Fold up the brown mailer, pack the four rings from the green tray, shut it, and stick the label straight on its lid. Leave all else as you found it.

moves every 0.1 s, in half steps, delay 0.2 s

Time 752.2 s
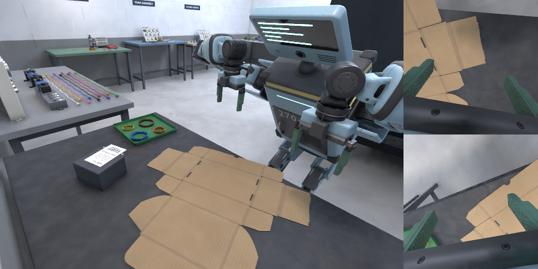C529 R532578453500600500557500418110e506535525 L578581362500600500557500418110e650539337

hold
R500496500e497506496 L500496500e497506496
R500486500e490516489 L500486500e493514493
R500474500e490516485 L500472500e491512493
R500462500e492510485 L500462500e489506494
R500450502e493500483 L502452500e487498496
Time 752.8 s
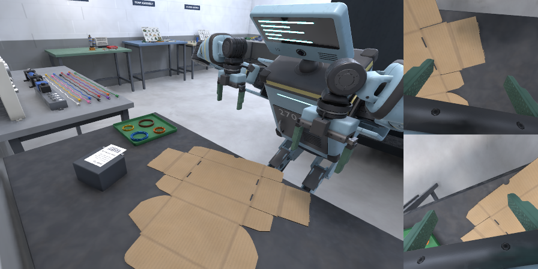C529 R532575453500600500557500418110e505537523 L578578362500600500557500418110e649541336

R500448500e498488486 L502448500e489486498
R500452500500500502500e500482488 L500452500498500500500e492480499
R502456500e501478492 L500456500e492476501
R500456500e501476494 L500454500500500500500e494474503
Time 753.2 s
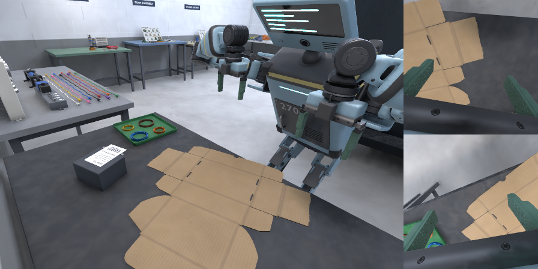C529 R532565453499600500557500418110e504537520 L579568362500600500557500418110e647540336

R500458500500500500500e503476493 L500458500e494472503
R500462500e503476495 L500464500e496474503
R500462500e503476495 L500462500e496476503
R500462500e503478495 L500462500e496474503
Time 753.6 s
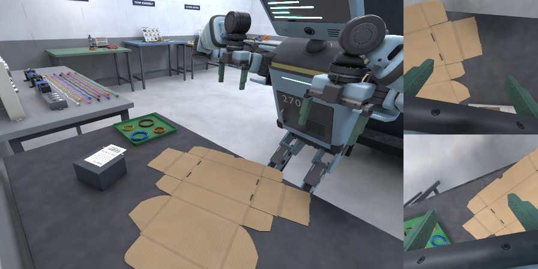C529 R532555453499600500557501418110e505530518 L578558362499600500557500418110e645532337

R500466500e505478495 L500466500e498474502
R500472500e504480499 L500472500e499480504
R500466500e506476499 L500466500e497478505
R500458500e508470499 L500458500e499470506
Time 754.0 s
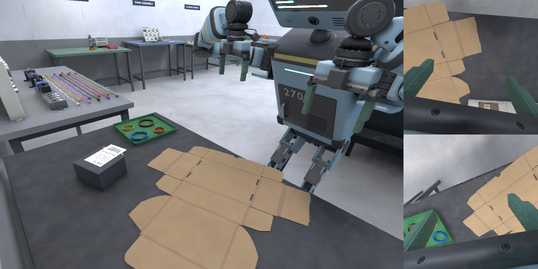C529 R532548453499600500557501418110e505526517 L578551362499600500557500418110e645528337

R500462500e508472499 L500462500e499472508
R500472500e509474503 L500474500e499478508
R500484498500500498500e509478507 L498486500502500500500e501482508
R498500498 L498500498e501494504
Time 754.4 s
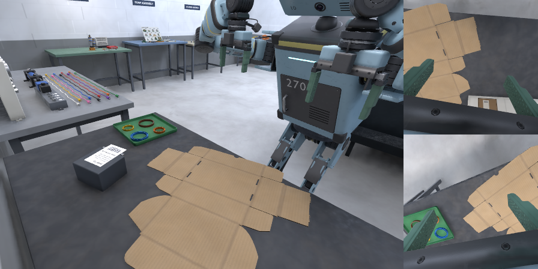C529 R532540454499600500557501418110e507520517 L579543362499600500557500418110e644523339

hold
hold
hold
hold
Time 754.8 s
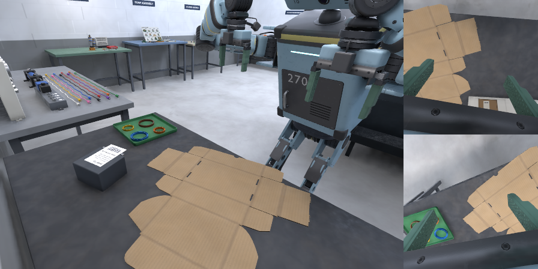C529 R531540453500600500557500418110e508519518 L578543362500600501557501418110e644521340

B501499502
B509495511
B522488528
L494502499500500498500 B536482545
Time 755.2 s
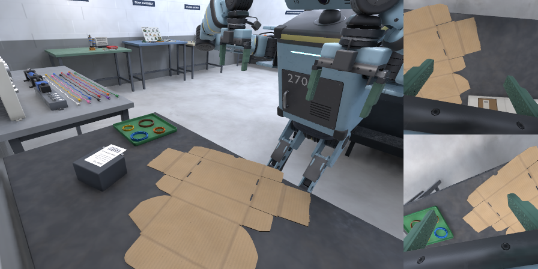C529 R532539453500600500558500418110e507518518 L579542362500600500557501418110e644521340

B545478555
B547477558
B543479553
B533483542
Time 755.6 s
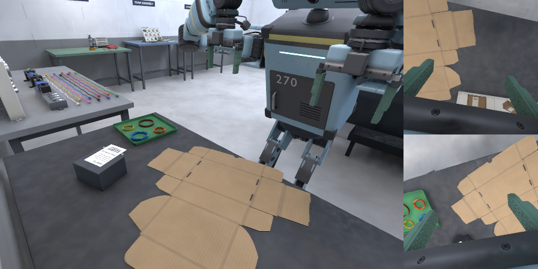C529 R516539432500600500570500429110e482518492 L577543350500600500569500428110e646521339

B519490525
hold
hold
hold
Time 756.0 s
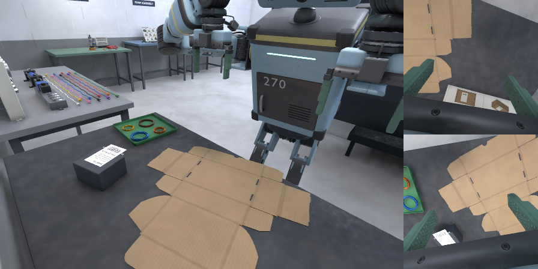C529 R509539420500600500576500435110e471518477 L577543344501600501575500434110e647521338

hold
hold
L498500498
hold
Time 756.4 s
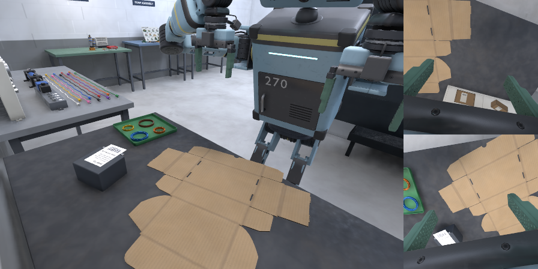C529 R511539421500600500576500435110e472518478 L578542345500600500575500434110e647521339

hold
hold
hold
R477534485500496500460e495498517 L486544498500496500460e506498501
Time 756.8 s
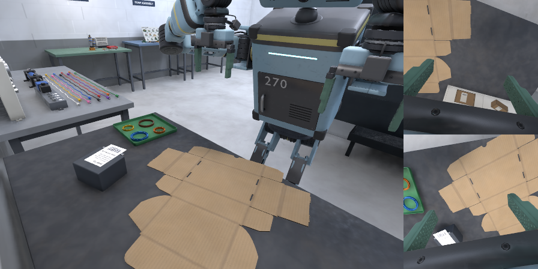C529 R511539421500600500576500435110e472518478 L578542344500600500575500434110e647521339

R457568471500494500460e491492530 L473588498500492500460e508498501
R446584464500494500460e493490530 L467606497500490500460e504500499
R446582464500492500460e495492519 L467604497500488500460e492514499
R446580464498492500460e497508509 L467602499498488502460e484532499
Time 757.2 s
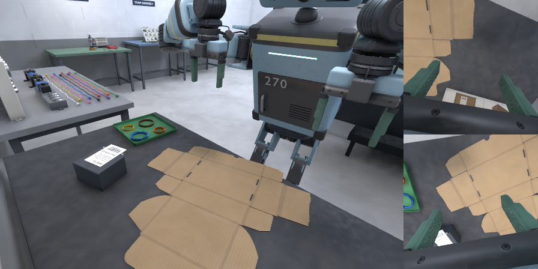C529 R503551416500600500578500437076e470517482 L574558344501600501578500438078e648521338

R446582464498492500460e498528498 L467606499500490502460e478544500
R446584464498492500460 L467606497500490500460
R448584464498492500467 L467604497500490500466
R448584464500492500500 L469604497498490502500
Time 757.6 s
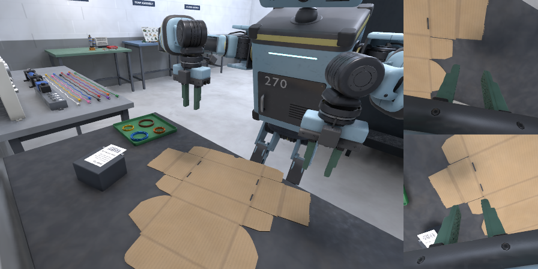C529 R491568409500600500582500442019e470522482 L567580344501600501583500445020e643529338

R448582464500492500500 L469604499498490502500
R448582464498494500500 L469606499500490500500
R448584464498494500500 L469600499500490500500
R446584464498492500500 L480580499
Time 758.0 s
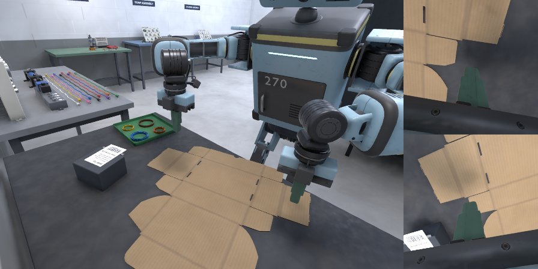C529 R480586402500600500585500447000e471530478 L560603344500600500587500451000e636540340

R448584464498492500500 L490556502
R450582466498492502500 L494532501498498502500
R454582467498494502500 L498520500
R472568476500496500500 L500508500500500500500
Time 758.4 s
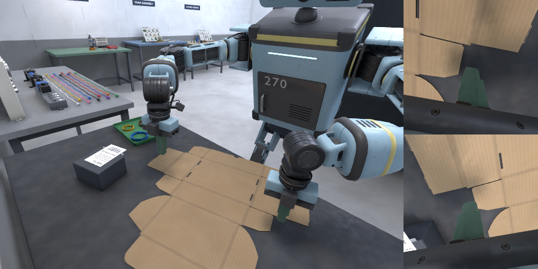C529 R469602395501600500587500451000e474536473 L557616344500600500588500453000e633545342

R490552487 L500502500
R499532494
R502520498
R502510500
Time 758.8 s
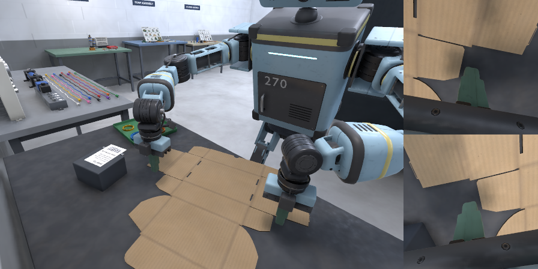C529 R464616392500600501588500453000e479544465 L557618344500600500589500454000e632547342

hold
R500500500
hold
R500502500 L500504500
R500522500 L500522502
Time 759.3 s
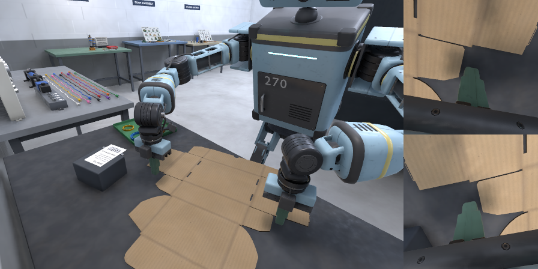C529 R464617392500600500589500453000e479545465 L557617344500600500589500454000e632547342

R500542500 L499540504
R504536499 L497534505
R506516497 L494516501
R508504497 L490506504
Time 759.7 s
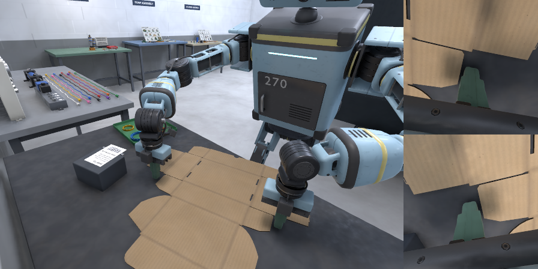C529 R465623392500600501589500454000e481548464 L557623344500600500589500454000e631550343

R510504496 L488506504
R513504504500506500500 L485506494500506502500
R517504516500512498500 L481504483500514502500
R519504527500518498500 L477504469500518500500
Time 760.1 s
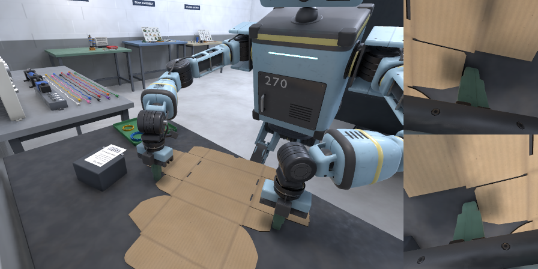C529 R466623391500600500588501453000e481548463 L556623344501600500588499453000e630550343

R524504533500522498500 L476506463500522500500
R528504534502524498500 L474506464500524502500
R532504533502524498500 L474506464498524502500
R529504528502522498500e486494529 L477506469500520502500
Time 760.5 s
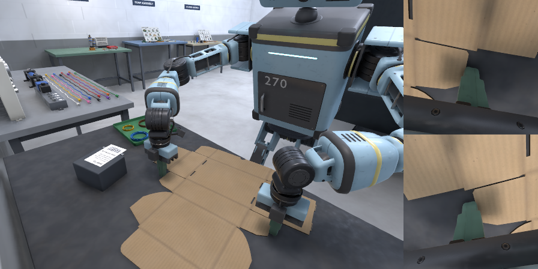C529 R471623398499600499579500439000e477548472 L551623338501600501579500439000e625549344

R526504522502516498500 L480506479500516500500
R520504511502510498500 L484506488
R514504500 L488506498498504502500
R509500494 L490502502
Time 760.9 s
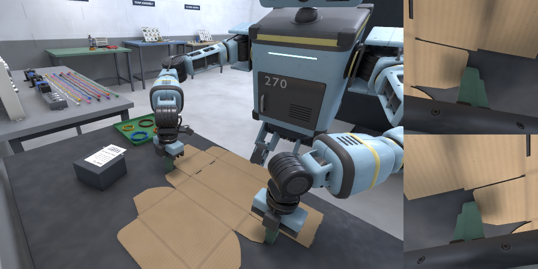C529 R475623403499600500571500430000e475547476 L548623334501600500572499430000e621549346

R507496493 L490496502
R509482492 L488484504
R509468491 L487470510
R514458486 L486460516
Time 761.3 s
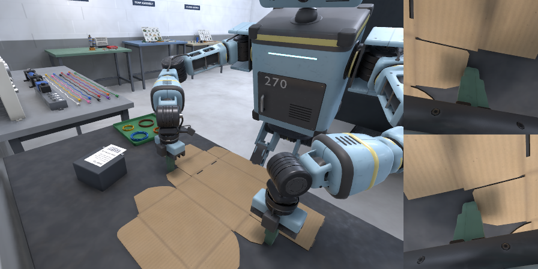C529 R476623403499600501571501429000e475547476 L548623333501600499572499430000e621549346

R516464485 L484464517
R503492495 L497494505
R489524510 L511524490
R487540510 L513540490
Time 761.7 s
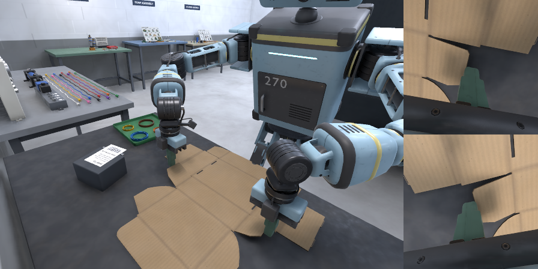C529 R477616402499600501571501430000e474544476 L546616334500600499572499430000e621546345

R492534503 L503534495
R505514495 L495516505
R512492488 L490492512
R516472483 L484472517
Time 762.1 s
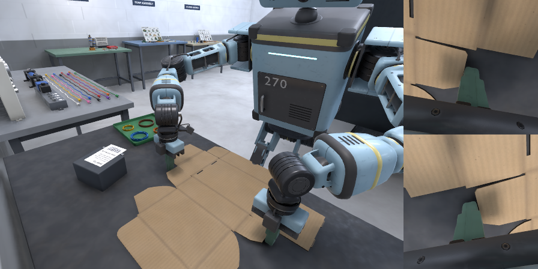C529 R476623403500600500571500430000e474547477 L548623333500600500571500430000e622549345

R521462480 L477462522
R532460471495498497500 L467460532505502503500
R542464461493498495500 L458466541507502505500
R549476454493500493500 L451476548507502507500
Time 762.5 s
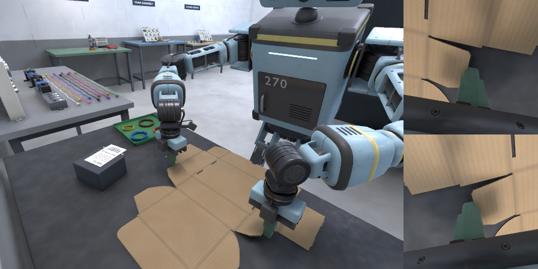C529 R478616401499600501571501430000e474545475 L546616335501600499572499430000e620546345

R551492451495500493500 L449494551507502507500
R538500459495500495500 L459502537505500505500
R535498466495500497500 L465500534505498505500
R532510473495500497500 L471510533505500505500
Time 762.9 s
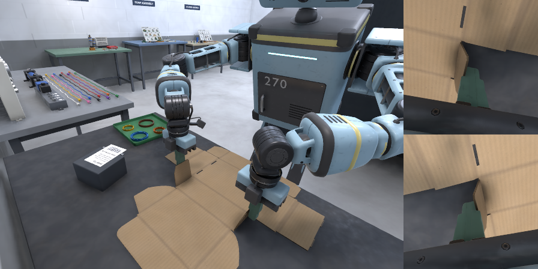C529 R488611391504600497571495430000e477543468 L535612344497600503571505430000e614545347

R528522473495500495500 L472522529505500503500
R521532478 L475530520503500504500
R518536483497500496500 L481536517503500504500
R512536488 L488538512
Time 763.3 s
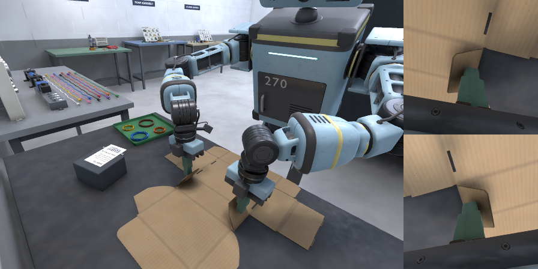C529 R494615385506600494571491430000e480546464 L530615351494600506571509430000e609548350

R509534492 L493534507
R502522498 L498522502
R496504503 L504504497
R479472520500500502500 L521474480500500498500
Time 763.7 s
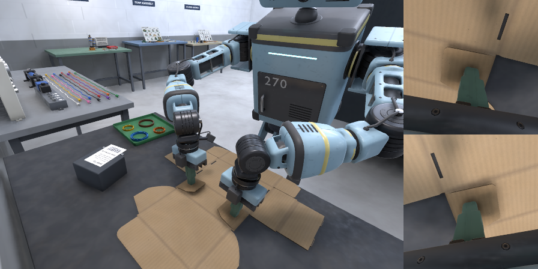C529 R496621384507599493571490430000e483550462 L528621352493599507571510430000e607551352

R460444539503500504500 L540444461497500496500
R446438553505500505500 L556438448495500495500
R448456567505500505500 L571454448495500495500
R458478582505500503500 L583478460495500497500
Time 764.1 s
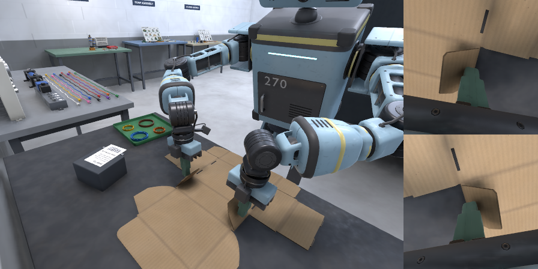C529 R490614389505600494571492430000e479546466 L533614347494600506571508430000e611548349

R471496594505500503500 L593494475497500496500
R479504599 L599506484497500496500
R483506598502500502500 L599506486497500496500
R483506598504500501500e484486588 L599506486
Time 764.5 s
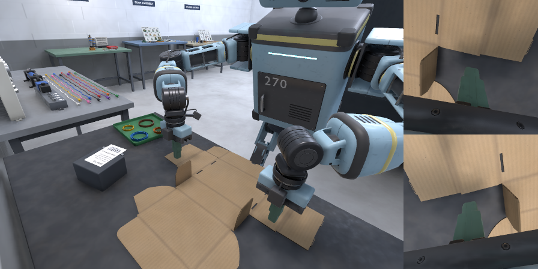C529 R481610410502600497571496430000e470542487 L555610339497600502571504430000e633544341

R482508600505500503500 L601506486499500496500
R481508598 L601508486497500496500
R484512592502500502500 L593510487497500496500
R490522560 L560522494
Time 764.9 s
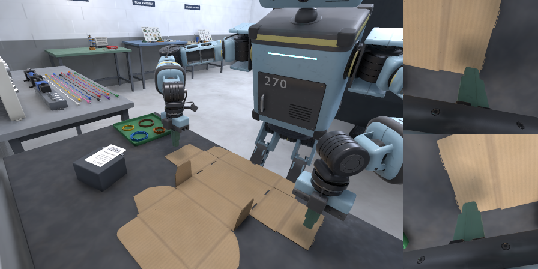C529 R478611429500600499571499430000e468540502 L574611336499600501571502430000e648543340

R496532527 L526534498
R499530504 L504532499
R500520498 L500520500
R502508498
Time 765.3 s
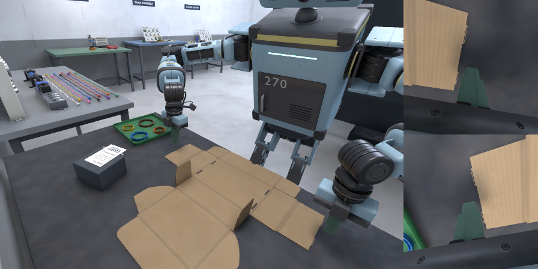C529 R477616440500600499571500430000e469540514 L585617335500600500571500430000e660543341

L500502500
hold
R500502500
hold
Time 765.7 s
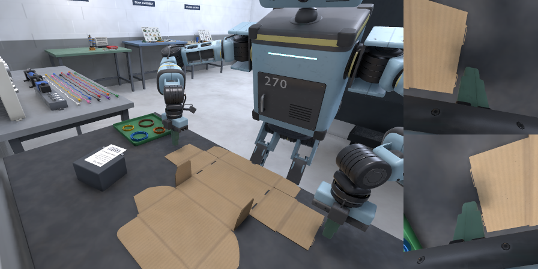C529 R477618440500600500571500430000e469541513 L585618335500600500571500430000e659544341

hold
R498518500 L502520510500498500500
R498536498500498500500 L503536518500496500500
R500532498 L501532516
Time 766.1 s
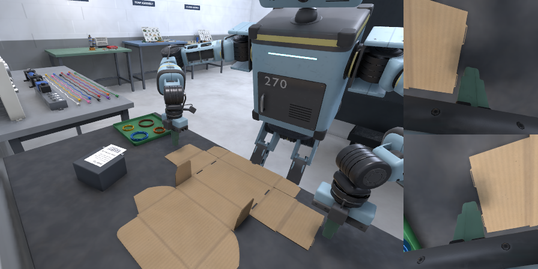C529 R477618440500600499571500430000e469541513 L585618335500600500571500430000e659544341

R503514495500498500500 L495514507
R511506490 L489506510
R518504483 L482506517
R516502485 L484502515
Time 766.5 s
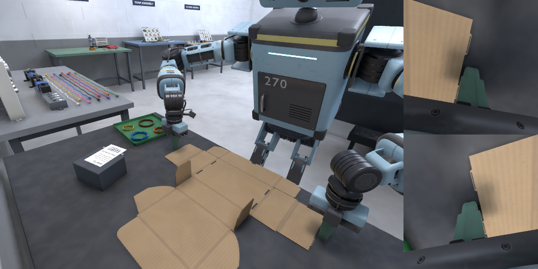C529 R477623439500600500572500431000e469543511 L584623338500600500573500431000e658547342

R511496490 L487496510
R511482490 L487484510
R512466488 L486468512
R518458485 L482458517
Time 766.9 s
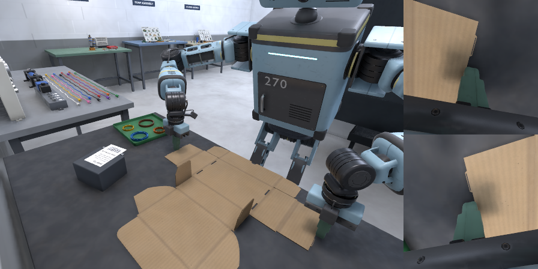C529 R478622438499600501572502431000e469543510 L583622339502600499573498432000e657547342

R518462485 L482462517
R504496497e499492504 L498496502
R488530512 L514532488
R486542512 L514544488
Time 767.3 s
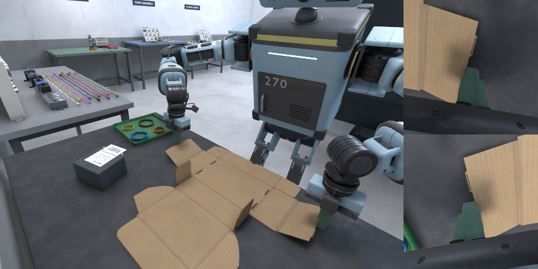C529 R479616438499600501572501431000e469541510 L583616339501600499573499431000e657544341

R493536505 L505536495e498506502
R504522497 L494520503
R511504492 L489502508
R514488488 L489490510
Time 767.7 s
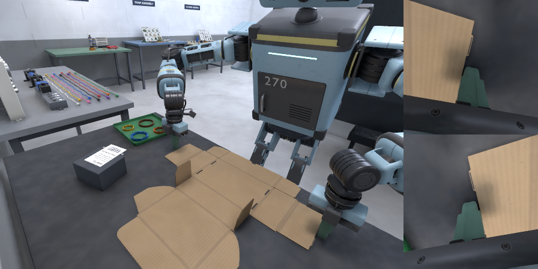C529 R477623439500600500572500431000e469543511 L584623338500600500573500431000e658546342

R512474488 L489474510
R518458483 L482458517
R523450480 L477452522
R527448477 L474448525
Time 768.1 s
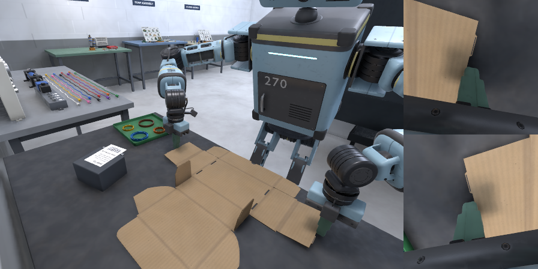C529 R478620438499600501572501431000e469542510 L583620339501600499573499431000e657545341

R530448473 L470448527
R534452470 L467450532
R534454470 L467454532
R534456470 L467456532
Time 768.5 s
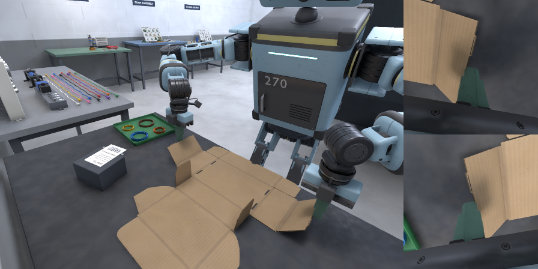C529 R484607433500600500572500431000e468538507 L578607344501600500572499431000e653541340

R532462471 L468462529
R521478480500500500500 L479478520
R505494495 L495496505
R484518515 L516518485
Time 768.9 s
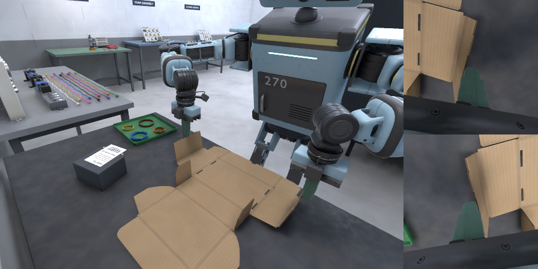C529 R490600428500600500572500431000e468537500 L572600350500600500573500431000e648539339

R468538529 L532538471
R465550532 L535550466
R465552532e501508534 L535552466
R463550532e501506534 L537550466
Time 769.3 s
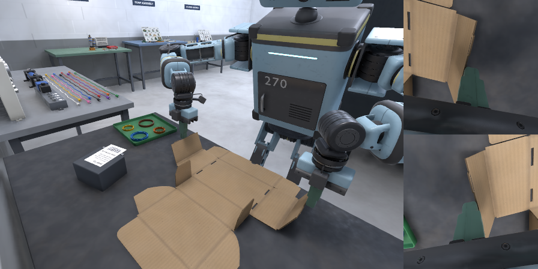C529 R485605432500600500572500431000e468538504 L576605346500600500573500431000e652540340

R468542538e502504538 L540544471
R497510555 L555512499
R530478572 L569478536
R560472571 L567470564498500500500e565474514
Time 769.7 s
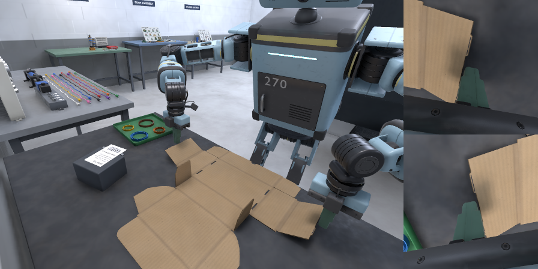C529 R479615440500600500572500431000e468540512 L585615339500600501573500431000e659543341

R576482559 L554482580
R588498530 L522496588
R593508501 L493508592
R588512468 L461512585
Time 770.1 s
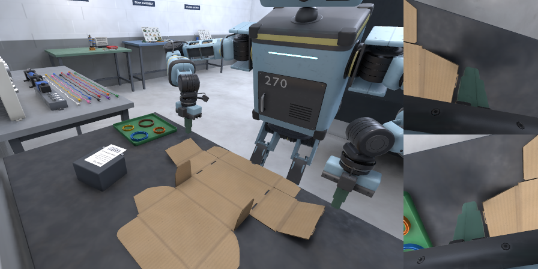C529 R493609453500600500572500431000e470537524 L598610354500600500573500431000e672539344

R575514447 L443516572
R548524458 L452524544
R523532478 L475532520
R509530492 L491528509
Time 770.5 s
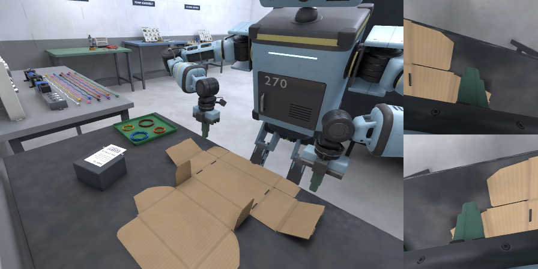C529 R511613445500600500572500431000e469544508 L588614371500600500572500431000e659547342

R504518497 L497520505
R500508500
hold
R500502500
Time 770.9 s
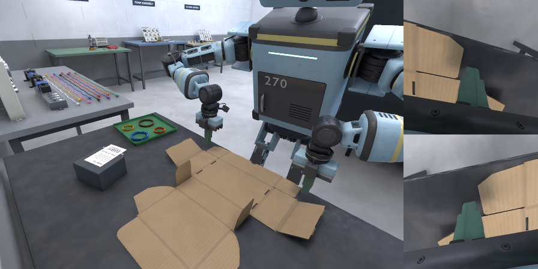C529 R512618444500600500572500431000e470547506 L587618373500600500573500431000e657549342

hold
hold
hold
R497518496e499502492 L500520502
R497534494 L499538504e492512501
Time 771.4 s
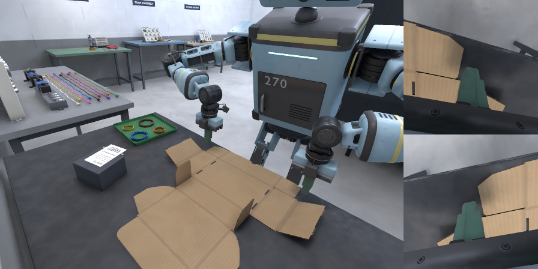C529 R512618444500600500572500431000e470547506 L587618373500600500572500431000e657549342

R501530494 L497532505
R505514495 L492514503
R511508492 L492508511
R516506487 L484508517
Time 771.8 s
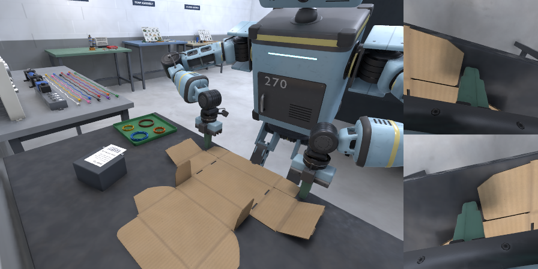C529 R512623443500600500572500431000e470548505 L587623373500600500573500431000e656551343

R511502490 L486504514
R505496495 L489498510
R505484495 L488486512
R509470492 L488470512
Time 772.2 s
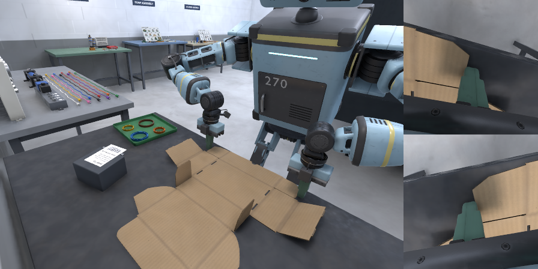C529 R513623442499600501572501431000e470549502 L586623374501600499573498431000e653552343

R516460487 L486460514503500504500
R516464485 L486466514
R504492497497498496500 L499494504
R489524510 L513524490
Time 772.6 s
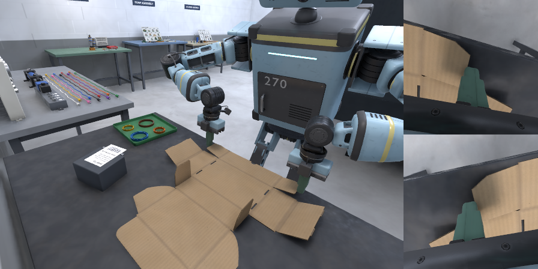C529 R514617441499600501572502431000e470547501 L585617375501600499573498431000e652549342

R490540512 L513540490
R495534505 L504536497
R505516495 L495516505
R512492488 L487492510
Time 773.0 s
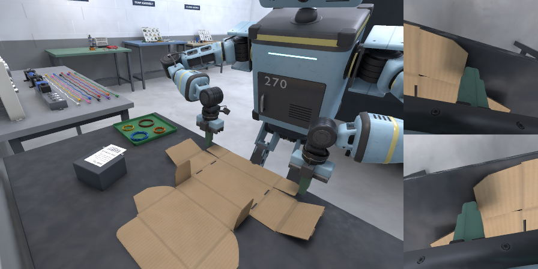C529 R513620442500600500573500431000e470548504 L586621374500600500573500431000e655551342

R516472485 L484472515
R521462480 L477462522
R532460471495500497500 L467460532503500506500
R542464461493500493500 L458464541505500507500
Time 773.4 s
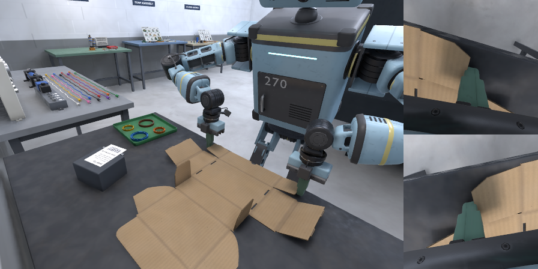C529 R514619441499600501573501431000e470548500 L585619375501600499573499431000e651550342

R550474456492500491500 L451476546508500509500
R551490453492500491500 L449492549508500509500
R540500461 L457498537505500505500
R537502468495500497500 L465500532505500505500
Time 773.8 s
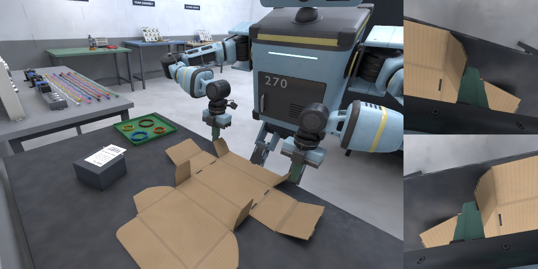C529 R522612434503600498573497432000e471548491 L577612383498600502573503431000e642551342

R534512472495500497500e511510468 L468512529505500505500
R528520473495500495500e510512474 L472522527503500506500
R522528476495500495500 L475530522503500504500
R518534483 L482536517505500503500
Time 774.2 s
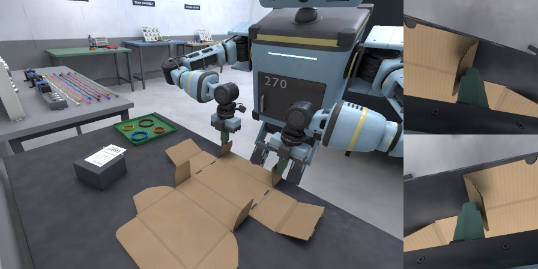C529 R530613427505600495573493432000e473551483 L569613390495600505572508431000e635554344

R513536490498500498500 L487536510
R507534493 L493534507
R504522497 L496520503
R496502503 L504502497
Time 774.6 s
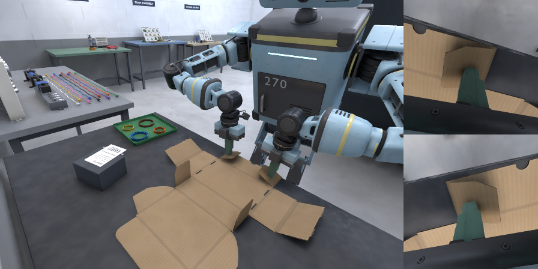C529 R533620423507599493573490432000e476555481 L566620393493599508572511432000e633559346

R477472522502500502500 L521474480498500498500e520474487
R456440540505500505500 L544444458495500495500
R445426545503500508500 L558434446498500498500
R445430537504500510500 L564444445505500503540
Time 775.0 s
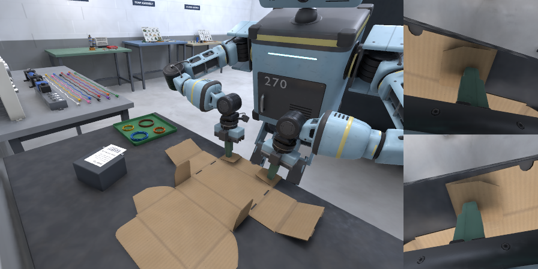C529 R530617426506600494573491432000e473551486 L569617390493600506572509431000e638554343

R461428498500500514500 L551454453512498512540
R480428455497500517540 L535462466521496519540
R503452420494500515540 L523476480527490516540
R517482402492502511540 L513488492528484510540
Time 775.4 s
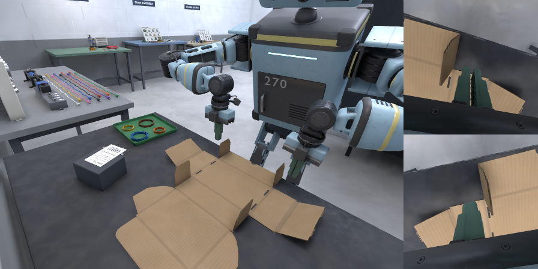C529 R521603431500600495573497432000e470543491 L579607381489599510572514432012e654547341

R522498395491500509540 L502498500527478504540
R522506395489500510540 L495504505526476498540
R523532407491500508540e540510425 L495506507528476496540
R524560423493500505540 L495506509528474496527
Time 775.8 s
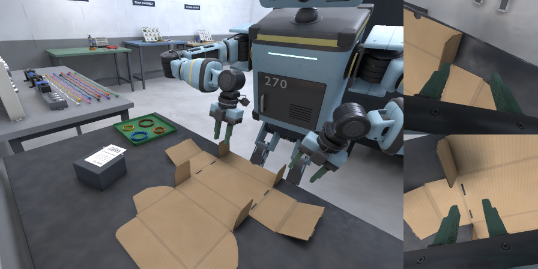C529 R523597409489599489573500431050e477541468 L582603378479593529579534449076e668545344

R519580444496500503538 L495506507526474496500
R514588463 L493506507526474496500
R507572483 L493506507526476496500
R503548493 L493506507526476496500
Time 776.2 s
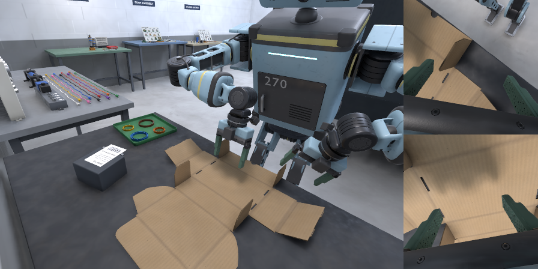C529 R527611393486598486573501431108e485548457 L581605380475587543588539472110e670547345

R502530500 L495506507526474496500
R500518502 L495506507526474496500
L493506505526476496500e509504505
L493506507526476496500e509504505
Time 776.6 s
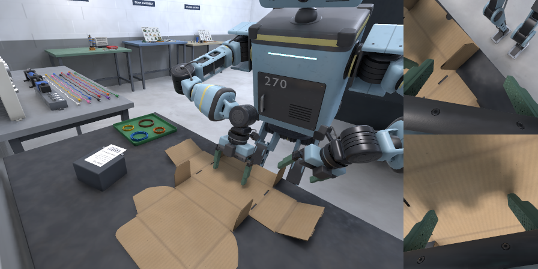C529 R528620392486598485573500431110e486552457 L580606381469579554592538497110e673549346

L493504505526474496500
R500502500 L493506505526474496500
L492504503526474496500
L492504503526476496500
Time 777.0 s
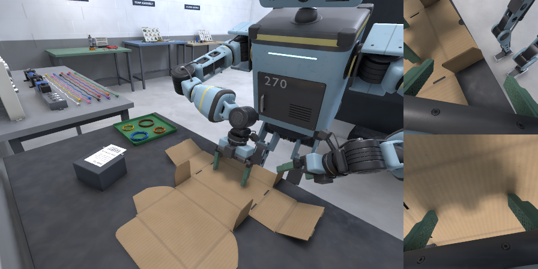C529 R528621392486598485573500431110e486552457 L578607383461569561592533522110e675551347

L493506505526476496500
L493506505526474496500
L492504503526474496500
L492504503526474498500
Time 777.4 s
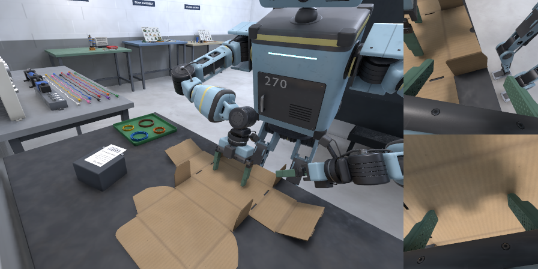C529 R528621392486598485573500431110e486552457 L576608383453559565588525541110e676553349

L492506503526474498500
L492506501526476496500
L494504501522480496500
L494502501516484497500
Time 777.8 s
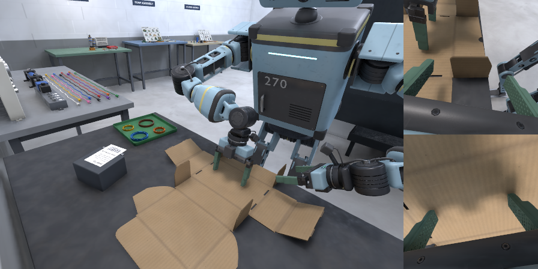C529 R528621392486598485573500431110e486552457 L575609384441548565578512562110e679556351

L496500501510490498500
L498500500508494499500
L500502500504496499500
hold
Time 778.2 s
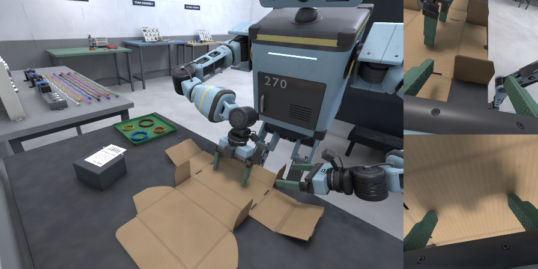C529 R528621392486598485573500431110e486552457 L574610384434542563570501572110e681557353

hold
hold
R500508500
R500518500 L496502503
R500522500500502500500 L484512511497500505500
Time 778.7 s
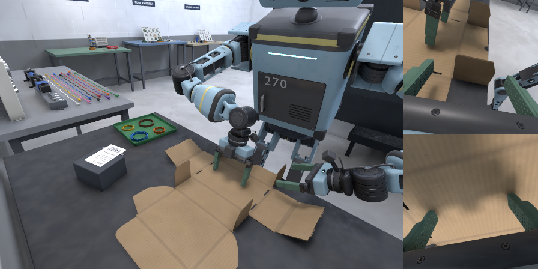C529 R528621392486598485573500431110e487553457 L574610384433541563569500573110e681558353

R500524500 L471524519491500508500
R500526500 L463530524489502510500
L462524518491502508500e469524497
L470502505502500502500e475510494
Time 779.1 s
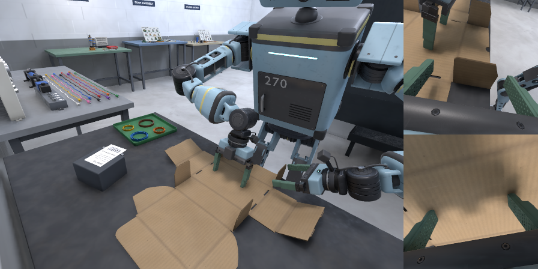C529 R528622392485598485573500431110e487553457 L571612387432541561569504573110e679560353

L478476491514500500500e485500492
L479460483521500503500e488506498
L476456476524500508500e488514502
L470456466520500511500
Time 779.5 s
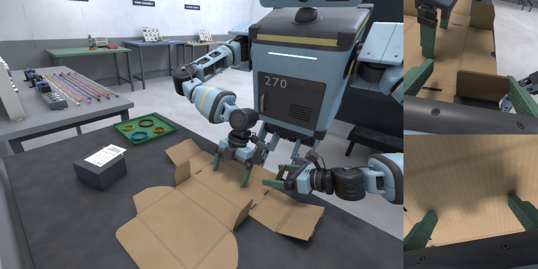C529 R528622392485598485573501431110e487553457 L564613389432538563569505572110e673564352

L463460459512500512500
L456468454
L454478453503498504500
L456492450
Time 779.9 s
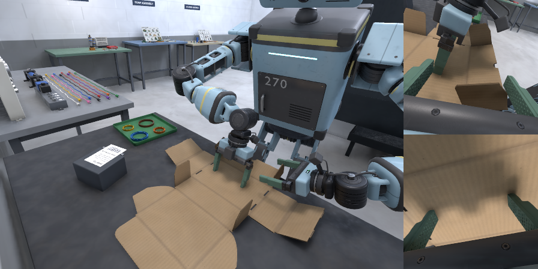C529 R528622392485598485572501431110e487553457 L559604384430524568570499572110e670566352

L456502452
L460512456
L465518461
L470524466496498499500
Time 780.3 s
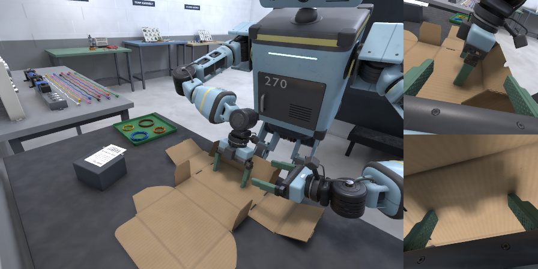C529 R528622392485598485572501431110e487553457 L550601375430522568569499572110e661568351

L475526474494500499500
L485520484494500499500
L492508491
L489482482500498500500
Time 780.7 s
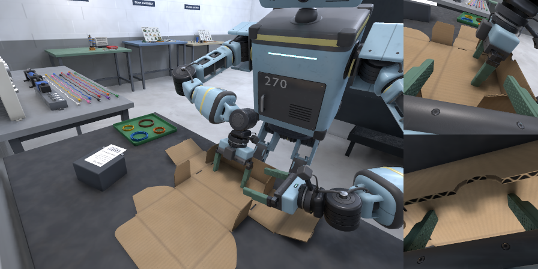C529 R528622392485598485572501431110e487553457 L543604368430523568569499572110e652569351

L478458465504500501500
L462466451506500499500e453480487
L451490447509500494500
L454504453509500492500
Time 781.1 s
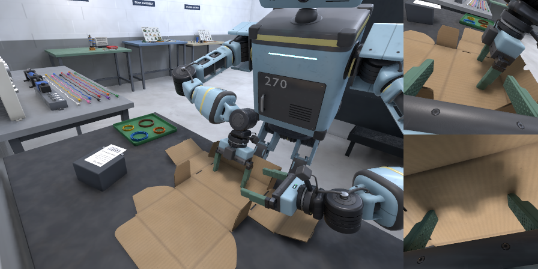C529 R528622392485598485572501431110e487553457 L539598363430522568569498572110e647567349

L463506461507500493500
L475506472503500495500
L485504482502500498500
L492502491
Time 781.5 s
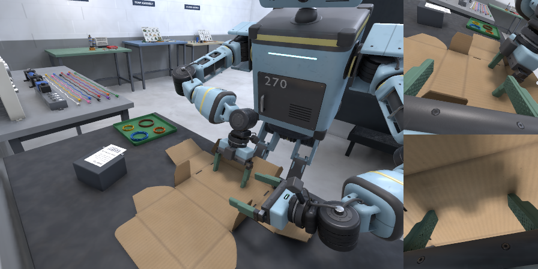C529 R528622392485598485572501431110e487553457 L531599354431522569569491572110e636566349

hold
hold
hold
hold
L497504496
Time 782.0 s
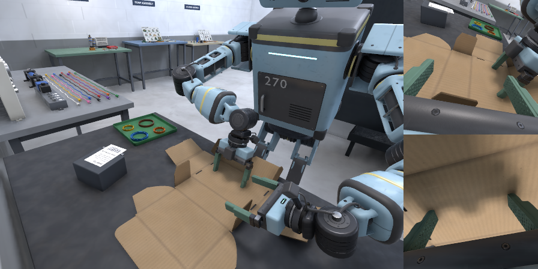C529 R528622392485598485572501431110e487553457 L529599352431522569569490572110e632565349

L497506496
hold
hold
hold
L498538498498502486500
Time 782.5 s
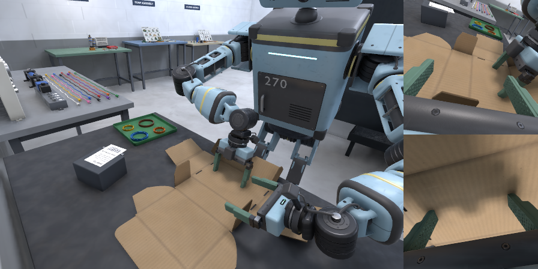C529 R528622392485598485572501431110e487553457 L529599352431522569569490572110e632566350

L498572500494504475500
L498578502490504473500
L502562502489504480500
L505522505497502492500
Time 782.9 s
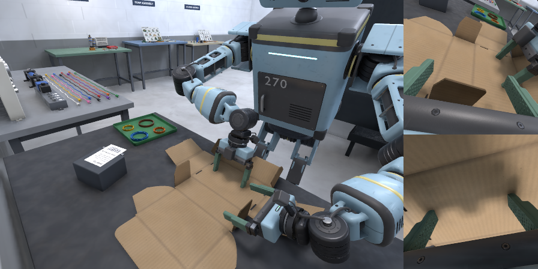C529 R528622392485598485572501431110e487553457 L529611353437534569569484571110e626566351

L508482509507498505500
L512460512514496514500
L517454519515496518500
L523454529512498514500
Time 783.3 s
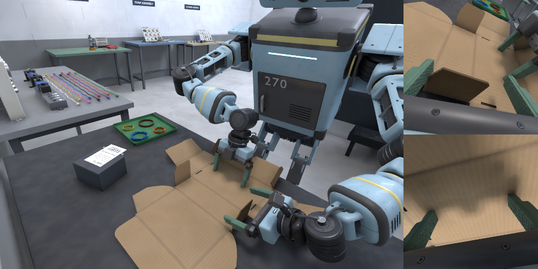C529 R528622392485598485572501431110e487553457 L531610355436532570569483571110e630567351

L532456535509500509500
L537466543e567490491
L542478546
L544490548
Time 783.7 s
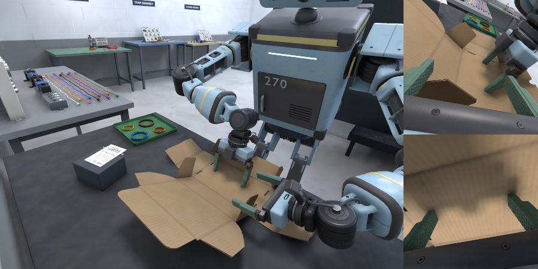C529 R528622392485598485572500431110e487553457 L536601360433523570569483571110e640568350

L544502546
L540512544
L537520539
L532526533
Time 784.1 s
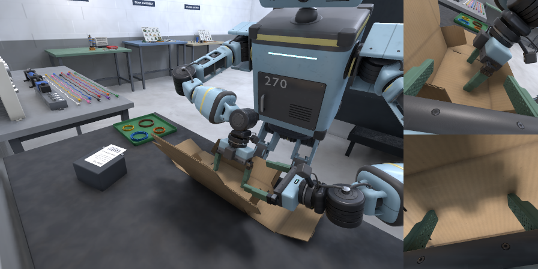C529 R528622392485598485572500431110e487553457 L546598371433522570569484571110e655566349

L525528526503500495500
L519526519507500491500
L516522512510500488500
L509522505503502493500
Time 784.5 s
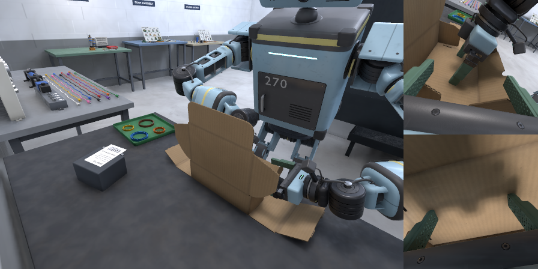C529 R528622392485598485572501431110e487553457 L552601377433522571569483571109e661567351

L504524501494502501500
L497526496
L490526489497500496484
L485528484
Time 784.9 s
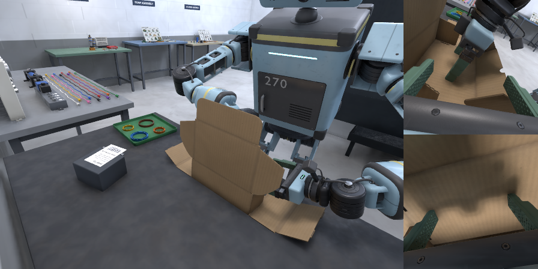C529 R528622392485598485572501431110e487553457 L553602378433522571569485570110e662567351

L480532479497500496466
L478538475493500497500
L477544473489498498460e475504498
L480550475486498502460
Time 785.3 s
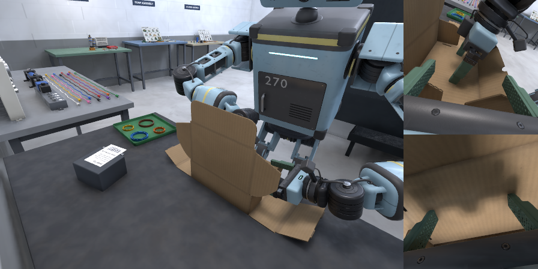C529 R528622392484597484572501431110e487553457 L550601376433523570570489570105e659567350

L487550484481500507460
L495546493484500501460
R498526502 L498538498491500493479
L505536505
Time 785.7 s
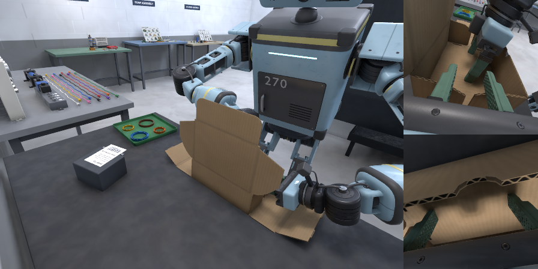C529 R528622392485598485572501431110e487553457 L546605372431527567570500572038e656568350

L508534509
hold
hold
L503534504492502503500
R498518502 L500534500484500513500
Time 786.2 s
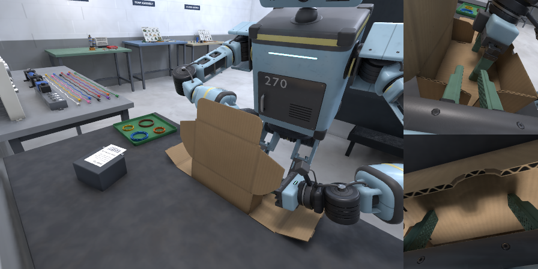C529 R528622392485598485572501431110e487553457 L545605371431530566569502572024e655567350

R496482501 L500534500487500508500
R494438499
R488402498
R483398507500500498460
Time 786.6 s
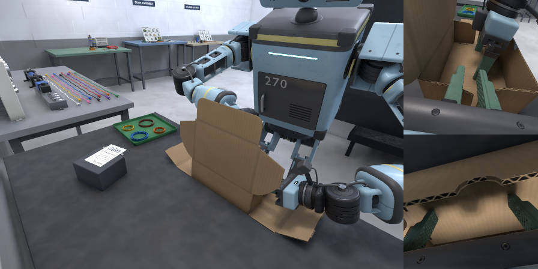C529 R528619392485598485572501431110e486550457 L545606371429529564569514571020e657569351

R467412520496500499460
R451432534489500498460
R435462549485502494460
R424486557481502493460
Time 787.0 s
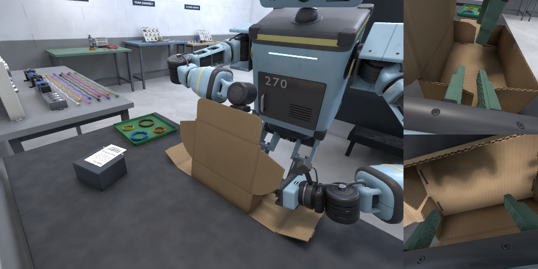C529 R524600394486598483572499431092e481542461 L545606371429529564569515571020e657569351

R418498560477502494460
R420498559476504492460
R418498560476504492466
R418500560477502494500
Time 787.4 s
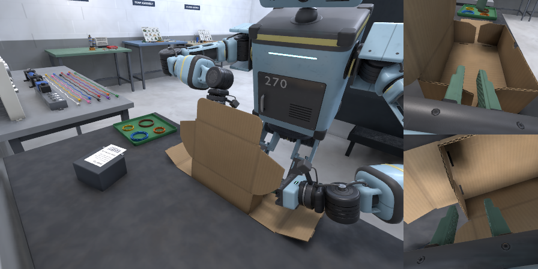C529 R509594407489594469571485431034e470540486 L545606371429529564569515571020e657569351

R418508556474502492500
R417518550474504490500
R416532544474504488500
R421546537473504486500
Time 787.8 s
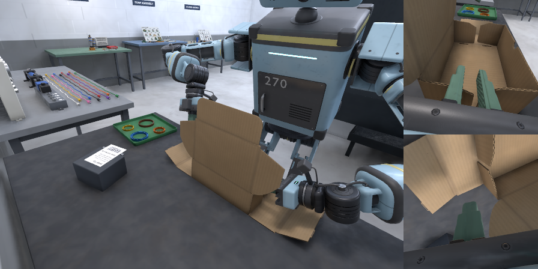C529 R490594421495586450568466435000e471538525 L545606371428529563569515571020e657569351

R423554535473506484500
R428556530473506484500
R450560514477504485500
R476564500482502489500e499516492
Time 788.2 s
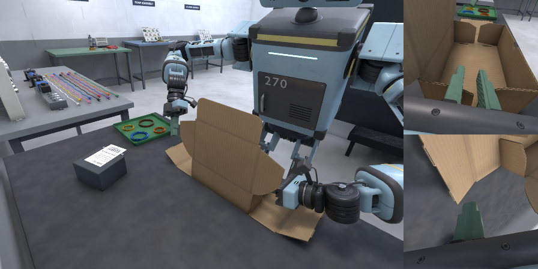C529 R475602430500577436562450440000e475537538 L545606371428529563569515571020e657569351

R495556493486502490500e495518483
R502542489491502493500
R505530491495500495500
R503518493
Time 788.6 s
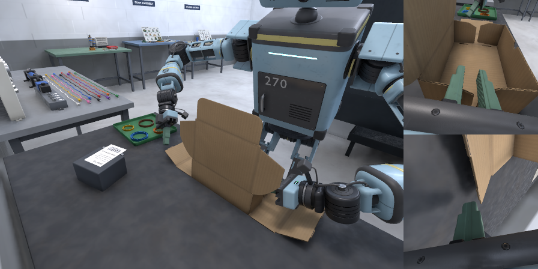C529 R469615432505566425555436447000e476540538 L545606371428529563569515571020e657569351

R502510498
hold
hold
hold
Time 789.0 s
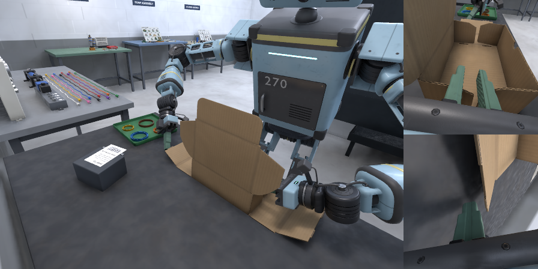C529 R470619431507564424554433449000e475542537 L545606371428529564569515571020e657569351

hold
R497502496
R497502494
hold
R497504496
hold
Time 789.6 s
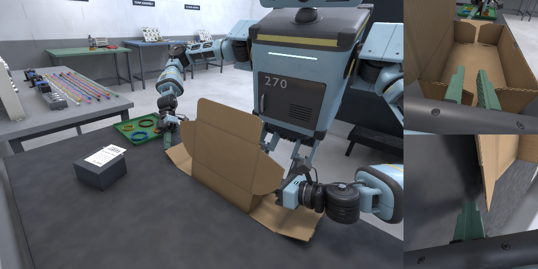C529 R470619430507564424554433449000e475543536 L545606371428529564569515571020e657569351

hold
L498530498491500506500
L495530497480500513500
L497528496485498508500
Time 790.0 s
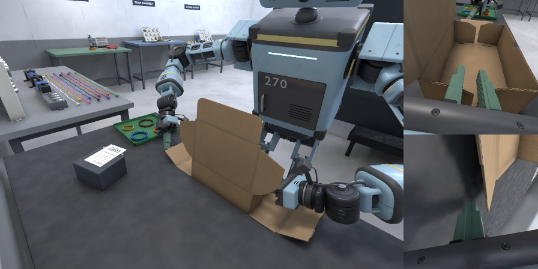C529 R470619430507564424554433449000e475543536 L545606371428529563569516571020e657569351

L499528496494498501500
hold
hold
L499526494498500498510
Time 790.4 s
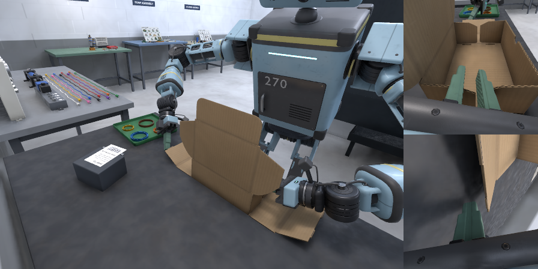C529 R470619430507564424554433449000e475543536 L545606371426529561567528569019e658570352

L497524494496500501500
L497526494
hold
hold
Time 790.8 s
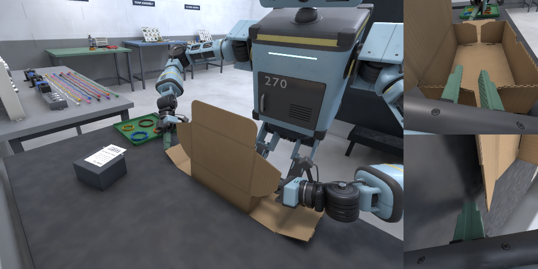C529 R470619430507564424554433449000e475543536 L544605370425528560567531568026e658570352

R512506488
R525506478
R530496471
R526482473
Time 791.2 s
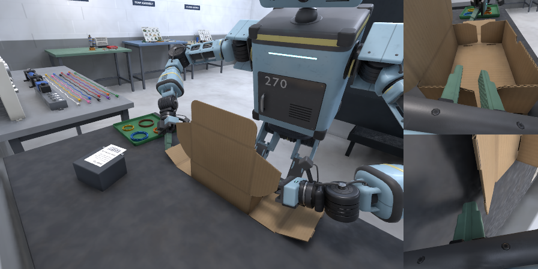C529 R473619428507564424554433449000e475543534 L544605370425528560567531568026e658570352

R522466476
R521454476
R521450476
R522450474500500498510
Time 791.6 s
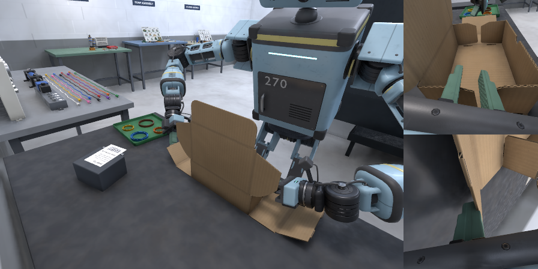C529 R477614424507564424554433449000e474543534 L544605370425528560567531568026e658570352

R531454467500500498507
R538458459500500500525
R547474452500500500500
R550492447498500498540e492524453
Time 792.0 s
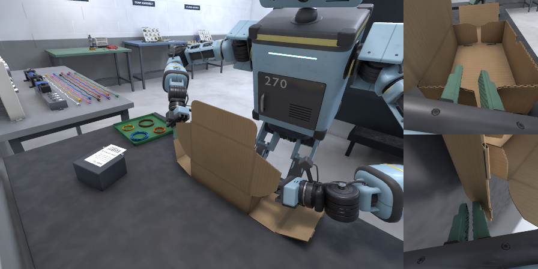C529 R483603418507564424553433448003e474542533 L544605370425528560567531568026e658570352

R552506447497500496537
R549514450497500494527
R547518452502500498500
R544518456507500505500
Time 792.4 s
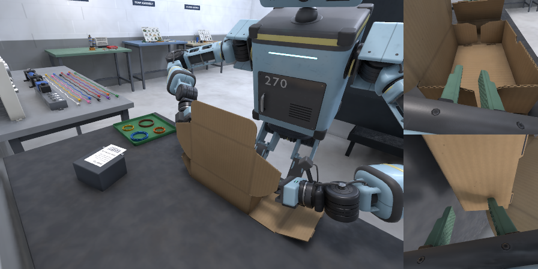C529 R495601406508562422552431450065e472550521 L544605370425528560567531568026e658570352

R535518464517498516500
R524516474524498524493
R515512481527500528500
R512512488527500528503
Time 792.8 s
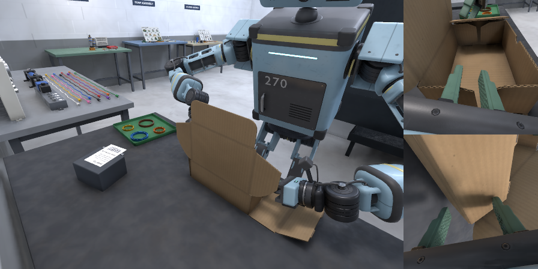C529 R503604399501570429559442444058e473556508 L544605370425528560567531568026e658570352

R510512488529500528500
R508510489527500526500
R505506491517500516500
hold
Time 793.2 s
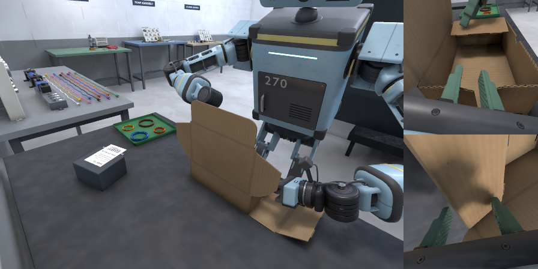C529 R506605397485581444568467435061e473556493 L544605370425528560567531568026e658570352

hold
hold
hold
R499510494509500509500
R501516492519498519500
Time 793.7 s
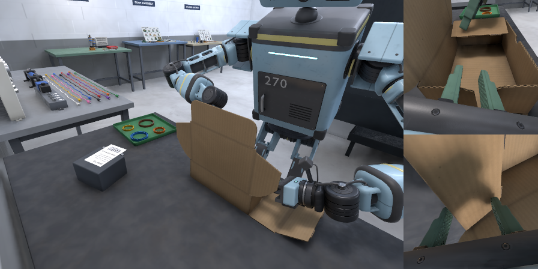C529 R506605397484582446568470434061e474556491 L544605370425528560567531568026e658570352

R501518492522498523500
R497516496522500521503
R492520501519500517500
R490524504515500516483
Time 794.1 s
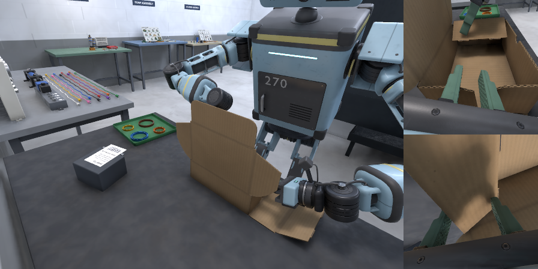C529 R506608396473586456572487432062e476555481 L544605370425528560567531568026e658570352

R489532506
R487536506503500504472
R489534506
R494526501502500500490
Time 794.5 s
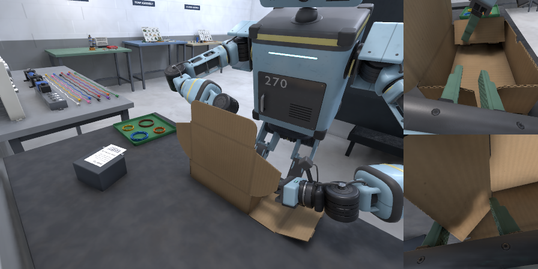C529 R505612397466586463572499431050e477556478 L544605370425528560567531568026e658570352

R492520503502502500486
R490516504500500498490
R491512506500500498490
R489508506502500500490
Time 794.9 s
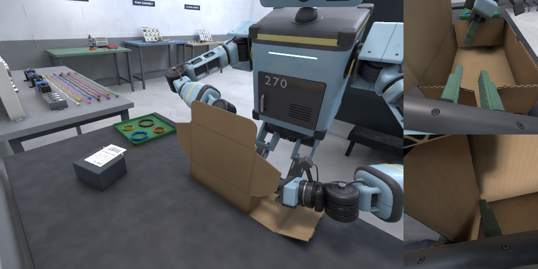C529 R503617399465586464572501431025e477557479 L544606370425528560567531568026e658570352

R491508506502500500490
R492508503500500500492
R494506501500500500493
R496506501500500500494
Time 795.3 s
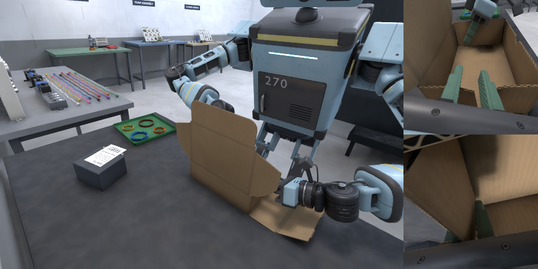C529 R502617400465587464572500431013e477557481 L544605370425528560567531568026e658570352

R496506499500500500494
R496506499500500500495
R498506498
R498518498
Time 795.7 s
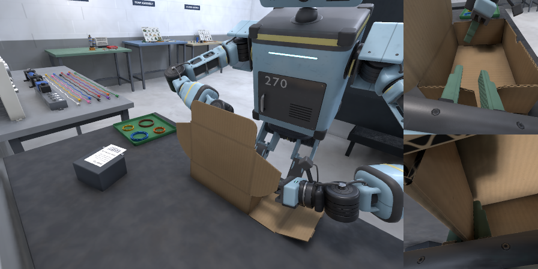C529 R502617400466587464572500431010e477557481 L544606370425528560567531568026e658570352

R498530498
R498534498500500500506
hold
hold
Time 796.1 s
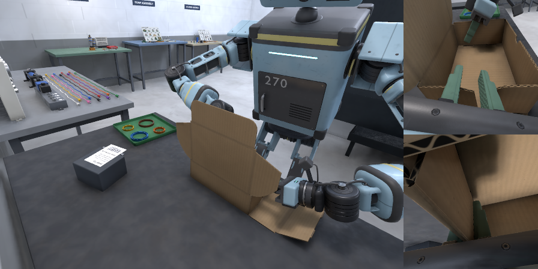C529 R502618400465586464572500431009e477558481 L544606370425528560566531568026e657570352

R497526496498500500506
hold
R497526496
hold
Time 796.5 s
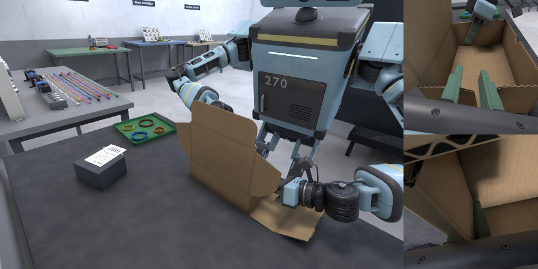C529 R502619400466587465572500431010e477558481 L544606370425528560566531568026e657570352

hold
L494520503
L492506511
L497468517
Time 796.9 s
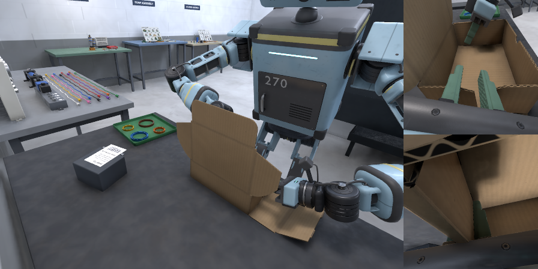C529 R502619400466587465572500431009e477558481 L544606370425528560566531568025e657570352

L508434515495502497500e522454476
L525436492476506502500e530440475
L540466469458512505471
L543482455448514506500
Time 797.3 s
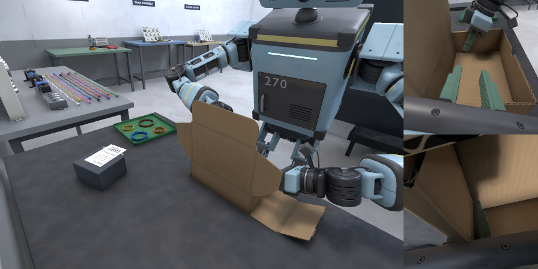C529 R502619400467587464573500431009e477558481 L546595372426534559568535565029e662562348

L543492453446516507500
L543496451446516505500
L542502449446514505500
L542514445446514507500
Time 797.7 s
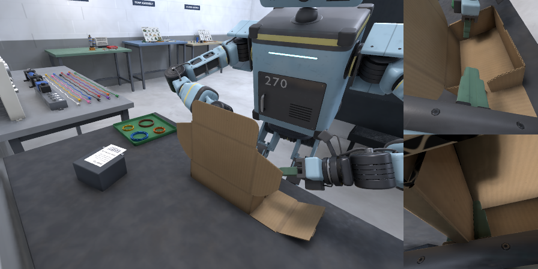C529 R502619400467587465573500431009e477558481 L556592362430552550571560538000e669553346

L539528441446516507500
L538538437446516505500
L538544435446514505500
L538544435446514507500
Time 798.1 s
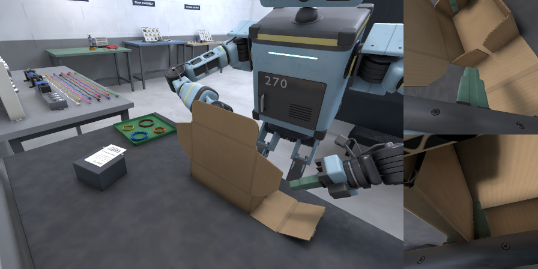C529 R502619400467587465573500431009e477558481 L564596352432564536570571507000e675549347

L536542435446514507500e528488510
L536542433446514505500
L535542438448514506500
L527550451459512509500
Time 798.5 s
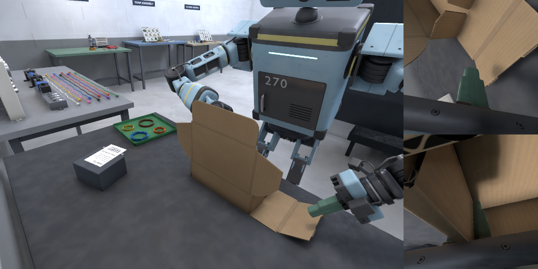C529 R502619400467587465573500431009e477558481 L573605336431571513564569465000e683546350

L515556465471508511500
L500554486487504510500
L492544499502500510500
L490530504505500507500
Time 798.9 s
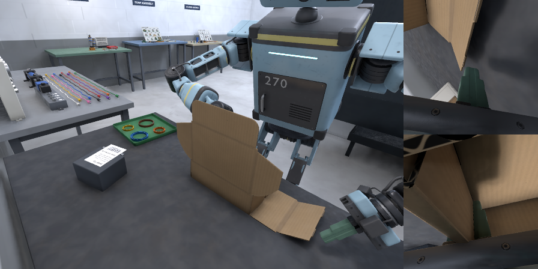C529 R502619400467587465573500431009e477558481 L577615329426568502556563446000e685548352

L494518503505500503500
L496508501
hold
hold
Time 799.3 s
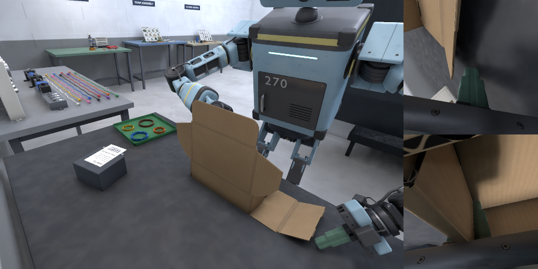C529 R502619400467587465573500431009e477558481 L576620330423564504553567448000e684553352

hold
L488504512
L476502524500498500500
L472488527
L475472520
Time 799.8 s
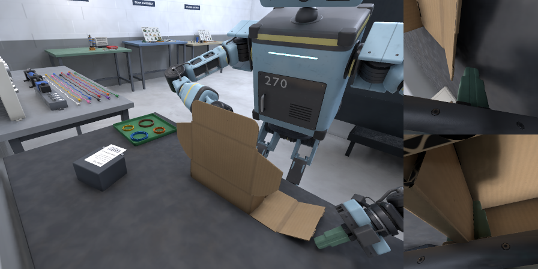C529 R502619400467587465573500431009e477558481 L575620331423564504553567448000e683553352

L477460520
L475454520e494480489
L473452521500498498500
L471452521500498498510
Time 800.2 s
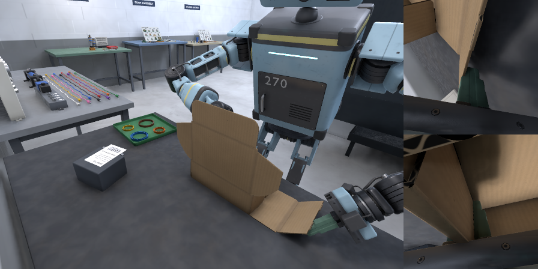C529 R502619400467587465573500431009e477558481 L570613337423564503554567449000e682550350

L462454528500500500508
L455460536502500502534
L448478543505500503500
L443496546505500505540
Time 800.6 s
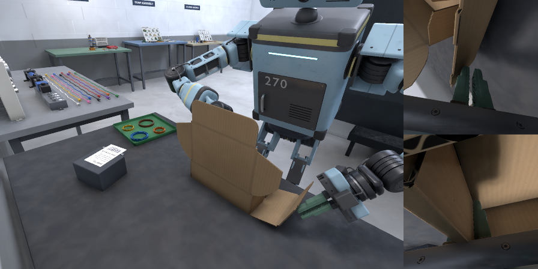C529 R502619400467587465573500431009e477558481 L563603343424564503554567449006e679549349

L443510548505500505540
L445514545503500504533
L450514542497500496500
L455514538492500489493
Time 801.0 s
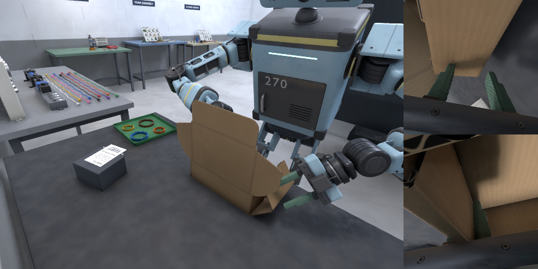C529 R502619400467587465573500431009e477558481 L552601354421561505552570451063e670557348

L464516528485500480500
L475514518478500475484
L484510513475500472500
L487510510475500472500
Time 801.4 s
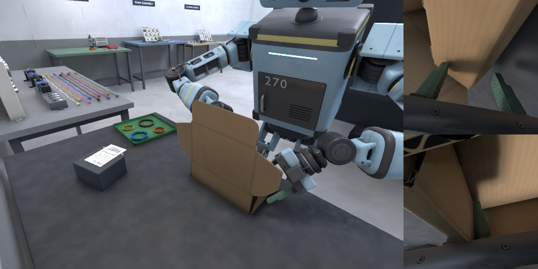C529 R502619400467587465573500431009e477558481 L544604361427569499558561446059e657562347

L487510508475500472500
L489508508477500473500
L492504503485500482500
L496504501495500493503
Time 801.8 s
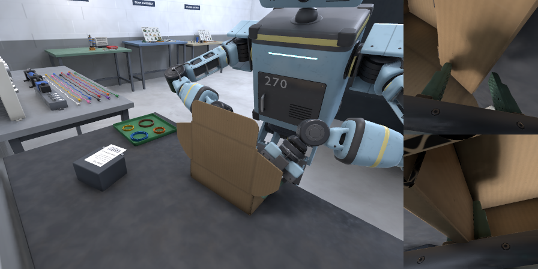C529 R502619400467587465573500431009e477558481 L541605364442580485568537436059e644562347

hold
hold
hold
hold
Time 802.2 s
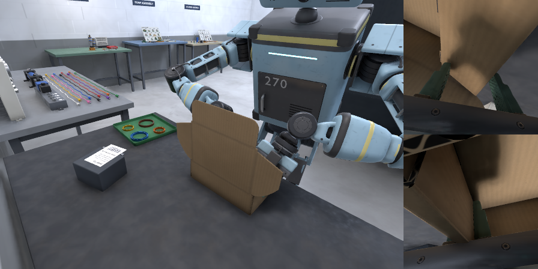C529 R502619400467587465573500431009e477558481 L541606364447582481570530435062e642562347

L496510499492500489500
L496516499485500480500
L498516498480500477500
L499516496480500477503
L503520493483500481500
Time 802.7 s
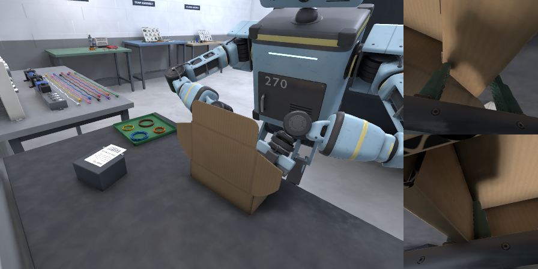C529 R502619400467587465573500431009e477558481 L540607364454585475572519433062e635562347

L507524491485500484484
L508530489492500489500
L508534489497500496472
L506534489
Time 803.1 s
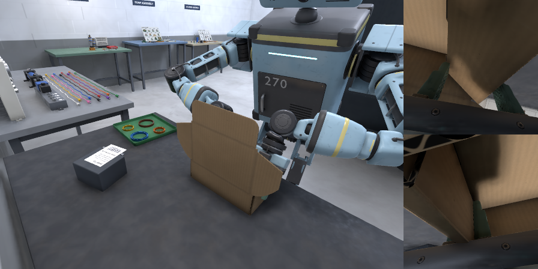C529 R502619400467587465573500431009e477558481 L541611364465586464573501431058e629562348

L503528493500500500490
L503518493500500498486
L507516491502500498490
L508512489502500500490
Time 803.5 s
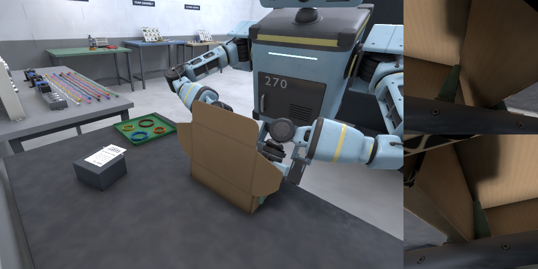C529 R502619400467587465573500431009e477558481 L543616362465586463573500431028e632563348

L508510489500498500490
L509508491500498498490
L505508491500500498492
L503506493498500498493
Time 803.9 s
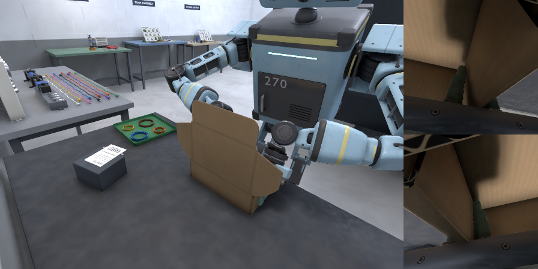C529 R502619400467587464573500431009e477558481 L544617361465587464572501431017e633563348

L503506493498500500494
L501506496500498500494
L501506496500498500495
L501508496
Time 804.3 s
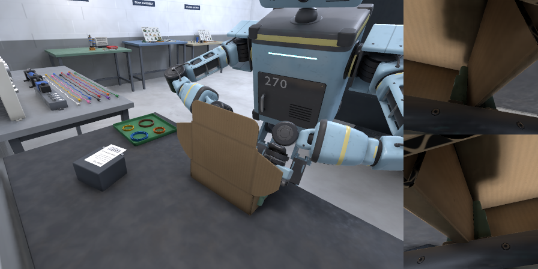C529 R502619400467587465573500431009e477558481 L545618360465587464572501431010e634563348

L499518496
L499530496
L499534496500498498506
L501532496
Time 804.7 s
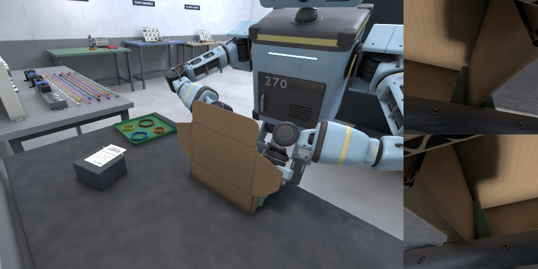C529 R502619400467587465573500431009e477558481 L545618360465587464572501431009e634563348

L499526496498500500506
L499526496
hold
L499526496
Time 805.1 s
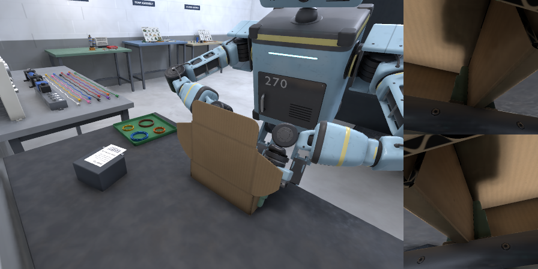C529 R502619400467587465573500431009e477558481 L545619360466587465572500431010e633563348

hold
hold
hold
hold
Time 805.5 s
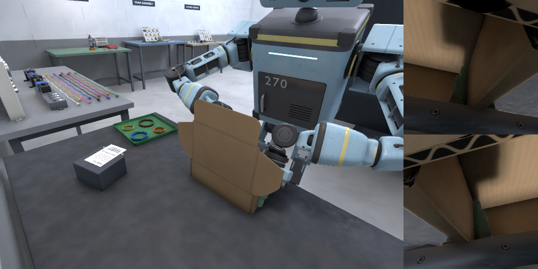C529 R502619400467587465573500431009e477558481 L545619360466587465572500431010e633563348

hold
L502504498500498500490
L504504497500498498525
L502504498
L500504498498498500500
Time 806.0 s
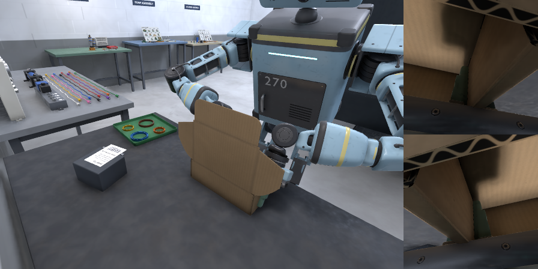C529 R502619400467588465573500432010e477558481 L545619360467588465573500431014e633563348

L500506498
L502500502
L512468514
L525432528
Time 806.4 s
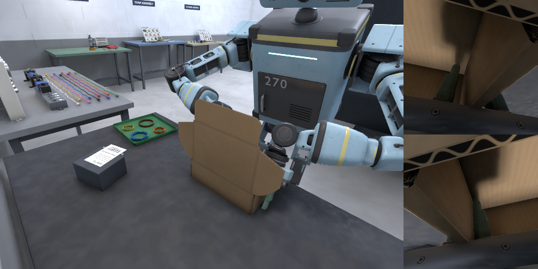C529 R502619400467588465573500432009e477558481 L546619360468588465573499432034e633563348

L530412536500500502500
L530414534504498501500
L523430519522490500500
L517448503543482501510
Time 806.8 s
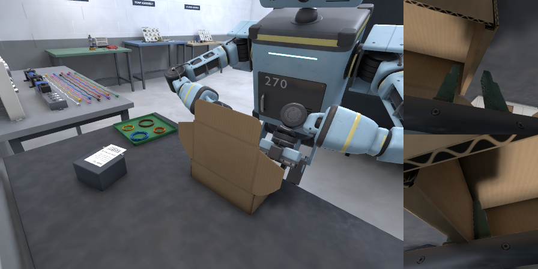C529 R502619400467588465573500432009e477558481 L552604367467588465573500432034e635559346

L511460494553478502500
L510466488553478502500
L508468489553478504500
L506468489553478504500
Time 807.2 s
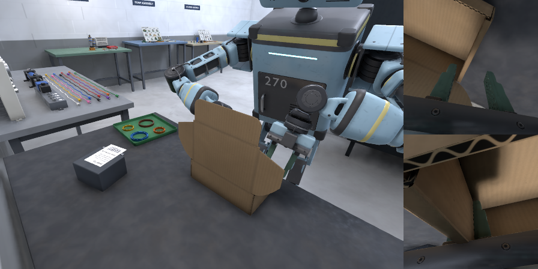C529 R502619400467588465573500432009e477558481 L555593367470595488581519445044e640554343

L506468489553478502500
L506466489553478502500
L504466489553478504500
L504466487553478504500
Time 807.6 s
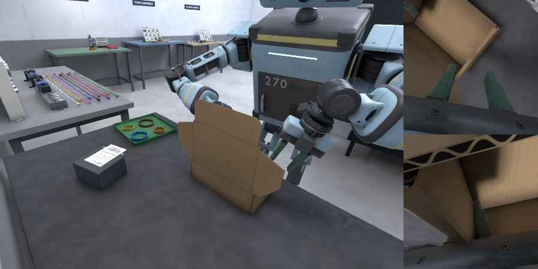C529 R502619400467588465573500432009e477558481 L558584365467591524589539475044e650553343

L500464486553480504500
L495464485553480502500
L487466484553478502500
L481466483553478502500
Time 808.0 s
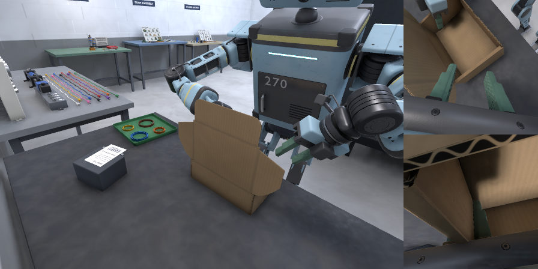C529 R502619400467588465573500432009e477558481 L558576362459575552590544507044e654555344

L479464481553478504500
L478464479553478504500
L478464477553478502500
L478464477553478502500
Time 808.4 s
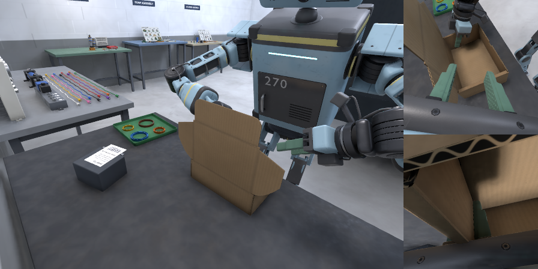C529 R502619400467588465573500432009e477558481 L555568359449554567586538535044e653558345

L478464475553478504500
L475464474551478504500
L456468481551478502500
L436474492551480500500
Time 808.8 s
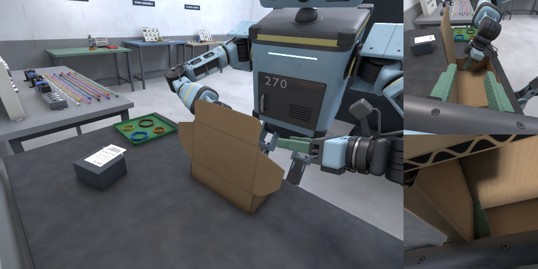C529 R502619400467588465573500432009e477558481 L550560354437524574578519560044e652562347

L431486509536486500500
L436494520520490501500
L452500526
L467502522502498500500
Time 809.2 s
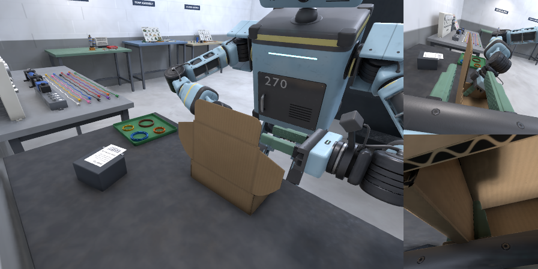C529 R502619400467588465573500431009e477558481 L536555355427501569569498573044e644569350

L480502513
L487502506
L492502503
hold
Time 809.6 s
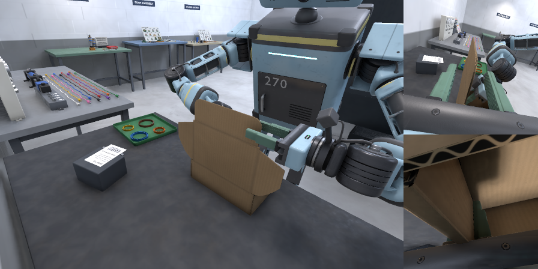C529 R502619400467588465573500431009e477558481 L532555359427501568568497573044e641570351

hold
hold
R494524499496502503490 L497502496502500500460
L497502496502500500460
L498502498500500500460
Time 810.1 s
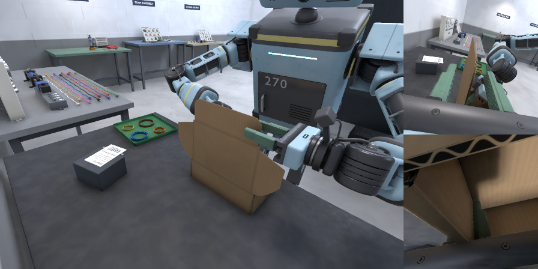C529 R502619400467588465573500431009e477558481 L531555359427500568568497573044e641570351

L498502498500500500469
hold
hold
L502502502491500508500
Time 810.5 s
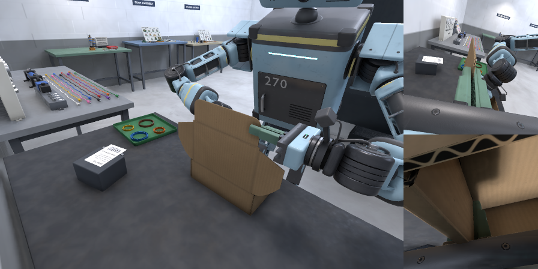C529 R502619400467588465573500432009e477558482 L531555359427500568568497573003e641570351

L510502511474500525500
L515502516461500537500
L512504514458502539500
L505506507456502542500e504514510
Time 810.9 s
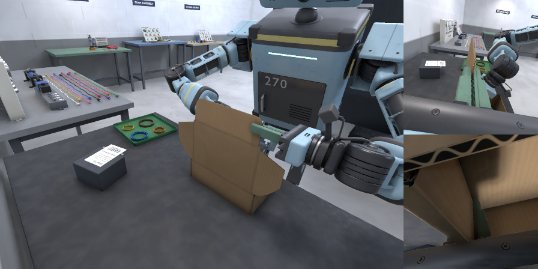C529 R502619400467588465573500432009e477558481 L534555362427500568567520572002e643572352

L500510498456500542500
L497516494456500542500
L497520494456500542500
L497522496456500542500
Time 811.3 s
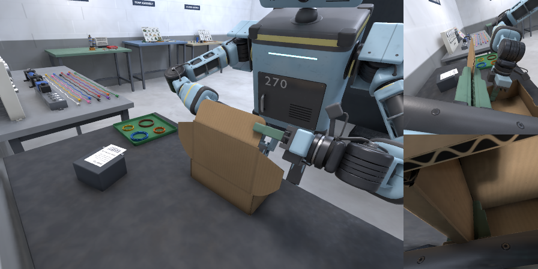C529 R502619400467588465573500431009e477558481 L535557363427500569555559558003e643575355

L500526500456500542500
L502528502456500542500
L502528502456500542500
L502530500458500539500
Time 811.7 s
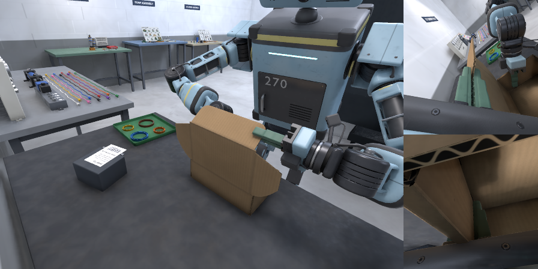C529 R502619400467588465573500431009e477558481 L535560363427500568535586537002e642579357

L500532498458500539500
L500534498458500539500
L500534498459500537500
L499528496468500529500
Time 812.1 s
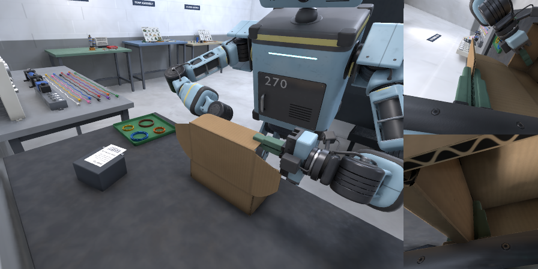C529 R502619400467588465573500431009e477558481 L536565364427500568502600502002e641585362

L497520496
L497512496498500500532
hold
hold
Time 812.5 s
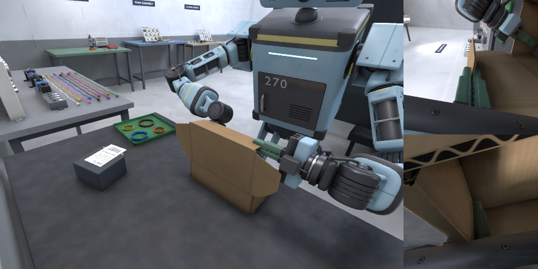C529 R502619400467588465573500431009e477558481 L536568364427500568487598487002e640586364

hold
hold
hold
L519500483504500497500
L558496458507500493500
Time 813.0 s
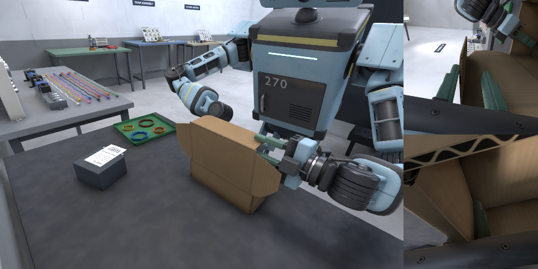C529 R502619400467588465573500431009e477558481 L536569364427500568488599488035e641587364

R496520501 L571494452516500483500
R498510502501500504500 L549496468530500473500
R498506502500500502525 L528500483539502465500
L520500489541502463500
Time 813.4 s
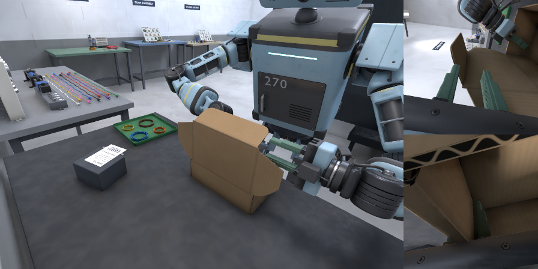C529 R502619400467588465573500431009e477558481 L547568357427500568497600497034e650584362

L522500488541500463500e528480487
L522502488541500463500
R508482511 L522502488539500463500
R525436530 L522504488539500463500
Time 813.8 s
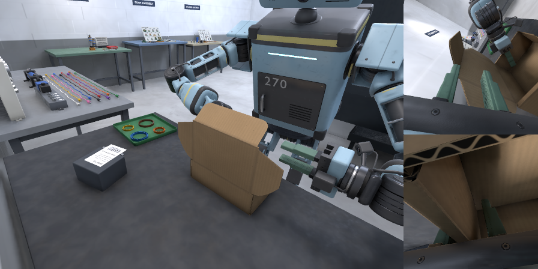C529 R502619400467588465573500431034e477558481 L552568354427500568525593527034e655580359

R529400544498502500500 L520502489539500463500
R515398556502506500500 L516504485541500463500
R478420564503512495500 L507506481541500465540
R432448570506520489500 L494508475541500465540
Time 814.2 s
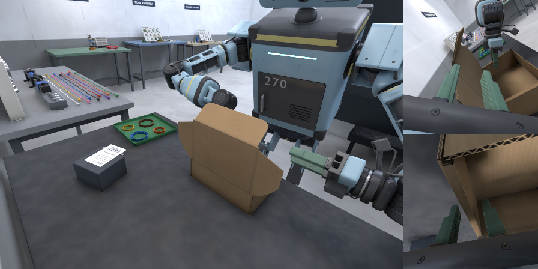C529 R506607406467588465572500431034e474553483 L556568352427500569546575548034e659578358

R403474574508524487500 L483510472541500463540
R397490577508524487500 L481508473539502463540
R397502577508526487496 L483510470539500463538
R397506577506526489500 L483510470539500463500
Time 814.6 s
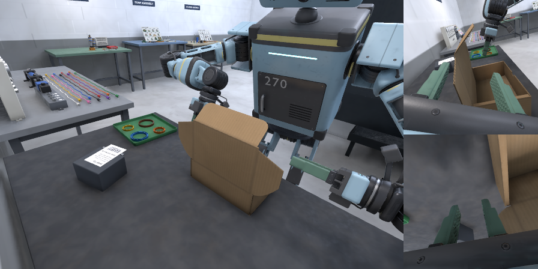C529 R492594423469591474561499421034e469543506 L555570346427500569564537568079e656574354

R399510579506524489500 L483510470539500463500
R397510579508524487500 L481510471541500463500
R397510577508526487500 L484510474537500466500
R399510577508526487500 L486508478530500471500
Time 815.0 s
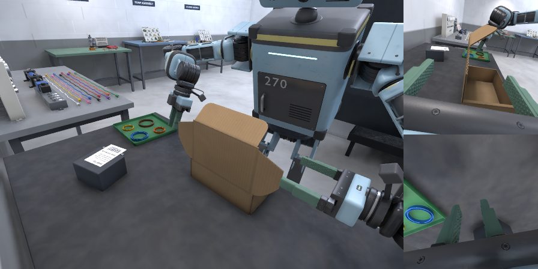C529 R470595440474595484545498411030e471538526 L551571339427500569569497573110e649570351

R401510577508524489500 L491504483521500480500
R399508577506524489500 L494504489512500488500
R406518572506522489500 L497504494507500493500
R422538559505520491500
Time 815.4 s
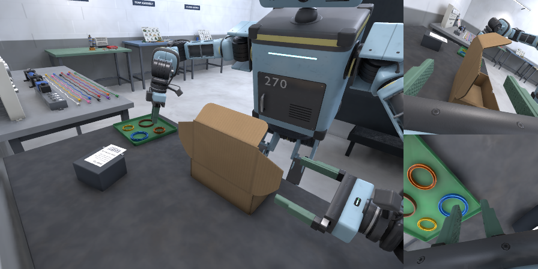C529 R450597455480598493529499404030e473535534 L549572335427500569566471569110e645568350

R446550539503514495500e497504492
R474552516502506498500
R492542503
R500530500
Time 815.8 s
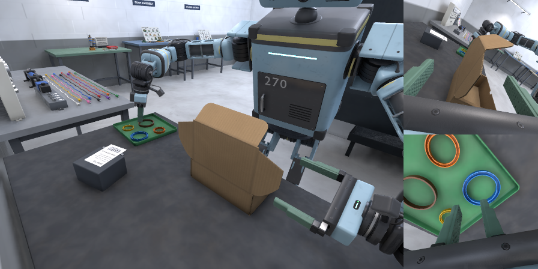C529 R433606469487599499515501401030e474535536 L548573335427500569565467568110e644568350

R500516498
hold
R500502500
hold
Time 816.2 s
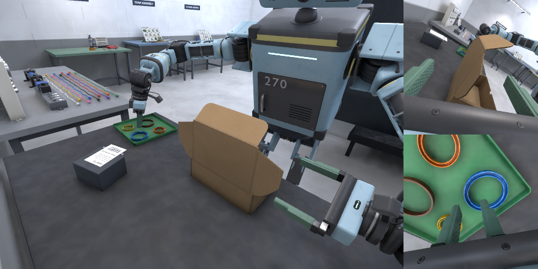C529 R433611469487599499515501401030e474537535 L548573335427500569565467569110e644568350

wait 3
R502500502 L500500502
L500498502
hold
R500500500 L500500500
hold
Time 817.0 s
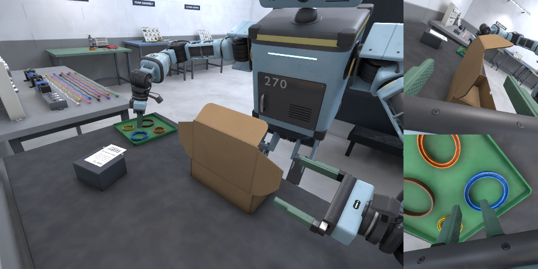C529 R433611469487599499515501401030e474537536 L548573335427500569565467569110e645568350

R500504500
R495522505
R491540508498500500500
R493542507
R496530503
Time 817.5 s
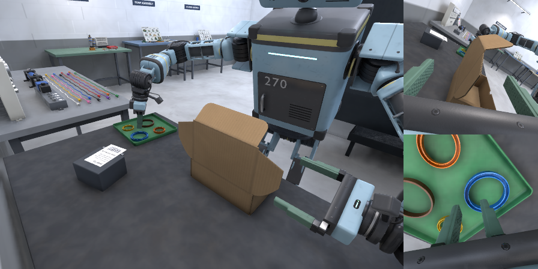C529 R432614470487599499515501401030e474538535 L549573335427500569565467569110e645568350

R498522500
R498516500
R500510500
R500506500500500500470
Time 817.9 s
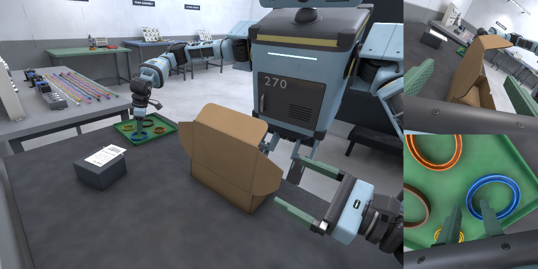C529 R431620470487599498515500401030e474539534 L548573335427500569565467569110e645568350

hold
R500502500
hold
hold
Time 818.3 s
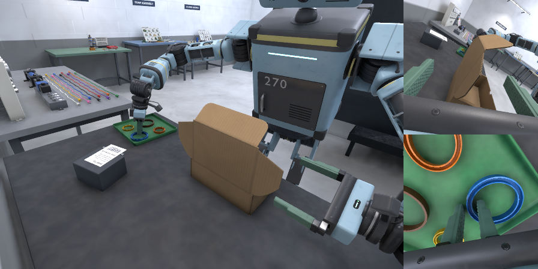C529 R431622470487599498515500401009e474540534 L548573335427500569565467569110e645568350

hold
R500494500
R502464500
R508426499500498502500
R524402488500496502500
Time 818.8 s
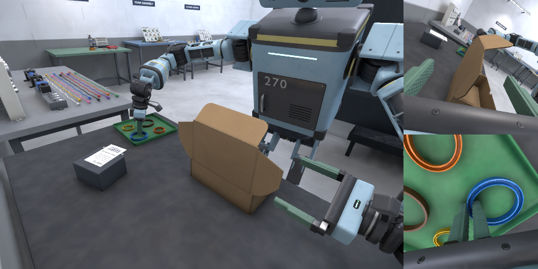C529 R431621470487599498515500401008e474540534 L548573335427500569565467569110e645568350

R544402473498494502500
R571432448498488502500
R594464428498482502500
R604482418497482505500e485506460
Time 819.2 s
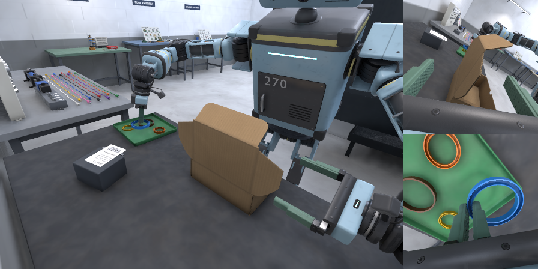C529 R438601466484599497518500402008e474534538 L548573335427500569565467569110e645568350

R604486418497482505500e484510450
R603486421497480505500e482512440
R605488420497480505500
R604488418497482505500
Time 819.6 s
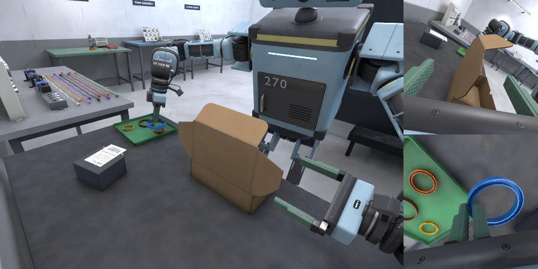C529 R458597450482598493530499405008e472536530 L548573335427500569565467569110e645568350

R604488416497482507500
R602492415497480507500
R602496415497480505500
R592498420497482505500
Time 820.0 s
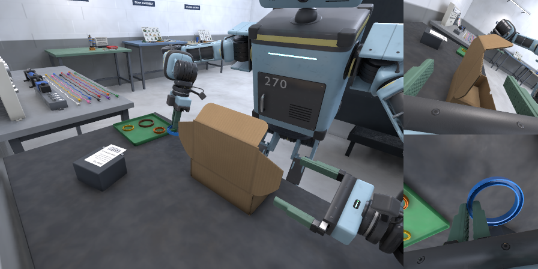C529 R483594430479597488545499411008e468541506 L548573335427500569565467569110e645568350

R583500426497484505500e518510396
R580502428496486503500
R578504429496486503500
R576508429497484505500
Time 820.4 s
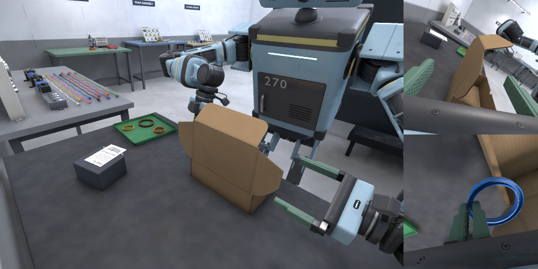C529 R500594415477596483555499417008e470544488 L548573335427500569565467569110e645568350

R575508427497484505500
R577508427497484505500
R574508429497486505500
R563508439498488502500
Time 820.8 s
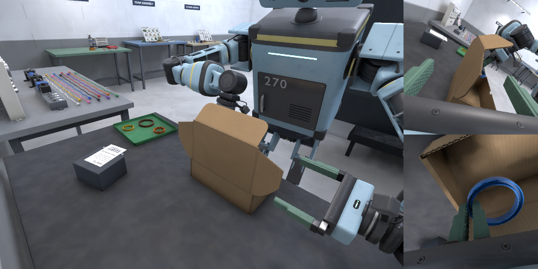C529 R518595397476595478565499424008e481547463 L548573335427500569565467569110e645568350

R549506452498490502500
R531504469498492502500
R519502483
R509500492498498500500
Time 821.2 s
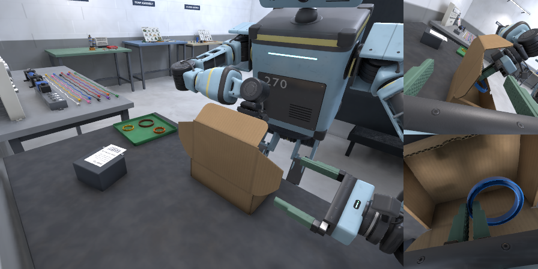C529 R530597385476594476571500430008e488547453 L548573335427500569565467569110e645568350

hold
hold
R494540491
R489578482
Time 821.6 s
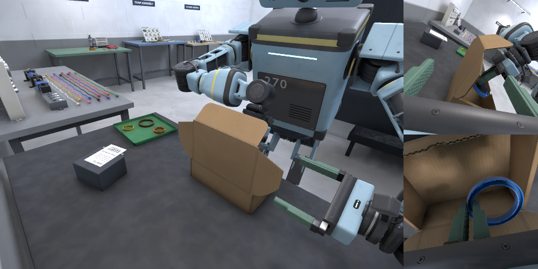C529 R532597383475593474573500431008e490547450 L548573335427500569565467569110e645568350

R487592482
R489582484
R492562489
R495540493
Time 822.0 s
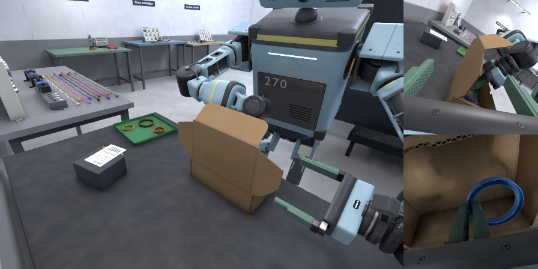C529 R530610380475594474573500431008e492553451 L548573335427500569565467569110e645568350

R497524496
R498518498500500500511
hold
hold
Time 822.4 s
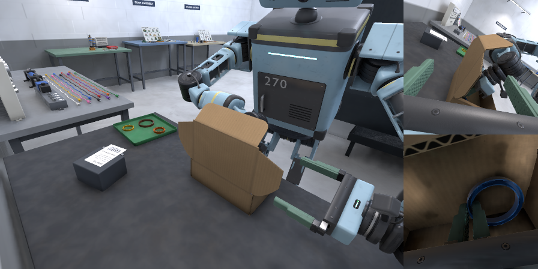C529 R529620378476593474573500431008e494557451 L548573335427500569565467569110e645568350

hold
R500494502
R505468505
R510436511500500500511
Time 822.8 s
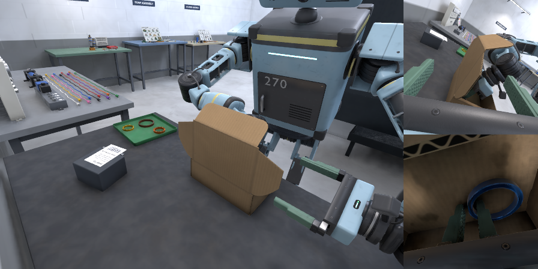C529 R529621378476593474573500432019e494558451 L548573335427500569565467569110e645568350

R511406516500502500500e486464498
R504394526502504500500
R472416551502510498500
R437448573501516496500
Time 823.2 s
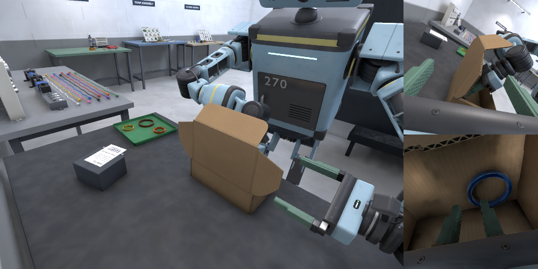C529 R531609380475593474573500431030e492552451 L548573335427500569565467569110e645568350

R417474586503520495500
R411486589503522495500
R409490590503522495500
R411492589503522495500
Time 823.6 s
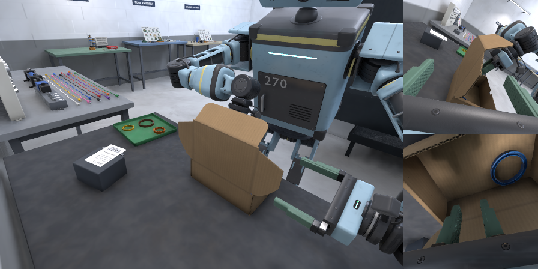C529 R518595397475594478564499423030e478546468 L548573335427500569565467569110e645568350

R413494591503522495500
R414498595503524493500
R416498597503524493500
R420500596503522495500
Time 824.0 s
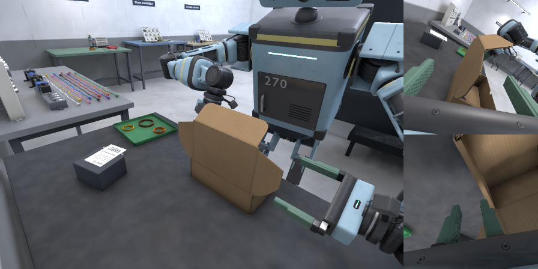C529 R499593417476596483550498413030e470543493 L548573335427500569565467569110e645568350

R423502598503520495500
R425504599501522496500
R425506601501522496500
R425508601503522495500
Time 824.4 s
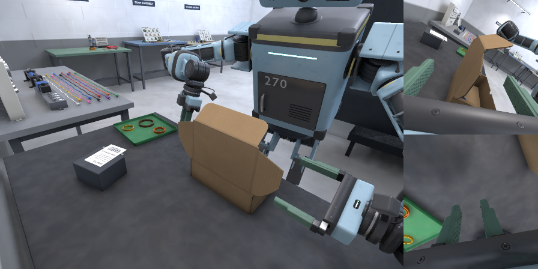C529 R482593438478597489535497406030e470539520 L548573335427500569565467569110e645568350

R425508601503522495500
R427506601501522496500
R427506601501522496500
R427506601503522495500
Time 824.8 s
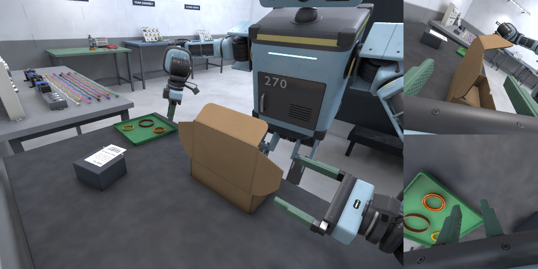C529 R466595460480598494519498402030e477532543 L548573335427500569565467569110e645568350

R427508601503522495500
R427508601501522496500
R427506601501522496500
R429510599501520496500e523488531
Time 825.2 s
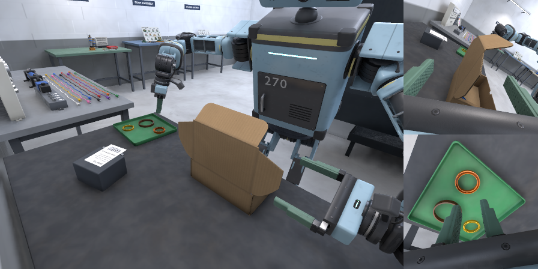C529 R453596480482598498504499400030e483527553 L548573335427500569565467569110e645568350

R440526583501518496500
R451542563502514498500
R471552535
R490548512500502500500
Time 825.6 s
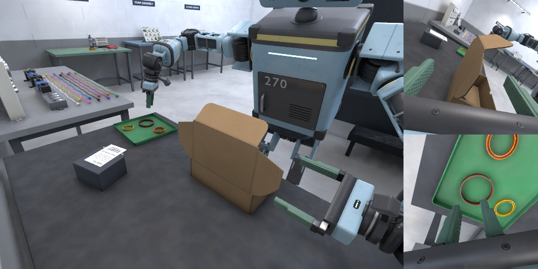C529 R438599501486599501489499401030e489524560 L548573335427500569565467569110e645568350

R498534500
R500520500
R500510500
hold
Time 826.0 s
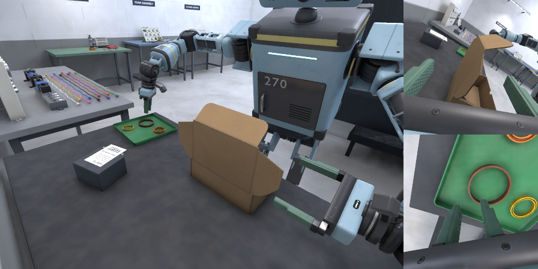C529 R434609505486599502486500401030e487525559 L548573335427500569565467569110e645568350

hold
hold
R500524500
R502546500
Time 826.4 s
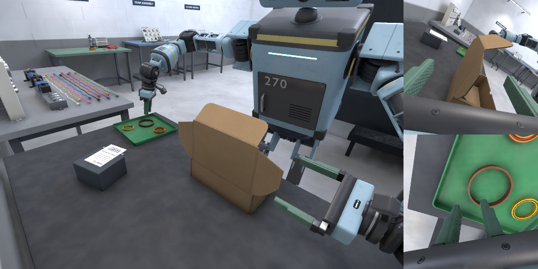C529 R434610505486599502486500401030e487525558 L548573335427500569565467569110e645568350

R502546500
R500532500
R500522500
R498516500
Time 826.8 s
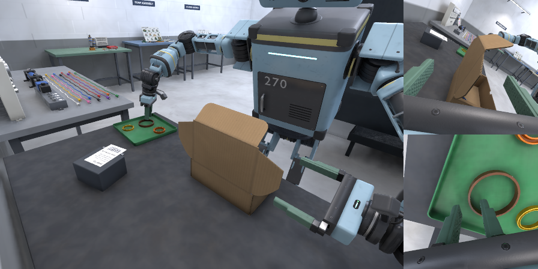C529 R435619505486599502486500401030e485527556 L548573335427500569565467569110e645568350

R498510500
R500506500502500500470
R500502500
hold
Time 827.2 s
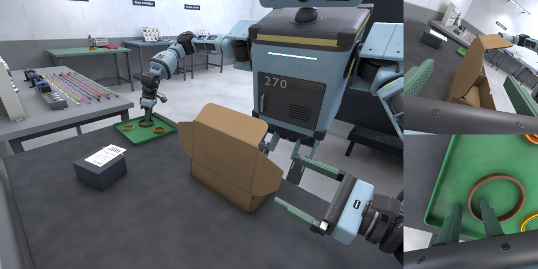C529 R434621505486599502486500401030e485528555 L548573335427500569565467569110e645568350

hold
hold
hold
R500494500
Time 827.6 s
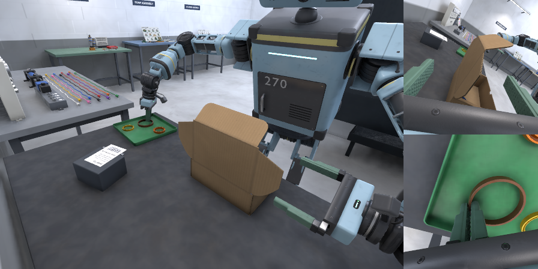C529 R434621505486599503486501401004e484528555 L548573335427500569565467569110e645568350

R502464500
R508430497
R519406483498496500500
R532402462498492502500
R550432433499484504500
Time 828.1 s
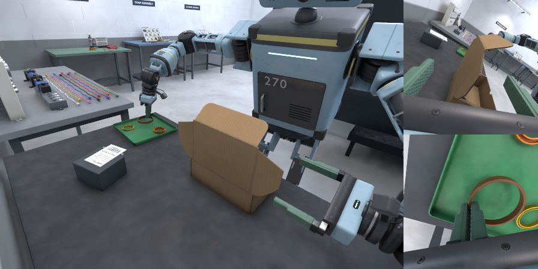C529 R435611505486599502486500401004e487525559 L548573335427500569565467569110e645568350

R566468408499476504500
R574486395499474504500
R576490393499474504500
R576490394499474504500
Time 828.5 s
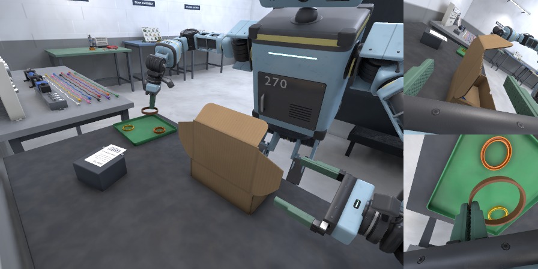C529 R445599492483599499497499400004e487524558 L549573335427500569565467569110e645568350

R576490394497474507500
R574490395497474507500e459530424
R574490393497472505500e459528411
R574488393497472505500e462526403
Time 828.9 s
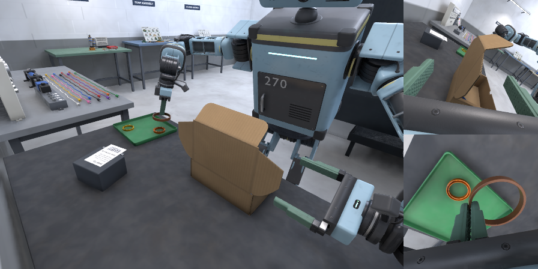C529 R463596465479598494519498402004e477533542 L548573335427500569565467569110e645568350

R576492396499474506500
R574490395497474507500
R576490394497474505500
R577494398497474505500
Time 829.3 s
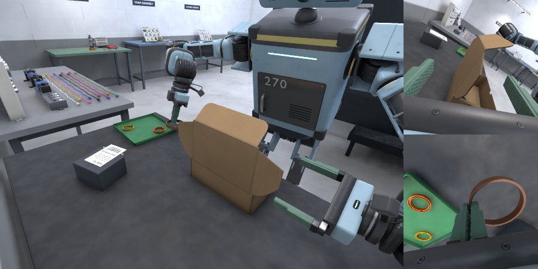C529 R477594445477597489537498407004e471537526 L548573335427500569565467569110e645568350

R577498400497474507500
R574504409497476507500
R572508419499478504500
R569512426499478504500
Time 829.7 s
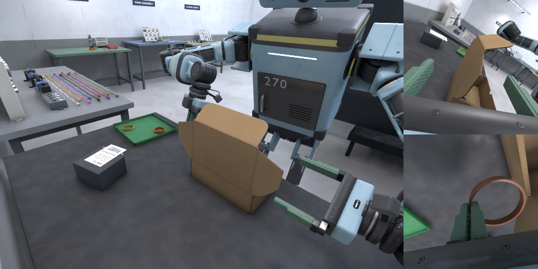C529 R495593420475595481556498417004e470544493 L548573335427500569565467569110e645568350

R567512428497480505500
R559512438497482505500
R547510452498486502500
R531506469498490500500
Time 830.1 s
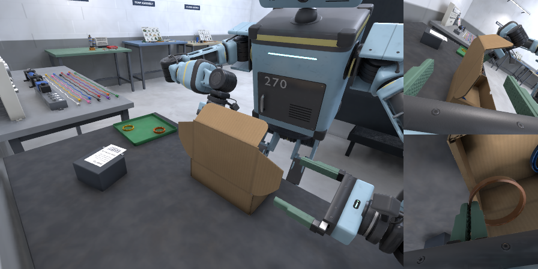C529 R508595405475594477567500426004e474547478 L548573335427500569565467569110e645568350

R517502481
R509502492500498500500
hold
R500500500
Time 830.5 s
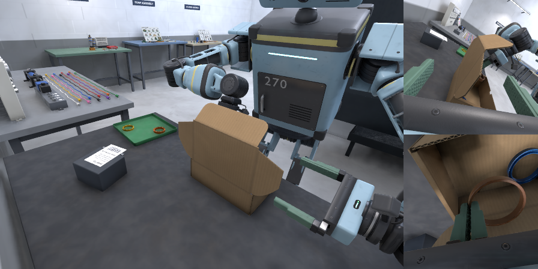C529 R516597397476594474572500431004e478548469 L548573335427500569565467569110e645568350

hold
R498506498
R497540492
R494576487
R493588483
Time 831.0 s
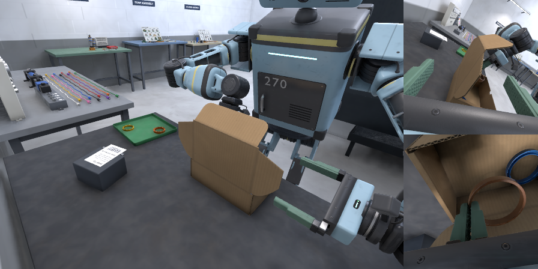C529 R516598397476594474573500431004e479550469 L548573335427500569565467569110e645568350

R493582485
R494560489
R495538493
R497524496
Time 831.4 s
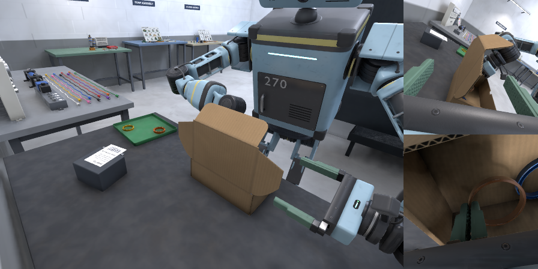C529 R514615394476594475573500431004e481556468 L548573335427500569565467569110e645568350

R498518498500500500511
hold
hold
hold
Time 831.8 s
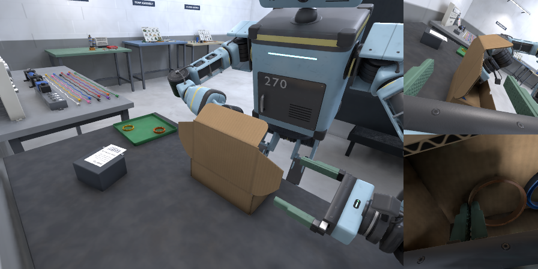C529 R513621393476594475573500431013e482559469 L548573335427500569565467569110e645568350

R500498500
R505468505498500500500
R510430511498500500515
R509396521498504500500
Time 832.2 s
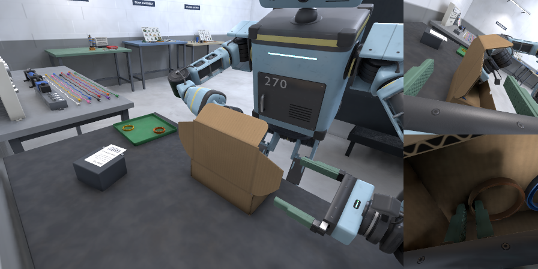C529 R513621393476594475573501431015e482559468 L548573335427500569565467569110e645568350

R501388534500508498500
R467414560501522496500
R433448584505536493500
R412474597505544491500
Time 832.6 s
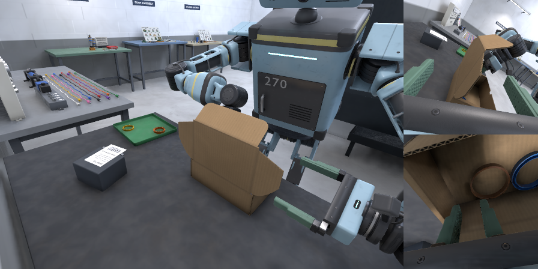C529 R514599399475594475570499428030e476549473 L549573335427500569565467569110e645568350

R407484600502548489500
R407494602502548489500
R411498601505546491500
R413506601505544491500
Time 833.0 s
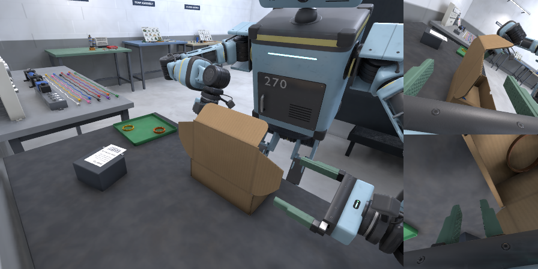C529 R499593417475595484546497411030e470546490 L548573335427500569565467569110e645568350

R413510601503544491500
R413512601503544491500
R413512603503544491500
R415512603503544491500
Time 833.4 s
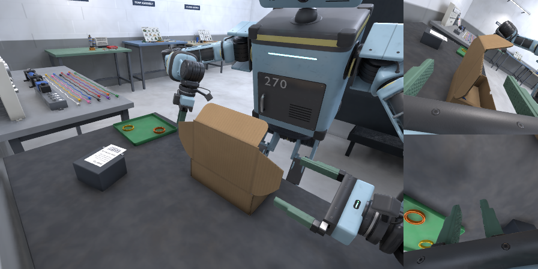C529 R477595442478598495510497401030e470540522 L548573335427500569565467569110e645568350

R419514598503542491500
R427530585503538493500
R440544568503530493500
R464552540501516496500
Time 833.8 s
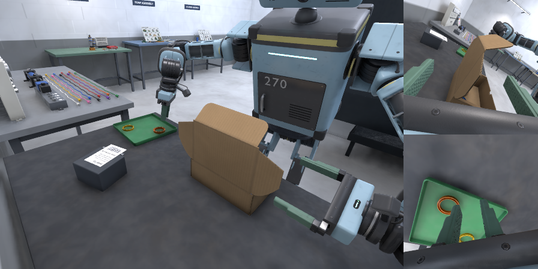C529 R462597462484599502481498402030e474536537 L548573335427500569565467569110e645568350

R486550514500506500500
R498538500
R500522498
R498510500
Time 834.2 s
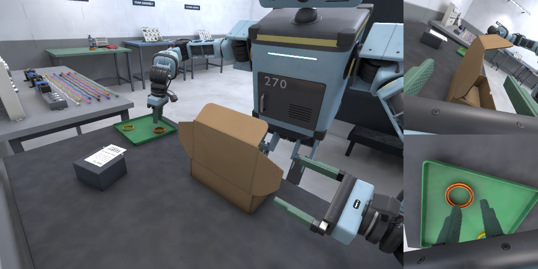C529 R453608472487599505467500406030e477536542 L548573335427500569565467569110e645568350

hold
hold
hold
R492522501e497500492
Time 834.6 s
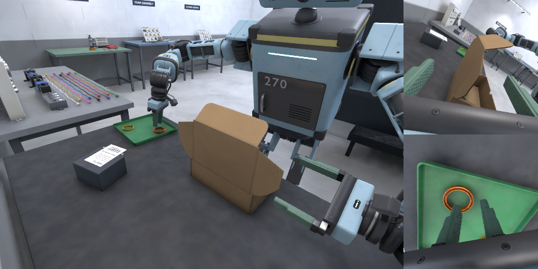C529 R453610472487599505467500406030e477537541 L548573335427500569565467569110e645568350

R486544504
R488544504
R492534503
R496524501
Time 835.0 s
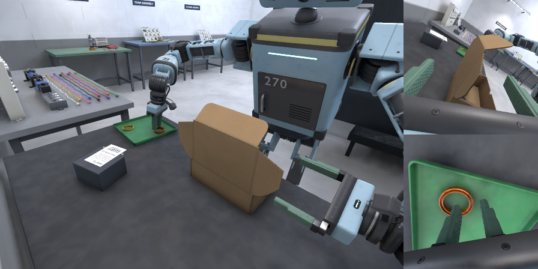C529 R451617472487599505467500406030e476538540 L548573335427500569565467569110e645568350

R500518500
R500510500
R500506500500500500470
hold
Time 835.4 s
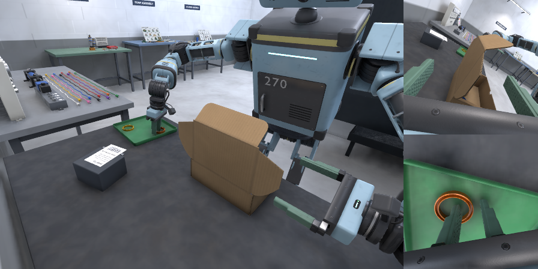C529 R451621472487599505467500406030e476539539 L548573335427500569565467569110e645568350

hold
hold
hold
hold
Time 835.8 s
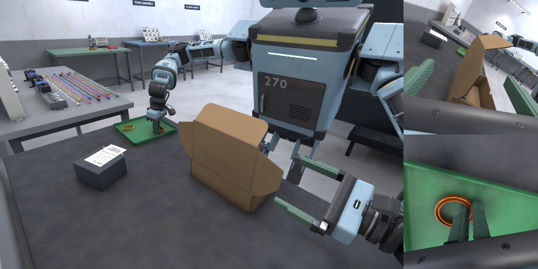C529 R451622472487599505467500406008e476539539 L548573335427500569565467569110e645568350

R500494500
R502464500
R506428497500498500500
R522404484500494500500
R541400467502486500500
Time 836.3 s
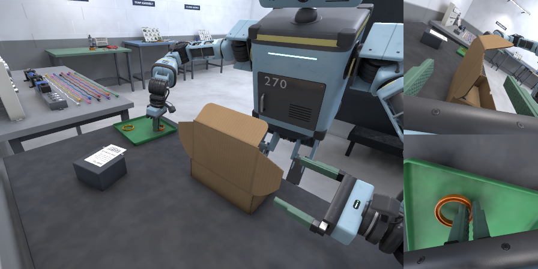C529 R451614472487599504468500405007e476537541 L548573335427500569565467569110e645568350

R566428443502474498500
R587460423502464498500
R597480413502460498500e474520427
R599482411500460498500e476520415
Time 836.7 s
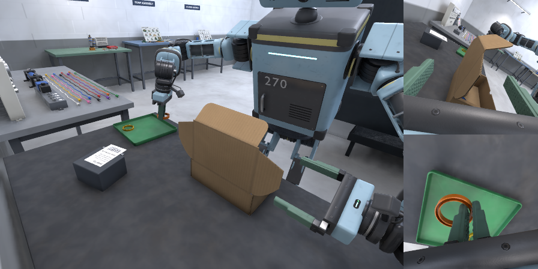C529 R464598461487599503485501401007e474537535 L548573335427500569565467569110e645568350

R599482413500460498500e479520406
R599486413500460498500
R599490411500460498500
R595492412500460498500
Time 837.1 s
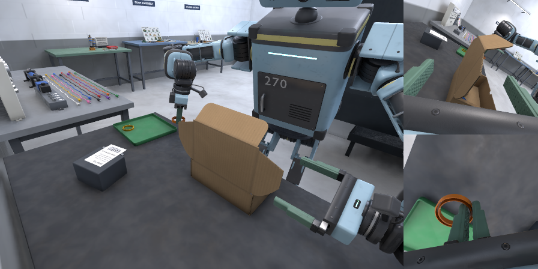C529 R485595441488599499515501401007e469541515 L548573335427500569565467568110e645568350

R588498419500462498500
R581502426500466498500
R578506429500466498500
R575510427500466498500
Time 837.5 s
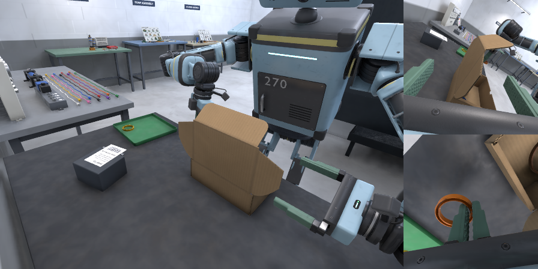C529 R504594423489599496542501409007e470546491 L548573335427500569565467569110e645568350

R575512427500466498500
R574512429500468500500
R561510439500474500500
R549508454498478498500
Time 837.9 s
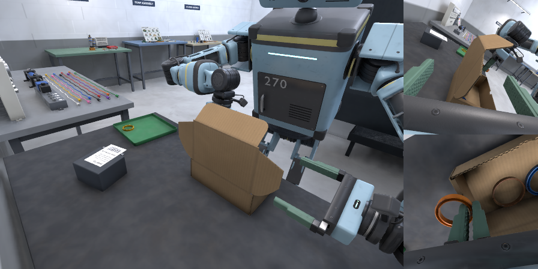C529 R519596409491599494561501421007e475548475 L548573335427500569565467569110e645568350

R534506470498484498500
R519504483500492500500
R509500491500496500500
hold
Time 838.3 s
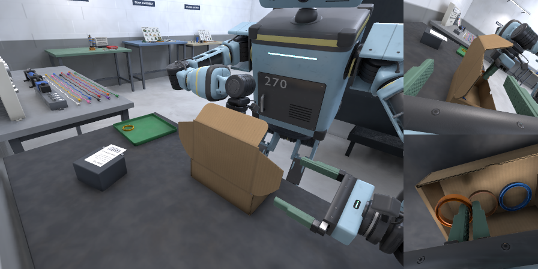C529 R528598400493599493572501431007e482549462 L548573335427500569565467569110e645568350

hold
hold
R498540500
R496580501
R496592501
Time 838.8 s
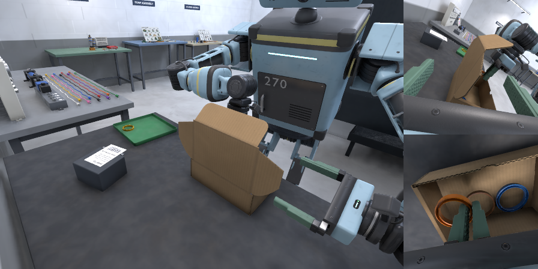C529 R529598399493599493573500431007e483549461 L548573335427500569565467569110e645568350

R496580501
R498562500
R500540500
R500524500
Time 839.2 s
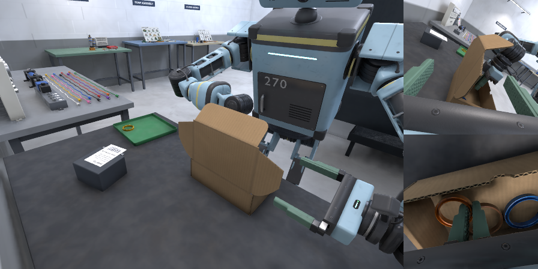C529 R528617400493600493573501431007e485559464 L548573335427500569565467569110e645568350

R500516500500500500511
R500508500
hold
hold
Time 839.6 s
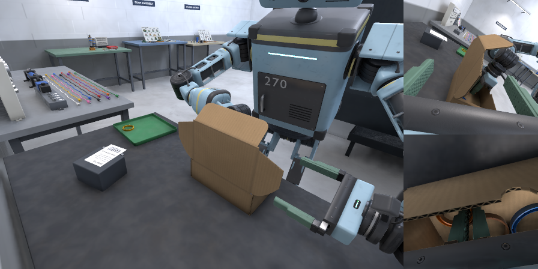C529 R528622400493599493573501432018e485560464 L548573335427500569565467569110e645568350

R500494500
R500466500
R500434500500500500512
R497404505500502500500
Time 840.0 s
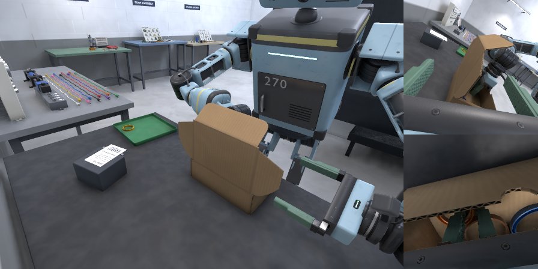C529 R528619400493599493573500431018e485559464 L548573335427500569565467569110e645568350

R488392512500504500500
R460414539500508500500
R432448566500514500500
R414472581500520500500
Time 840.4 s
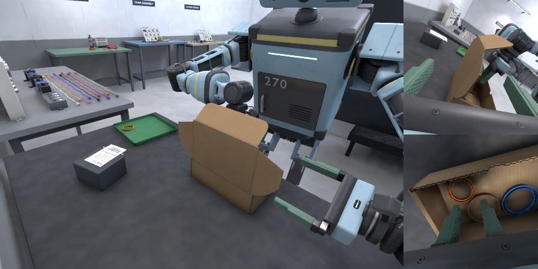C529 R526600401493599492571500430030e482551464 L549573335427500569565467569110e645568350

R410482585500520502500
R408488584502520502500
R408492582502520500500
R404494580500520500500
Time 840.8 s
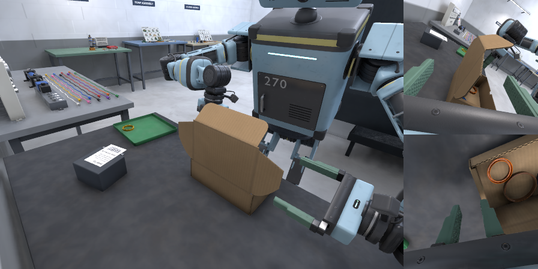C529 R508594419491599493561500421030e472546484 L548573335427500569565467569110e645568350

R401498577500520502500
R400500573500520502500
R400504571500520502500
R398506569500520500500
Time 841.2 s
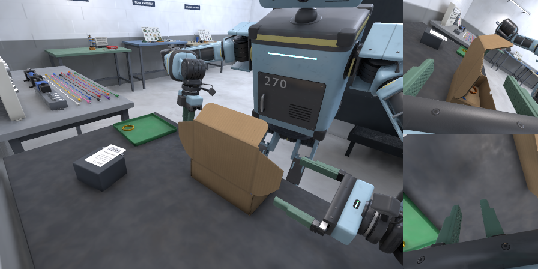C529 R487593436490599495548500412030e469542509 L548573335427500569565467569110e645568350

R395506568500520500500
R396508570500520502500
R398508569500520502500
R397506567500520502500
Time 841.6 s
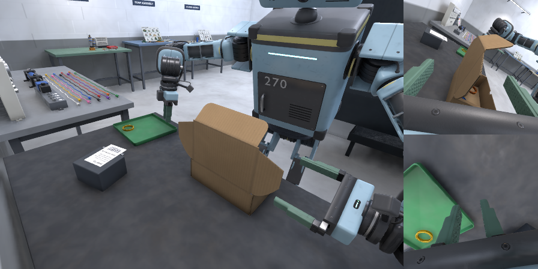C529 R465594452489599496535500406030e472537529 L548573335427500569565467569110e645568350

R395506568498520502500
R398508569498520502500
R398508569500520502500
R397506567500520502500e503492508
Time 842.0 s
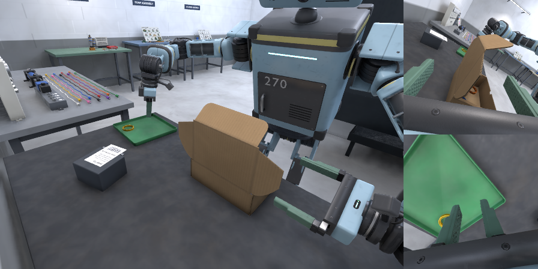C529 R443596467487599498520500402030e475534539 L548573335427500569565467569110e645568350

R399510567500520502500e500490502
R414526556498516502500e494502491
R434546541500512502500
R463552522
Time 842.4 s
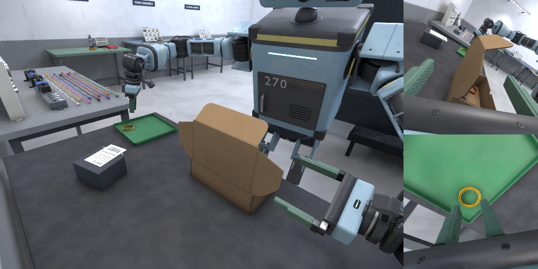C529 R421598482487599500505500400030e476532542 L548573335427500569565467569110e645568350

R487548506500502500500
R498536498
R500522498
R500510498
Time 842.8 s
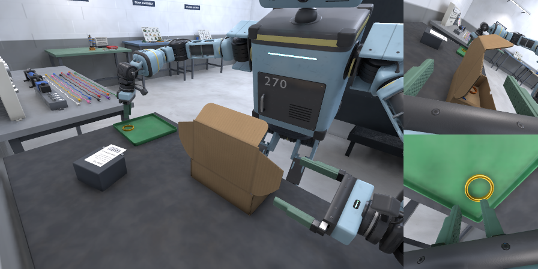C529 R414609487487599500501500400030e475536538 L548573335427500569565467569110e645568350

hold
hold
hold
R499524504
R498544511
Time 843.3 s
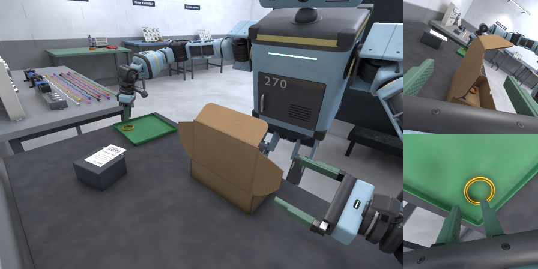C529 R414610487486599500501500400030e475536538 L548573335427500569565467569110e645568350

R497546509
R497532505
R498522500
R500516500
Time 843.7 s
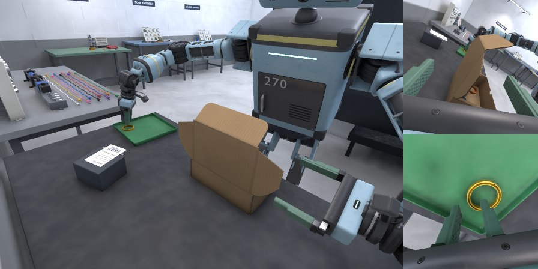C529 R413618488487599500502500400030e475539537 L548573335427500569565467569110e645568350

R500512500
R500508500500500500470
hold
hold
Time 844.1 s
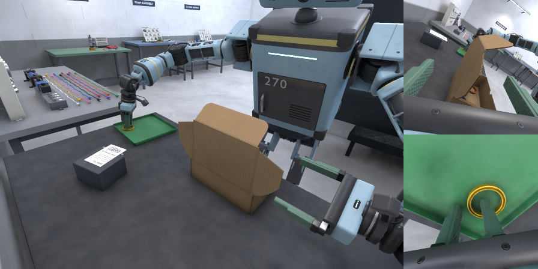C529 R413621488486599500502500400030e474540536 L548573335427500569565467569110e645568350

hold
hold
hold
R500494500
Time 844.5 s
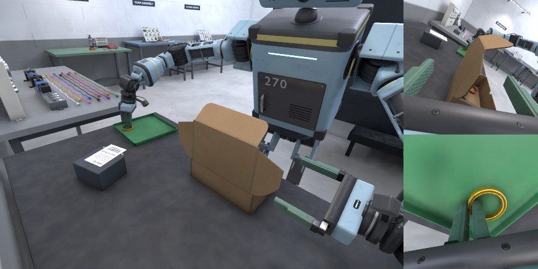C529 R413622488487599500502500400007e474540536 L548573335427500569565467569110e645568350

R502464502
R506432499
R521408491500498500500
R539402478500494500500
R566428457502488500500
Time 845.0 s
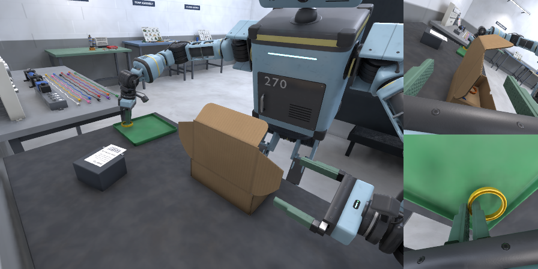C529 R414612488486599500502500400007e476535540 L548573335427500569565467569110e645568350

R591464439502484498500
R604486430502482498500
R604490429500482498500
R606492428500480498500
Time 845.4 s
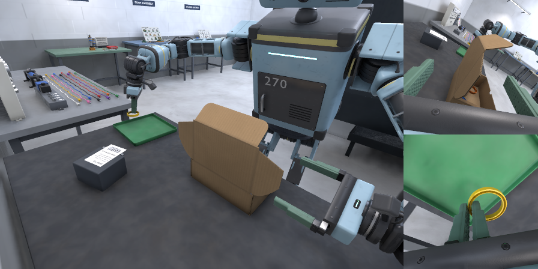C529 R430598477486599499511501401007e477533543 L548573335427500569565467569110e645568350

R606492428500480498500e487508470
R604492429502482498500e483510458
R604490427502482498500e480512449
R604490429502480498500
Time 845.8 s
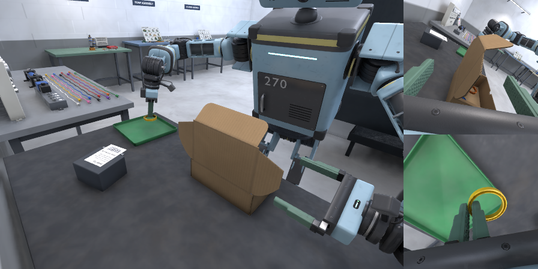C529 R452596462487599497525501403007e474535537 L548573335427500569565467569110e645568350

R604490429500480498500
R604490429500482498500
R602492429500482498500
R601494425500480498500
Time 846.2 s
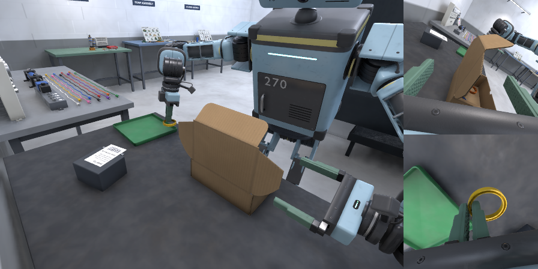C529 R472594448488599496537501407007e471538526 L548573335427500569565467569110e645568350

R599498425500480498500e499518391
R592502428502482498500
R582502432500484500500
R577504435500484500500
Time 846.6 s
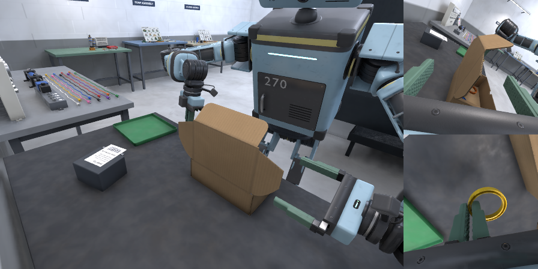C529 R496593429490599495551501414007e469543498 L548573335427500569565467569110e645568350

R574506433500486498500
R574508433500486498500
R572510432500484498500
R572510432500484500500
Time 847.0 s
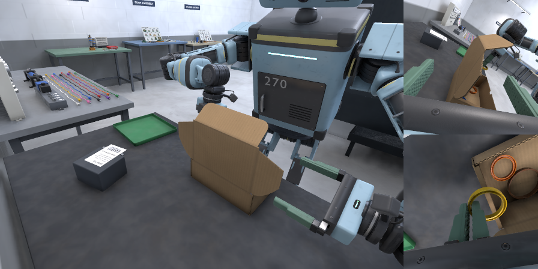C529 R511594416491599494559501420007e472546483 L548573335427500569565467569110e645568350

R570510434500486500500
R560510444498488498500
R546508456498490498500
R530504471500492500500
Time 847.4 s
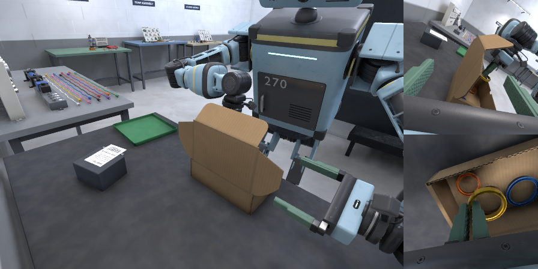C529 R528597400492599494569501428007e483549460 L548573335427500569565467569110e645568350

R519502483
R509500492
R502500498
hold
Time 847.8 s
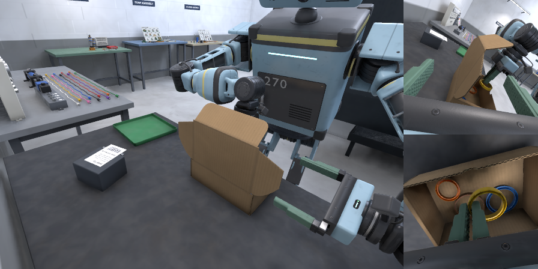C529 R534598394492599493572501431007e487549455 L548573335427500569565467569110e645568350

hold
R500540500
R498578500
R498592502
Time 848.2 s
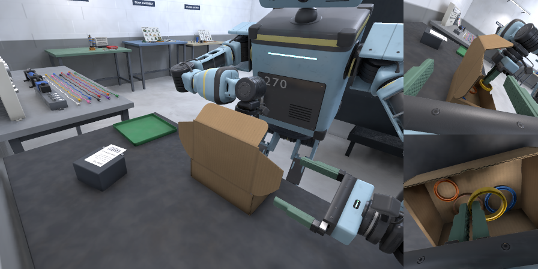C529 R534601394492599493572501431007e487550455 L548573335427500569565467569110e645568350

R498582500
R500562500
R500538500
R500524500
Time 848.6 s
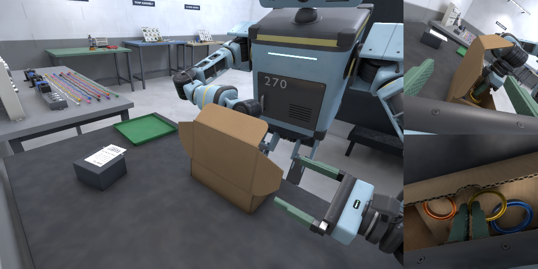C529 R533618394492599493572501431007e489558457 L548573335427500569565467569110e645568350

R500516500500500498511
R500508500
hold
hold
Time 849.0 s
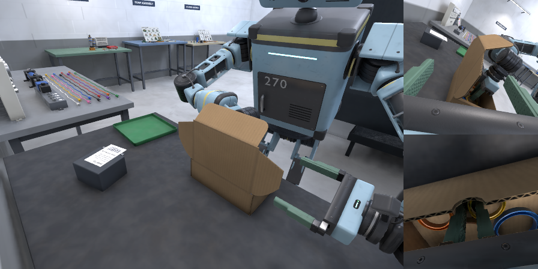C529 R533622394493600493572500431018e490560458 L548573335427500569565467569110e645568350

R500494500
R500464500
R500430500500500500512
R497400505
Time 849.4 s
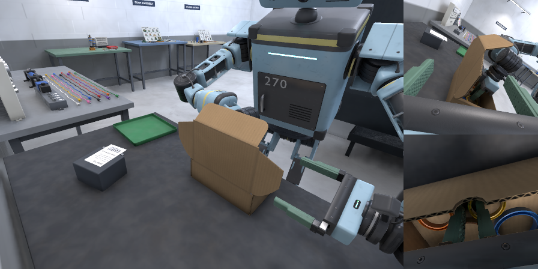C529 R533619394493600493572500431018e489559458 L548573335427500569565467569110e645568350

R490392516502502498500
R467412548503506491500
R446440578503512483540
R432460592504518477540
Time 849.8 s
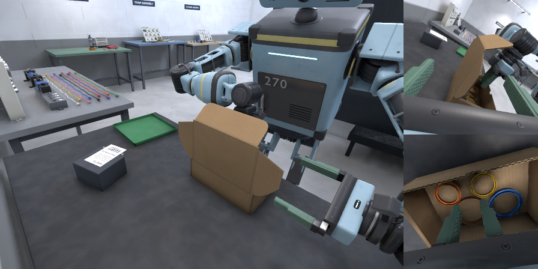C529 R532600396495600493572499430030e486551457 L549573335427500569565467569110e645568350

R433466588507522470540
R449466561508528462540
R466466530509532458538
R476468512509534456500
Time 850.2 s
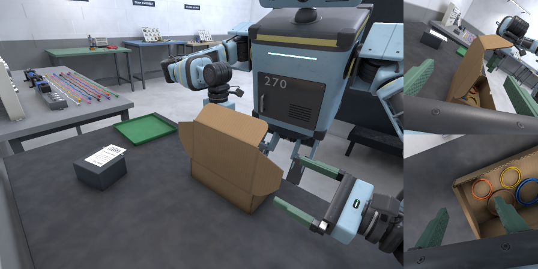C529 R518589416517599496557487419086e472547485 L548573335427500569565467569110e645568350

R477466506509534454500
R475464506509532454500
R475462506509532456500
R477462506509534456500
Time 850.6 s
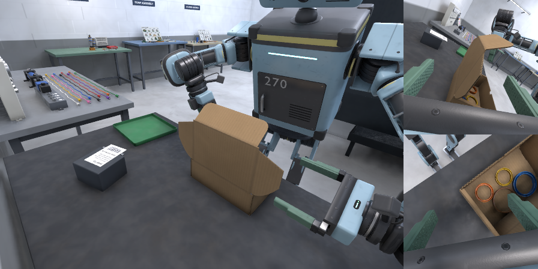C529 R512582418547588494528478407110e470548495 L548573335427500569565467569110e645568350

R476462504509534456500
R474462502509532456500
R474462500507532456500
R474462492507532456500
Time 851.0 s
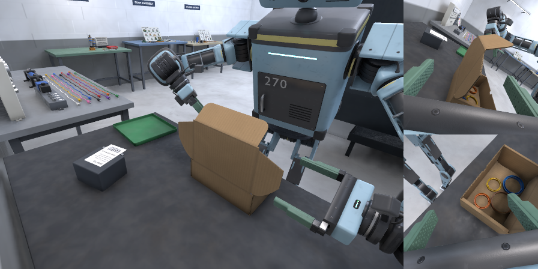C529 R508574419568572485500479402110e470549502 L548573335427500569565467569110e645568350

R475464484509534456500
R475466472509534456500
R473468460509532456500
R475468455507532456500
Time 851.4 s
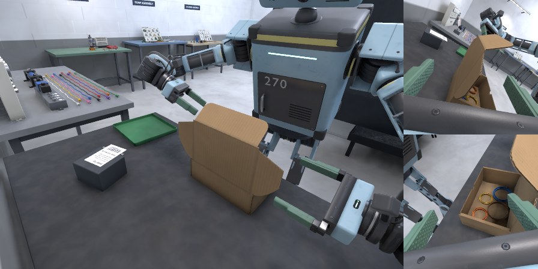C529 R501565415583545467467492406110e471552508 L548573335427500569565467569110e645568350

R474468454507534456500 L496500503
R472470454509534456500 L482500517
R472476450509532456500 L465500532
R467504436507532458500e512528484 L456500540
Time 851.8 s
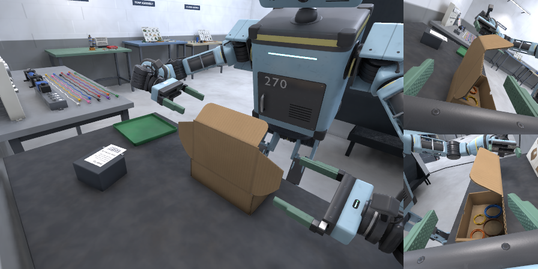C529 R496559405583520448445512417110e473556507 L547573336427500569565467569110e644569350

R470532426506530461500e517536469 L454500540
R489548433504520473500e518540463 L456502540
R510554448502510489500 L458500539e482504503
R518550463502504498500 L465502534
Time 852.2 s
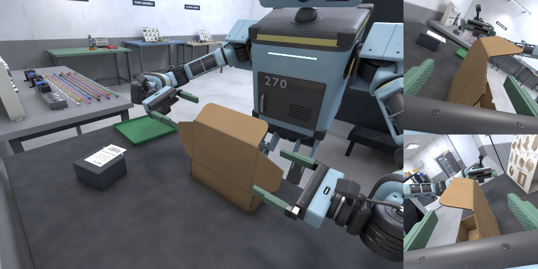C529 R490563391574501433436532430110e476563501 L537573345427500569565467568110e640571352

R518536473 L472496525
R514528484 L481502517
R507514491 L487500510
R503506495
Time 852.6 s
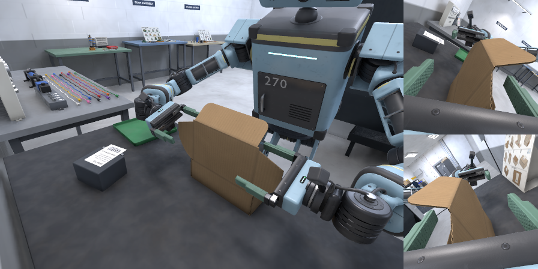C529 R494571385573500431435533431110e478567496 L531573351427500569565467568110e638571352

hold
hold
hold
R509500505 L501500508
R517500507 L503500516
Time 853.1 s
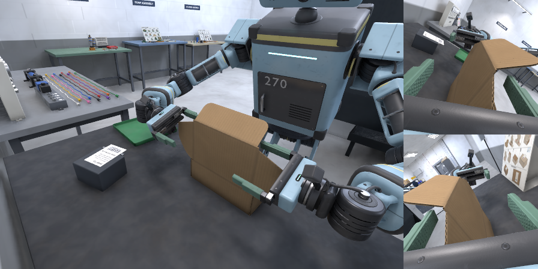C529 R494573385573500431435533431110e479568495 L530573352427500569565467569110e637572352

R525500514 L508500523
R527500518 L515500528
R529500518 L515500530
R532500513 L511500533
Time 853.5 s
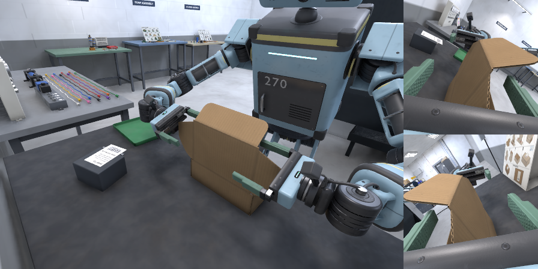C529 R498573386573500431435533431110e479568498 L531573355427500569565467569110e639573353

R540500508 L504498540
R545498503 L499498545
R548498496 L491498546
R543500493 L491500542
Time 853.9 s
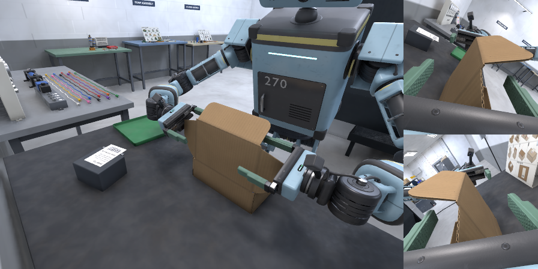C529 R503573390573501431435533432110e479569503 L535573360427500569565467569110e645574354

R541500489 L486500541
R540500485 L482500539
R543500477 L474500539
R544500473498500500474 L471502543498502502474
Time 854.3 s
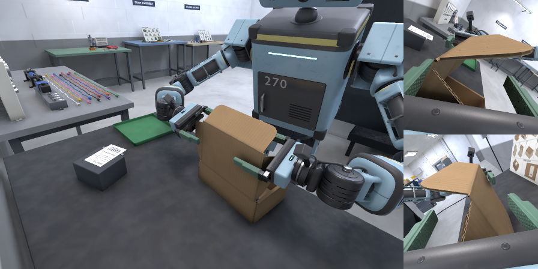C529 R514573388573501431435533431110e480571502 L532573371427500569565467569110e646577356

R537508492487500510500 L488508538487500510500
R529516516477500520500 L514516534479500520500
R535520529474498525500 L524522535474502527500
R537522530472496525500 L524524533472504527500
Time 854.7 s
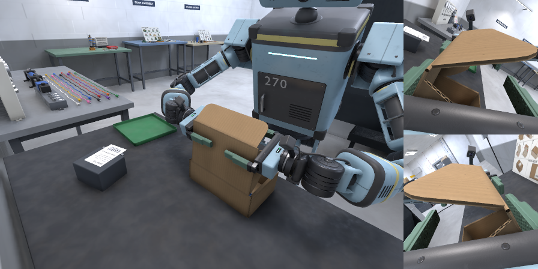C529 R520573385572500431433528431098e482573500 L529573377427500568565471570110e644578357

R530528525472496525500 L521528531472504525500
R526532522472498525500e517522518 L519530529474502525500
R526532520472498525500 L519534527474502525500
R523534519472498525500 L519536527474502525500
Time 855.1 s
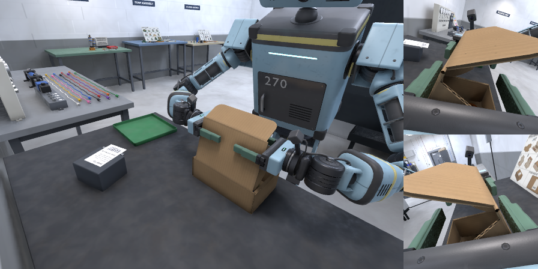C529 R527579392572501431431497428084e486578508 L535578384427500568568504573085e652584362

R521536515472498525500 L514538524476504524500
R518538513474498525500 L512540522476504524500
R518540513474498525500 L511544520474502525500
R516538512475498522500 L509542519475502522500
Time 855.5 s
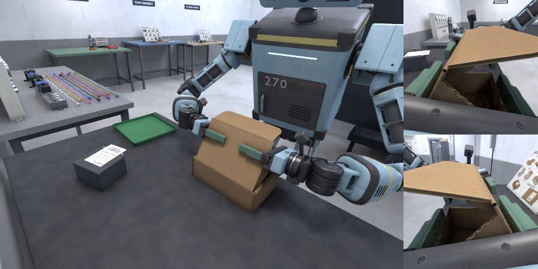C529 R531585396572500430434468432084e491584512 L540585388427500568565532569085e655589368

R511524506484498515500 L504528514486502512500
hold
hold
R495496505502498498526
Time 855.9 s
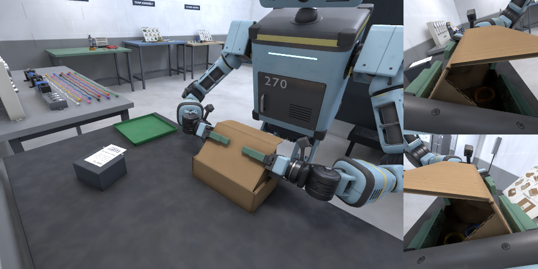C529 R533591399572500430440450438084e494587514 L542590391427500568559550563085e657592372

R490486512505498495500
R498470525511498490500
R510458535516498485500
R516458534521498480500
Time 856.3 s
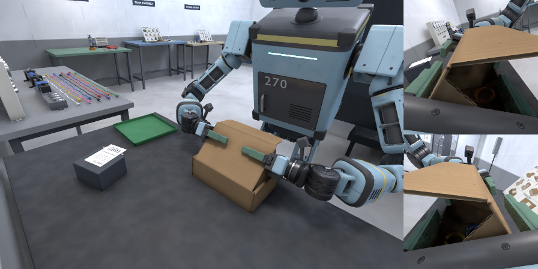C529 R532590400572500431439452436106e493586515 L541590391427500568559550563085e657592371

R512462526525500478500
R508470515526500475500
R503474508526500473500
R500478502526500473500
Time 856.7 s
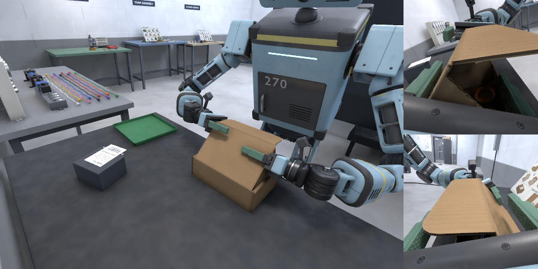C529 R535581407573501431434471430110e489580521 L541590391427500569560550563085e656592371

R500480500526498475500
R497482496526498475500
R493484493526500475500
R491486491526500475500e482478491
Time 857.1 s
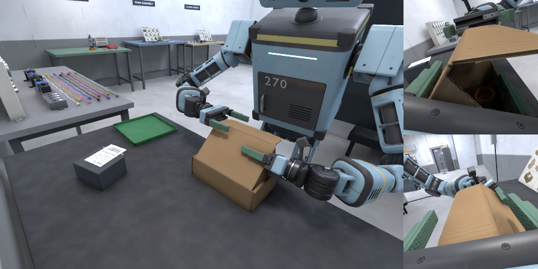C529 R536576407573500431431499427110e485575521 L541590391427500569560550563085e656592371

R490492489526500475500
R480510479528500475500
R473526472525500478488
R483534481507500493500
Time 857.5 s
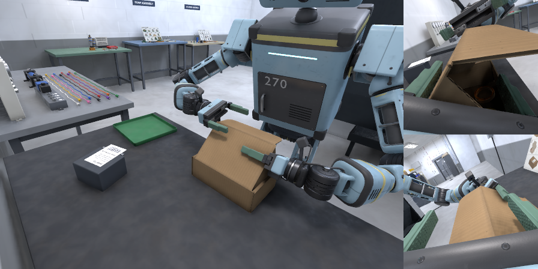C529 R534573406573500431434526430110e482571519 L541590391427500569560550563085e656592371

R493534493489500510490 L502506500502500500525
R503532504479500520500 L513504494
R508528509475502522500 L523502490504500497500e521492495
R507520507484500515500 L525504492
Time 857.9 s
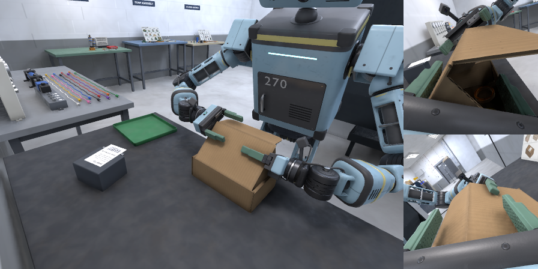C529 R530579402573500432436535432095e483574516 L541590391427500569560549563085e656592371

R502506502493500507500 L522506496
L523508494
L534506484
L560502456502500500500
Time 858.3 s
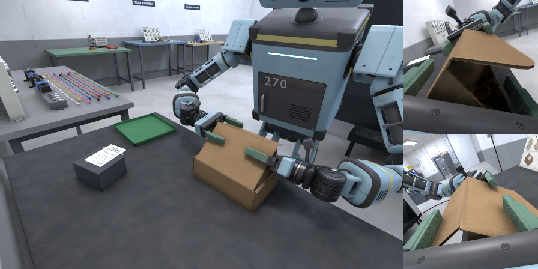C529 R531583403573500431433519429095e486577517 L546591390427500569560548564110e662591371

L578496429501502496500
L558490420489510492500
L522484425474520490500
L487480435464526488500
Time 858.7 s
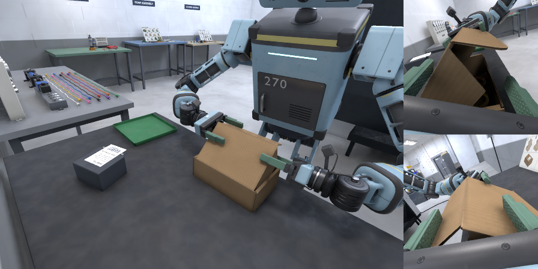C529 R531583403573500431432519429095e486577517 L558591381427501569561546564110e670587370

L467480445457530487500
L459480448453532487500
L459482448453530485500
L459482448455528485500
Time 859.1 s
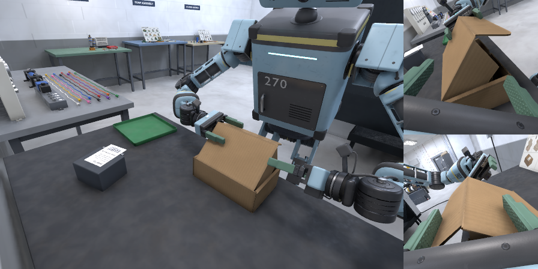C529 R531583403573500431432519429095e486577517 L557588367442525577574554539110e659577357

R500502500 L459484450455530487500
L453494463453530485500
L448506480453530485500
L441522497455530485500
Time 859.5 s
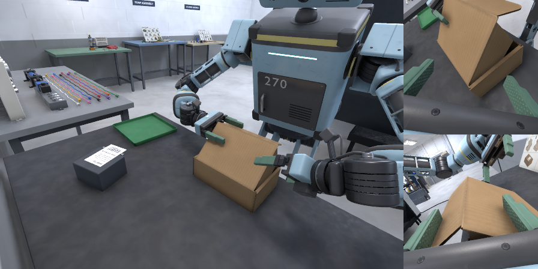C529 R531583403573500431432519429095e486577517 L547584354466559573585552497110e632560347

L437532510455530483500
L434536517453530483500
L432536517455528485500
L434540521457528485500
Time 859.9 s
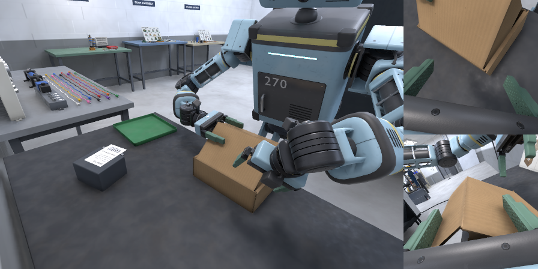C529 R531583403573500431433519429095e486577517 L534589354490584553585535461110e610550351

L440544528459526486500
L455550536468520489500
L472552541477514494500
L482546539485510496500
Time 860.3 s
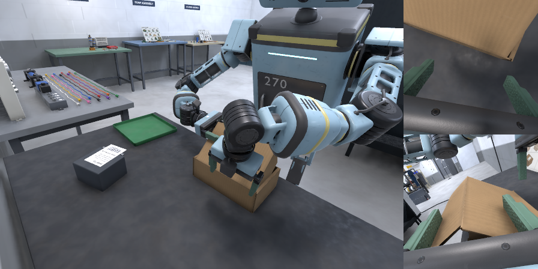C529 R531583403573500431433519429095e486577517 L522596358506596528578513439110e594545359

L487534532491506497500
L491524522494504499500
L496514513
L499506506498500500500
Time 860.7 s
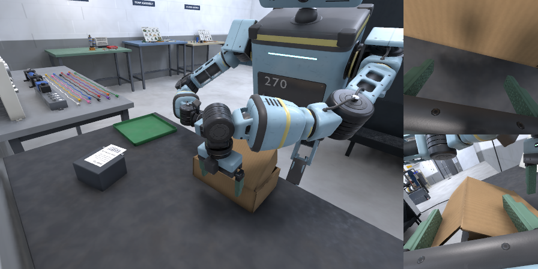C529 R531583403573500431433519429095e486577517 L517606367512598514573501432110e587548367

hold
hold
hold
L505500503
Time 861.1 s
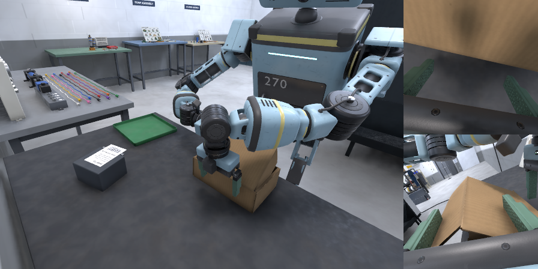C529 R531583403573500431433519429095e486577517 L517607368512598513573500431110e587549367

R500502500500500500493 L509500509
R500506502491500508500 L512500512
R500512502482500515489 L512500512
R500516500479500520500 L509500507
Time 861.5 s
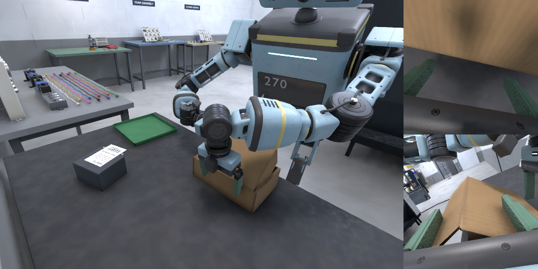C529 R531584403573500432432515428088e486578517 L519607370512598513573500431110e589550365

R502516500479500520492
R500514498479500520500
R497514496479500518492
R495512497481500517500
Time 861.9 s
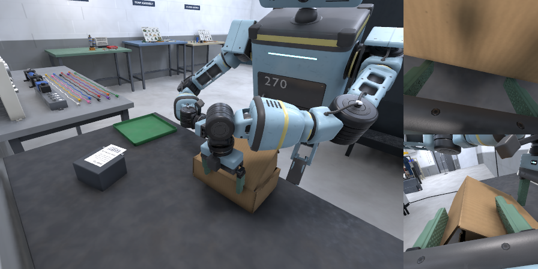C529 R532587403573500432432494427074e489581517 L520607371512598513573500432110e591550364

R495512497482500517495
R495510495484500515500
R495510497488502512495
R497508496489502510500
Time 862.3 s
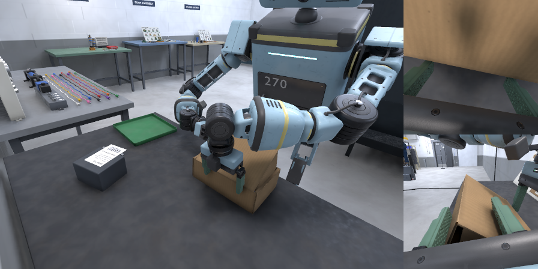C529 R531589403574500432434476428063e491583516 L520607370512598513573500432110e590550364

R497510496489502510500
R500518500486502514500e506506501 L500502502
R503526504482502517497
R503528506486500512509
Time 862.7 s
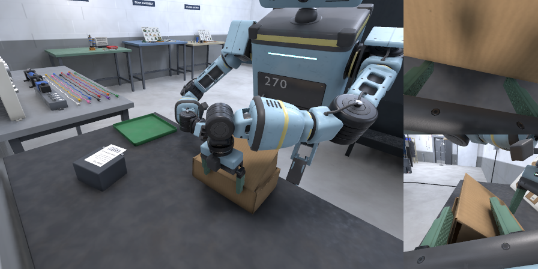C529 R531591403573500432437465431059e493585517 L520607370512598513573500432110e590550364

R505526507497502505500
R505516505509502494500
R503508506520502485500
R503508506527502479500
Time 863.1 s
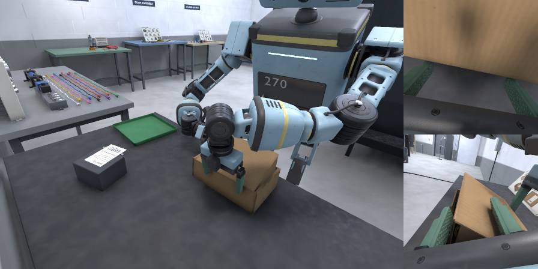C529 R533595404573502432439457433060e494586518 L520607371512598513573500432110e590550364

R503510506529502481505
R505512505528502483500
R505514505528502483505
R503520506530502485500
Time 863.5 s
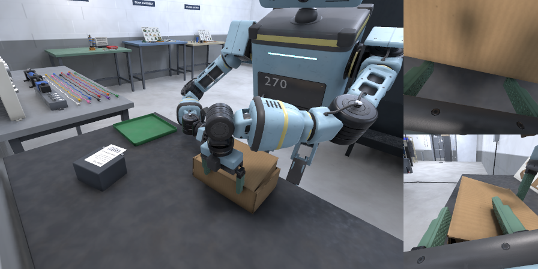C529 R534597405573505431433481428065e492584519 L520608371512598513573500432110e590550364

R501524504531500489500
R500518502519500493500
hold
hold
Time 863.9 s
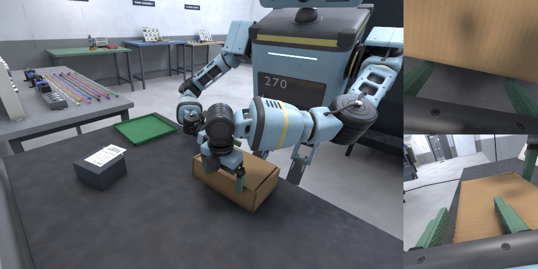C529 R534601406573511432432499427070e490581519 L520608371512598513573500431110e590550364

hold
R484466503505506491500 L507452493496498503500
R464436506509512480460 L515406492491498508460
R442446507511518470500 L522388511488500512460
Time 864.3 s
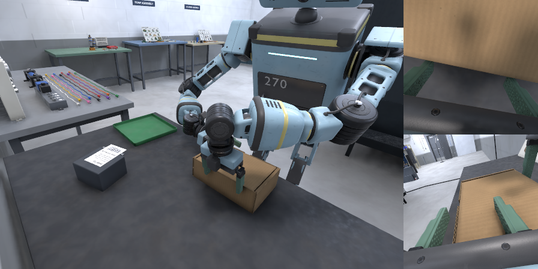C529 R533599406572510431431503428070e489580520 L520604370511599512573500432110e591549363

R427478512514524459500 L521406539486500512460e527458467
R417492513515528453500 L501436557487500510460e502460488
R415494512517528453500 L486468561493500505462e481474509
R415496512517528455500 L482486552496500503500
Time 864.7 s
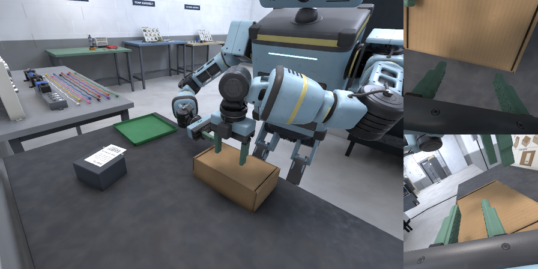C529 R518591408560499420424530442030e490578528 L524584377502600503573500432060e596540356

R417496511515528455500e507492531 L487492531498500502500
R417498513515528455500 L496498513
R415496512515528455500 L499500504
R411500512515528455500
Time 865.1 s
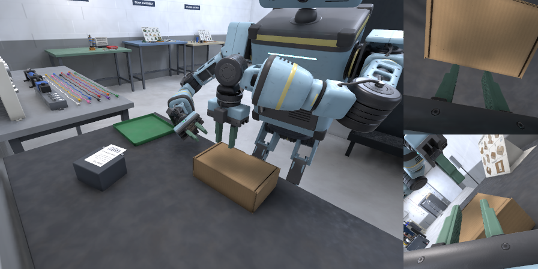C529 R500590411541492409430561463030e491576535 L521582384501600501573500432036e593538358

R407504513515528455500
R399510514515528455500
R391516514515526455500
R381522513515526455500
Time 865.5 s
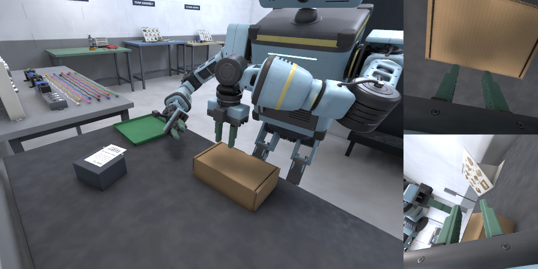C529 R483590414521492403446582482030e492575538 L521582384500600501573500432036e593538359

R374526512517528455500
R376528512517528455500
R376528512515528455500
R384530507512526460500
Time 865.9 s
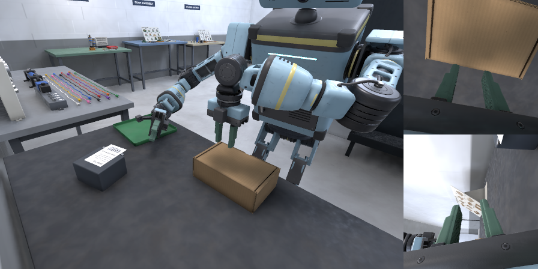C529 R453596417497502400480598503030e487570537 L521582384501600501573500432036e593538359

R398530498511522466500
R437526486503512481500
R472518478497504496500
R493514479
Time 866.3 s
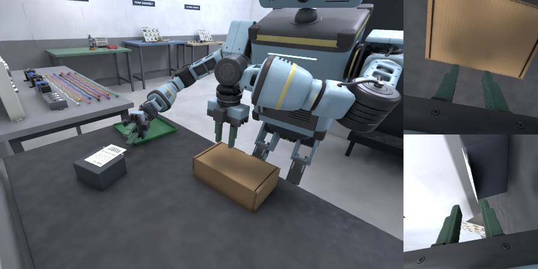C529 R432602417483511402505599510030e483568530 L521582384501600501573500432036e593538359

R498506486498502502500
hold
hold
hold
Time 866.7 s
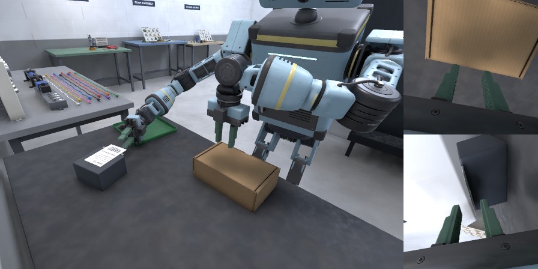C529 R431604414482509402504600508030e483570526 L521582384501600501573500432036e593538359

R494502489
R491502479500498500500
R490502473
R490502475
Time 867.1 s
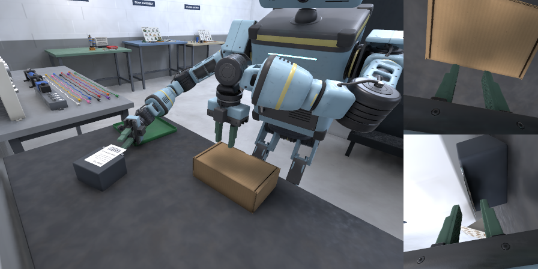C529 R430604413482509402504600508030e483571525 L521582385501600501573500432036e593538359

R491502479
R493500485500500500470
R497502492
hold
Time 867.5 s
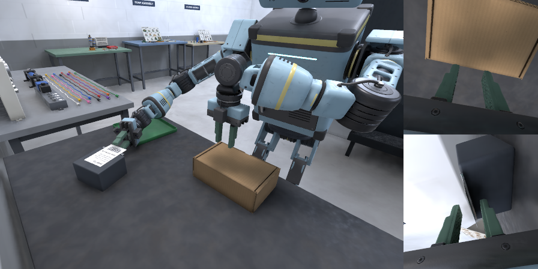C529 R428605408483509402504600508028e482571518 L521582384501600501573500432036e593538359

hold
hold
hold
hold
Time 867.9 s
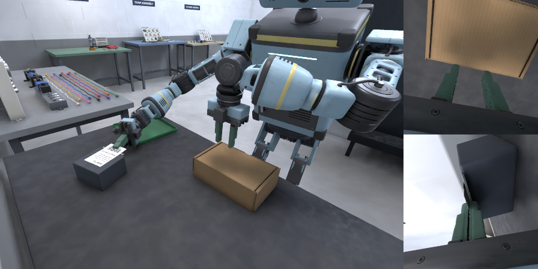C529 R428604407483509402503600508000e481571517 L521582384501600501573500432036e593538359

hold
hold
hold
Re506508499
Re512514498
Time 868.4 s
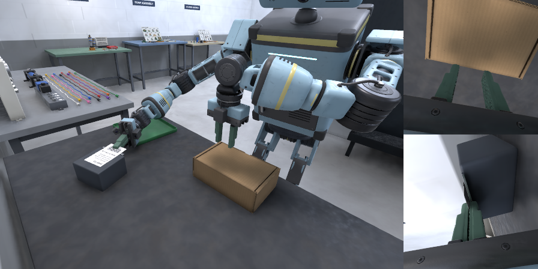C529 R428604407483508402503600508000e481571517 L521582384501600501573500432036e593538359

Re512516498
R503500506 L500500500
R509490517
R517470530498500500500
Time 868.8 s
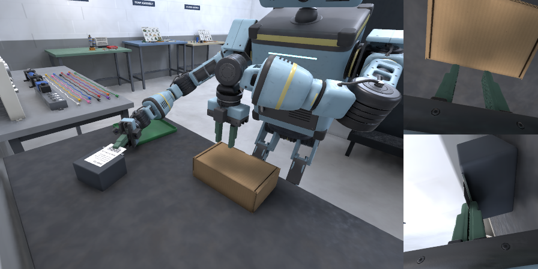C529 R428604408483509402504600508000e483574517 L521582384501600501573500432036e593538359

R531440542494500503500 L500498500498500500500
R552434534494502503500 L500500500
R580456505496506501500
R602484479500508500500
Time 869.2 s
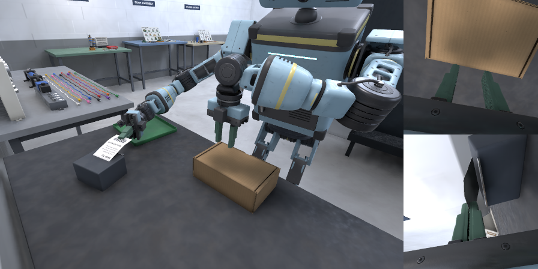C529 R435594415482506402503600506000e485570531 L521582384500600500573500432036e593538359

R608494468500508500500
R608494468500508500500
R609494470500508500500
R607494473500508500500
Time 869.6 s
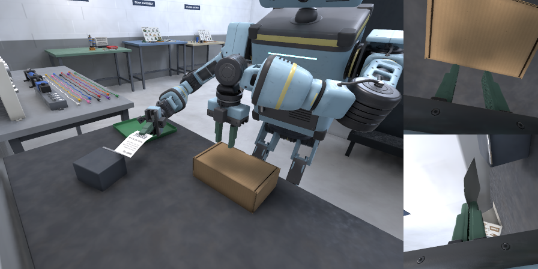C529 R455591410477506403503600505000e491576535 L521582384500600500573500432036e593538359

R606496477500508500500
R598498480500508500500e556550485
R587498486500506500500e550542484
R575498490500506500500
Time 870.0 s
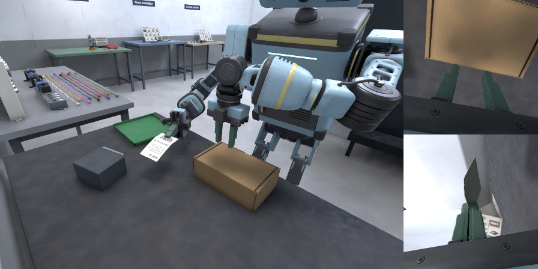C529 R480590404470506405503600505000e506591532 L521582384500600500573500432036e593538359

R574500492
R574498492500504500500
R574500494500506500500
R574500494502506498500
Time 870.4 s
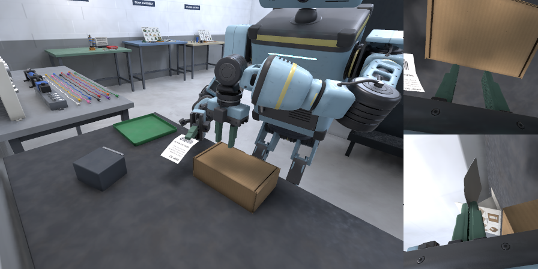C529 R496589402466506406503600505000e518599529 L521582384500600500573500432036e593538359

R574500496
R574500496500504500500
R574500496500506500500
R574498494500506500500
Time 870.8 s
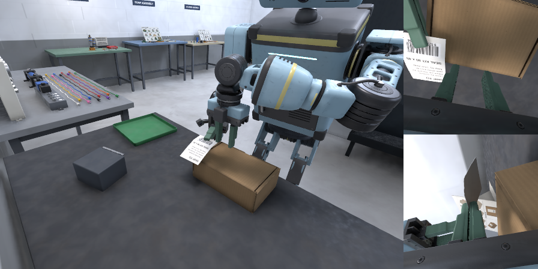C529 R513589401463507407505600506000e533605526 L521582384500600500573500432036e593538359

R574500494500504500500
R568500497500504500500
R556500497500504500500
R544500497
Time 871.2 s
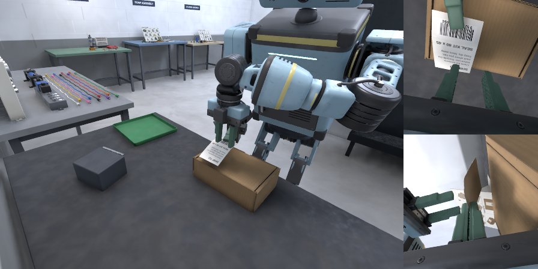C529 R527589400460507409505600506000e546607524 L521582384500600500573500432036e593538359

R528500498
R516502499
R506502499500500500500
R502500500
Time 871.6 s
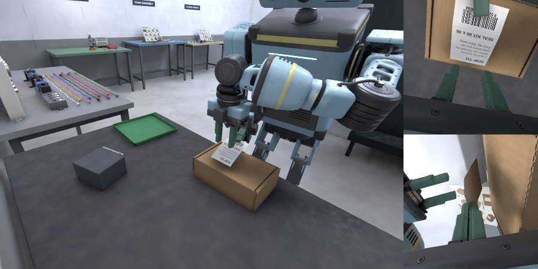C529 R535589399458507409505600505000e558607523 L521582384500600500573500432036e593538359

hold
hold
R502514500504500497500 L502528502
R504526501507500495500 L505558503
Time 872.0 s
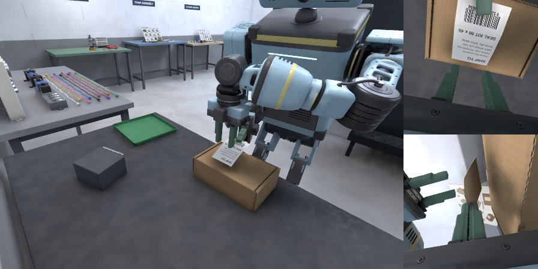C529 R535589399458507409505600505000e559607523 L521582384500600500573500432036e593538359

R506530501509500492500 L507572503
R504528501511500490500 L504566501
R504526501514500486500 L504558501
R502524502518500485500 L502546502
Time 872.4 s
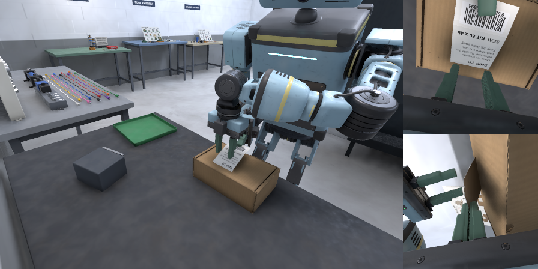C529 R536594399459513410509599511000e559607523 L522594385501600500573500432036e594543359

R502514500513500490500 L500536502
R500504500504500497512 L500526500
L502514500
L502510500
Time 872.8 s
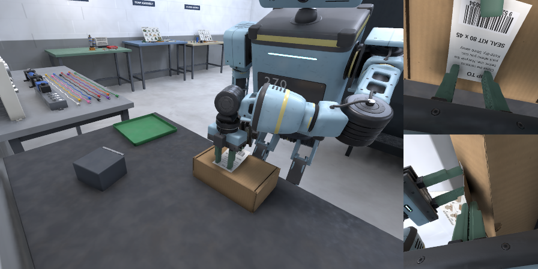C529 R537598400460525412517597520008e557608521 L522603385500600500573500432036e595549360

hold
hold
hold
hold
Re477500498
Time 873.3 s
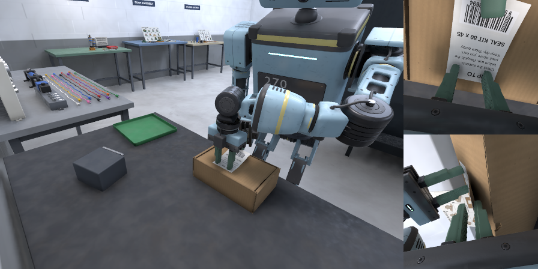C529 R537598400460525412517597520012e557608521 L522603385500600500573500432036e595549360

R500500498e459502497
R500500500e455502497
R507496515e475498510
R513490530500498500500e495494529
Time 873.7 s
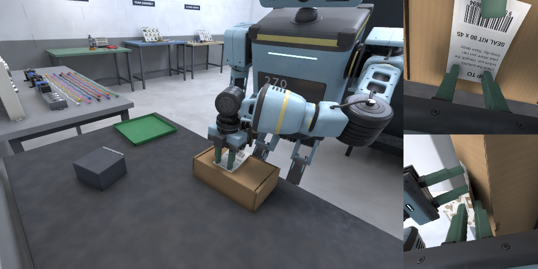C529 R537598400460525412517597520012e551608521 L522603385500600500573500432036e595548360

R515488540498492500500
R509488541494484503500
R502488540493476505500e442472566 L502498500
R494490539491470506500e422462569 L505484503
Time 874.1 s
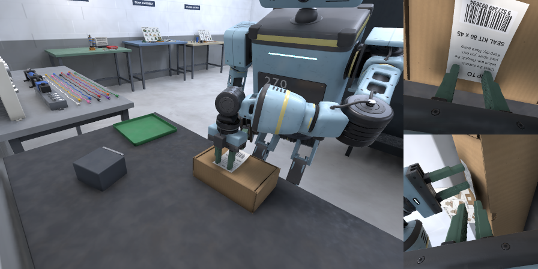C529 R540596408465523409515597519012e547605530 L522603385500600500573500432036e595549360

R477490544491466506500e394446572 L522482523
R458494551492466503518e374426575 L542490546
R440496556494468503500 L535510539
R432496556496468503500 L513524516
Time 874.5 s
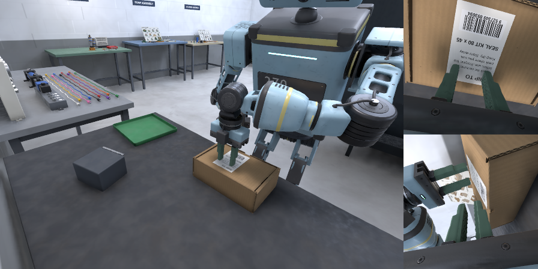C529 R535594418487517402507598516019e525594546 L527601390500600500573500432036e597549358

R439496548496472501500 L502520502
R451498538496478501500 L500506498
R466500526498486500500 L500492498
R478500516500492500500 L502480502
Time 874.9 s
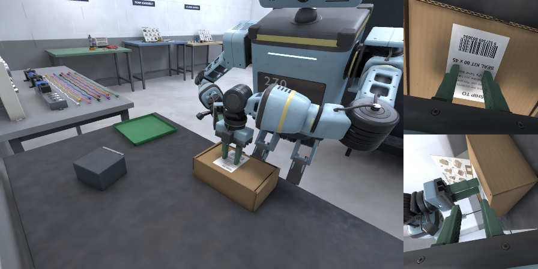C529 R524593428506514401504599514030e510577556 L529603392500600500573500432036e598550358

R489500508500496500500 L520478525
L542490546
L536510537
L514524514
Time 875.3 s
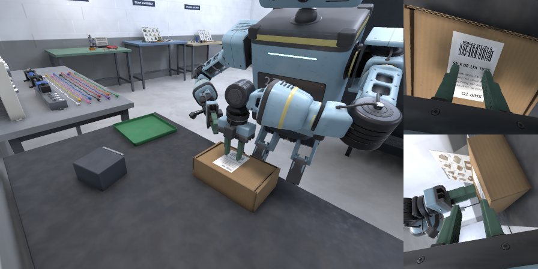C529 R519593431512514402503599514030e507570560 L533600397500600501573500432036e599550357

L500522502
L500506498
L512468488498500500500
L528434471498500502524
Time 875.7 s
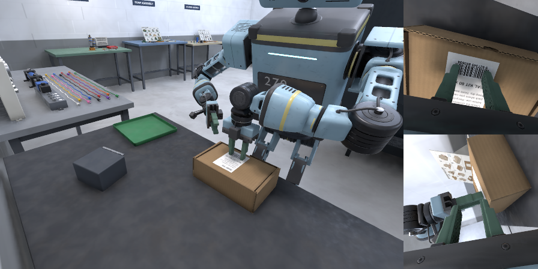C529 R519593431512514402503599514030e507570560 L535604399501600501573500432036e600552357

L545432452497500505500
L562450433496500503500
L571458426496500503500
L571458424495500505500
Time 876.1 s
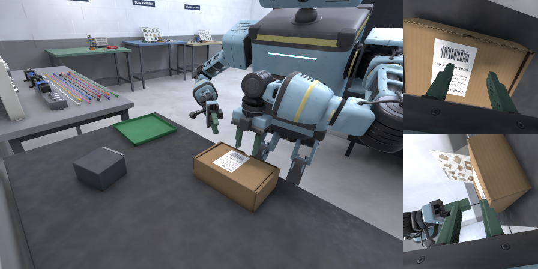C529 R520593431512514402503599514030e507570560 L543592392498600499573500432059e606546352

L571458428494500503500
L571458428494500503500
L561466437496500503500
L549474450496500503500
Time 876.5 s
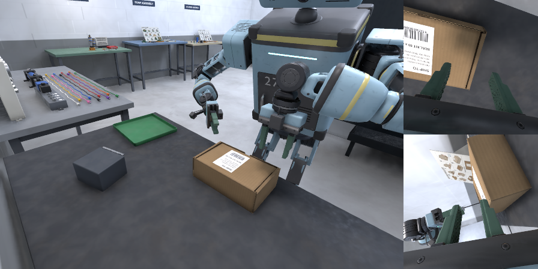C529 R520593431512514402503599514030e507570560 L560582373495600495573500432060e630539341

L531482467
L519488479
L509494491
hold
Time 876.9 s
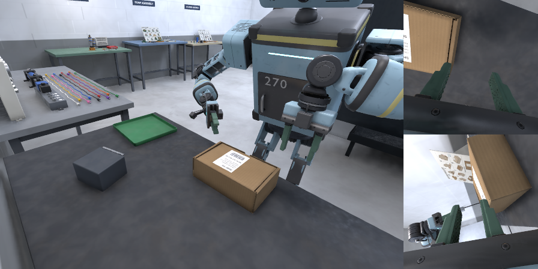C529 R520593431512514402503599514030e507570560 L567577365493600493573500432060e640537339

hold
hold
hold
hold
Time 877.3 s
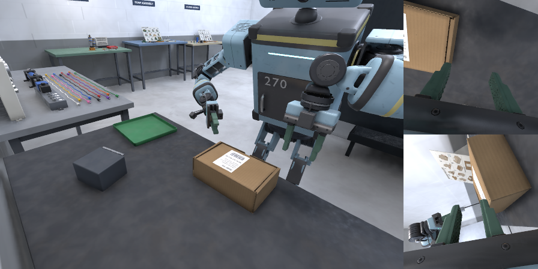C529 R520593431512514402503599514030e507570560 L568577365493600493573500432060e641537339

hold
hold
hold
hold
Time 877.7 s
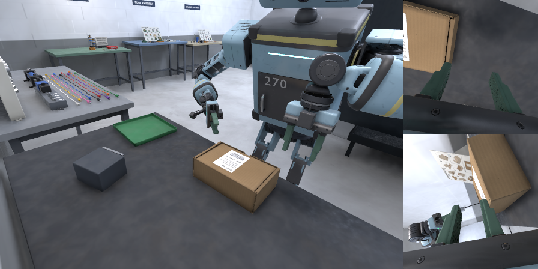C529 R520593431512514402503599514030e507570560 L568577365493600493573500432060e641537339

done
